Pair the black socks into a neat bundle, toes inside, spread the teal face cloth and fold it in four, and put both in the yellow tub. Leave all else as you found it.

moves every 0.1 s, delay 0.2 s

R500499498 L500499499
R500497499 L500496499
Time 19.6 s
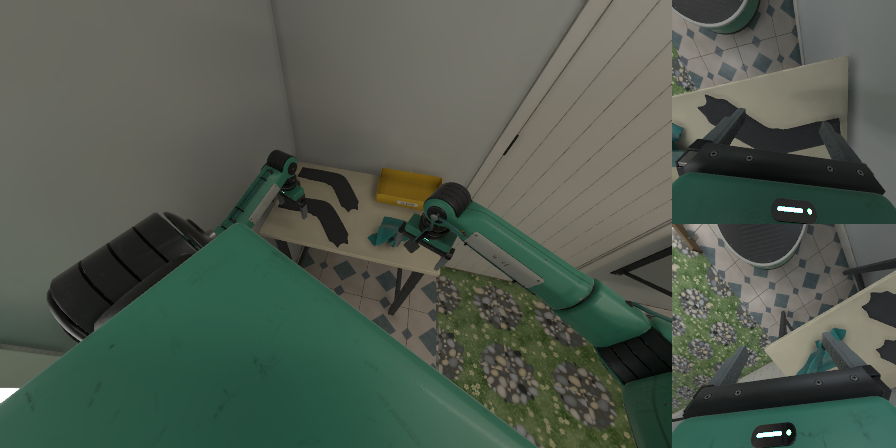C554 R558643327501600499420501560110e619597259 L457668389499600499420500560110e413637312

R500491499e499492501 L500490498e501492501
R500486498e499486500 L500485498e501485501
R500486498e500486500 L500486498e501485501
L500493498e502493501
R501498499
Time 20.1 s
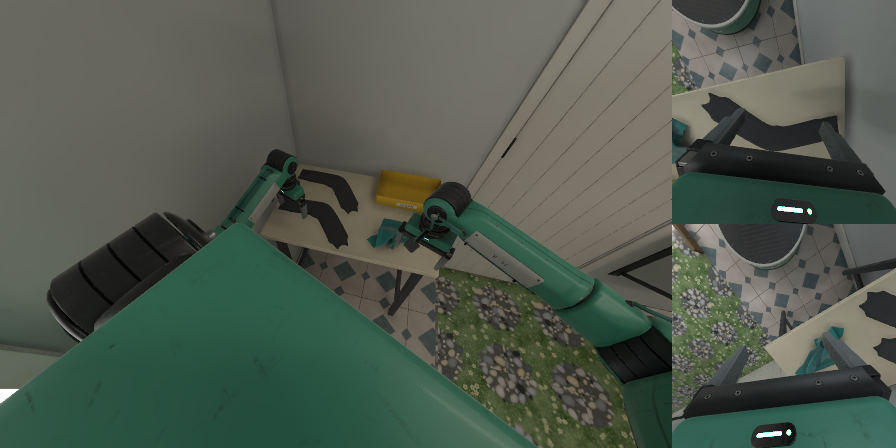C554 R558643327501600499420501560110e619597259 L457668389500600499420500560110e413637312

hold
hold
hold
hold
L503500500
L510505506501500498500
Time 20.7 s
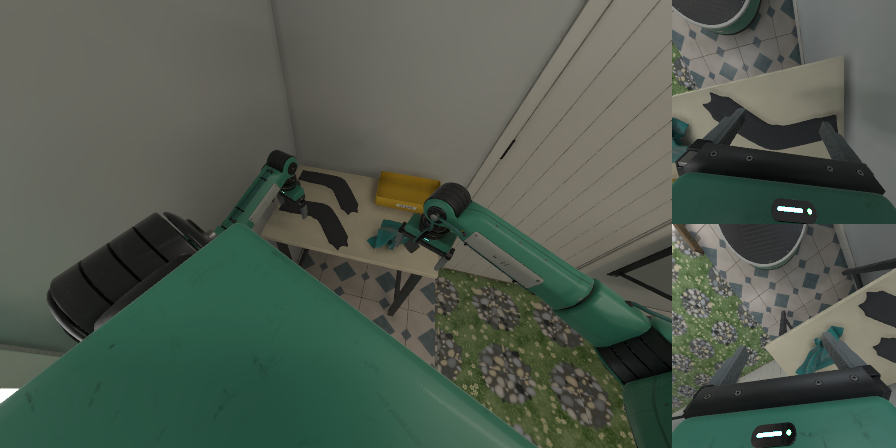C554 R558644327501600499420501560110e619597259 L457668389500600499420500560110e413637311

L521510513502499496500
L533515520503499495500e529507512
L544518525504499494500e539508515
L556519529505500493500e546505518
L566518532506501493500e552502521
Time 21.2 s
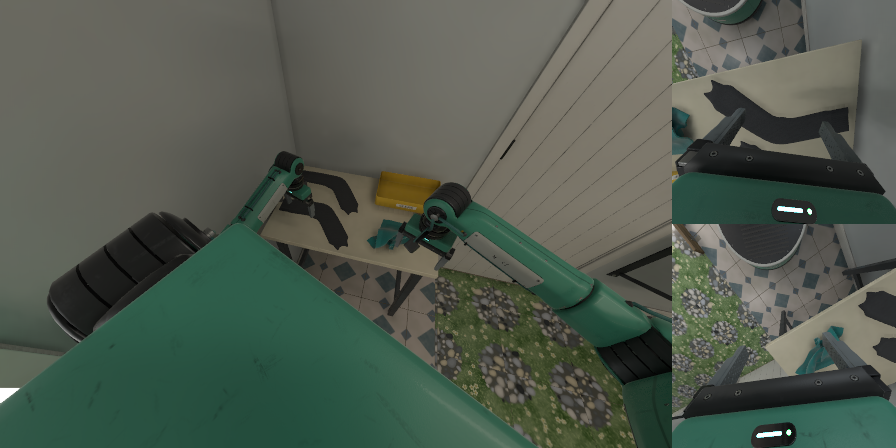C554 R558643328501600499420501560110e620597259 L469674396505600502420503559110e425640316

L573514532507502493500e556498522
L579509530508504494500e559494522
L579503526508505495500
L577498522508505495500
L570493519509505496500
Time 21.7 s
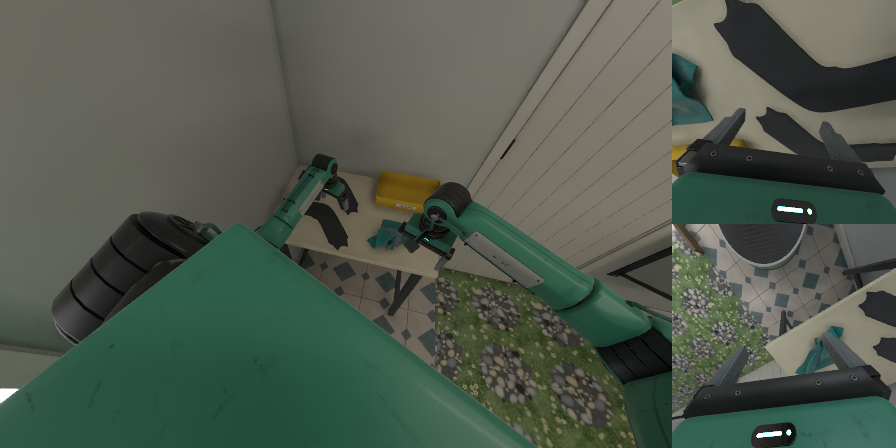C554 R558643327501600499420501560110e619597259 L506682414517598512423506563110e453638328

L559490514508505497500
L544490509507504498500
L528492505505503499500
L514495501
L504497500
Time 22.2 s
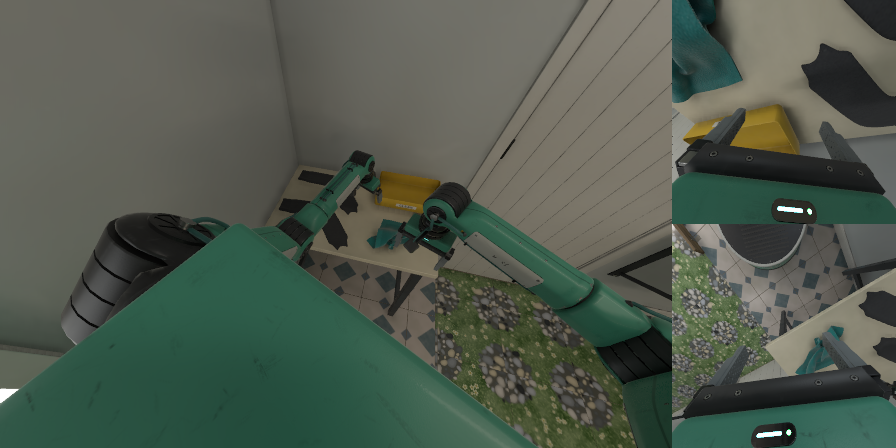C554 R557643327501600499420501560110e619597259 L537680423524594523429501570110e471631334

hold
hold
hold
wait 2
L499497497
hold
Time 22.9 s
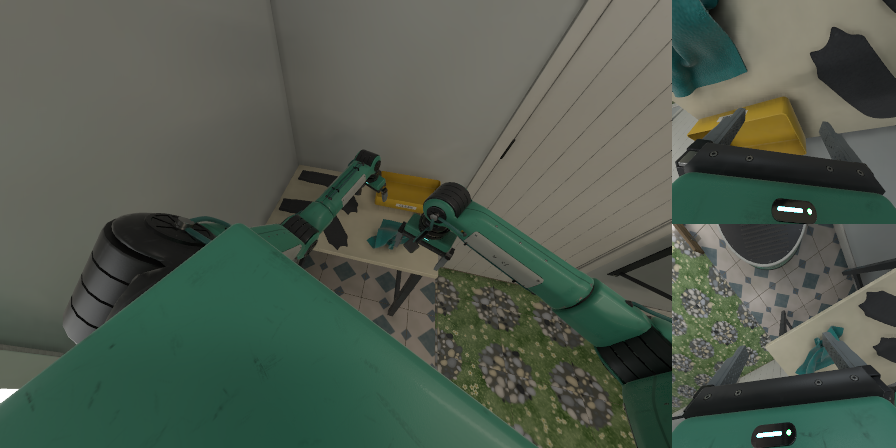C554 R557643327501600499420501560110e619597259 L539679423524594524429500571110e472631334

L500498498
hold
hold
B502500503
B508498510
B517496521
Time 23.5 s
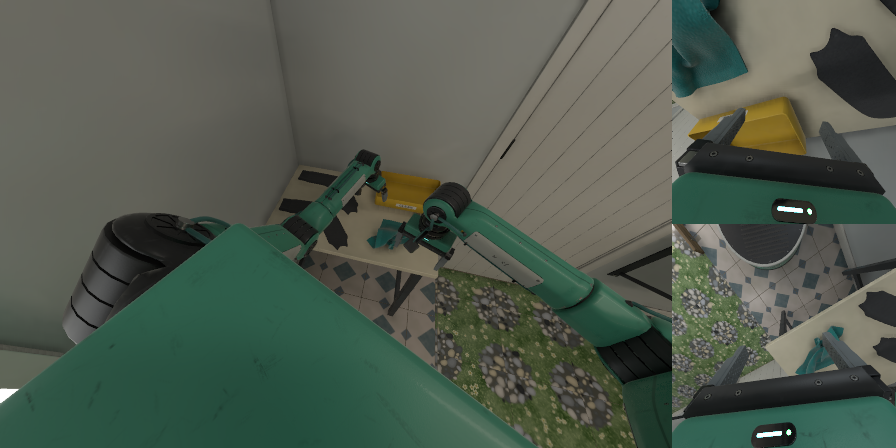C554 R557643327501600499420501560110e619597260 L539679423524594524429500571110e472631334

B526495533
B534494542
B540493550
R499499499 B545493557
B549493562
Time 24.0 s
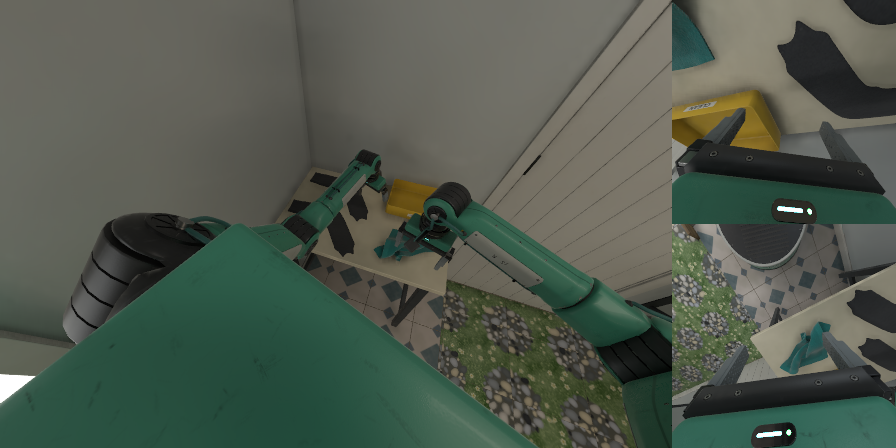C554 R558644328500600499420501560110e619597260 L540679423524594524429500571110e472631335

B552492566
B552492566
B551492565
B548492561
B544493556
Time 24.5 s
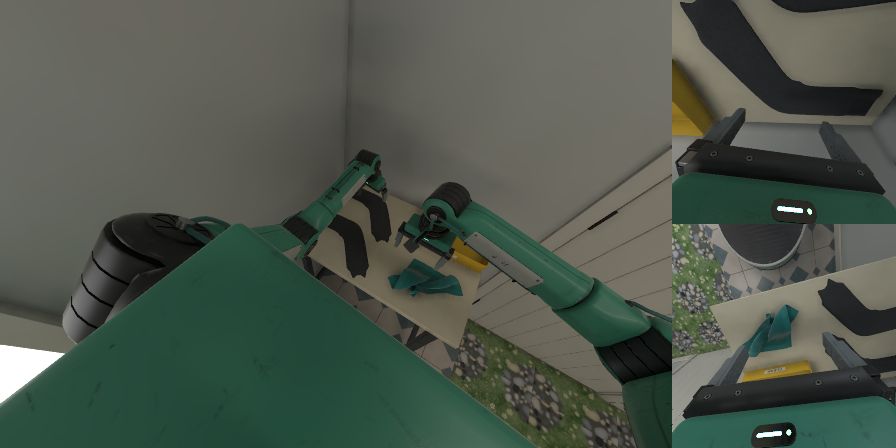C554 R557644327500600499420501560110e618597259 L539679423524594523429500571110e471631334

B538494548
B531495539
B523495530
B514497519
B506499508
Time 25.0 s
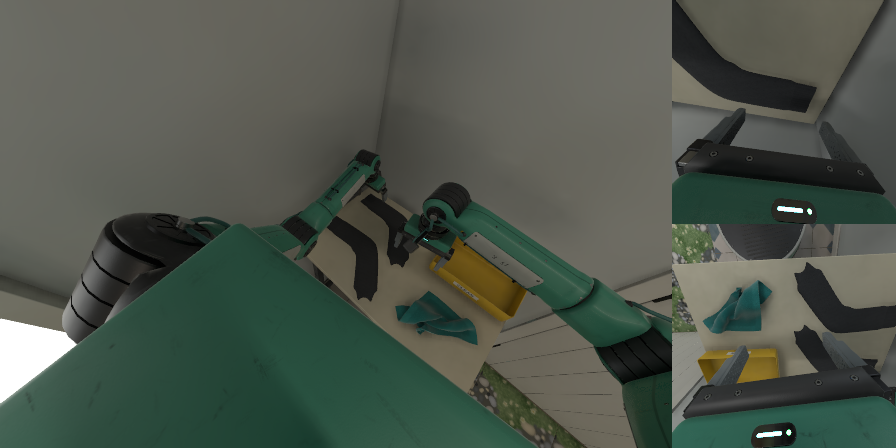C554 R557643327501600499420501560110e618597258 L539679422524594523429501571110e471631333

hold
hold
hold
hold
R504516508500510500487 L503505502500500500487
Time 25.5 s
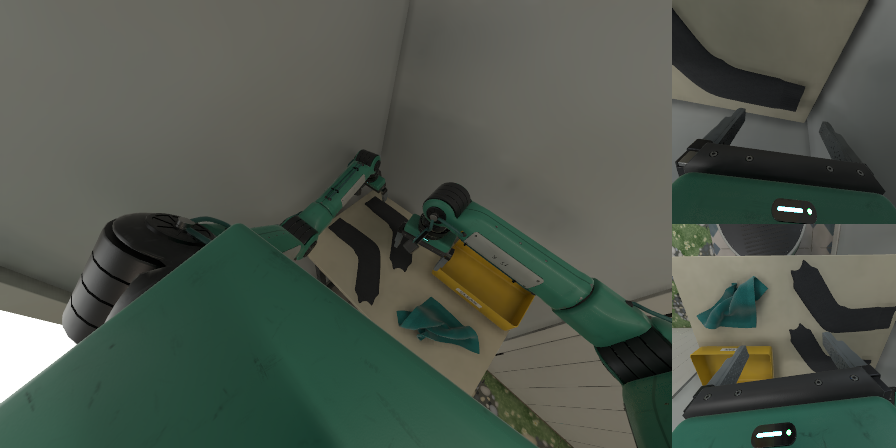C554 R557643327501600499420501560110e619597260 L539678423524594524429500571110e472631334

R505531516500521500474 L503508503500500500474
R505538519500525500500 L504510503
R505537519501525500486 L504509503500501500486
R506537518501525500500 L505509503
R507536518501525500487 L505509503501500500487
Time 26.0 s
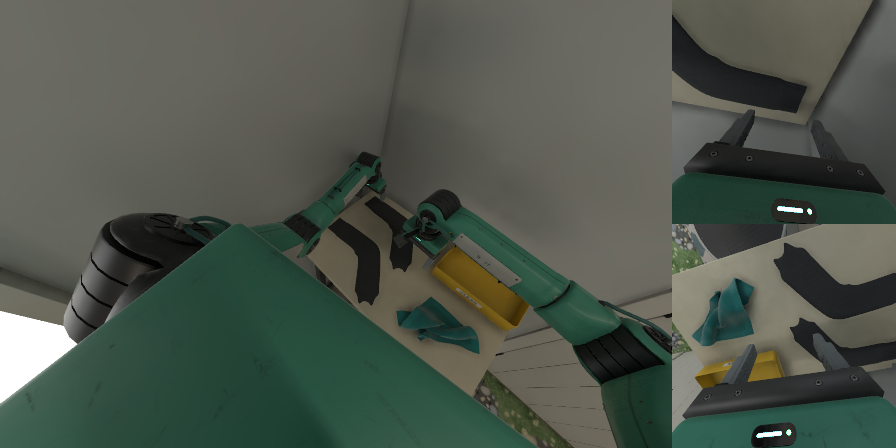C554 R559659335500600499445501584071e613604260 L541683425524594523430501571070e474629335

R506537519501525500500e478518504 L505510504501500500500
R506536519501525500487e476517505 L504509504500501500487
R506537519501525500500e475514507 L504509504
R506537519501525500487e474511510 L504510504501500500487
R506536519501524500500e471509512 L504509504501500500500
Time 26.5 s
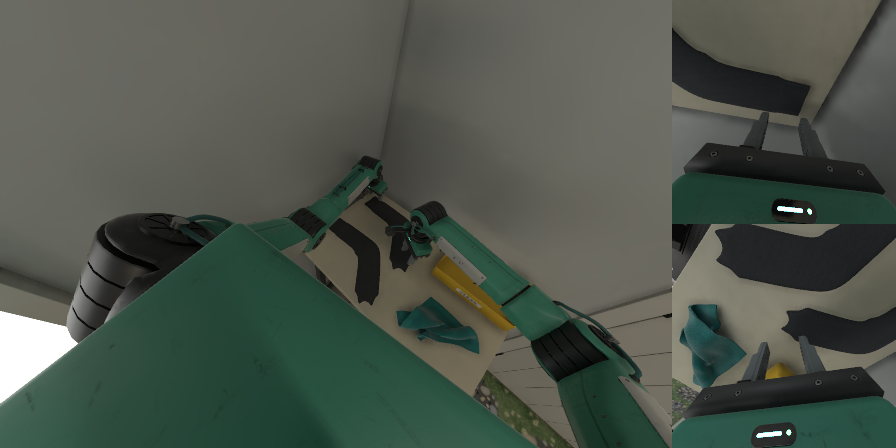C554 R563680346500600499490501599045e601613263 L543690428524594523431500572044e479626338

R506534517501523500500 L504509502
R503520510501514500500 L503504501
R501506502501505500500
hold
hold
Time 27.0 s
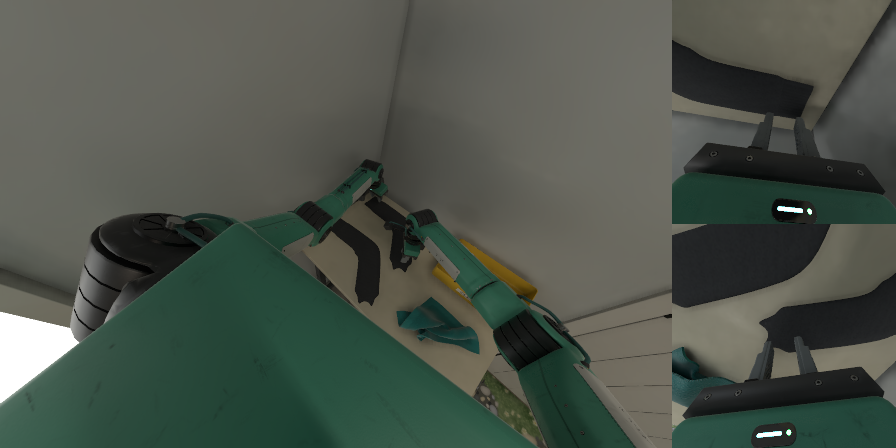C554 R565694353500600500521500598032e591616266 L545694430524594524431500572031e482623339

hold
hold
R500498499
R500497499
hold
hold
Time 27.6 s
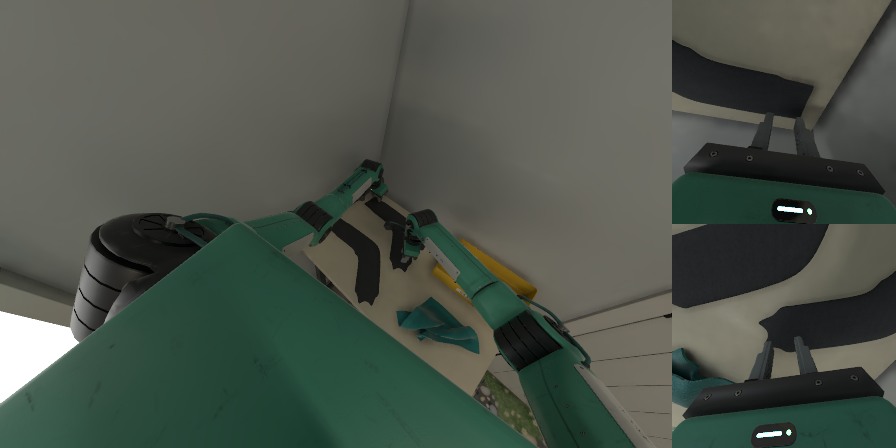C554 R565694353500600500521500598032e591616266 L545694430524594524431500572031e482623339

hold
R499506498500501500500 L498506499500501500500
R498514498 L497514499500503500500
R498516499500501500500 L497516499500503500500
R498516499500502500500 L497516499500502500500
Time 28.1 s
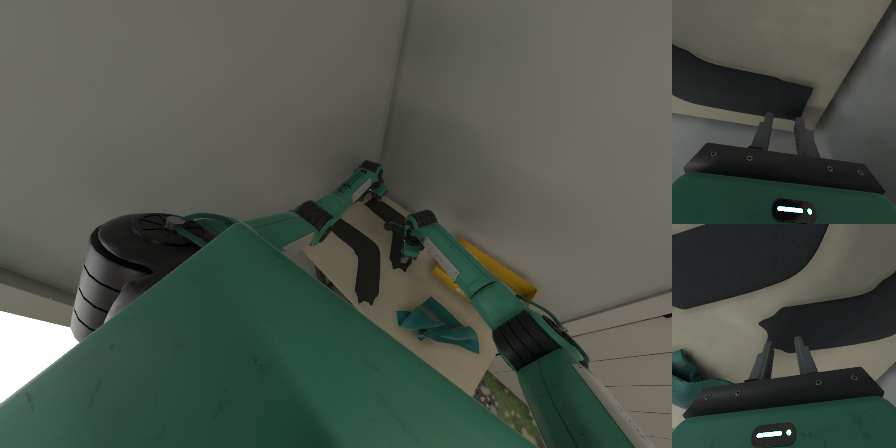C554 R565696353500600500522500598032e589617267 L544697430525594523432500573031e483622340

R498517498 L498517499
R500516498 L500515498
R500509498 L500508497
R500503499
hold
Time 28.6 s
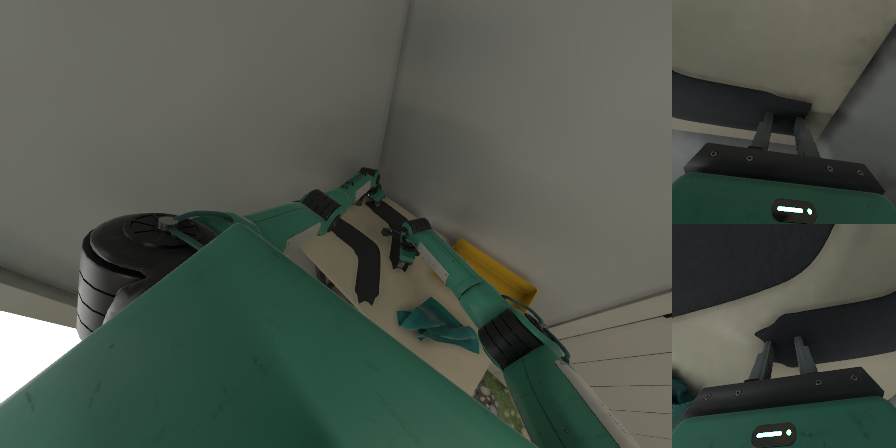C554 R564705354500600500523500597032e584618269 L545704432526594523433500575031e489614345

hold
R501501501500500500490 L499506493499500500490
R502502503500500500490 L500506491499500500490
R502502504500500500490 L500505490499500500490
R502502503500500500490 L501505490499500500490
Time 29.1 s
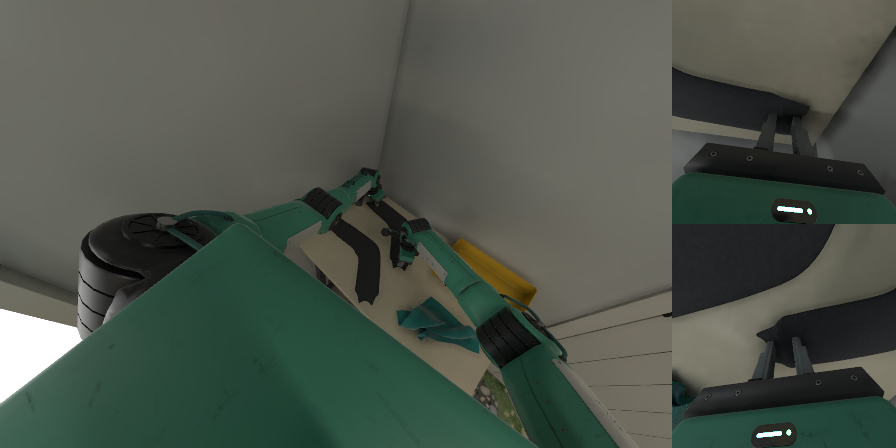C554 R564705355500600500523500597021e584618270 L545704431526594523433500575021e488615344

R501502503500500500492 L501504491499501501494
R502502503500500500494 L502504491499501501494
R501501501 L501502493
R501499499 L500501494
R501496498 L499497496
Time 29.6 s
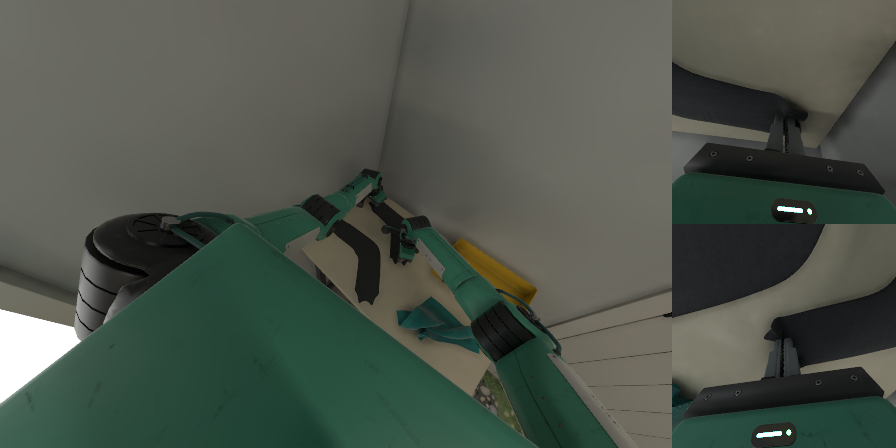C554 R565704357500600500523500597003e582616271 L546704429526594523434499575004e487619342

R501491498 L499492496
R501486498 L499487497
R500485498 L499484497
R500490498 L499489497
L499495498
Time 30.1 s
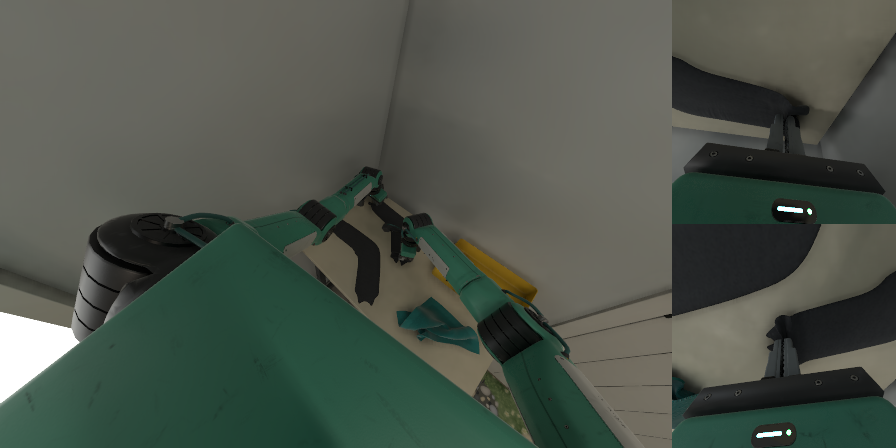C554 R565700356500600500523500597003e585616269 L546700428525594522434500575004e484622339

hold
R500499499
hold
hold
R495483492 L493482491
R490468485e519502489 L487466484
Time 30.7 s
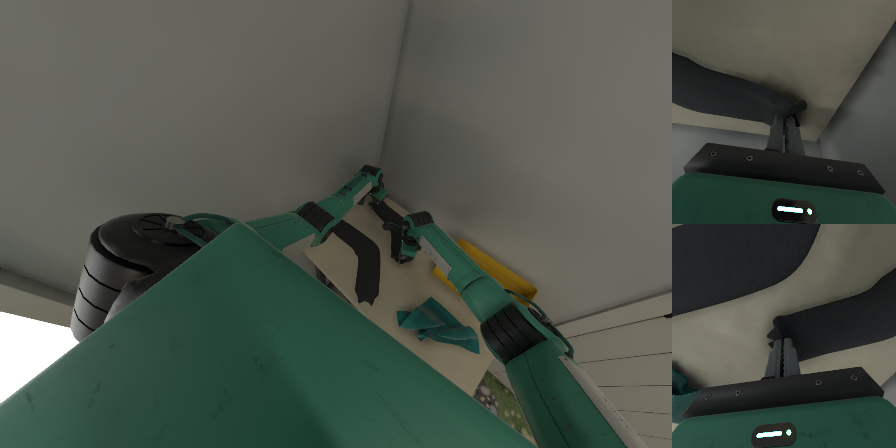C554 R565699356500600500523500597003e585615269 L546699428526594522434500575004e483623339

R487461481e521502488 L483460480
R486464479 L482461478501499500500
R484468477499499500500 L478467475502498502500
R480475473499498500500 L475474471503497504500
R477482468500497500500 L472482466504496505500
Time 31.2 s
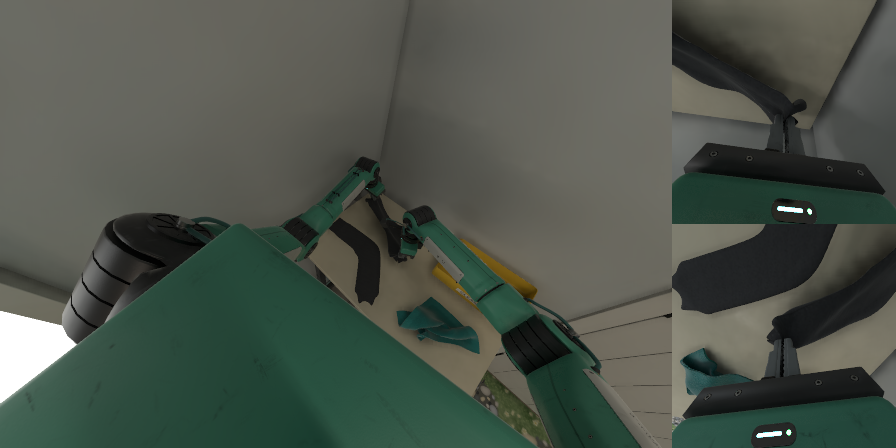C554 R559683349500600501523499597003e597616263 L538682419525594524433499574004e468635330

R475488465500496501500 L471489463506495506500
R474496467499496501500e500512487 L469497464506495506500
R475506471499497500500 L470506469505496505500
R476518480 L473518478
R479528487 L477528487501499501500
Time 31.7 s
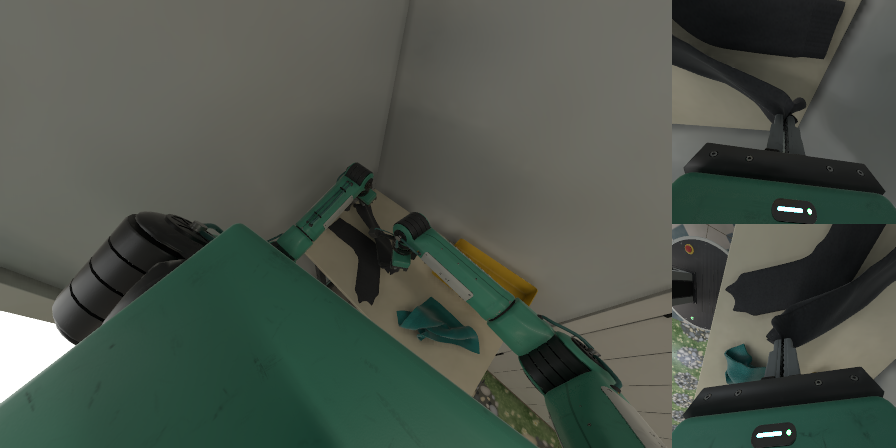C554 R546677332500600500517500599003e600621256 L523675402514593535428485568004e451645316

R480532492 L480532492
R482531492 L482531492
R482528493 L483529492
R484527493 L484527492
R487525494 L486524494
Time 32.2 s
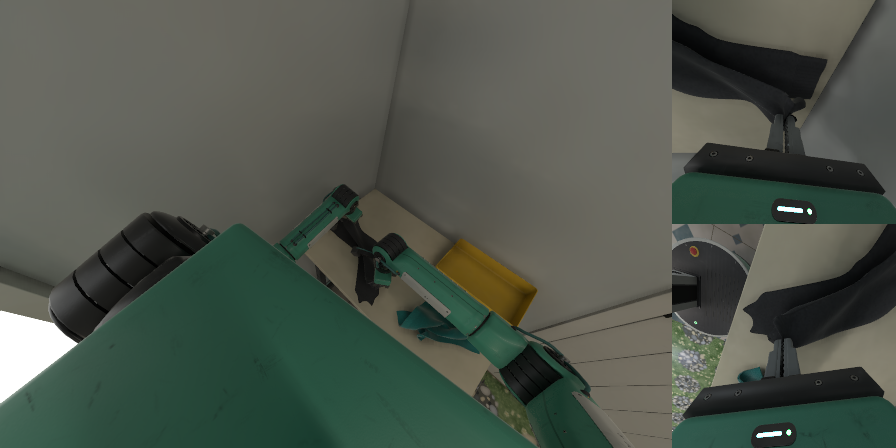C554 R535692326500600499516501599003e592628254 L511691395512592536428483567004e441648306

R490521495500500500516e487509496 L489520496500500501514
R494512494 L493512500
R497504492501500500535 L495504502500500500529
R500501492 L495500504
R500499492 L495498503
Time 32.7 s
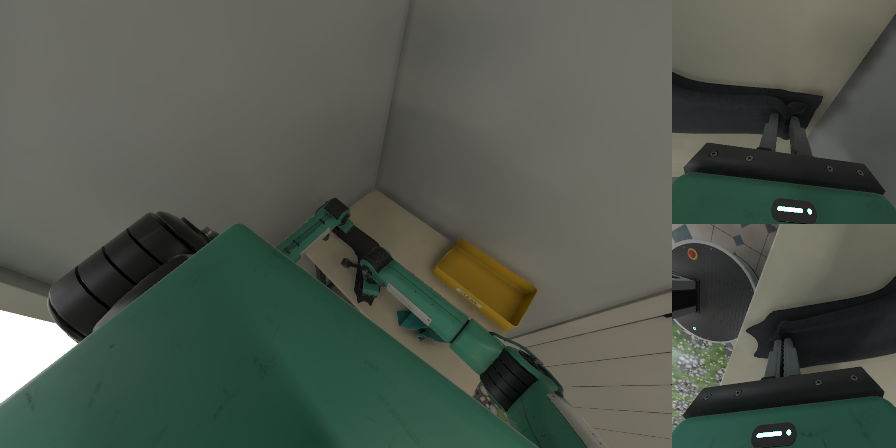C554 R529703323500600500516500599003e587632252 L505702394511593536428483567029e438649304

R500488495 L496488501
R501478499500500501510 L497478499499500500505
R502479502 L498481498494500499500
R502486504500500500506 L500489498489499498506
R501489506 L501493499486499498500
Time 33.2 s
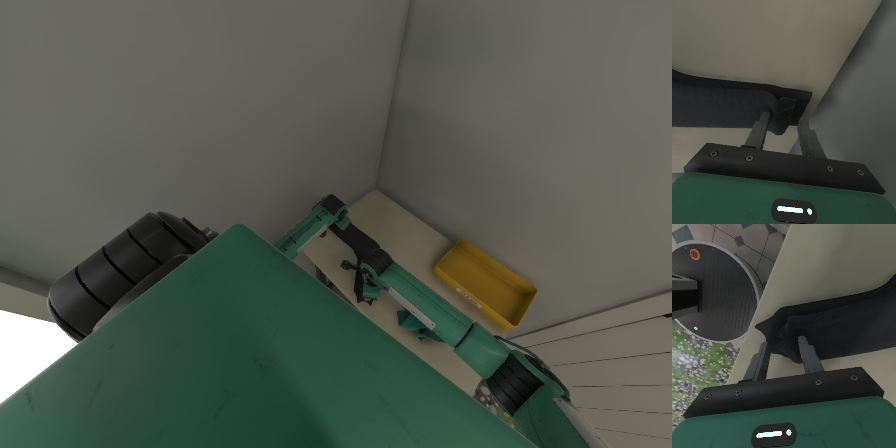C554 R529698321500600500516500599042e591630252 L503696395512593534428484567042e436648306

R501491506 L501493499486500499500
R501494503 L500495499492500499500
hold
L500498498
hold
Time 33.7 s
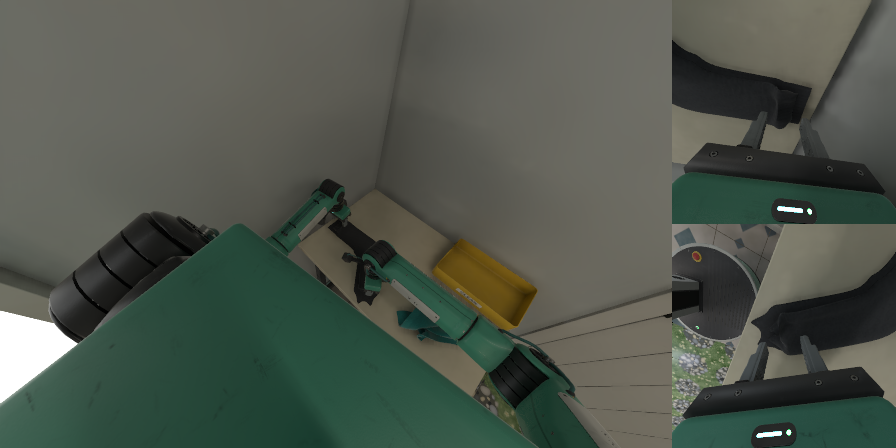C554 R530693324500600500516500599048e590629254 L503694395514598515427500568048e440646312

hold
hold
hold
L501499499
hold
R501500498
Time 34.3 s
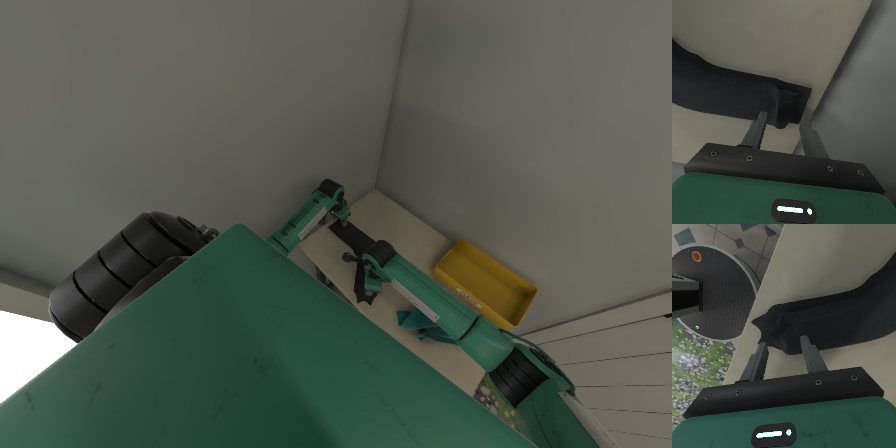C554 R530693324500600500516500599048e591629254 L503694395514598515427500568048e440646312

hold
hold
R499507501500501500500 L500506500500501500500
R497515502500502500500 L499514501500502500500
R497518502500502500500 L499518502500503500500
R498518502500502500500 L500517502500503500500
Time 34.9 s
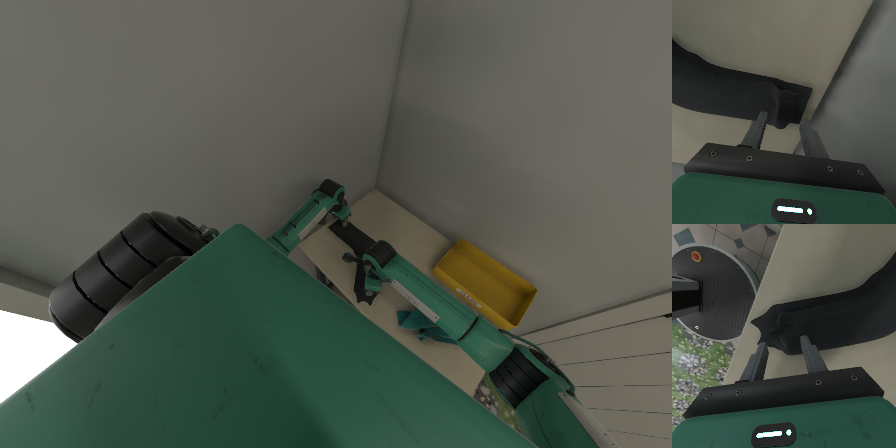C554 R530696324500600500517500598048e589629254 L503696396515598515427500569048e440646312

R499517501 L500516500
R499515500500501500484 L501514498500500500484
R501509501 L502509496
R502505503500500500490 L504506494500500501469
R503505505500500500490 L504506494500500501500
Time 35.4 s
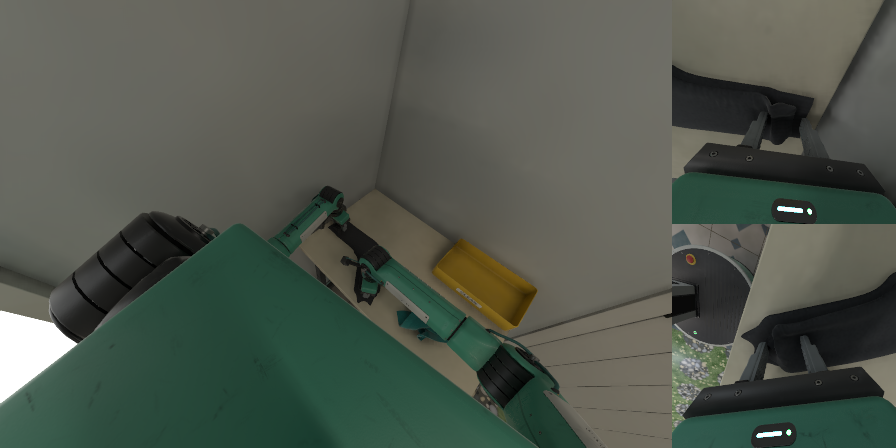C554 R529704326500600500520500598033e585631255 L503704397516598514429501571036e442646313

R504504507500500500490 L503506495500500501492
R503504506499500500490 L504506493500500501492
R503504505499500500490 L505505493500500501495
R502503503500500500493e495502500 L504504493
R502501501500501500494 L502503495
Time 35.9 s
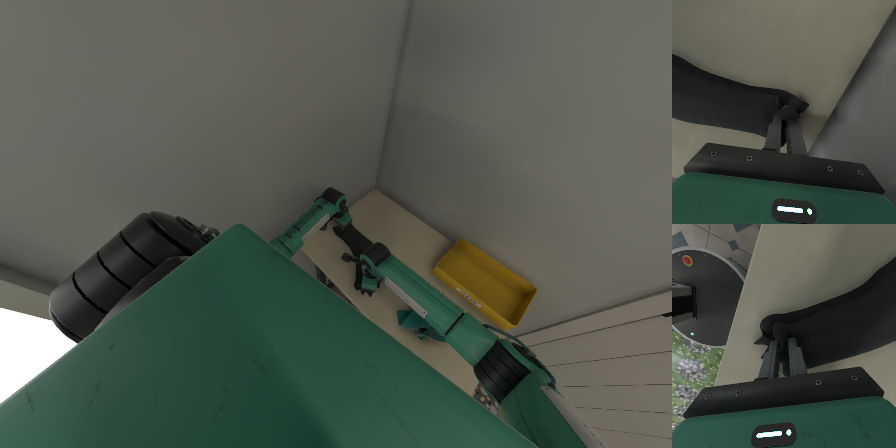C554 R529704330500600500519500598012e584630258 L506704395515598515429500571006e443647312

R502498498 L501499497
R502494498500500499500 L500495497
R501491498 L500492498
R500491498500500500490 L500491498
hold
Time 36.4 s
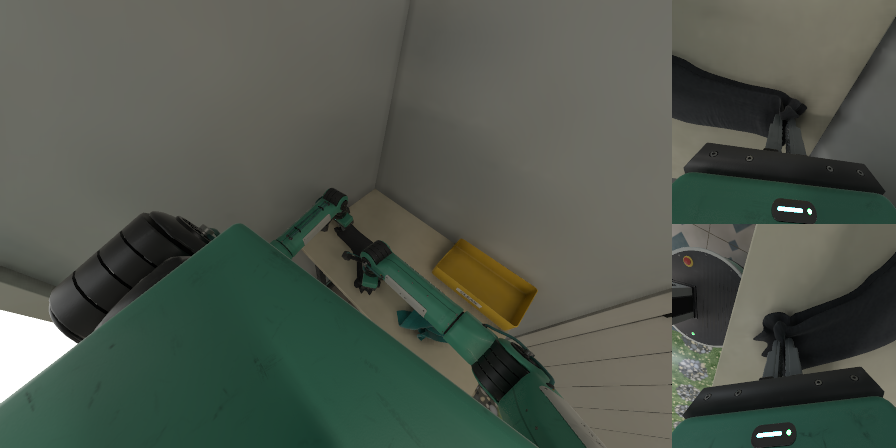C554 R530703330500600500520500598006e584630256 L506703393514598515429500571006e442647311

hold
R500499499
hold
R500496500501499500500 L500498499500500499500
R502484508503494500500 L500497499502500498500
R504473517505489501500 L500497499504500497500
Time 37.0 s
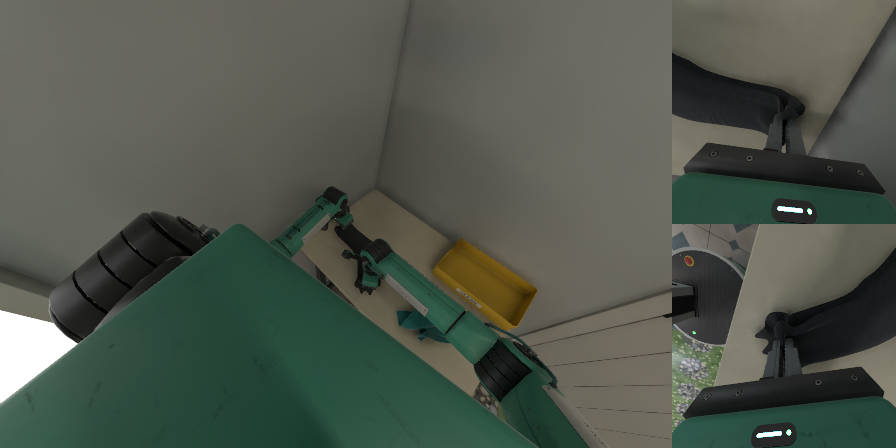C554 R530701330500600500520500598005e585629257 L506701393515598515429500571006e442647311

R506470524507486501500 L500498498505500495500
R507473528508483500500 L500498498505500494500
R506481530510482500500 L500498499505500495500
R505490533511481499500 L500499499506500495500
R502502532512482499500 L500499499506500494500
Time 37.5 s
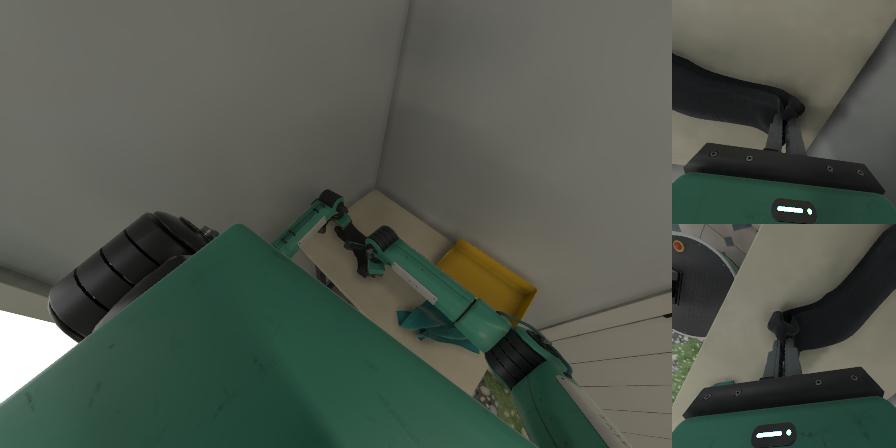C554 R532688342498599511496489599005e590621263 L506700393522595522429501571006e438648306

R498511530512483499500 L500499499505500494500
R496518525511488499500e485504504 L500498499504500496500
R496520521508493500500 L500499498503500498500
R496521517506497500500
R497518514504499500513
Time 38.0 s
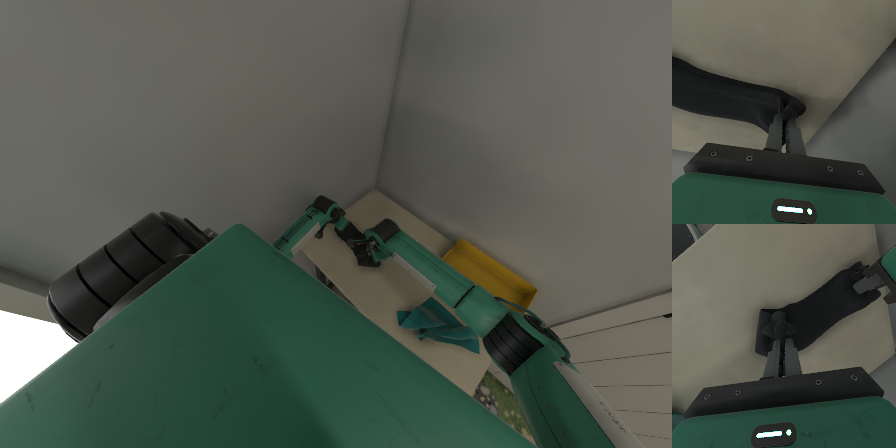C554 R532693358493596529468471590005e584620267 L506700393531590530429500571006e434649301

R498511509
R499501504501500500520
R499496502
R499496501
hold
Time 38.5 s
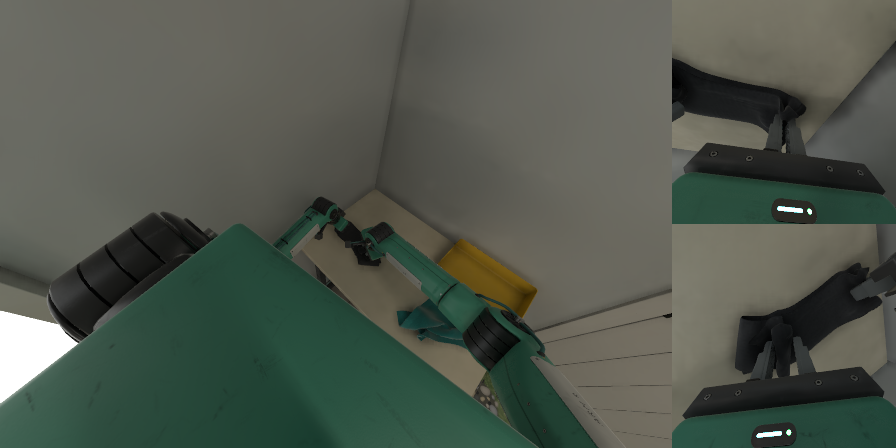C554 R531699365493594533466467588036e579620269 L506701393531590531429500571006e435649301

R500498499
hold
R500499499
hold
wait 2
R500499498
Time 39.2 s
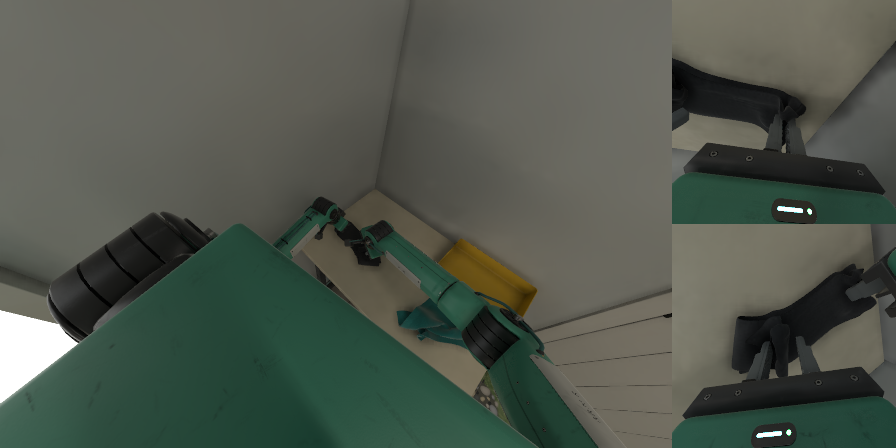C554 R530698365493594533466466588036e578619270 L506701393531590531429500571006e434649301

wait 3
R505479492500504501500 L502489496
R512461485499509502500 L505479492500501501500
R521465477498516503500 L509477489498501503500
R527478470497521504500e530508478 L511480488496500504500
R529487466497523504500e526512473 L512483487495501505500
R529490466497524503500e524510473 L512485486495502506500
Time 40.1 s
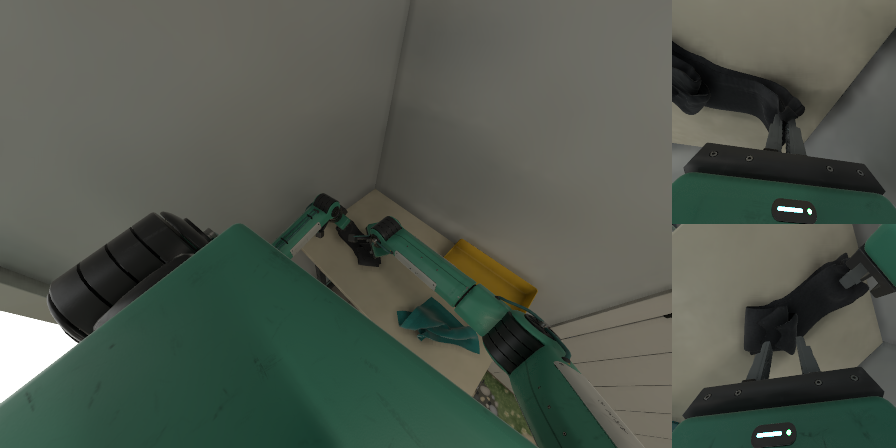C554 R537686358496595532484467593036e592620263 L509693390529591529430500571006e436649302

R529492466497525503500e521510472 L514487485496506506500
R529495466497524504500 L516489482496510505500
R529496466497524504500 L518491480497513505500
R530497466497524503500 L520493479497516505500
R529498466497523504500 L521495478497518504500e512498509
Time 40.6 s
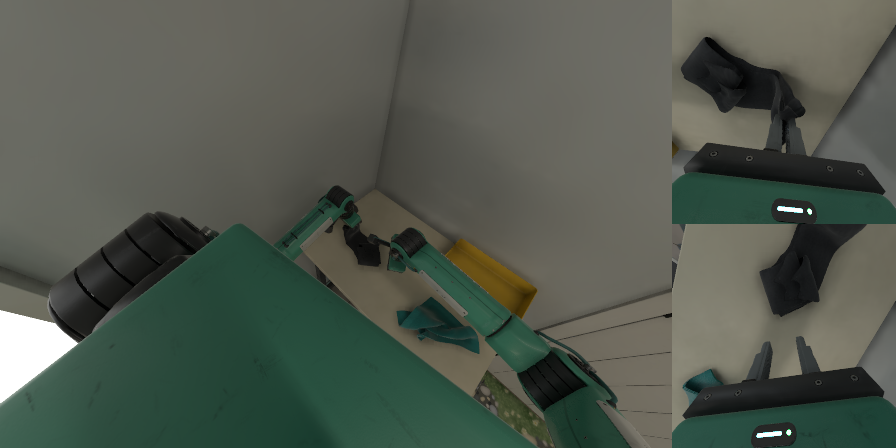C554 R552682340503596528529473592036e605626247 L517686382522596518438499578006e441648307

R529498466497524504500 L521495477497518504500
R528499466497524503500 L519497476497515505500
R529499466497524503500 L516499476498512505500
R529500467497523504500e508507468 L512502476498508504500
R528501467497523504500 L511503476498505503500
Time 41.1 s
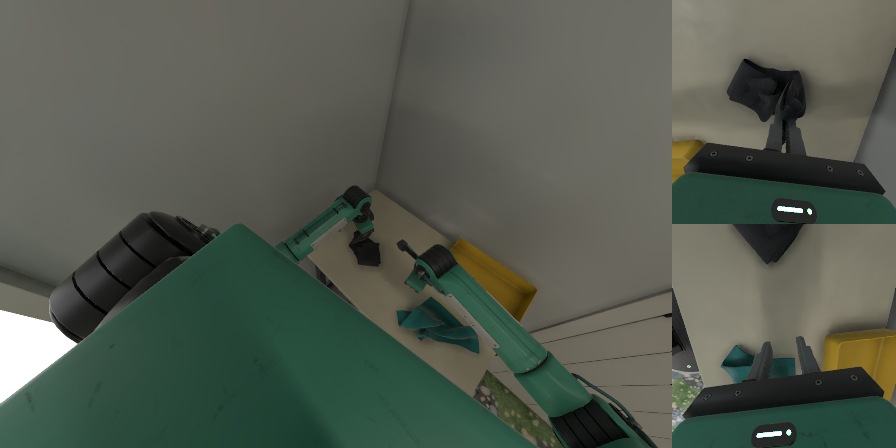C554 R568681322507598520569480570036e612630230 L527684371517598507464500593006e446647311

R528501466497523503500 L509505475498502504500
R529501467497524503500 L507507474499501504500
R529501467497524504500 L507507475499500504500
R528501467497523504500 L507507476499500504500
R528502466497523504500 L505509478499500504500
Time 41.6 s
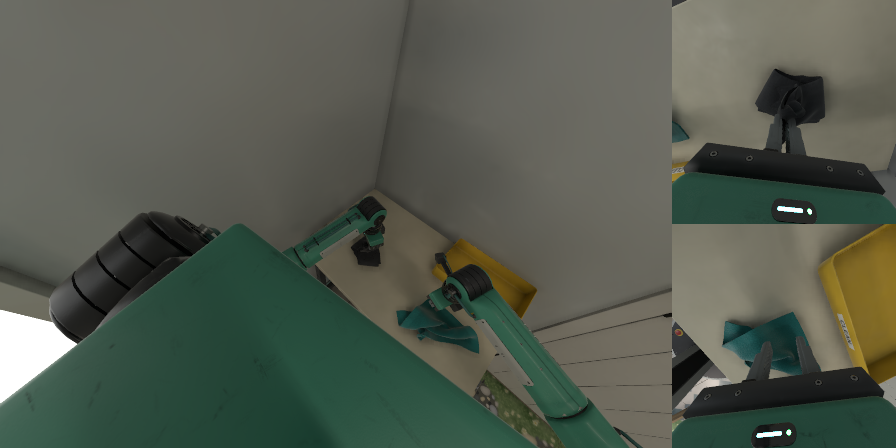C554 R584682305507599512594489533036e617632211 L533688357510599503471500596006e450649308

R528503467497523503500e503500468 L505510480499500503500
R528503467497524503500 L504512484499501503500
R528504467497524504500 L503513487499501503500
R528504467497524504500 L503513488499500502500
R526503469497522503500 L503513488499500502518
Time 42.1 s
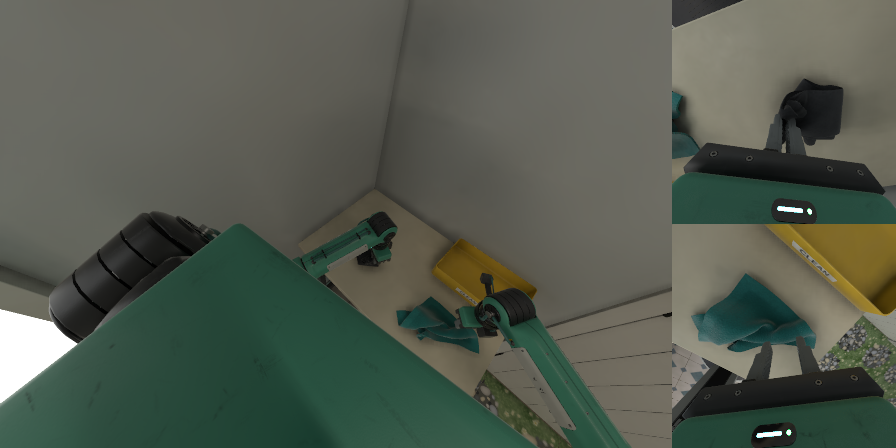C554 R601683287504600504599497489036e620631193 L536693347503600501471500596006e453650304

R515502481498513502500 L502508491
R504500494 L501502492
L502498488
R498499500500500499500 L503495483
L504487482
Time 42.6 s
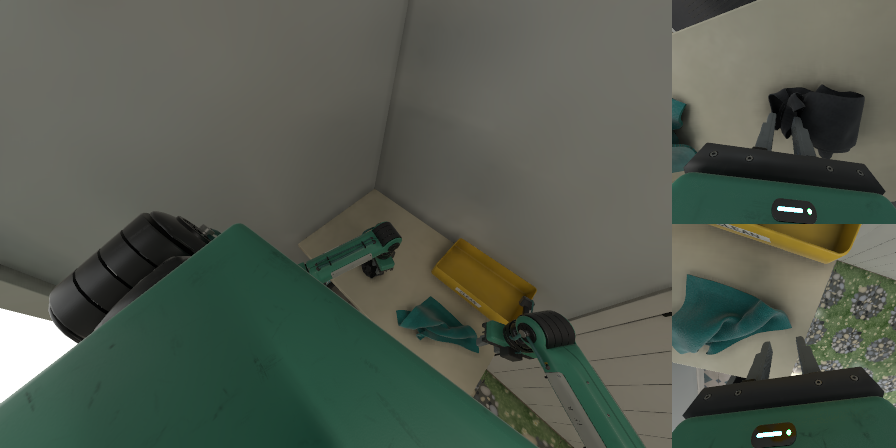C554 R609685277499600500593501464036e620629185 L537698342500600500471500596024e454651301

R499499499 L504482484
L502487491
hold
hold
hold
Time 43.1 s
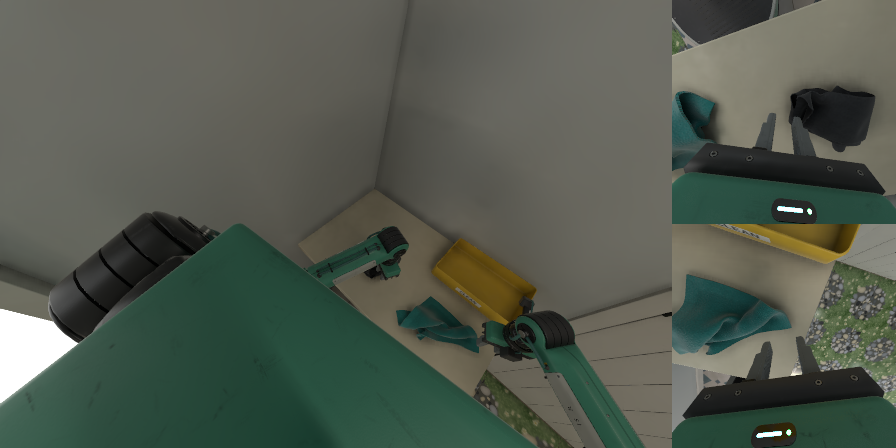C554 R609685277500600500593500464036e620629185 L540692335500600500471500596024e455652299

hold
hold
R498499500
R498499501 L498500500
hold
hold
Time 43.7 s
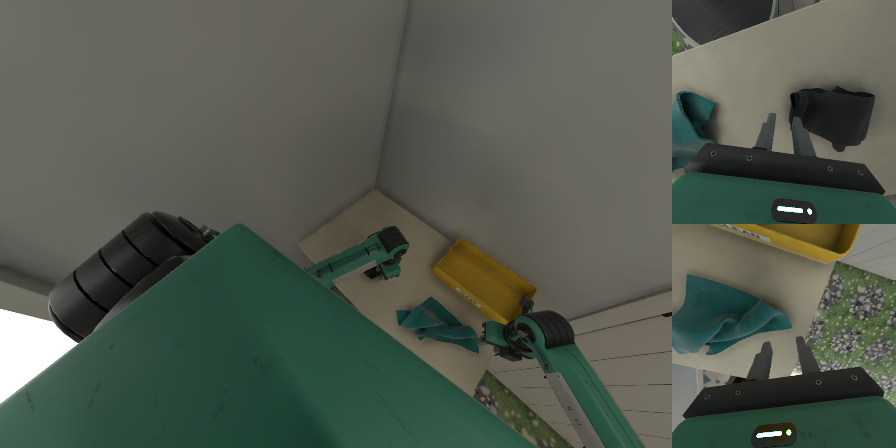C554 R609685277500600500593500464036e620629185 L540692335500600500471500596024e455652299

L499499500
hold
R497498507 L507496501500506500505
R493497522500499500500 L522491502500517500500
R490496532 L533487503500525500505
R490496535500498500500 L535487503500527500500
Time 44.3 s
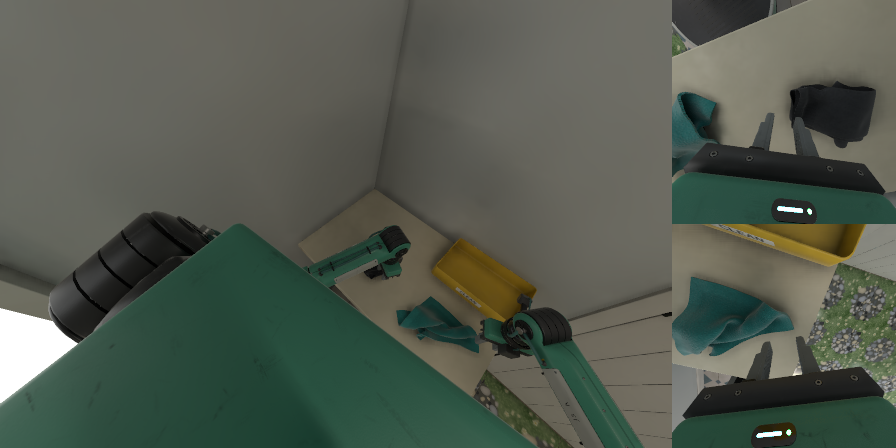C554 R608684282500600500594500465036e620630190 L544691336500600500483500598029e459651303

R489496536 L536486502500528500505
R488496535500499500500 L536486502500527500500
R487500537500499500500e488506540 L539491503500524500503
R488507540e484506541 L541501503500518499500
R490508532500499500500 L532505502500510499500
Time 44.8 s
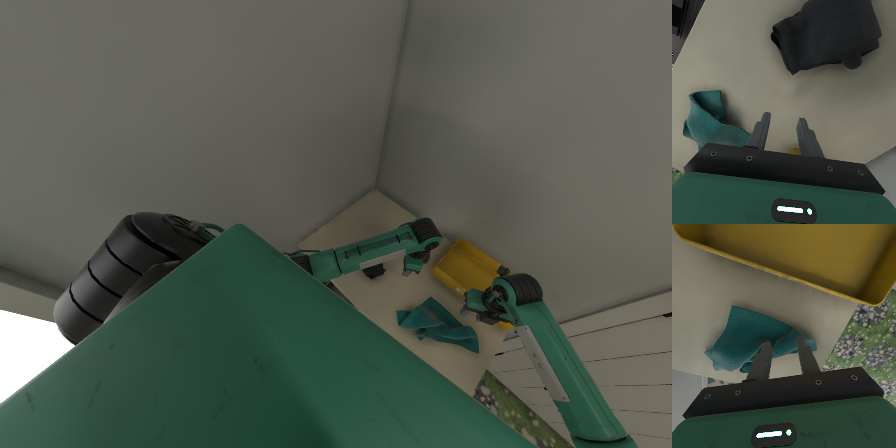C554 R602683301500600500594500467036e615633210 L565685338499600500532500595042e476643315

R495503515 L515502501500504499500
hold
hold
hold
R499500500
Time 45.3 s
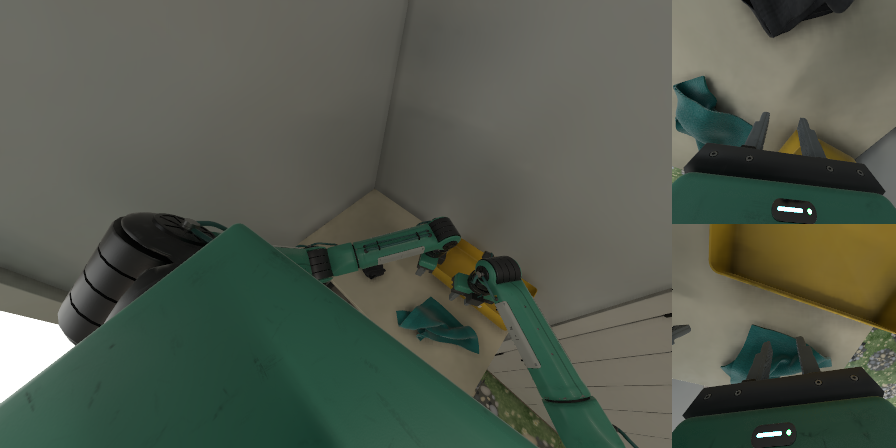C554 R599686310500600499595500468036e612634218 L574686338500600500542500591042e483640316

hold
R500500500
R500500500 L499499500
hold
hold
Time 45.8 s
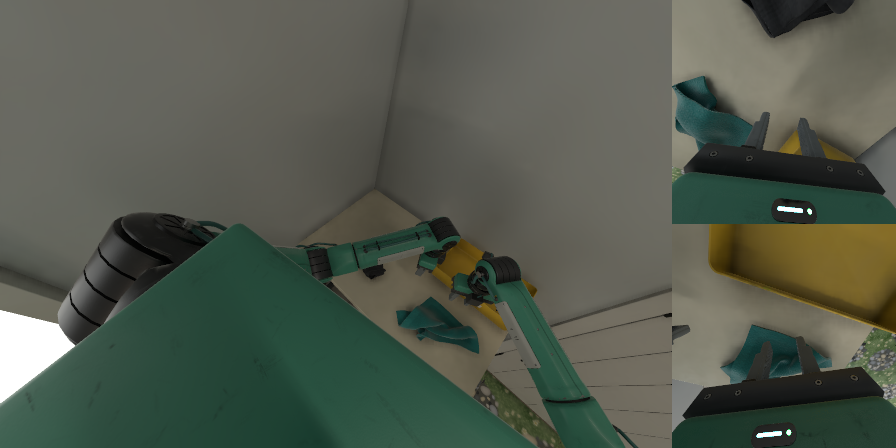C554 R600686310500600499595500468036e611634218 L574686339500600500541500591042e483640316

B499499499
B492494494
B480485485
R499498496 B469477477
B465473474
R501498495501500500500 B469476476
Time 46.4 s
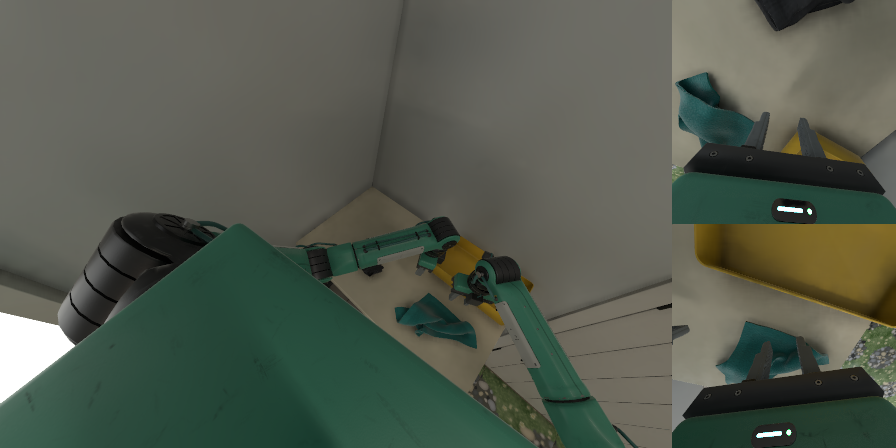C555 R599686308500600499595500468036e612634211 L573687337500600499541501591042e484640311

R500500501 B479484483
L499503507
hold
hold
hold
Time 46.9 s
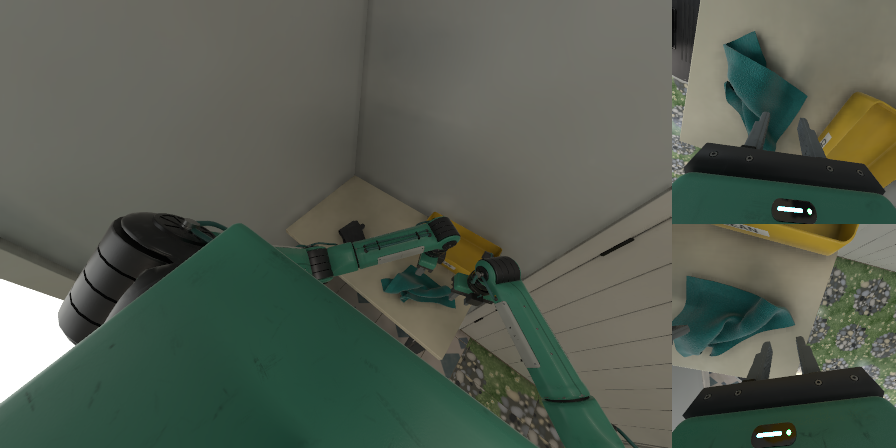C554 R599686312500600500595500468036e611634222 L573686341500600500541500591042e483640319

hold
hold
hold
hold
hold
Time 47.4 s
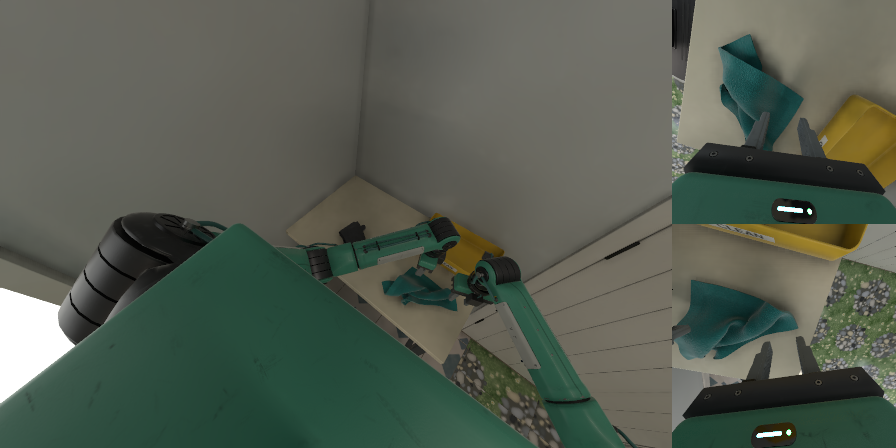C554 R599686310500600500595500468036e611634219 L573686339500600500541500591042e483640317

hold
R499509498 L497509499
R498519497 L496519500
R498523497 L496523502
R498523498 L496522503
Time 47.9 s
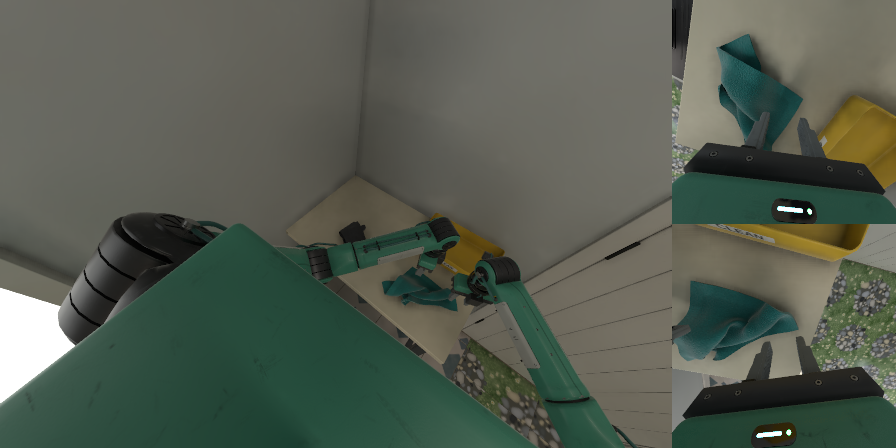C554 R599689310500600500595500468036e611635218 L573689339500600500541500591042e483640316

R498523498 L496523502
R498521498 L496522501
R500520501 L497520500
R501518505 L498517499
R501510505 L499510499
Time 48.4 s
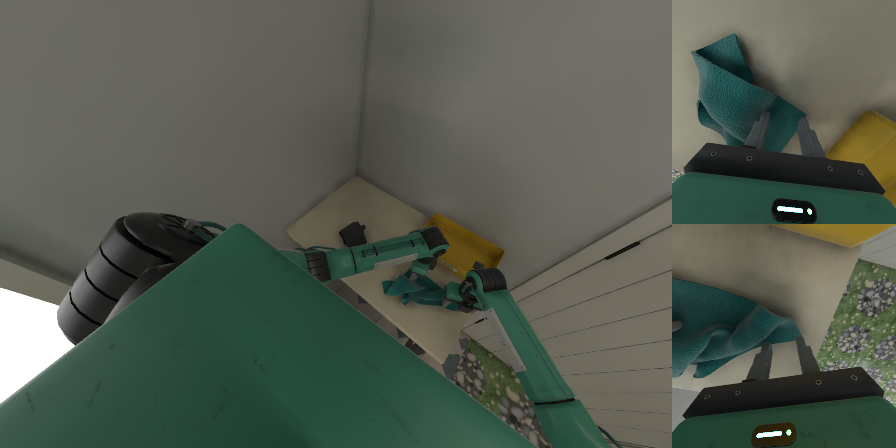C554 R599702309500600500595500468036e608637217 L571702340500600500541500591042e482641314

R500506501500500500497
hold
hold
hold
hold
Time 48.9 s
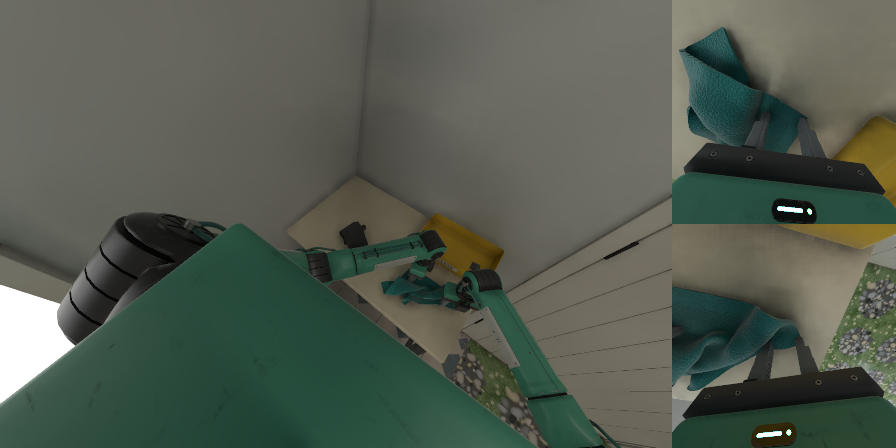C554 R600704311500600500595500468033e608637220 L572704341500600499542500591042e484641315

R500505500500500500490 L499506499501500500490
R499504500500500500490 L498505498501500500490
R498504500500500500490 L498505497500500500490
R497504500500500500490 L497504497500499500490
R497503499499500499493 L497503497500499500490
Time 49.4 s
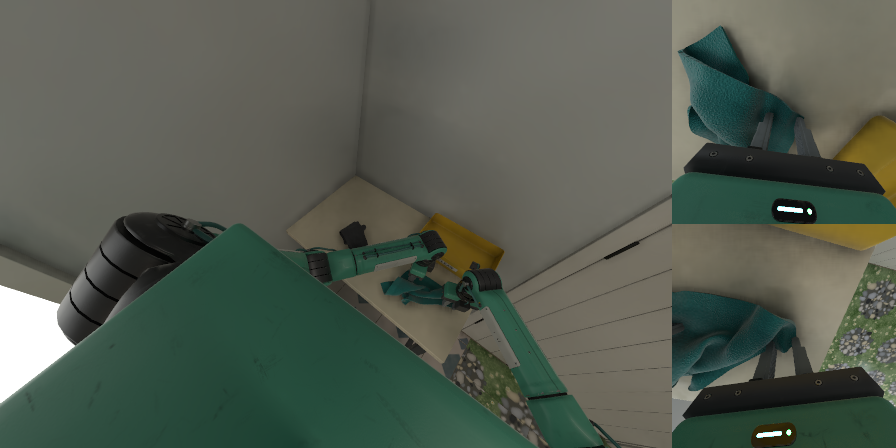C554 R599704311500600501595501468014e608637220 L572704340500600500542501591027e483641315

R496502499499500500493 L497502497500500500490
L497501498500500500492
R498500499 L498500499500500500494
R498496499 L498496499
R499492499 L498491500
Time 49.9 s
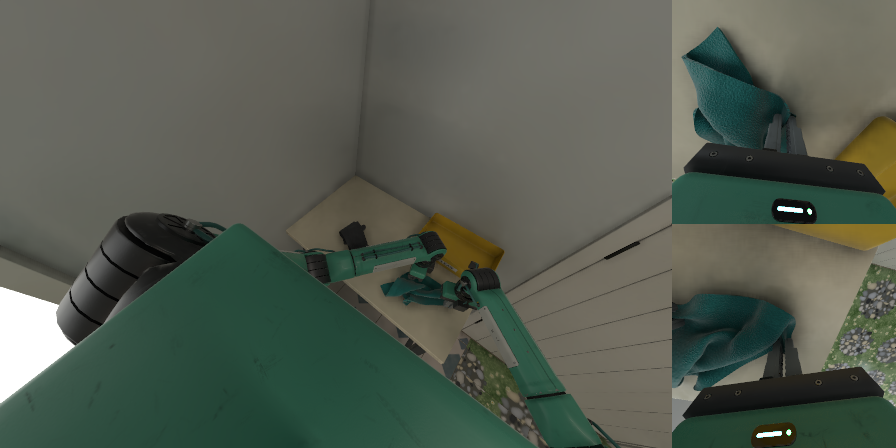C554 R598704311500600500595500468005e607637219 L571704339500600500541501591006e482642314

R499487499 L499487500
R499485499 L499485499
R499490499 L499490499500500500490
hold
hold
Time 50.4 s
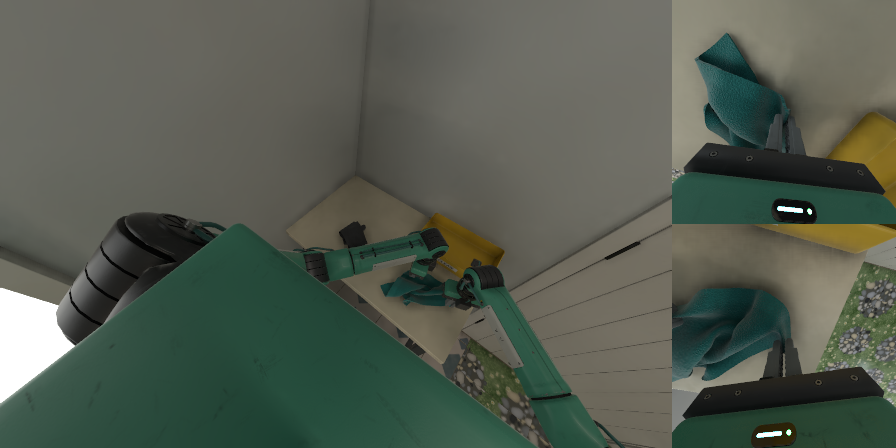C554 R598699311500600500595500468005e608636219 L571699338500600500541500591005e481642314

hold
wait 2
R499498498 L499499498
hold
hold
L499499499
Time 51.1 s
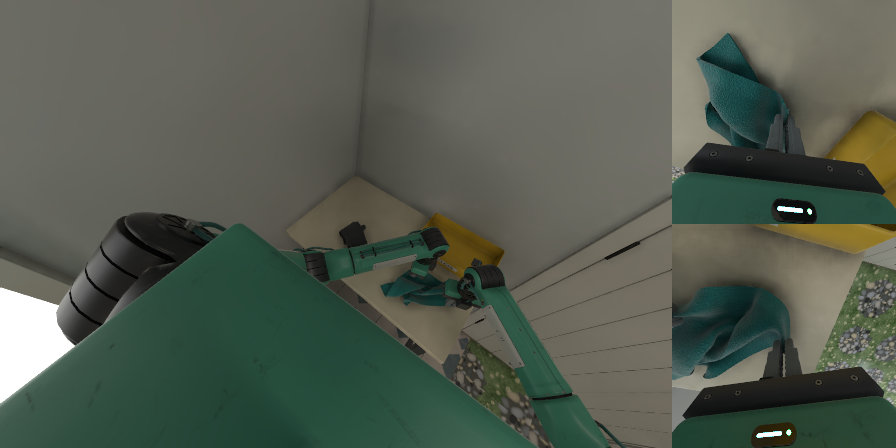C554 R598699310500600500595500468005e609636218 L571699338500600499541501591005e481642314

hold
R499497499 L499496499
R498482497e501500499 L497482498
R496466496500499499500 L495467496501500499500
R494459494500494498500 L492460495502499498500
R493459494501489496500e518486502 L489460496502498497500
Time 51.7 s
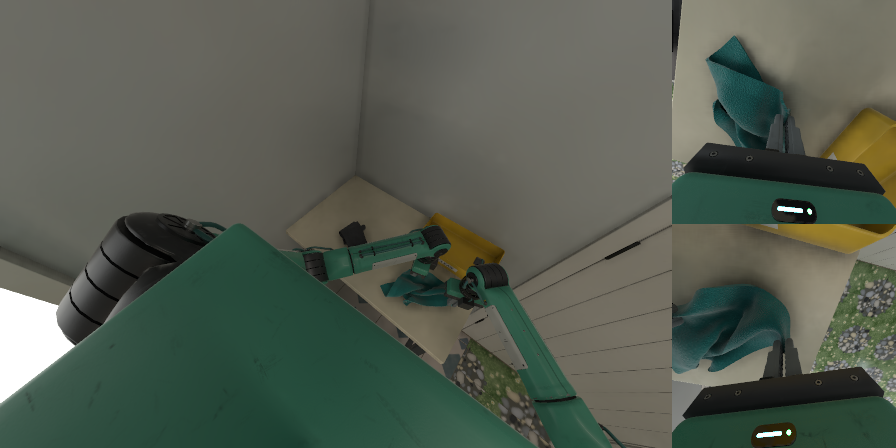C554 R597691309500600500595500469005e610636217 L570691337501600500541500591005e479642315

R492465495501485495500e523481503 L489465497503498496500
R492470496501482494500e520482504 L488470498504498495500
R492475496501481494500 L487475498504498494500
R492477497502480494500e517482505 L488478499504497493500
R493479496502480494500e521477506 L488479499504497494500
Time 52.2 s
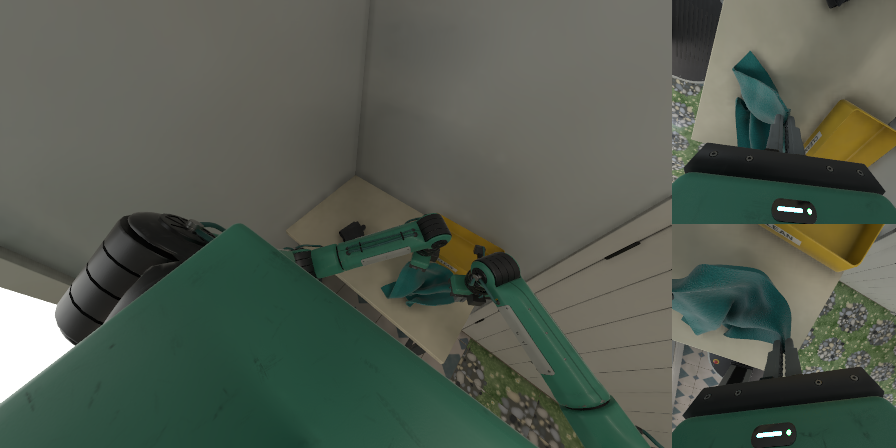C554 R593673307509600504600491497005e619628218 L564673336509599507538490592005e471643316

R493479496501480494500 L488479499505497494500
R493479496501480494500 L488479499505497494500
R493479497501481494500 L488480498504498494500
R493479496501481494500 L488479499505498494500
R493479496502480494500 L488479499505497493500
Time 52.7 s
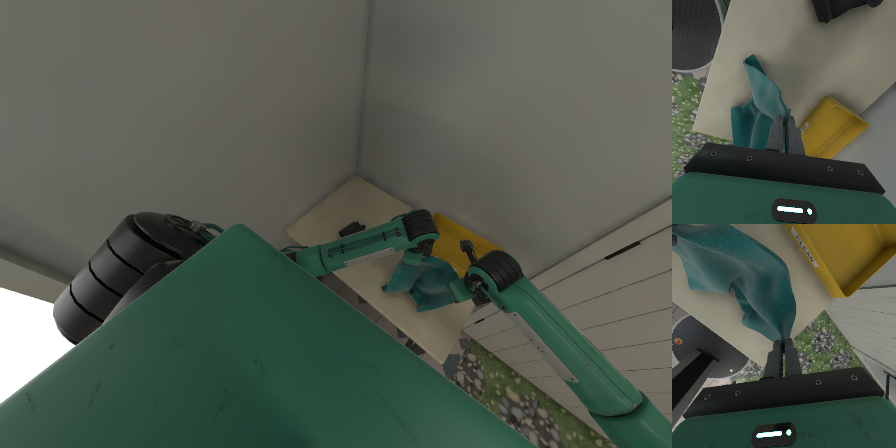C554 R590662306518598512592479533005e628618220 L558662335520597515531479593005e463645316

R493480496502480494500 L488480499504497494500
R493479497501480494500 L489479499504497494500
R493480497501481494500 L489479498505497494500
R493481497502482494500 L489481498505498494500
R495487497501489496500 L493488499503499496500
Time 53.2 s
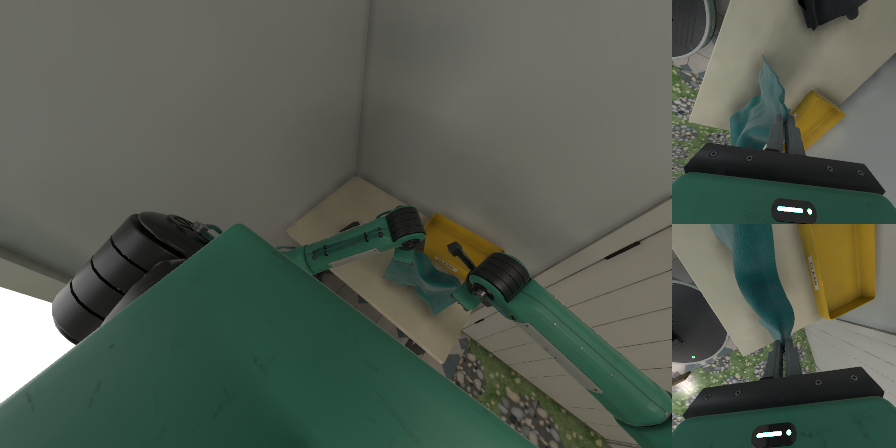C554 R587651304522595522571469564005e633611221 L552650335530592525523468592005e455646315

R498495498500496499500
hold
hold
L499499499
hold
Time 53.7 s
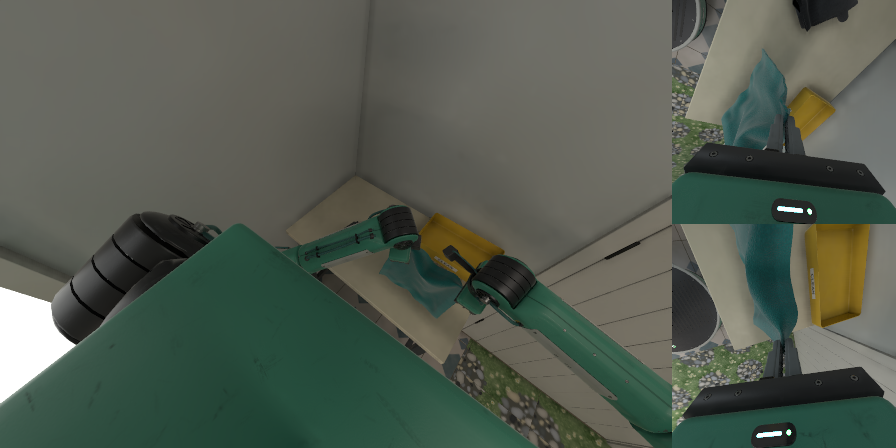C554 R586648304523594526563466570005e635609221 L551648335533590527522465591005e453646315

hold
hold
L499499499
hold
hold
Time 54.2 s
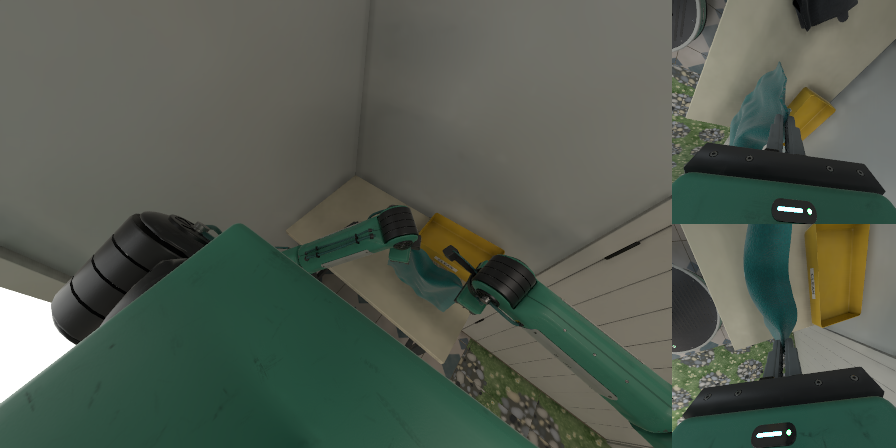C554 R586648304523594525563466570005e635609221 L551647335533590527522465591005e453646315

hold
hold
hold
L499499500
hold
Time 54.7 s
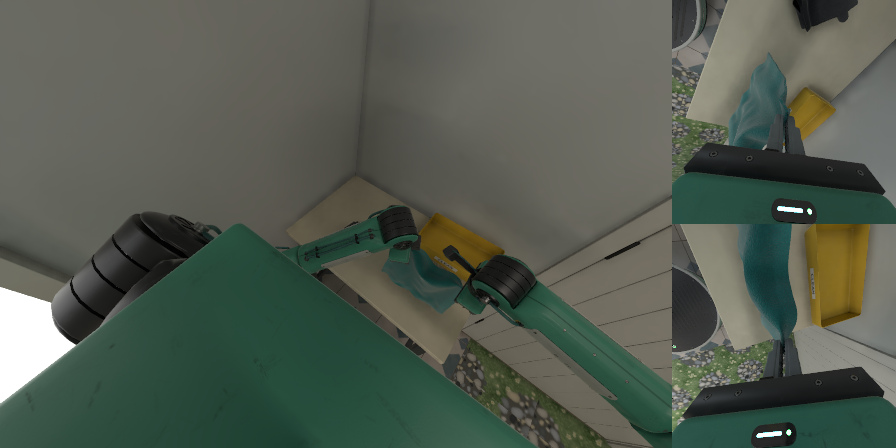C554 R586648304523594525563466570005e635609221 L551647335533590527522465591005e453646315

hold
hold
hold
hold
hold
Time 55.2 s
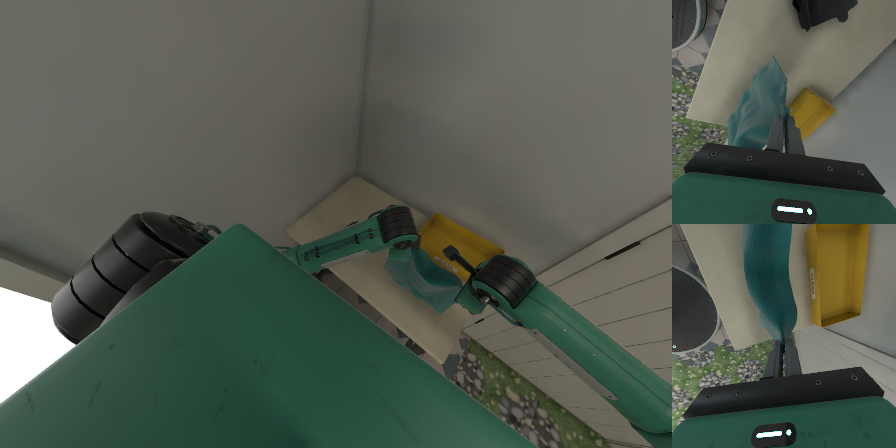C554 R586648304523594525563466570005e635609221 L551647335533590527522465591005e453646315

hold
hold
hold
hold
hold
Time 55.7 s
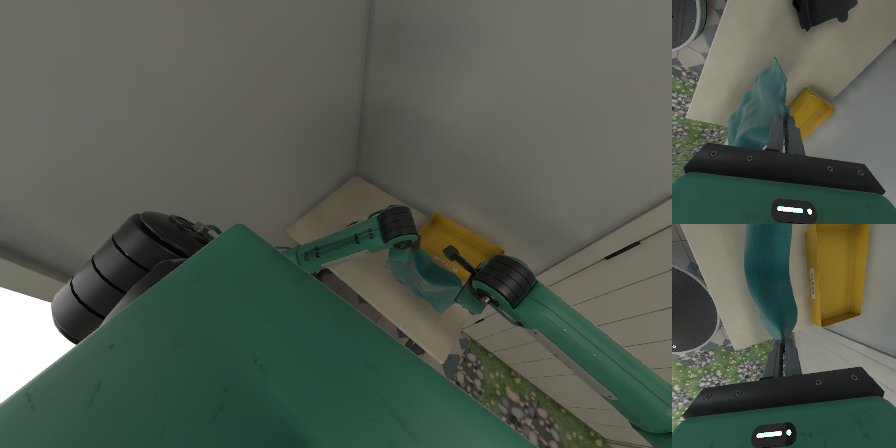C554 R586648304523594526563466570005e635609221 L551647335533590527522465591005e453646315

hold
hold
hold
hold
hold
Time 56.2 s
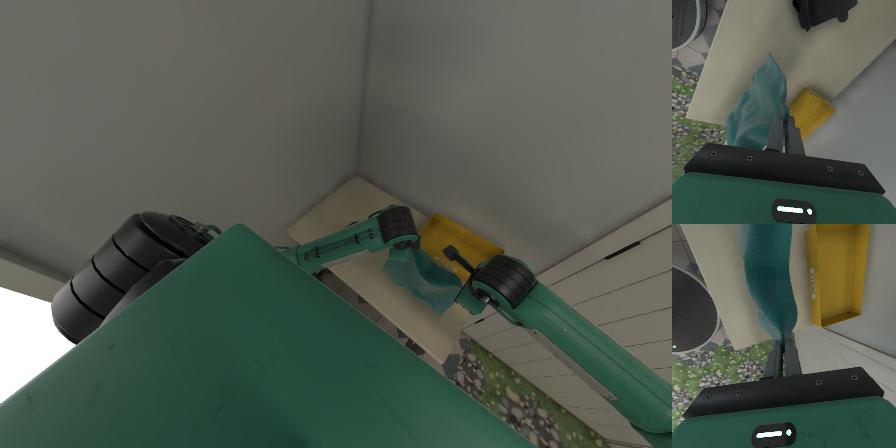C554 R586648304523594525563466570005e635609221 L551647335533590527522465591005e453646315

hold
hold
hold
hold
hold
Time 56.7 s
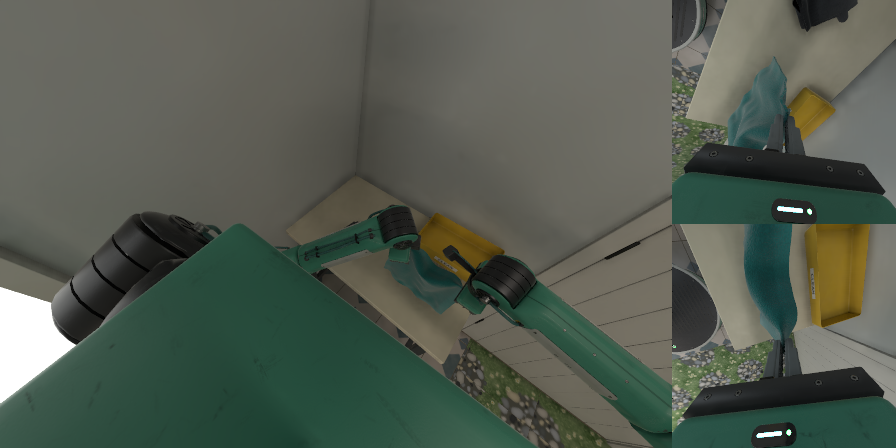C554 R586648304523594525563466570005e635609221 L551647335533590527522465591005e453646315

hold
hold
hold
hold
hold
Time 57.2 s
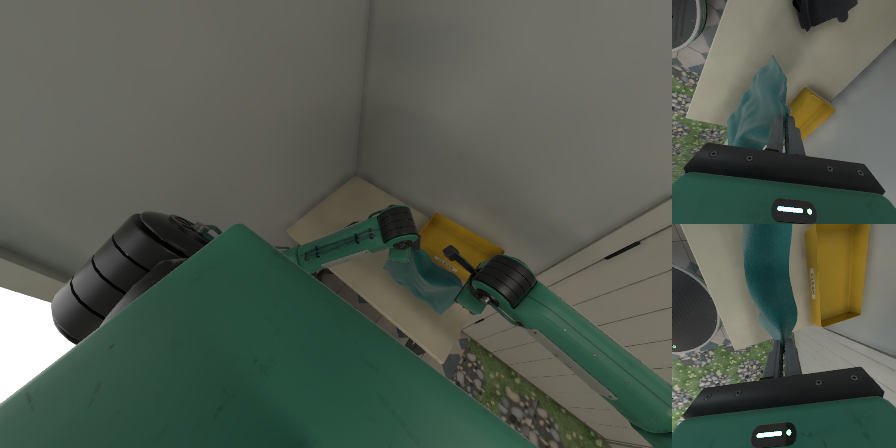C554 R586648304523594525563466570005e635609221 L551647335533590527522465591005e453646315

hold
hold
R487500486 L487500486
R475502472e499502497 L474502473
R470502466e503496499 L468502468
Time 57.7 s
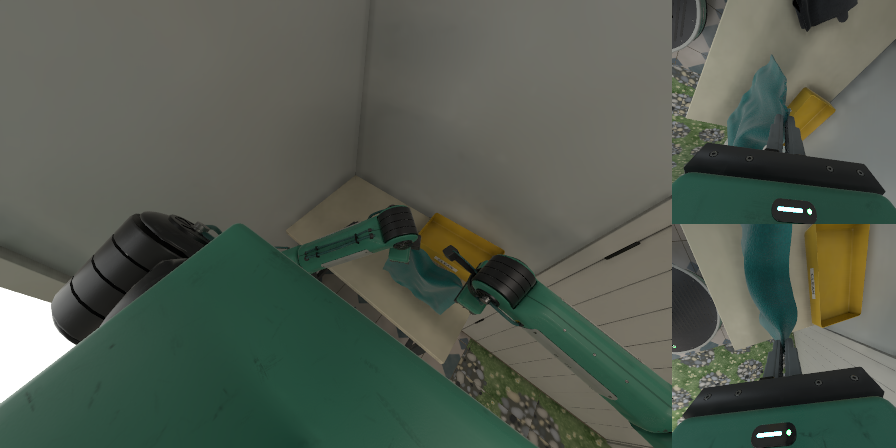C554 R584648301522594525563466570005e634609220 L548648332533591527522465591005e451646314

R470502467e506488506 L469502468e474505481
R472502468e506484512 L471503469
R472503468e503487514 L471503469
R472505468e500490517 L471504470
R474507470e498491519 L473507472
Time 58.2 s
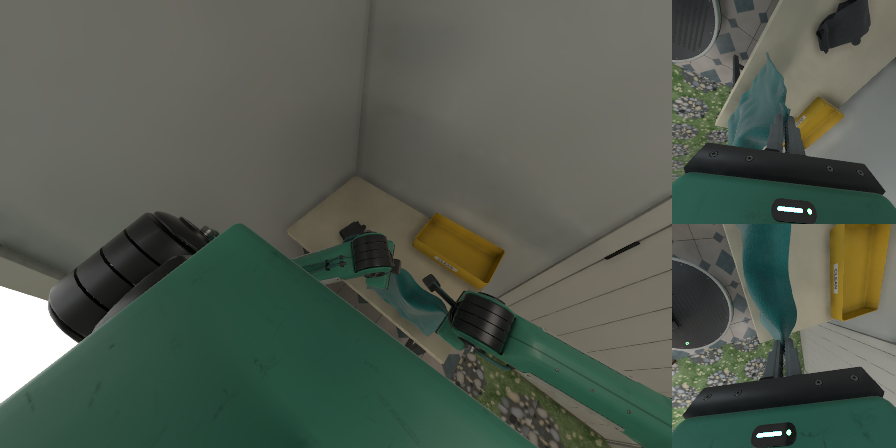C554 R569649284523594526563465570005e636604224 L533649315533590527521465591005e436649304

R482517480e499490517 L481517480
R492528491499500500500e499495508 L491528491
R503532503e500501498 L503533503499500501500
R510531511499500501500e502502492 L512531512498500501500
R517528518498500502500 L518527519498500502500
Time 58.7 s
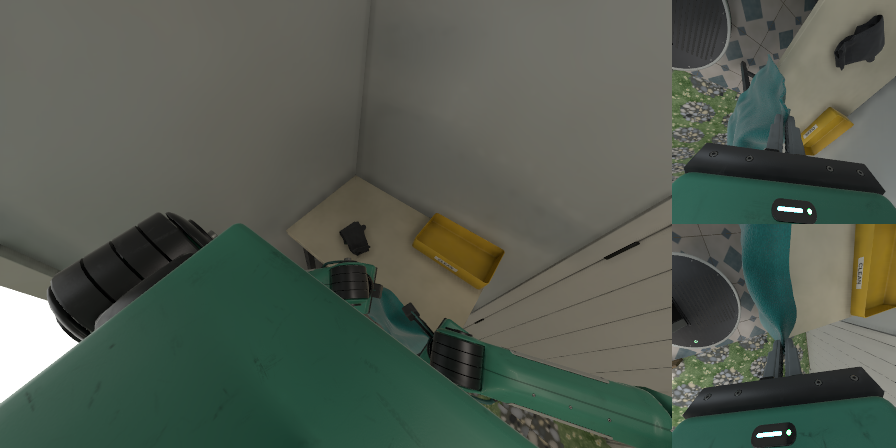C554 R562661276523594526563465570005e636602231 L526661308532591527522465591005e423647298

R521524523498500502500 L522524523498500502500
R523522525499500502500 L523522525497500503500
R524522526499500502500 L523521526497500503500
R524521526498500502500 L524521525497500502500
R523519526 L524520526497500502500
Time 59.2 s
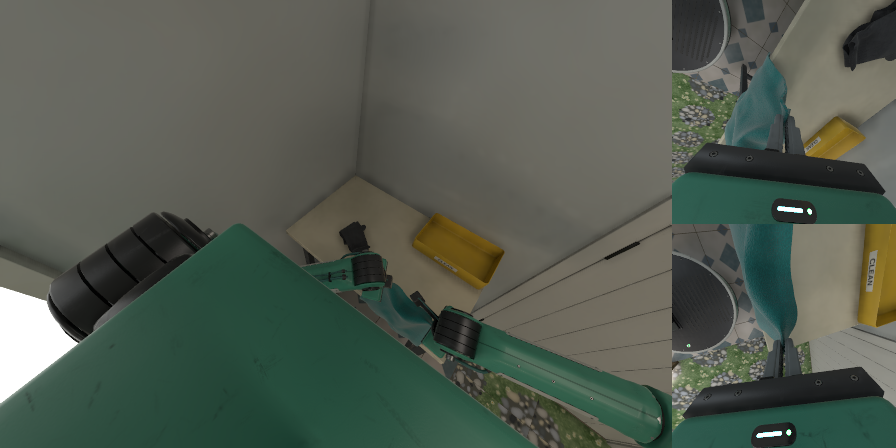C554 R573675288520595522564470571005e638601227 L537675321527594522524472593005e433648303

R523518526499499501500 L524517527497500502500
R524516527499499501500 L524515526498500502500
R525514527499500501500e499496510 L524514526498500502500
R524513527e498496511 L524514526498500501500
R524513527500500501500e496498511 L524513527498500501500
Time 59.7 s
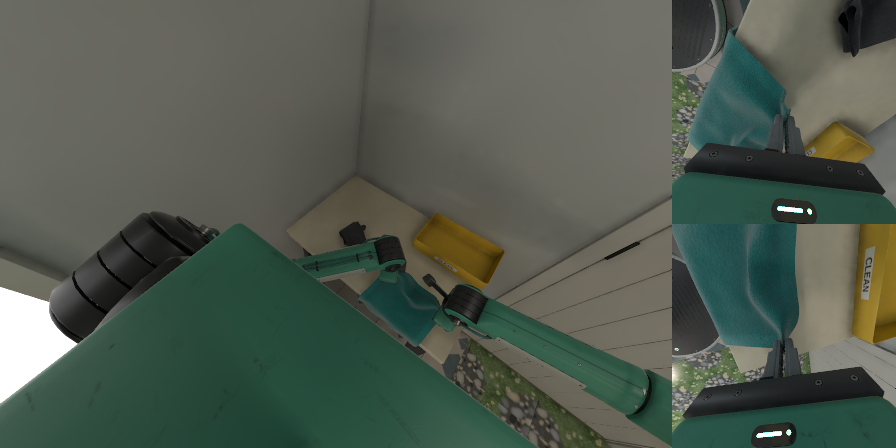C554 R587685303518597519564474572005e637599230 L550685336523596517525477594005e447648310

R523513526 L524512526498500501500
R522513524499500501500 L522513524
R519514522 L520514522499500501500
R517516519 L517516519
R513518515499500501500 L514517515499501501500
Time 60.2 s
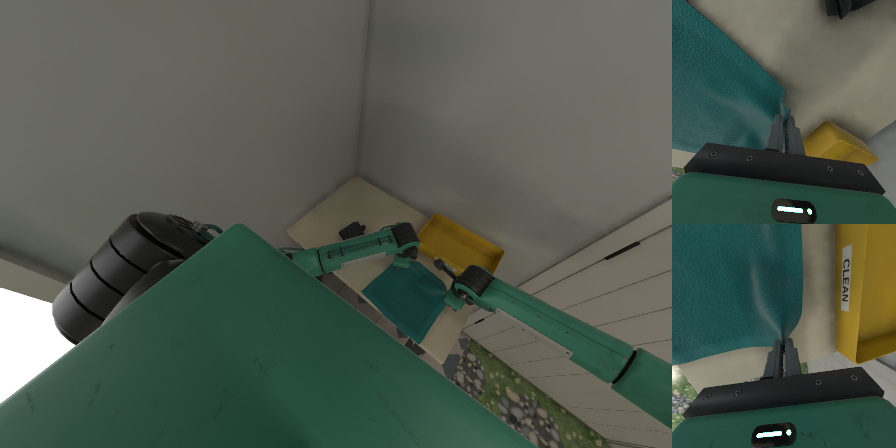C554 R600694318516597517565476572005e634600236 L563694350521597514526481595005e462645316

R509519510497500503500 L509519509497501502500
R504518505496500504510 L504518505495500504510
R504511503495500505500 L503512503494500505500
R504503504495500505523 L504503504494501505522
R505501505495500505500 L504500505495501505500
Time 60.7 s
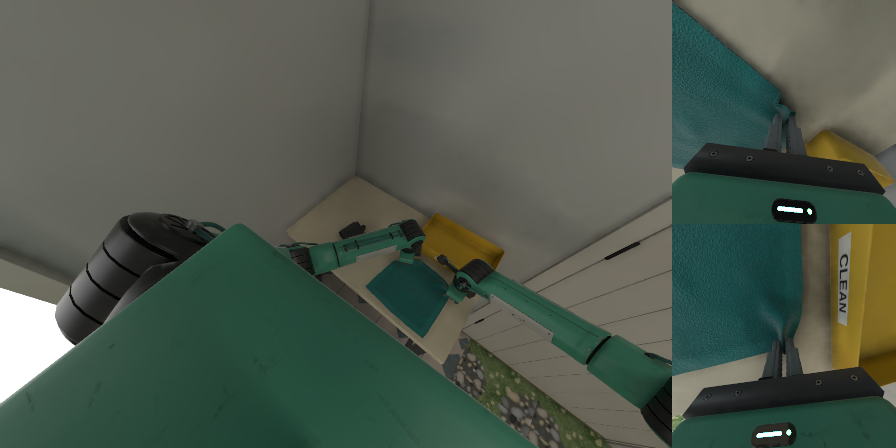C554 R604703323510599511566485573015e629604241 L568703355516599507527489596015e473642319

R504502505494500505514 L504501505495500505515
R504501505494500505500 L504501505494500505500
R503502504495499504500 L505501504495501505500
R502501503498499503500 L503500503497501503500
R501500501500500501500
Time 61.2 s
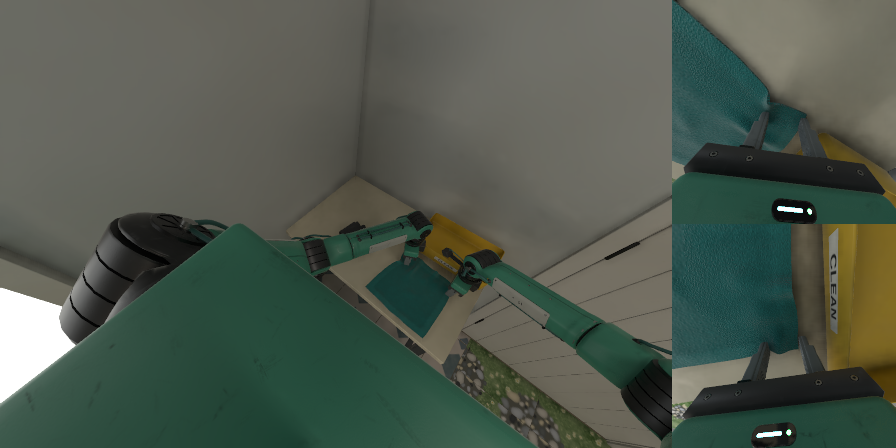C554 R607704326501600501567499575044e625604246 L571704358506600496529502596044e483636322

R500500499
hold
R499497498 L498497499
R499483497 L498483498
R496469495500500499497 L496469496500502500497
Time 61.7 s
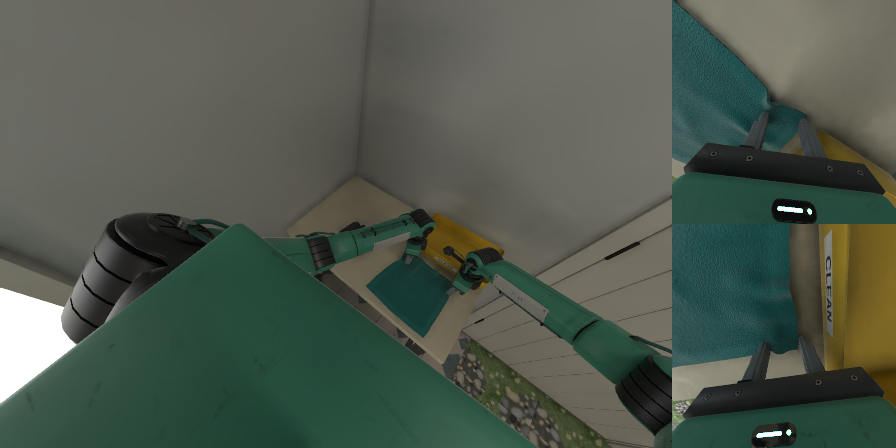C554 R607704326500600500567500575044e625604246 L571704359505600495529503596044e484636323

R488470487 L486471488501508501500
R479481477 L476481479502514502500
R474490472 L471490474503518502500
R473496471 L469496474503519501497
R472499470e506500489 L468499473502519502500
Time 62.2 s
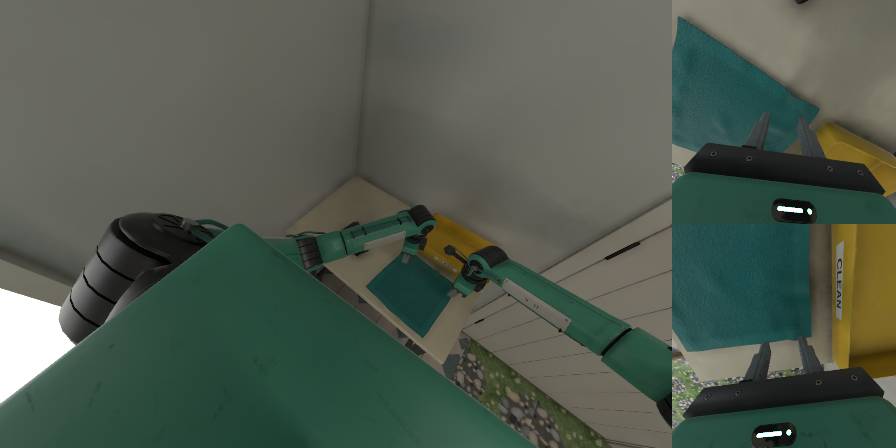C554 R600692318501600501567499575041e633598240 L563692351503600498546501589041e472639324

R474498472499500501497 L472499475502518502500
R485498483 L483499485501512501500
R495499494 L494500495
R499499499500500500500
hold
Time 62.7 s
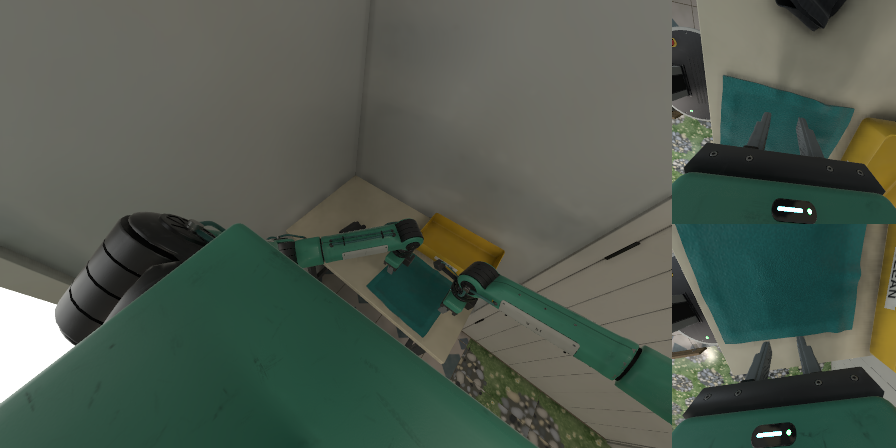C554 R590692307500600500567500575038e635598236 L552692341501600500567499574038e460641324

hold
L499498499
hold
hold
R500500500
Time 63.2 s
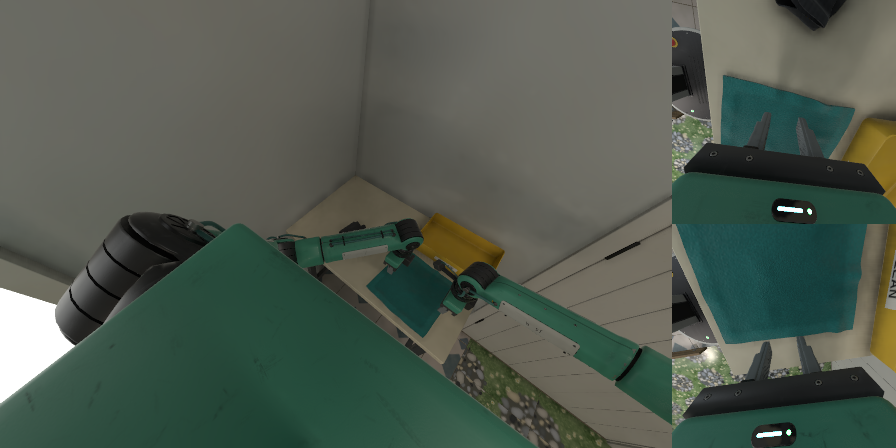C554 R590692307500600500567500575038e635598235 L552692341501600500567500574038e460641324

hold
hold
L500499500
hold
L500500500
hold
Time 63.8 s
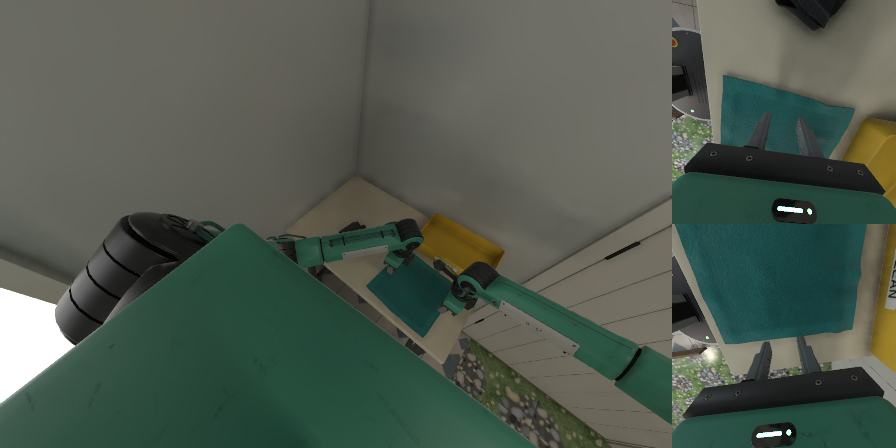C554 R590692307500600500567500575038e635598235 L552692341500600500567500574038e460641324

hold
hold
R498508501500501500500 L498507502
R497517502 L497517505500501500500
R496521503500501500500 L497521506
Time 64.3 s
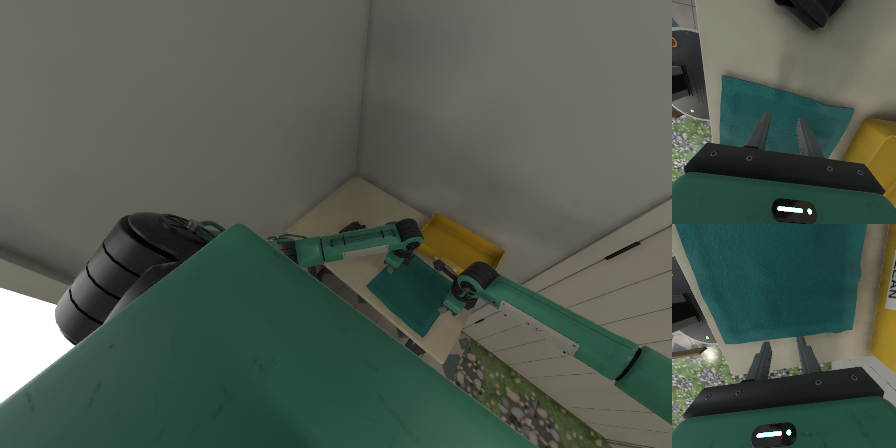C554 R590693308500600500567500574038e634599236 L552693342501600500567500574038e460641324

R496520503500502500500 L497520506500501500500
R498518502 L498518503
R499516500 L499516500
R500509499 L500508499
L499502499
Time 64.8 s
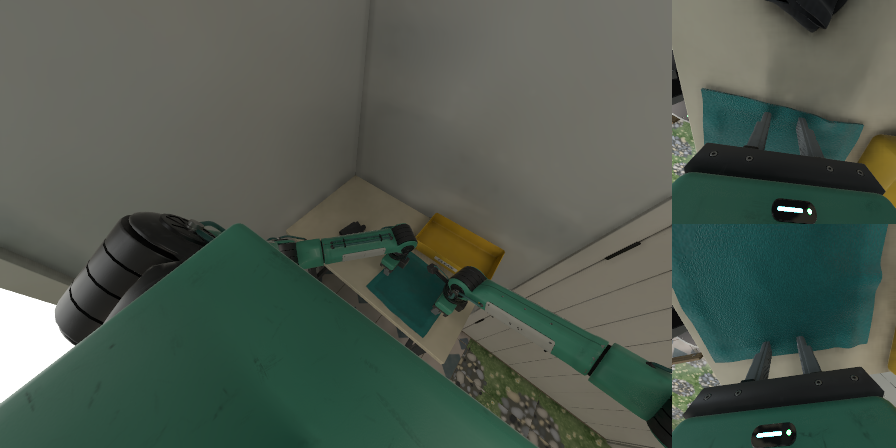C554 R589704309500600500568500573038e630605238 L551704344500600500568500573038e461641322

R500503499500500500490 L499503499500501500490
R500503498500500500490 L499502499500501500490
R499503498500500500495 L499502499500500500490
hold
hold
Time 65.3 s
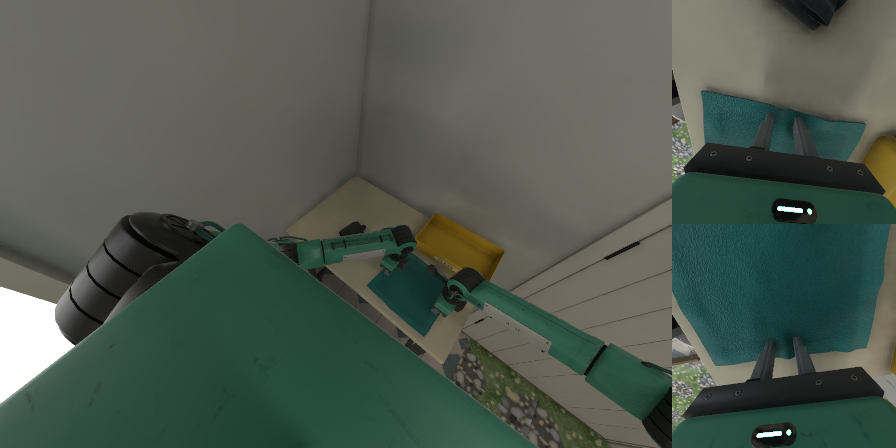C554 R589704309500600500568500573024e630605238 L551704345500600500568500573023e461641323

hold
R499503498500500500490 L499502499500500500490
hold
R499503497499500500497 L499502499500500500497
hold
hold
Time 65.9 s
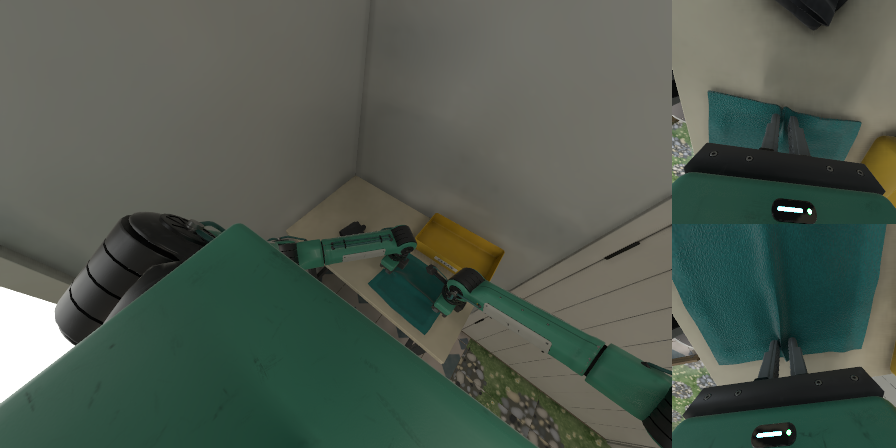C554 R589704309500600500568500573012e630605238 L551704345501600500568500573011e461641323

hold
R500503498500500500494 L498502499500500501494
R499503498500500500494 L498502499500500501494
L498502499500500500500
hold
hold
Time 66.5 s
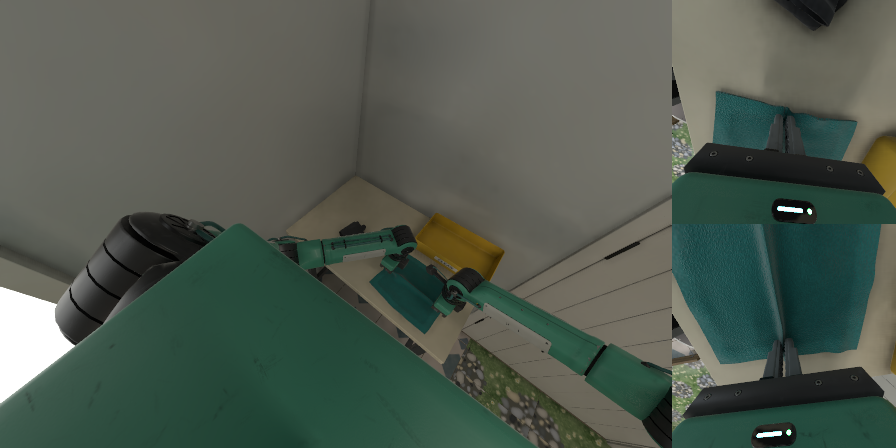C554 R589704309500600501568499573005e630605238 L551704345500600500568500573005e461641323

R499503497499500500490 L499502499500500500490
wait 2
R499502498
R499501498 L498500499
R499498498 L498497499
R499494498 L499494499
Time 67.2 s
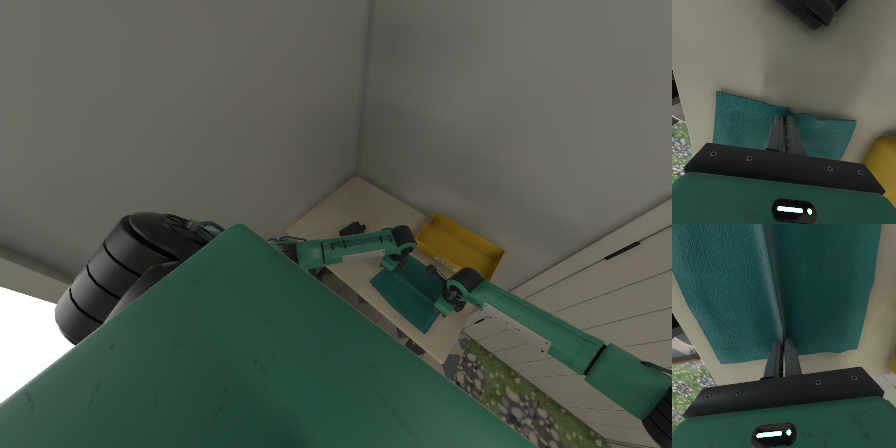C554 R589704309500600500568500573004e630605238 L551704344501600500568500573004e460641323

R500489498 L499489499
R500485498 L499485499
R500488499 L499488499
R499494499 L499494499
hold
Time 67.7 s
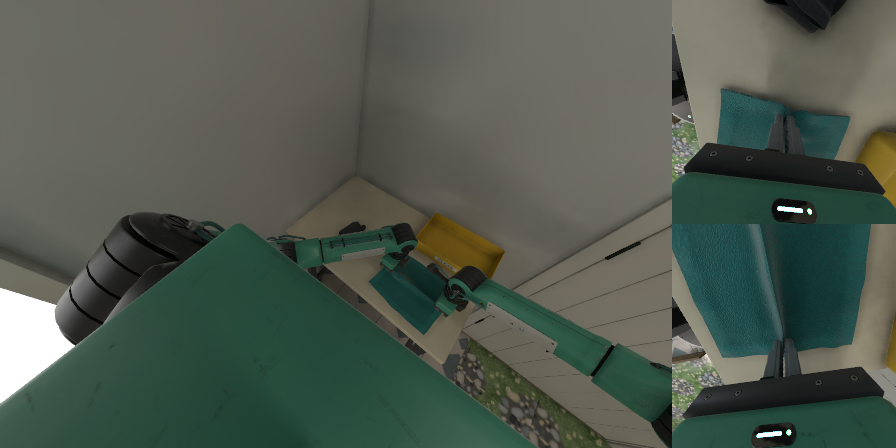C554 R588699308500600500568500573004e632603237 L551699344501600500568500573004e459641324

hold
hold
R495483495502499499500 L493483494502499499500
R489466489503498497500 L487466488503498498500
R485460484504499496500 L483461483503498497500e480502497
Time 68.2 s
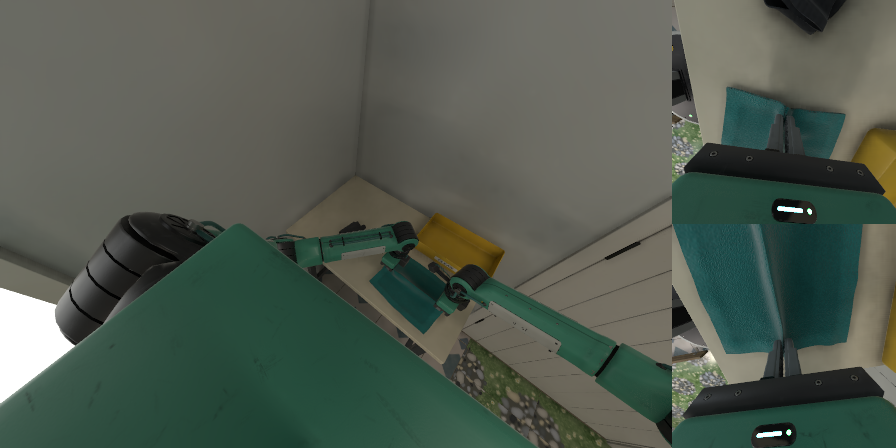C554 R587696307500600501568499573004e632602236 L549696343501600501568499573004e457641323

R481464481504499496500 L480464480503499497500
R479471476503499496500 L476471476504499497500
R474477471503500497500 L473476472504500497500
R471481468504500497500 L470481468504500497500
R470484467504500496500e500502499 L469484466504500497500
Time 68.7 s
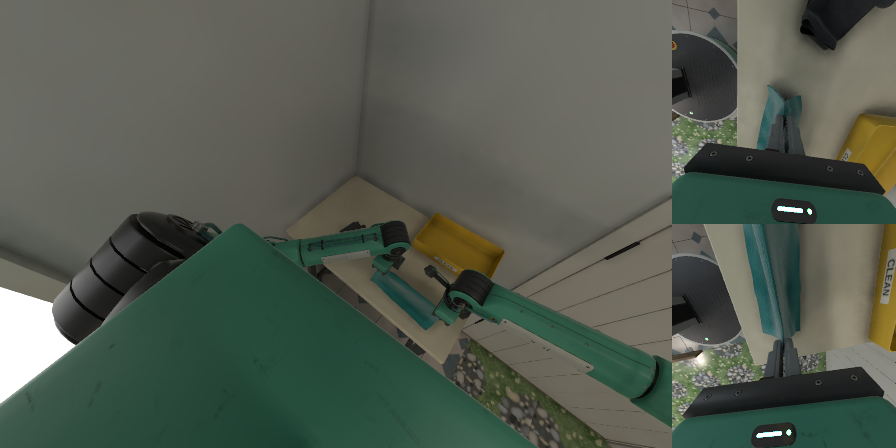C554 R577678296507599508567489574004e638596231 L538678331507599508566489574004e444642321

R470485466503500496500 L469485466503500496500
R471487467503500496500 L470487468503500497500
R476500474502500497500 L476500475503500498500
R484515483502500498500 L484515483502500498500
R497525496 L496525496
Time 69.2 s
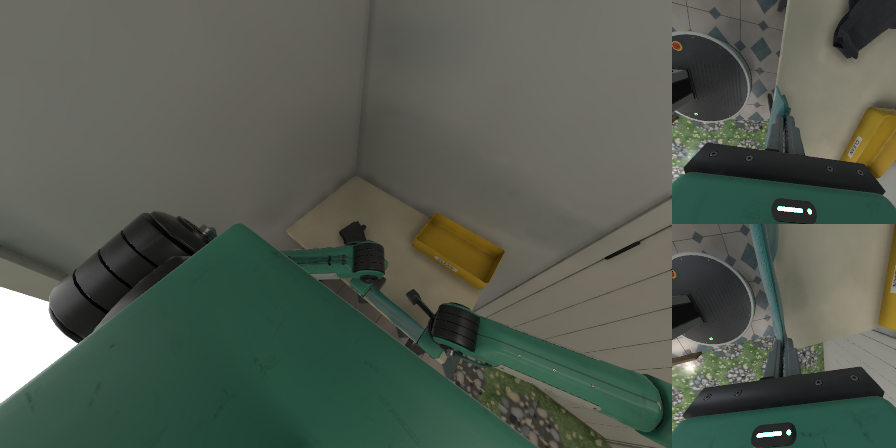C554 R562672280513598515565480573004e636600232 L524672315513598515565480573004e427642315

R508528508499500501500 L508528508499500501500
R518522519498500502500 L519522519498500502500
R525513527498500502500 L526513527498500502500e528503507
R528509530498500502500 L528509530498500502500
R528509531498500503500 L528509530497500502500
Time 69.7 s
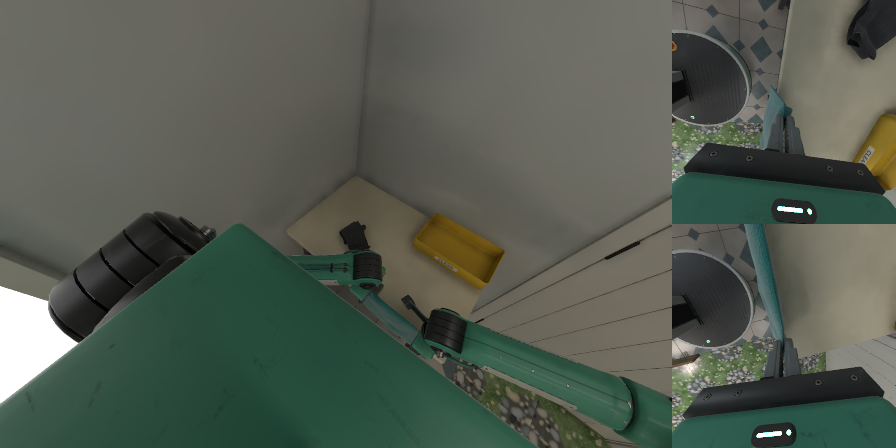C554 R567684286512599512566483573004e635603231 L529684321511599512566483573004e431643315

R528510530497500503500 L527510530497500503500
R527510529497500503500e500492511 L527510530497500503500
R527512529497500503500 L527512529497500503500
R526514529497500503500 L527513528497500503500
R526514529497500503500 L525513528497500503500
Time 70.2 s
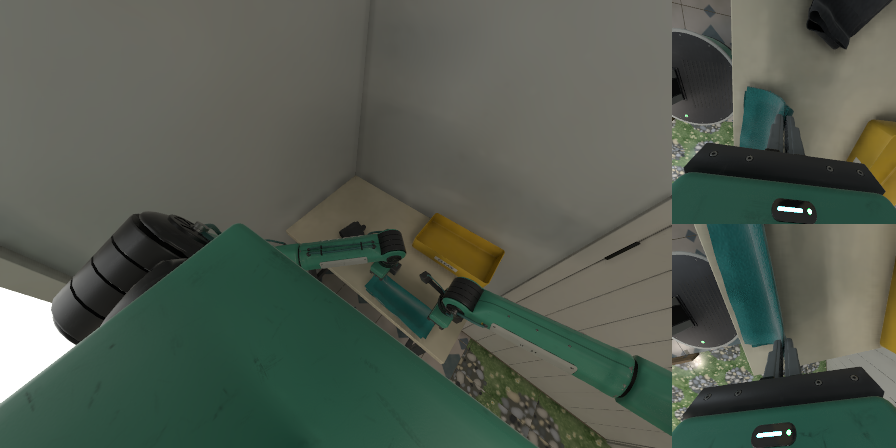C554 R583691303506600506567492574004e635599235 L544691338505600506567492574004e449642322

R524513527497500503500 L524513527497500503500
R522512524497500503500 L523513524497500502500
R520512522498500502500 L521512522498500502500
R518512519499500501500 L518511519
R515510516500500500516 L514509516500500500516
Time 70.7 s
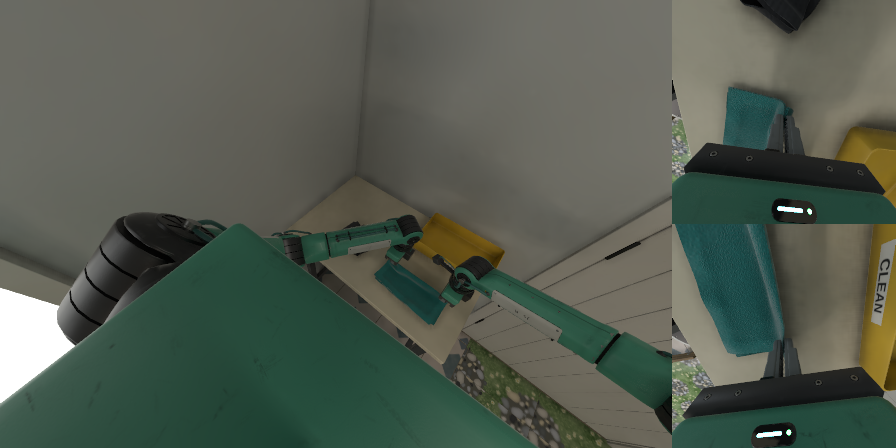C554 R596699317500600500567500574004e630600242 L557699352500600500567500574004e467638326

R510504511 L509504511
R505500506500499500531 L506500506500500500536
R504498504 L504498504
R503498504 L503497504
R502498502 L502498503
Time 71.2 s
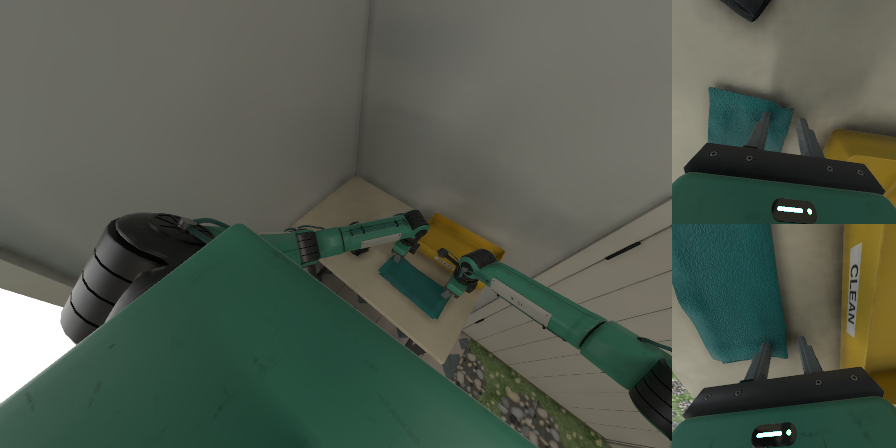C554 R601701323500600500566500575040e627602246 L562701358500600499567501574040e475635328

hold
hold
hold
hold
R498481500500497501500 L498481496500496498500
R497465501500492501500 L498465493500491497500
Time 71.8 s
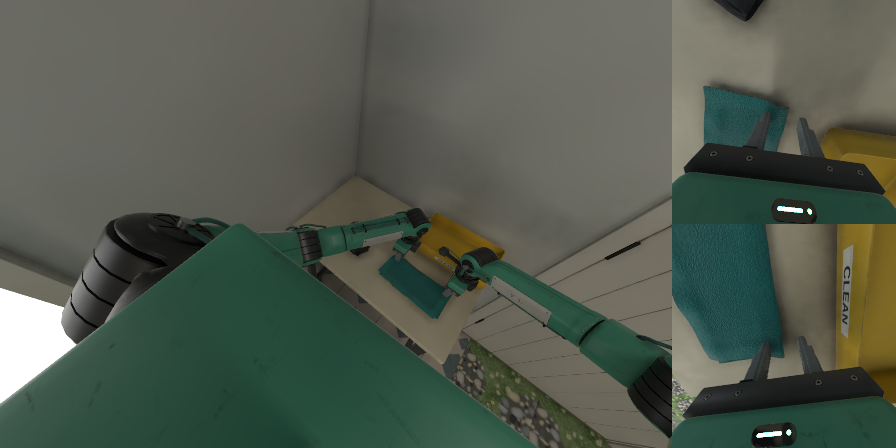C554 R602701324500600500566500575040e627602246 L563701359500600500567500574040e476635328

R495469503501484503500 L496471489501484495500
R493484505500477505500 L496484484501477492500
R492494506500474505500 L496494482500474491500
R492497506500473505500 L496498482500474491500
R493498506500473505500 L496500482500474490500
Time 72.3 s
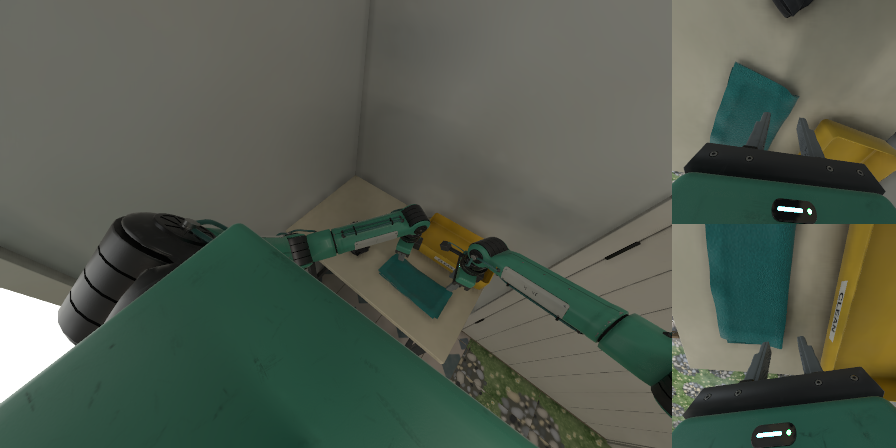C554 R599690327494600499539503592040e630596247 L562689353511599503538493592040e467640323

R493499506500474505500 L496499482500474490500e487517468
R492499506500474505500 L496499481500474491500
R492499505500473505500 L497500481500474491500
R492499505500473505500 L497500482501474491500
R492499506500474505500 L497499481501474491500
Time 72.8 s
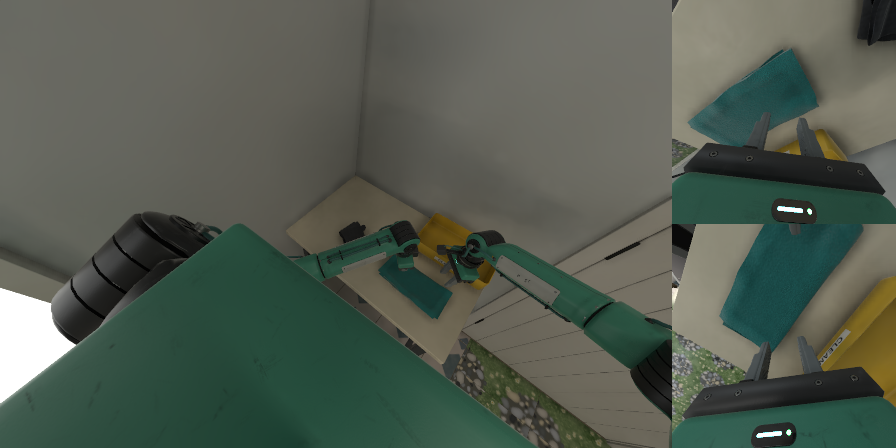C554 R595690330486599493488506599040e626596253 L560690343525596513488490599040e459649306

R490499507500474505500 L498499481500474491500
R490499506500473505504 L499500481500475491504
R488500507500473505500 L501501481501474491500
R484501508500475505516 L505501481501475491512
R474503509500481503500 L517503481500481493500
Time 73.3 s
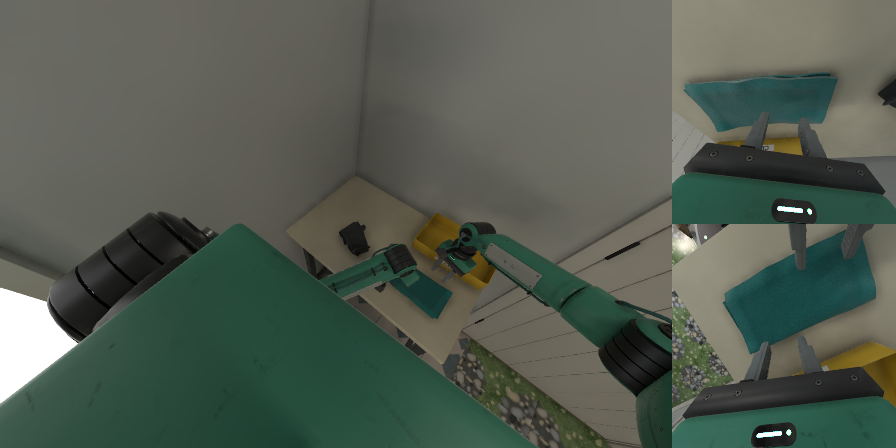C554 R590690334482597483441503581044e618598260 L560690333531591528441496580044e458655284

R468505510500488502500 L527506483500488496500
R477504507500494501500 L520504489501495498500
L507501496
L500499499500500500500
L499499499
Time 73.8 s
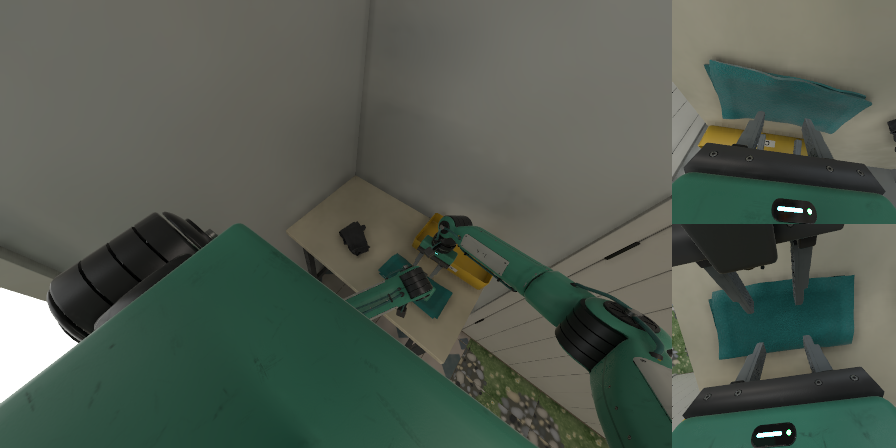C554 R579692338482596479425500566056e609600267 L569692326532588535425500567056e466655273

hold
hold
L499500500
R500499499 L498500500
hold
R500499499
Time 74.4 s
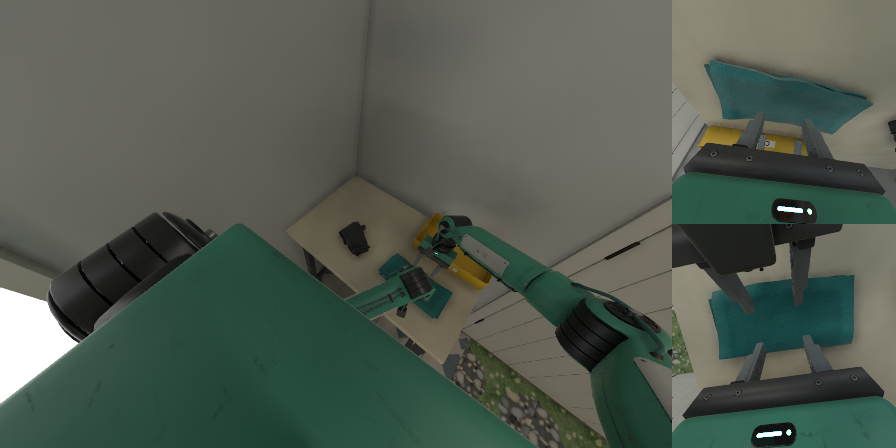C554 R580692338482596479425500567056e609600267 L569692326531588535425500567056e466655273

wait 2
R500508499500502500500 L500507502501502499500
R501516499500504500500 L500515505501504499500
R502519499500505500500 L500518507501505498500
R502519500500504500500 L500517507502504498500
R501518499 L500517503
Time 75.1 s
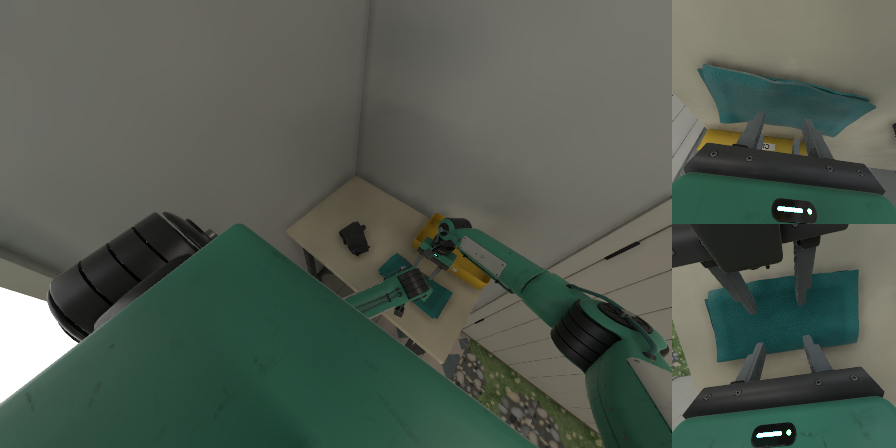C554 R580697338481596480428500569056e606603267 L569696328534588535428500569056e464655275

R499515499501501500500 L500514500500501500500
R499508499 L500508499
hold
R500504499500500500490 L499505499500500500490
R500504499500500500490 L499505499499500500490
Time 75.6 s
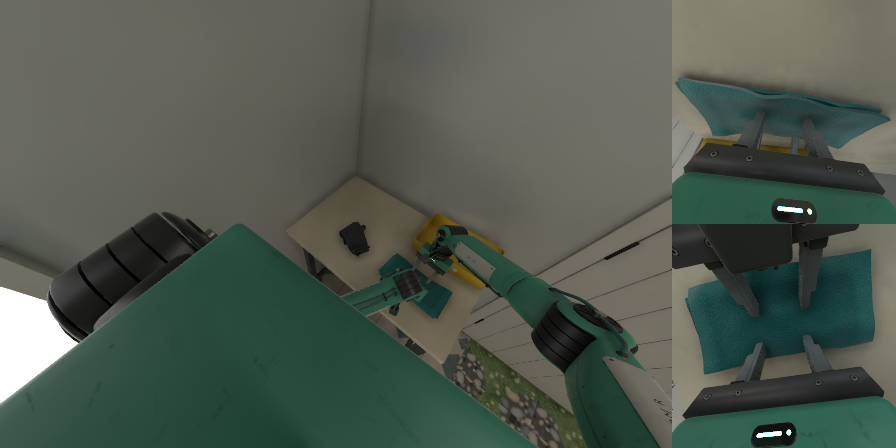C554 R581703339480596481430500572056e603606269 L570703330536586535430500572056e464655277

R500504499500500500490 L499505499499500501494
hold
hold
hold
R500503498500500500490 L499505500499500501490
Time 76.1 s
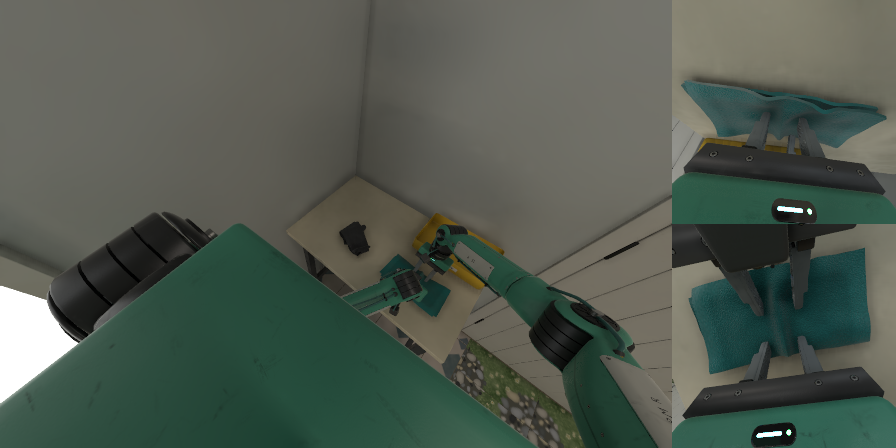C554 R581703339480596480430500572041e602606269 L570703330536586535430500572041e464655277

R500503498500500500490 L499505500499500501490
R500504499501500500496 L498505499500500501495
hold
R500503498
L498505499499500501500
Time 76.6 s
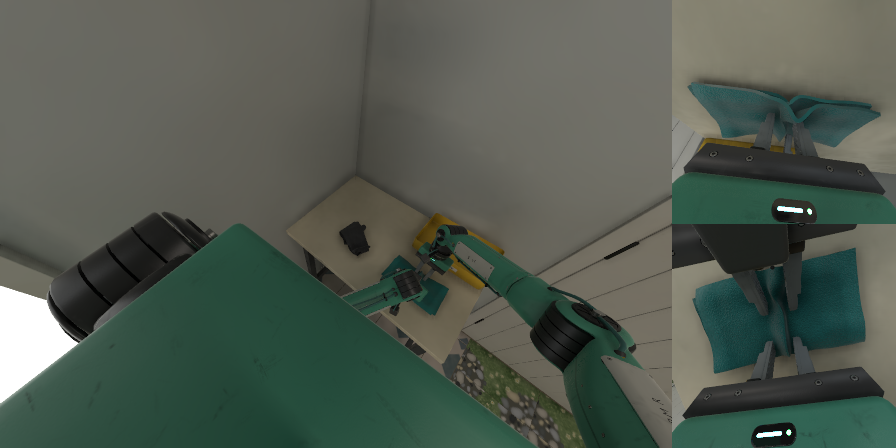C554 R581703339481596481430500572028e603606269 L570702330537586536430500572027e463655277

R500504498500500500490 L498505499499500501490
R500503498500500500490 L498505499499500501490
R500503499500500500494 L498505500499500501492
hold
L498506500500500501493
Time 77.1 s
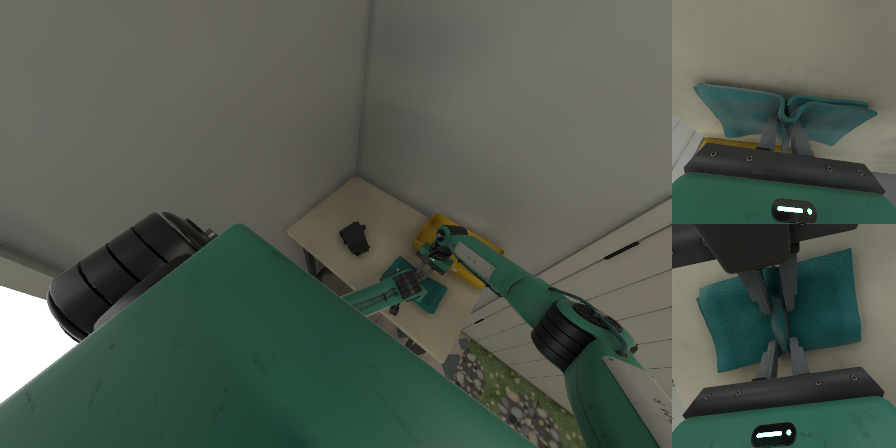C554 R581703339481596481430500572017e603606269 L570702330537586535431500572014e463655277

L498506500500500501493
R500503498500500500493 L498506499499499501495
R499503498500500500493 L498506499499499501495
R500503498500500500495 L498506499499500501495
R500503498500500500495 L498506499499500501495
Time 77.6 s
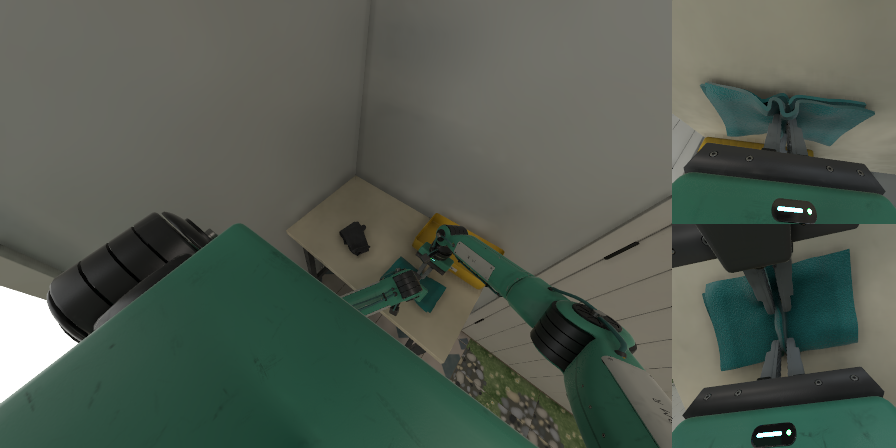C554 R581703339481596481430500572010e603606269 L570702330537586535430501572009e463655277

L498505499
R500501498 L498504499
R500498498 L498501499
R500494499 L498497499
R500490499 L498492499500500501500
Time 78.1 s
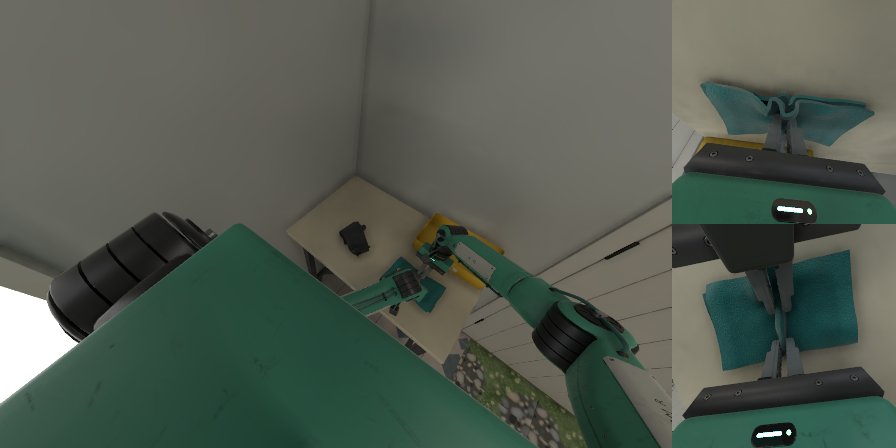C554 R581703339480596481430500572009e603606268 L569702330537586535430501572009e463655276

R499486499 L499487499
R499487498 L499488498
R500493498 L499493499
hold
hold
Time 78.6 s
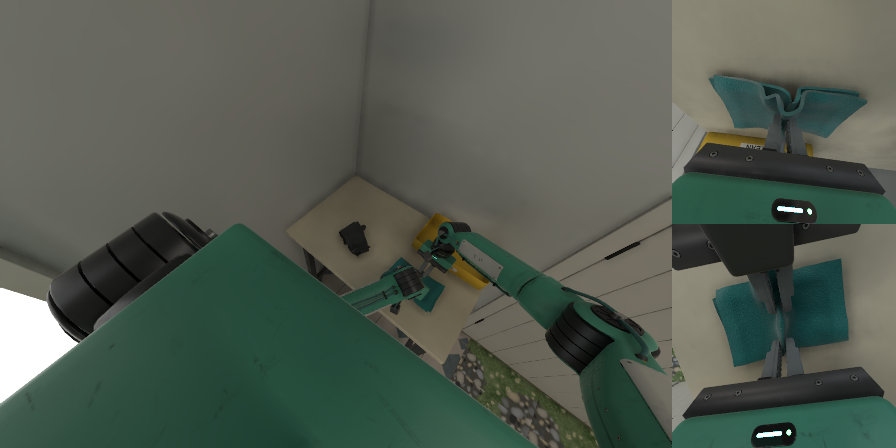C554 R581698338480596481430500572009e607603267 L569698329536587535430500572009e463655276

hold
Le500500506
Le496500520
Le492498534
L500500499e491495541
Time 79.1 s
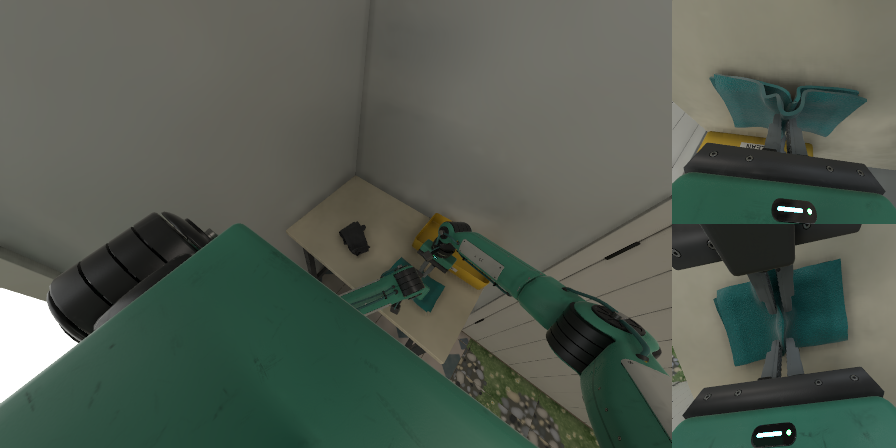C554 R581698338480596481430500572009e607603267 L569697330536586535430500572009e462655280

Le492493542
L499499499e494491542
R497493501 L497494500e495491536
R492480506500498500500 L492481505499498500500e495493522
R488469510500496500500 L488471509500496500500e495496511
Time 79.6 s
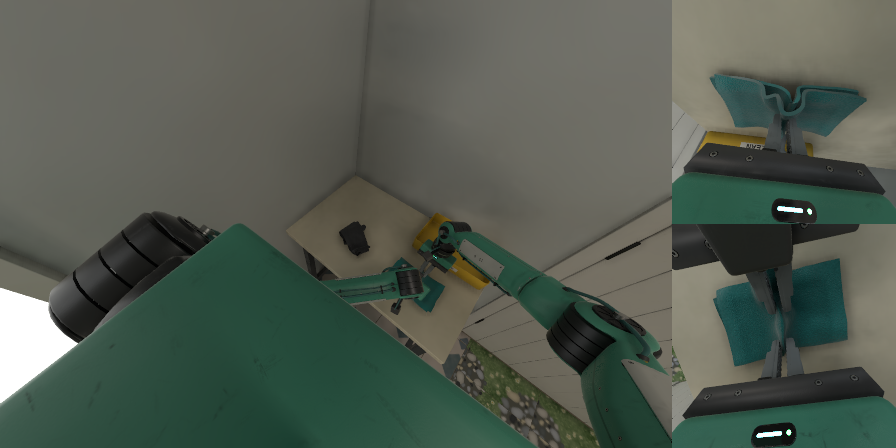C554 R580697338480596481430500572009e607602267 L569696329536586535430500571009e456651300

R485467512500495500500 L486469511500496501500
R484469513 L484471512500496501500
R483472514499498500500 L483473514
R482475515 L482476516
R481477516500499499500 L481478516
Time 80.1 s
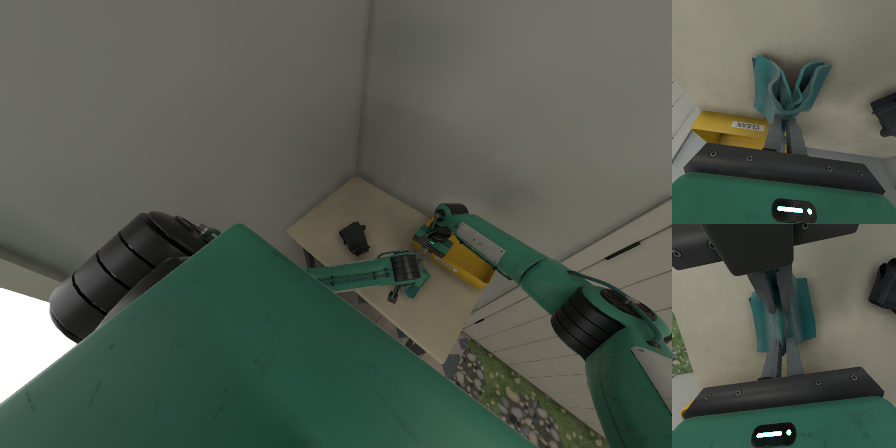C554 R572681346481596480426500567009e605595273 L561681336534587537426500567009e452650306

R487485511501499500500 L486485510501499501500
R502503496503500503500 L502504496503499503500
R518518483505500505500 L517519484504499505500
R525522478505500506500 L524522478505500506500
R525520478505500506500 L524520477506500506500e529503491
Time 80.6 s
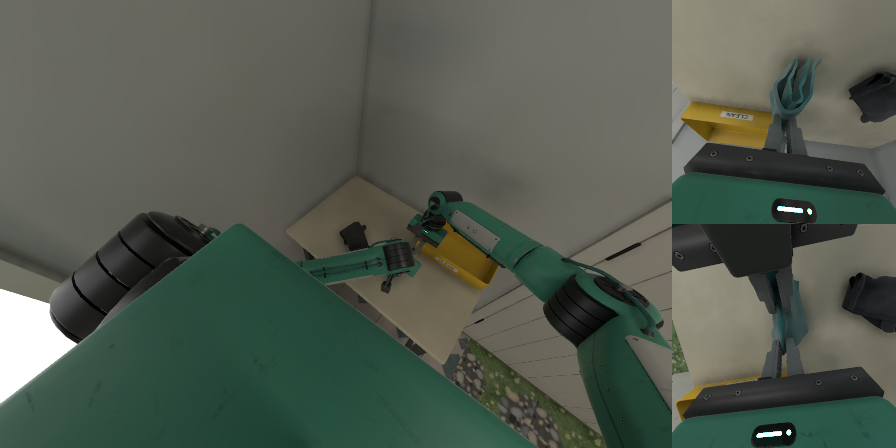C554 R571679347478596483426495567009e607594272 L560679338530587540426496567009e453649306

R522518478506500506500 L522518478506500506500
R521515479507500506500 L521516478506500507500
R522514478507500507500 L522515477506500507500
R524514478507500508500 L522515477507500507500
R524514478507499508500 L522515478507500508500
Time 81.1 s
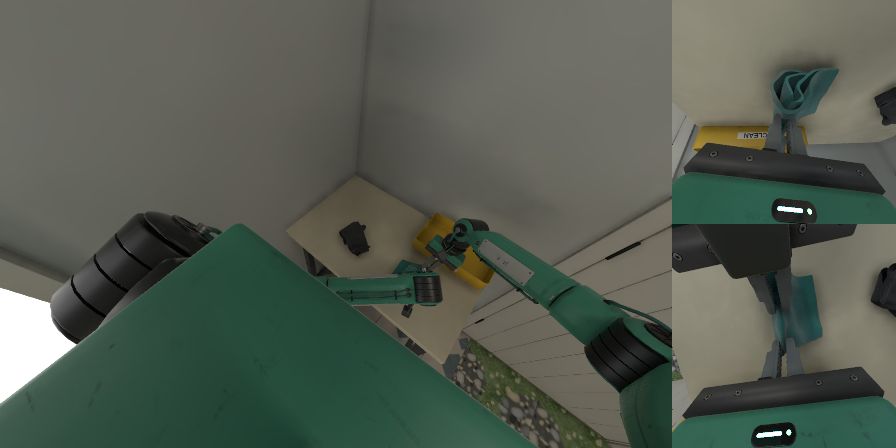C554 R583689336467594493427479566008e620601256 L572689326520585549427479565008e469650300

R522513480507500507500 L521514479506500508500
R520512482506500506500 L519513480505500507500
R517512483505500505500 L516513482505500505500
R515511486504500504500 L514512485504500504500e526491493
R511509489503500503512 L511510488502500503512e522491501
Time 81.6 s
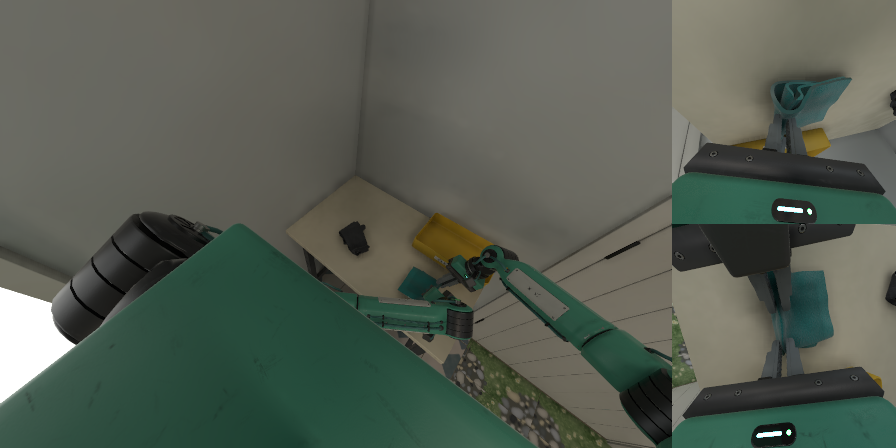C554 R595697326455589503431463562008e627607240 L584697316510580559431463562008e486648292

R507504494 L506505493e515493505
R502499497501500500525 L502500497500500501520e507496505
R501497498 L500497498e505497503
R501497498500500500500 L500497498
hold
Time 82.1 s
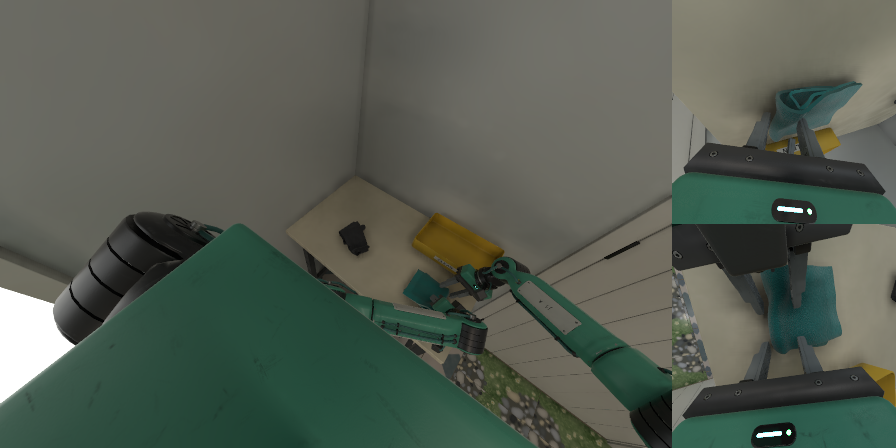C554 R599699322453588506432459561041e628609236 L587699313507579561432459561040e492645293

R499499499
hold
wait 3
R498498500
R497498500 L498498500
R498499500
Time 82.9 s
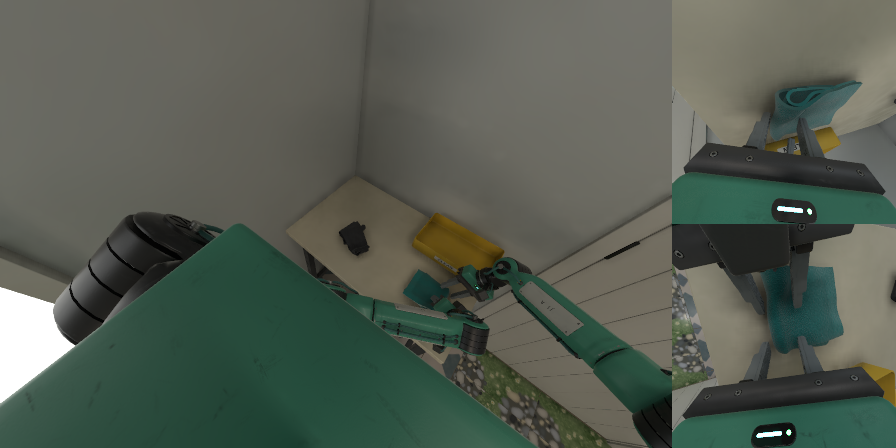C554 R599699322452588506432459561041e628609236 L588699312507579561432459561040e493645293

hold
hold
R500479501 L493480499
R501461502 L486461501
R500466501 L476465515
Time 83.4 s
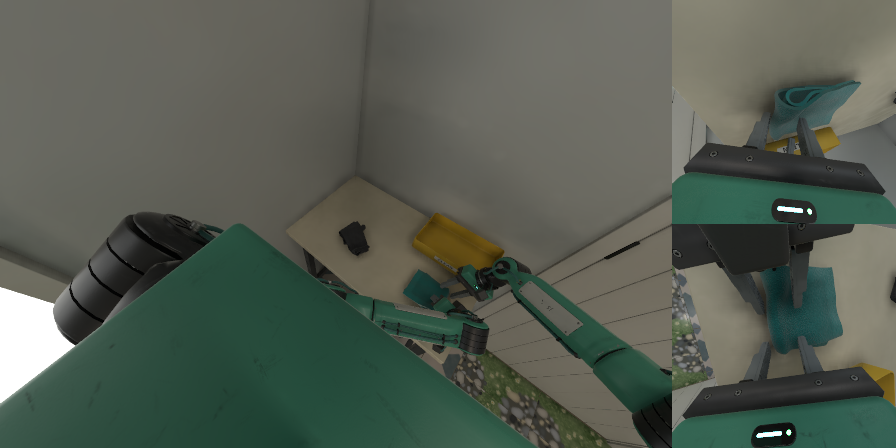C554 R599696322452588506432459561041e629607235 L587696312507579561432459561040e491645294

R498481499 L467478531e470503526
R496490499 L462486539500499499500e465502529
R497492499500500498503 L462488541500497499511e465501526
R496495496501501494500 L462491540499490497500e469501517
R495497495503502490500 L462492538498483494516e473502510
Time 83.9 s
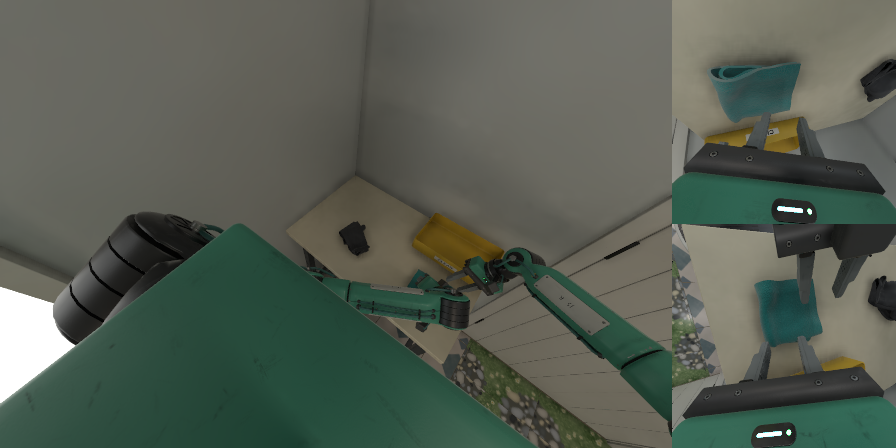C554 R599685322454588506431460561044e634602233 L570683327507579560431460560048e474647305

R493499494503503486500e507488499 L465495534498477491500e479503503
R493500494503503483505 L468497533498474490513
R493501495504503483500 L470499532498473490500
R493502495504503483503 L470499532497472490513
R493502494503503483500 L470498531497473490500
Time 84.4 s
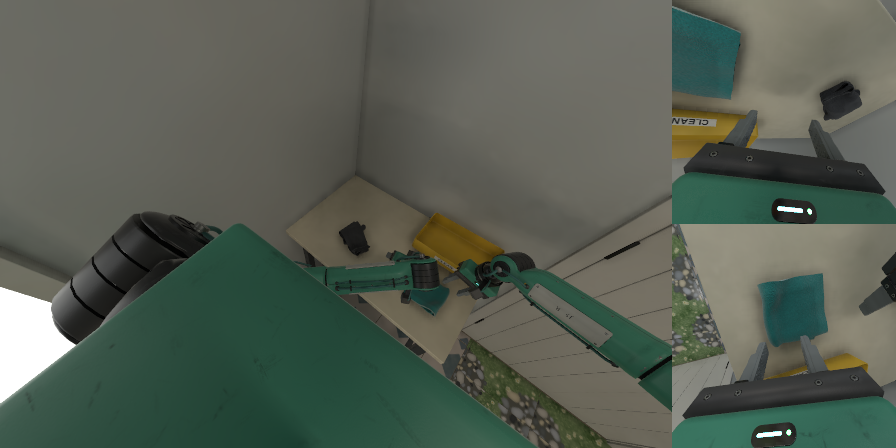C554 R596685320479597514426475562049e638596232 L552681347495582557407476526077e463649306

R492502494503503483503 L470498531498473489513
R493501495504503483500 L469499531498473489500e494500499
R494501495504503484500 L468499533498474490507e495499502
R495501496503503487500 L466503534498479492500e491499504
R496501496502502490500 L463508535498484494500
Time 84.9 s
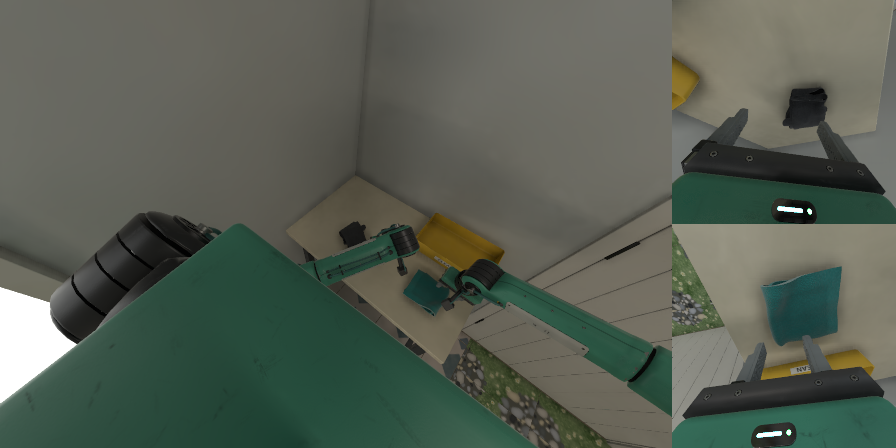C554 R593686317511597521425494565055e636596236 L535681365484587547403495476110e459650304

R498499498501501494500 L463512534499492497500
R498499499 L468513529
L480508517501500500500
hold
hold
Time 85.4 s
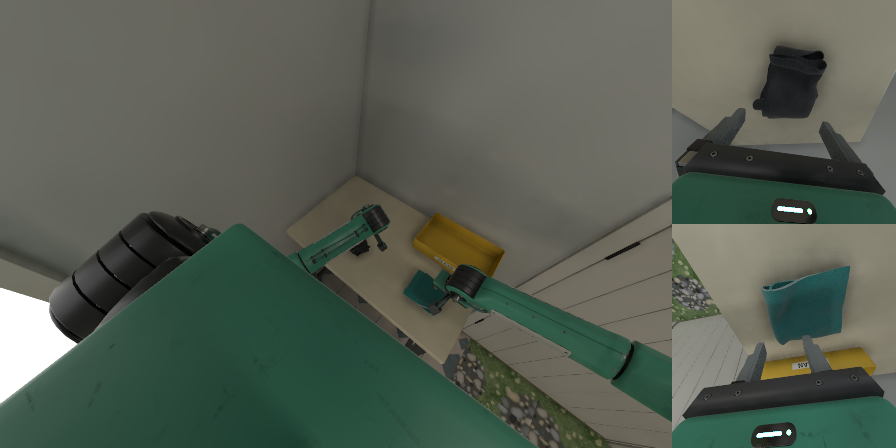C554 R592687316521595523426500567055e635597238 L518687380482588543408500462110e450649307

hold
hold
hold
R500499499 L500499499
hold
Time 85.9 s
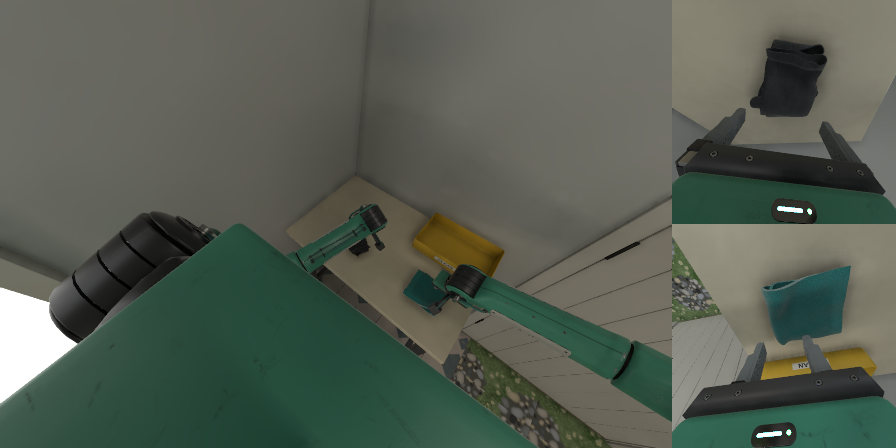C554 R592687316521595523426500567055e635597238 L518687380482588544408500462110e450649307

R500500498
L500499499
hold
hold
R500507498 L499508500
R500515497501499500500 L498517502
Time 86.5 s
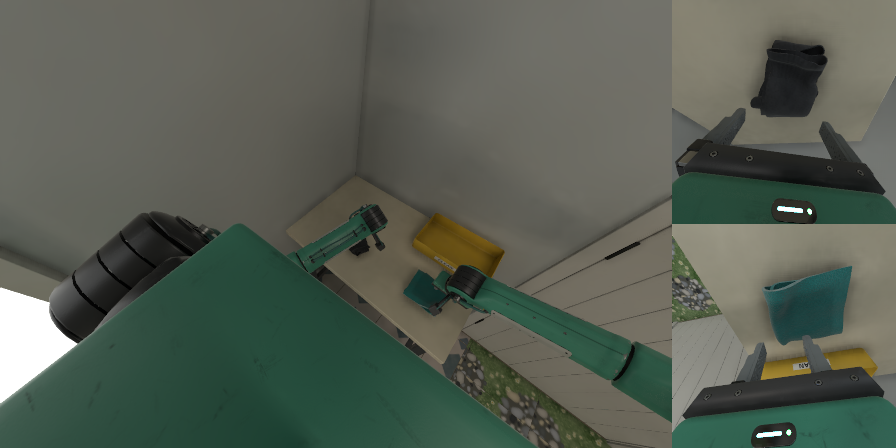C554 R592687316521595523426500567055e635597238 L518687380482588544407500462110e450649307

R500519496 L497521503
R500519496500499500500 L497520503e500499502
R500519496 L497520502e501499502
R500519496 L497520503e502500501
R500517497 L499519501e503501500
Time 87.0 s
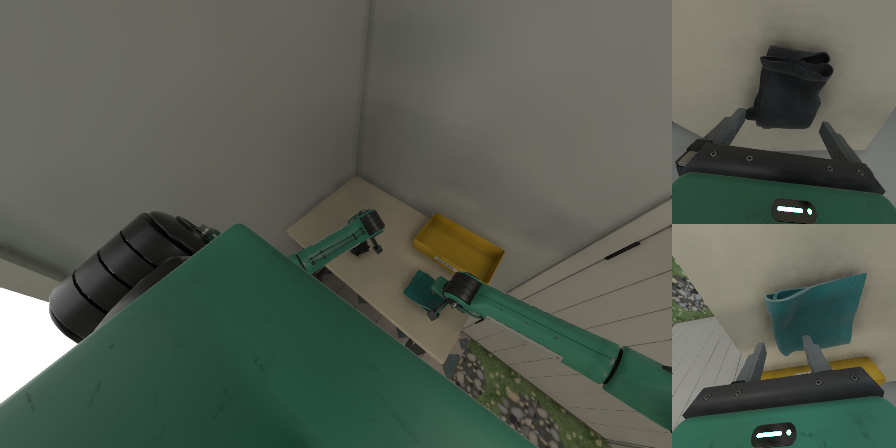C554 R592696315520595523425500566055e632602237 L517697382482588544408500462110e449649306

R500515499500500500490 L500515500500500500478
R499509500 L500508499
R499505499500500499488 L500502499500500499465
R499506500 L502502500500500499500
R499506500498500499490 L502502501500500499490
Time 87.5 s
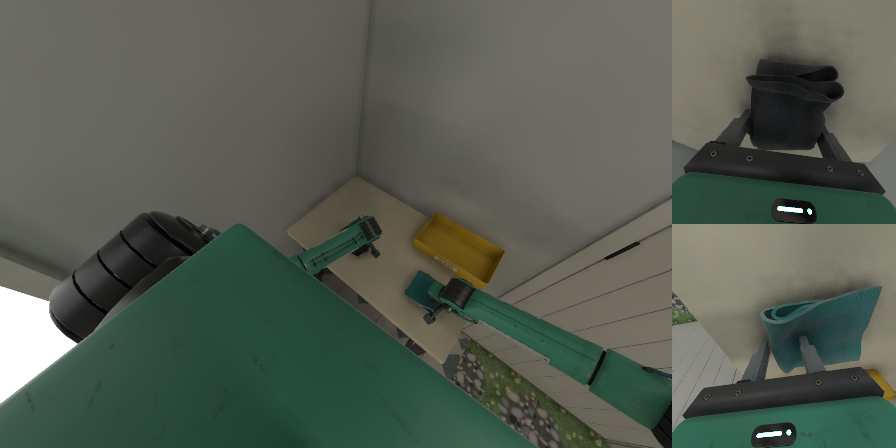C554 R593702315520595524424499566036e631605238 L517704383481588543408499462079e451650307

R499505500 L502502501500500499490
R500505499499500500490 L501502501500500499490
R499505500499500500490 L501502501500500499490
R499505500499500499491 L501502501500500499490
R498505501499500499491 L501502501501501499490
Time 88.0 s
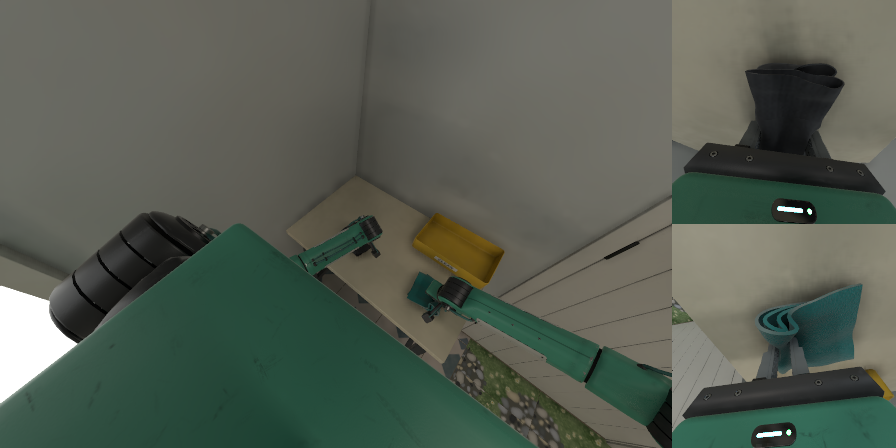C554 R592702316520595524424499565017e631605239 L517704383481588543408499461047e451650307

R498506501499500500494 L501502501501501499490
R498505501499500500494 L501501501500500499490
R499503500500500500495 L501499501500500499490
R499499500500500500495 L501495501500500499490
R500495499500500500495 L500490500500500499490
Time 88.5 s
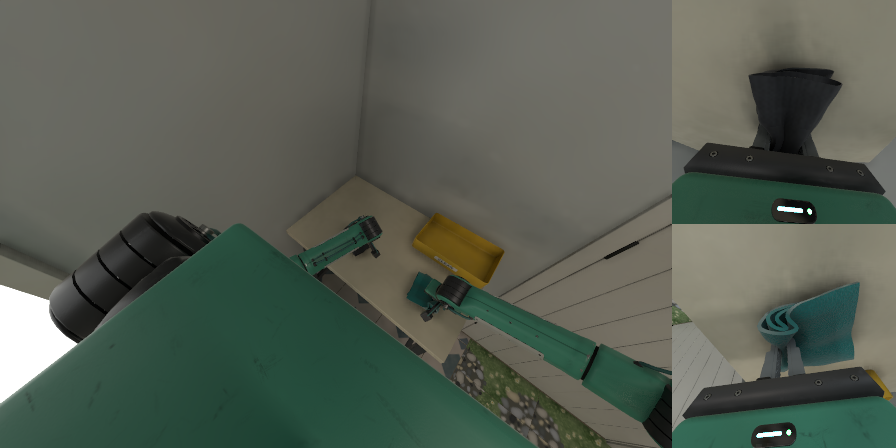C554 R591702317520595523425500566010e630605240 L517704383481588543408499462026e451650307

R500490499 L499486499501500500490
R500487498 L498486498501500500490
R499491498 L499490499500500500491
R499496499 L500496499500500500491
L500499500500500500492
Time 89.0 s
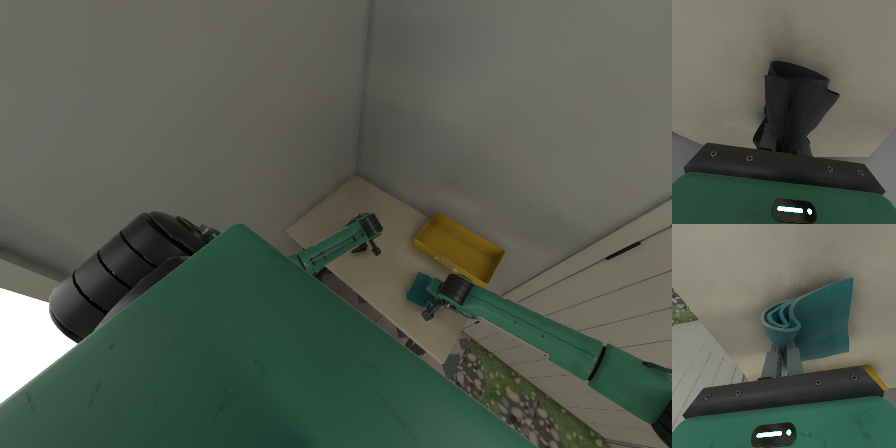C554 R590697316520595523425500566009e631603238 L516699382482588543408500462017e450649306

hold
hold
hold
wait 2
R492484507 L501482499500501500500
R484468514 L502466500500502500500
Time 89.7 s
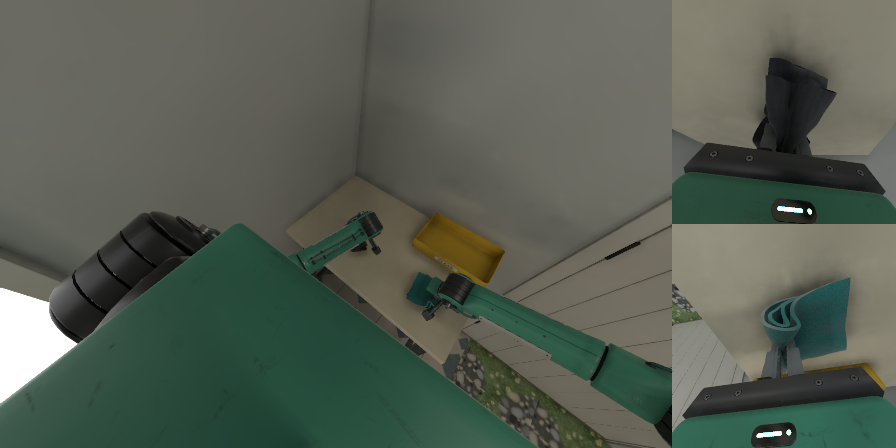C554 R590697316520595523425500566009e631603238 L517698383482588543408500462017e450649306

R483459519 L504462502500504500500e500495512
R488458520500499501500 L506467504500505500500e501494514
R495456523501499502500 L509472505500508500500
R502454526502500502500 L513476506500511500500
R506456527503500502500 L514481506501512500500
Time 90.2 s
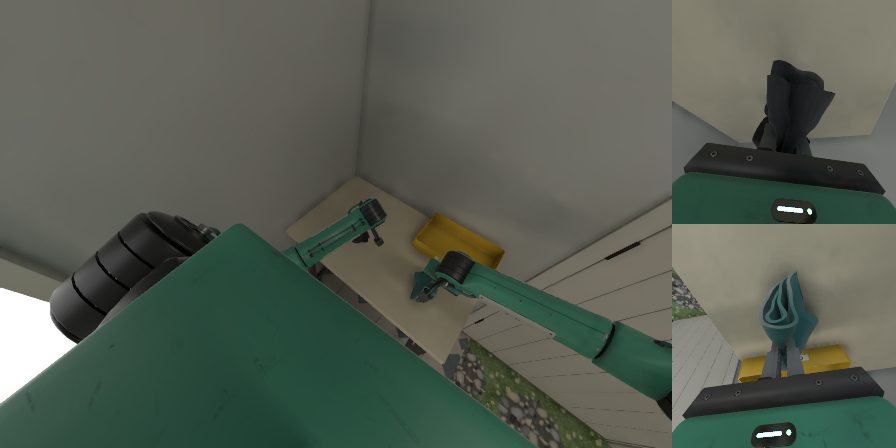C554 R584676326519595524424498565009e631594246 L520681384487588545404500471017e449647311

R508458530503500502500 L515482507501512500500
R513468536 L515486507500513500500
R518479542500500500500 L515489508500513500500
R521491546 L514493508500512500500
R523498547499500499500 L513494507501512500500
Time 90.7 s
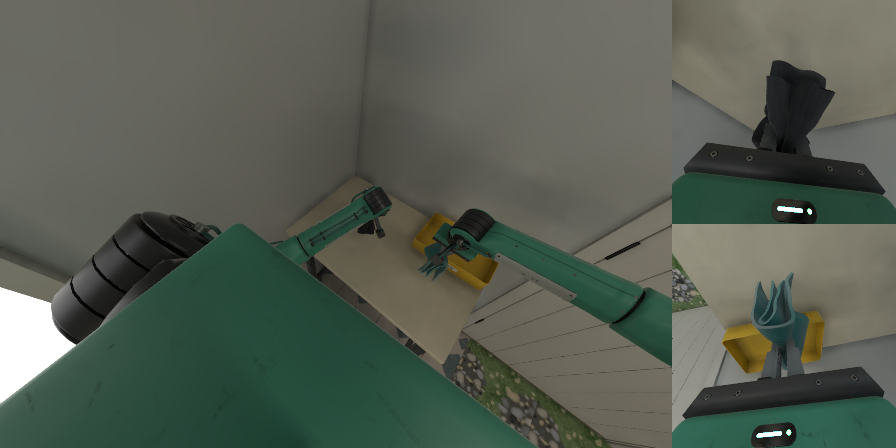C554 R590658346517595526425495566009e630584255 L528673389497588547400500493016e451644318

R523501547499500498500 L513495506501512499500
R522503544499500497500 L513495506500512499500
R520511537 L513495506500512500500
R517520529 L513495505500511500500
R514528517 L513496505500511500500
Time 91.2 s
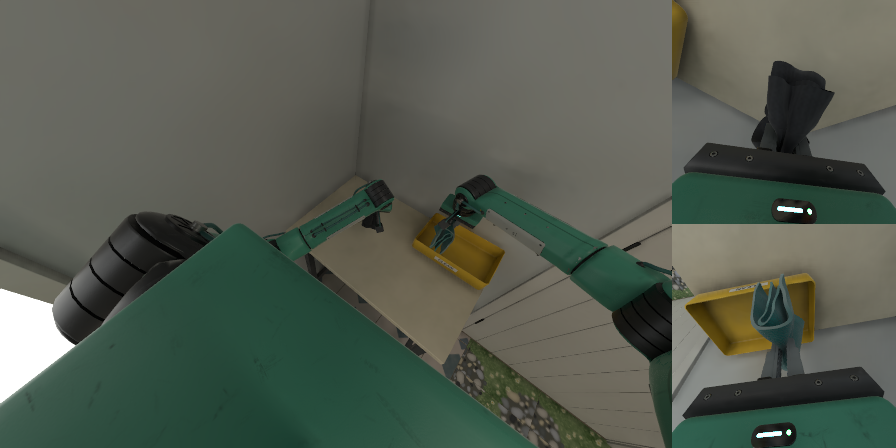C554 R602660370519595523425499566009e615583270 L535671393508588547401500515016e452641323

R512532506 L512496505501510500500
R513532497502499500500 L510496504501509500500
R515530490503500502500 L510496504501509500500
R518527485503500503500 L511497504500509500500
R521523482504500504500 L511499504500509500500
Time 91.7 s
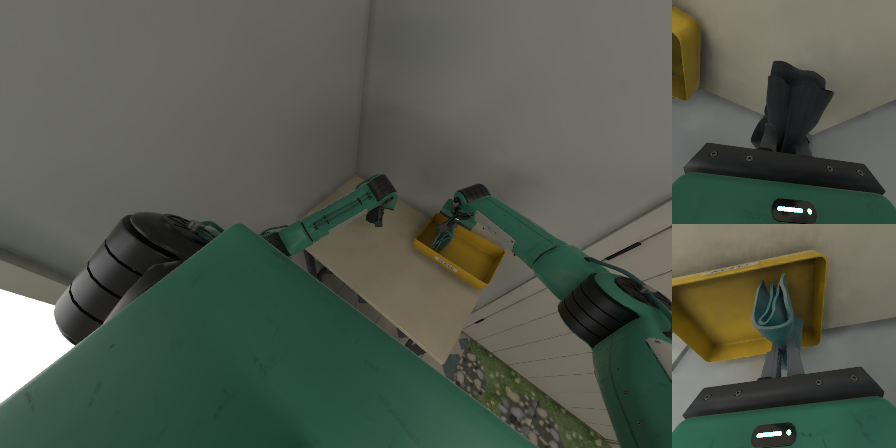C554 R610676374518595525425497566009e607592272 L542669396516588545405500533016e453638327

R521520479504500505500 L511499504500510499500
R522517478504500505500 L510498504500510499500
R522515478505500505500 L510498504500509500500e505492510
R523514478505500505500 L511499504501509500500e506492510
R523514478504500505500 L511498505501509500500
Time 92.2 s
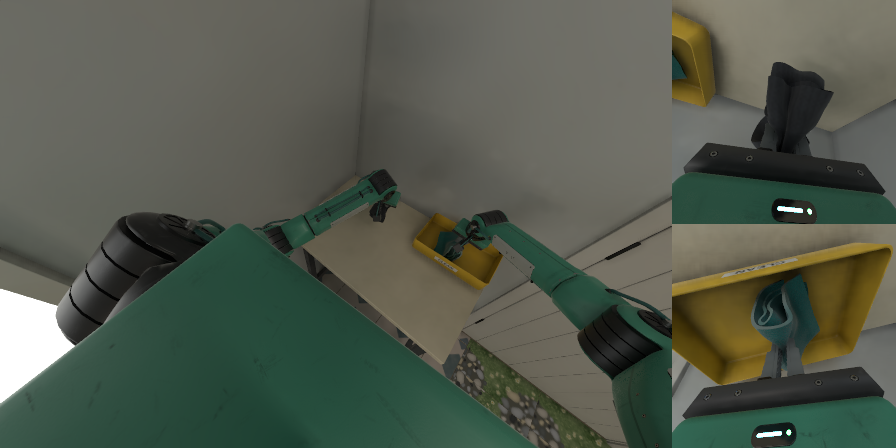C554 R622688364511594532425486565009e617598261 L547669400523588542412501548016e454636331

R521513480504500505500 L509499504500509500500
R518512482504500504500 L509498504500508500500
R517511484504500503500 L508499504500508500500
R515510485503500503500 L508499503500508500500
R513509486503500503510 L507498503500507499500
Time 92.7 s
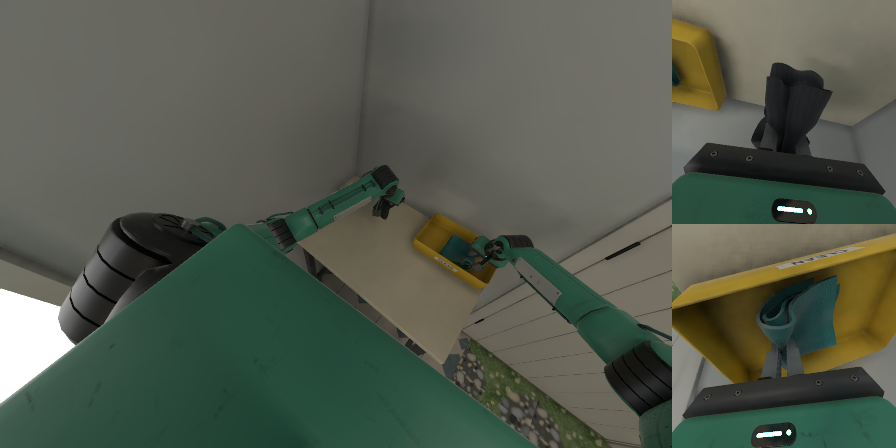C554 R633696354503592538427476564009e623603249 L553670403529588538421500561016e457633335

R508504491502500502509 L504498501
R502499496500500501515
R499496499500500500500
R499496499
R499497499
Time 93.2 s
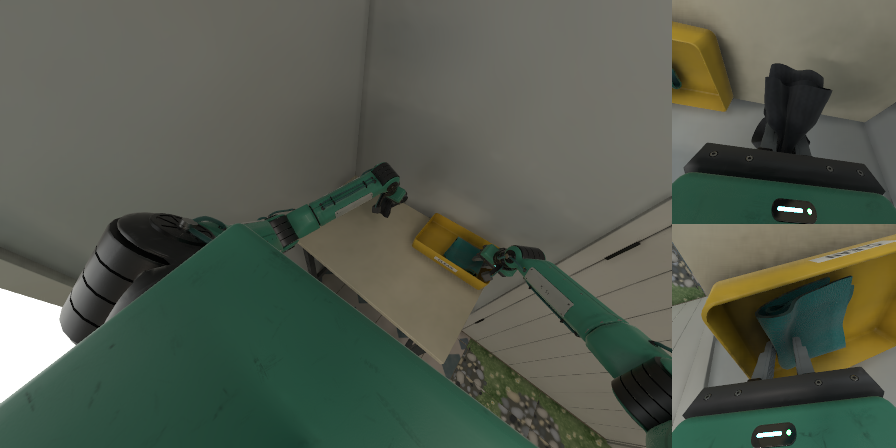C554 R637698351500591541427472563034e625605246 L555669404532587536424501565015e458632336

hold
L500499499
hold
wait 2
R499484498 L520498494
R499470498 L540497489
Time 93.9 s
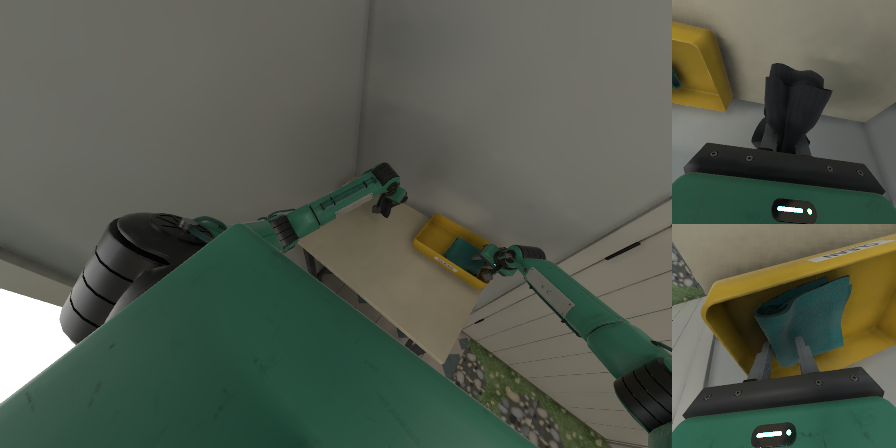C554 R637698351500591541427472563034e625605246 L555669404532587536424501565015e458632336

R501465498 L550495487501501501500
R500466497 L549496487
R498467492 L547497484
R496470484 L543498481
R493474472 L541498475501500499500
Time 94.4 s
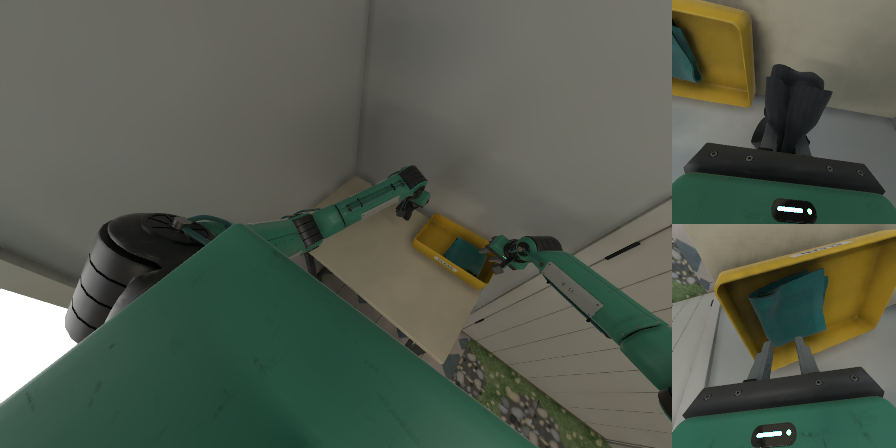C554 R637681349501591541427472563034e633596240 L579669398531588537424500566015e479628334

R492478462e519491465 L538499471501500498500
R491482456e517494460 L536500468
R490484454 L534502469501501499500
R489486456 L528508474502501499500
R487488458 L520517480
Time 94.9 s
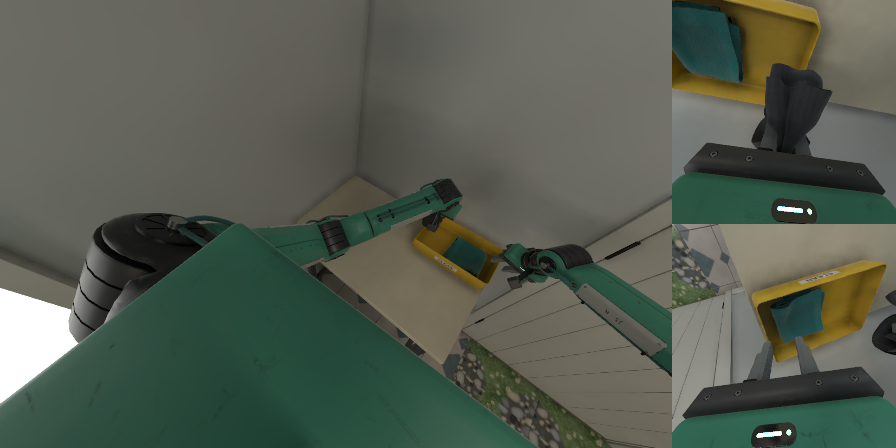C554 R633669330501591541428472563034e644590219 L601669384533586538424500565015e496626328

R484491462 L510527489
R483494466 L502534496
R486496473 L499535499
R488496479 L499532500
R492497485 L499528499
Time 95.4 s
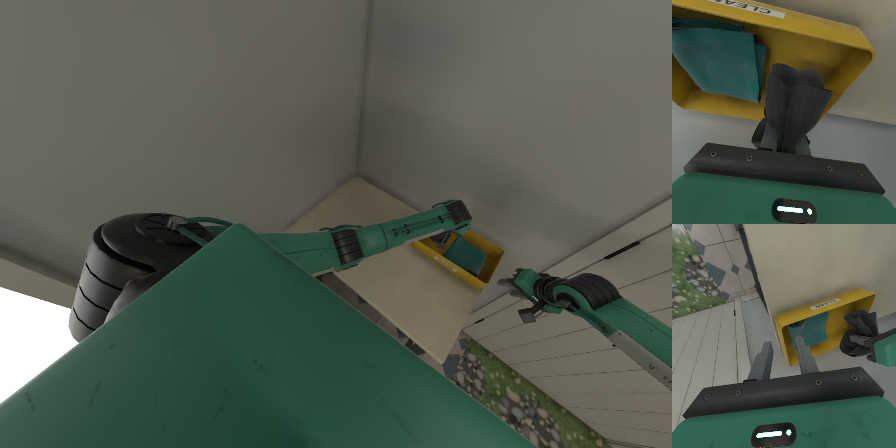C554 R626665310501591541428472563034e648587202 L607685378533586539424500566015e503626322

R494498491 L498526500
L498524500
R498499499 L498521499500500499510
L498512499500500499509
hold
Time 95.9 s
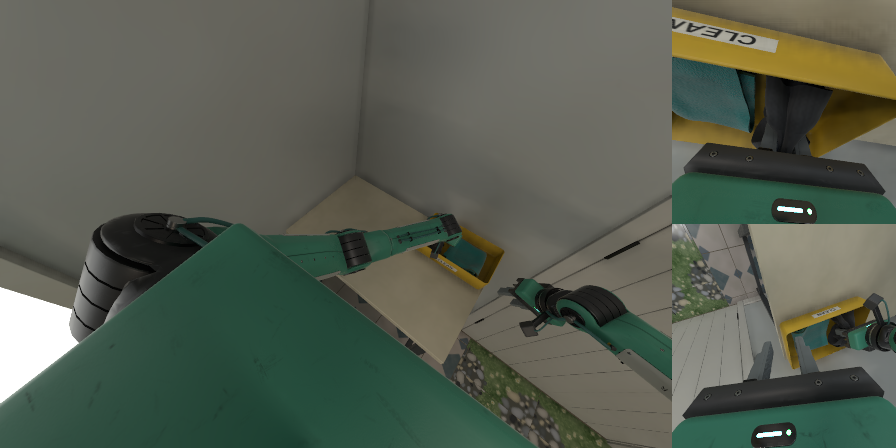C554 R624664306500591541428472563034e648586198 L607700378534586539424500565025e507625319

L499498499500500500497
hold
hold
L498499500500500500525
L498498500
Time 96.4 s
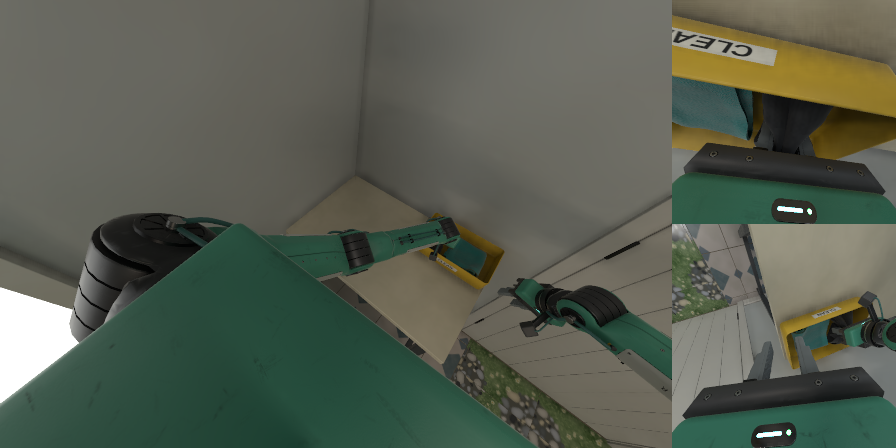C554 R624664306500591541428472563034e648586198 L607701378534586539424500565023e508624319

hold
hold
L498498499500500500524
hold
hold
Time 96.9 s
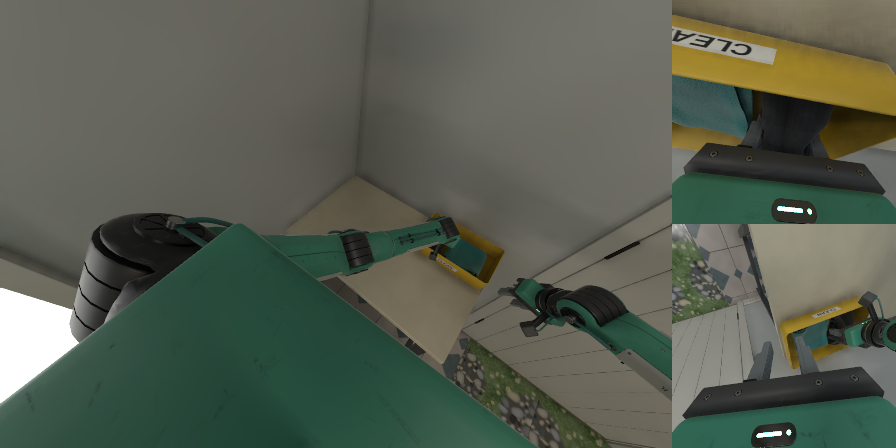C554 R624664306500591541428472563034e648586198 L607701378534586539424500565069e508624319

hold
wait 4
R498499500 L497498500
hold
L497498499
L498498499
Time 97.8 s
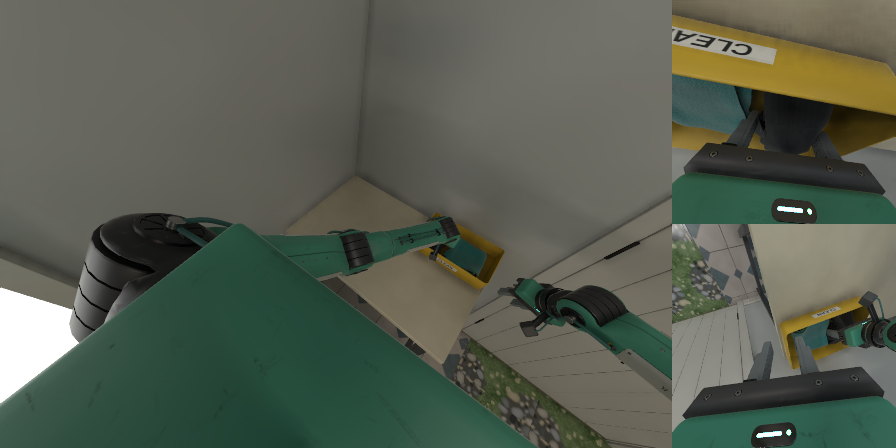C554 R624664306500591541428472563034e648586198 L607700379534586539424500565072e507625319

hold
hold
L499477499e494500508
L498457499
R498498500 L493449499
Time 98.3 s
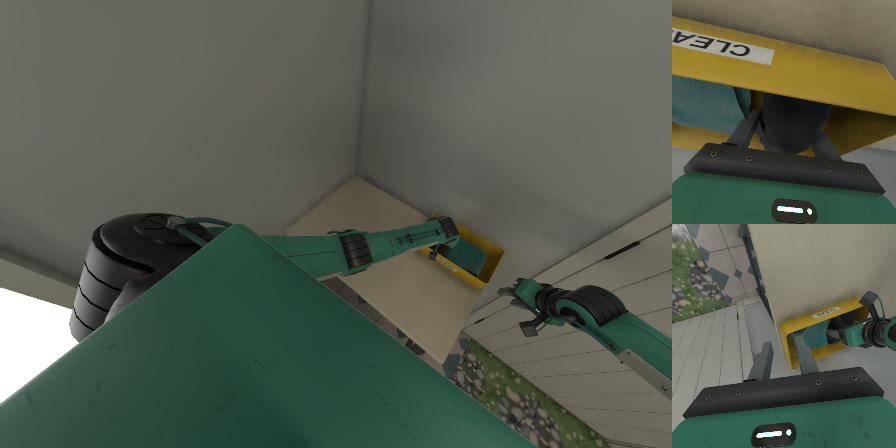C554 R624664306500591541428472563034e648586198 L607697378534586539424500565072e505626320

L488451497
L477459492
L464467487
L455474484
L452479483
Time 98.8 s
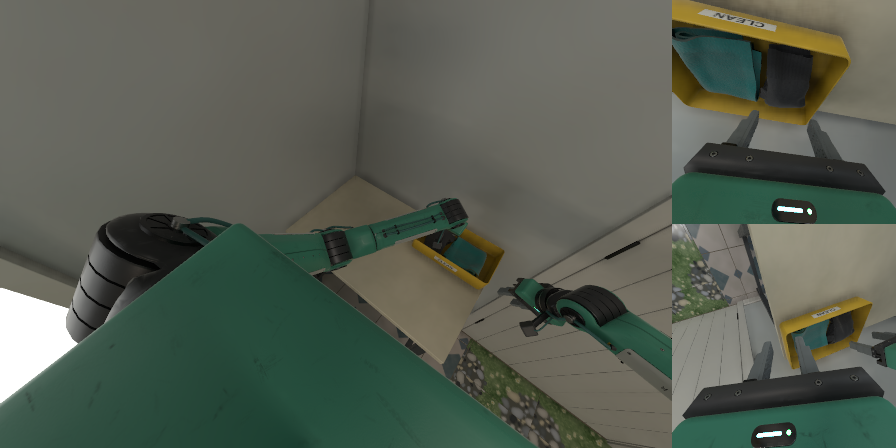C554 R624664306500591541428472563034e648586198 L597673375534586539424500566072e490632324

L450481482
L454483483e460510501
L471489490
hold
hold
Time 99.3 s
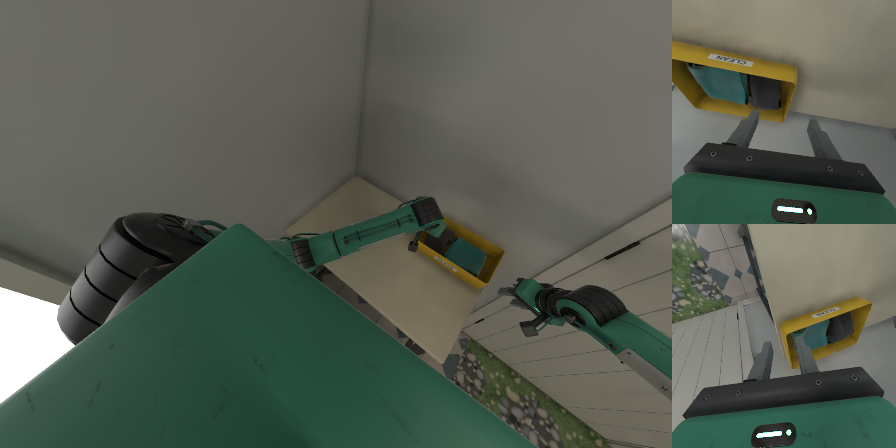C554 R624664306500591541428472563034e649586198 L576664366534585539424500566072e470640323

hold
hold
hold
hold
hold
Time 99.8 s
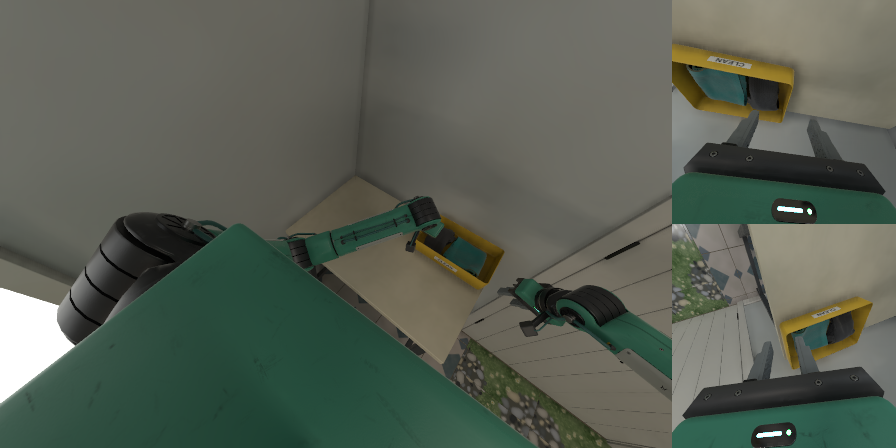C554 R624664306500591541428472563034e648586198 L576664366534586539424500565072e469640323

hold
hold
hold
hold
hold
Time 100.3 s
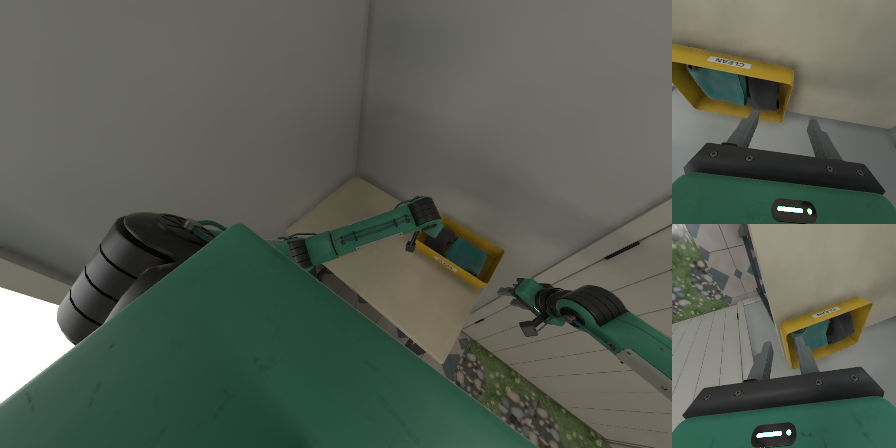C554 R624664306500591541428472563034e648586198 L576664366534586539424500565072e469640323

hold
hold
hold
hold
hold
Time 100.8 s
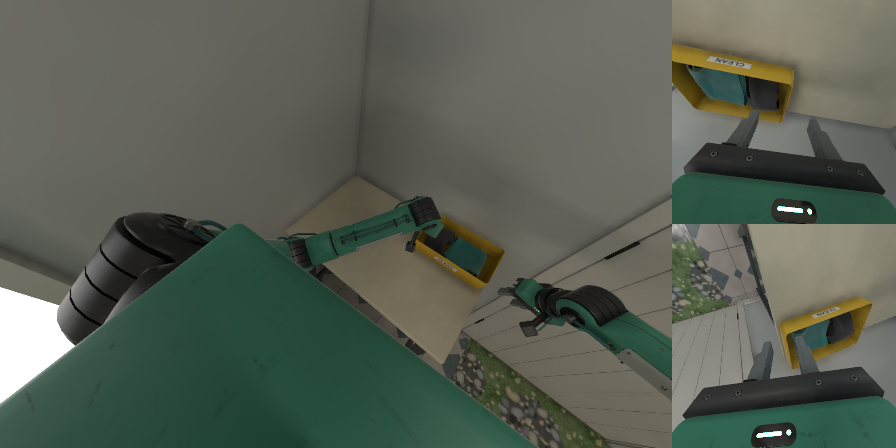C554 R624664306500591541428472563034e648586198 L576664366534586539424500565072e469640323

done
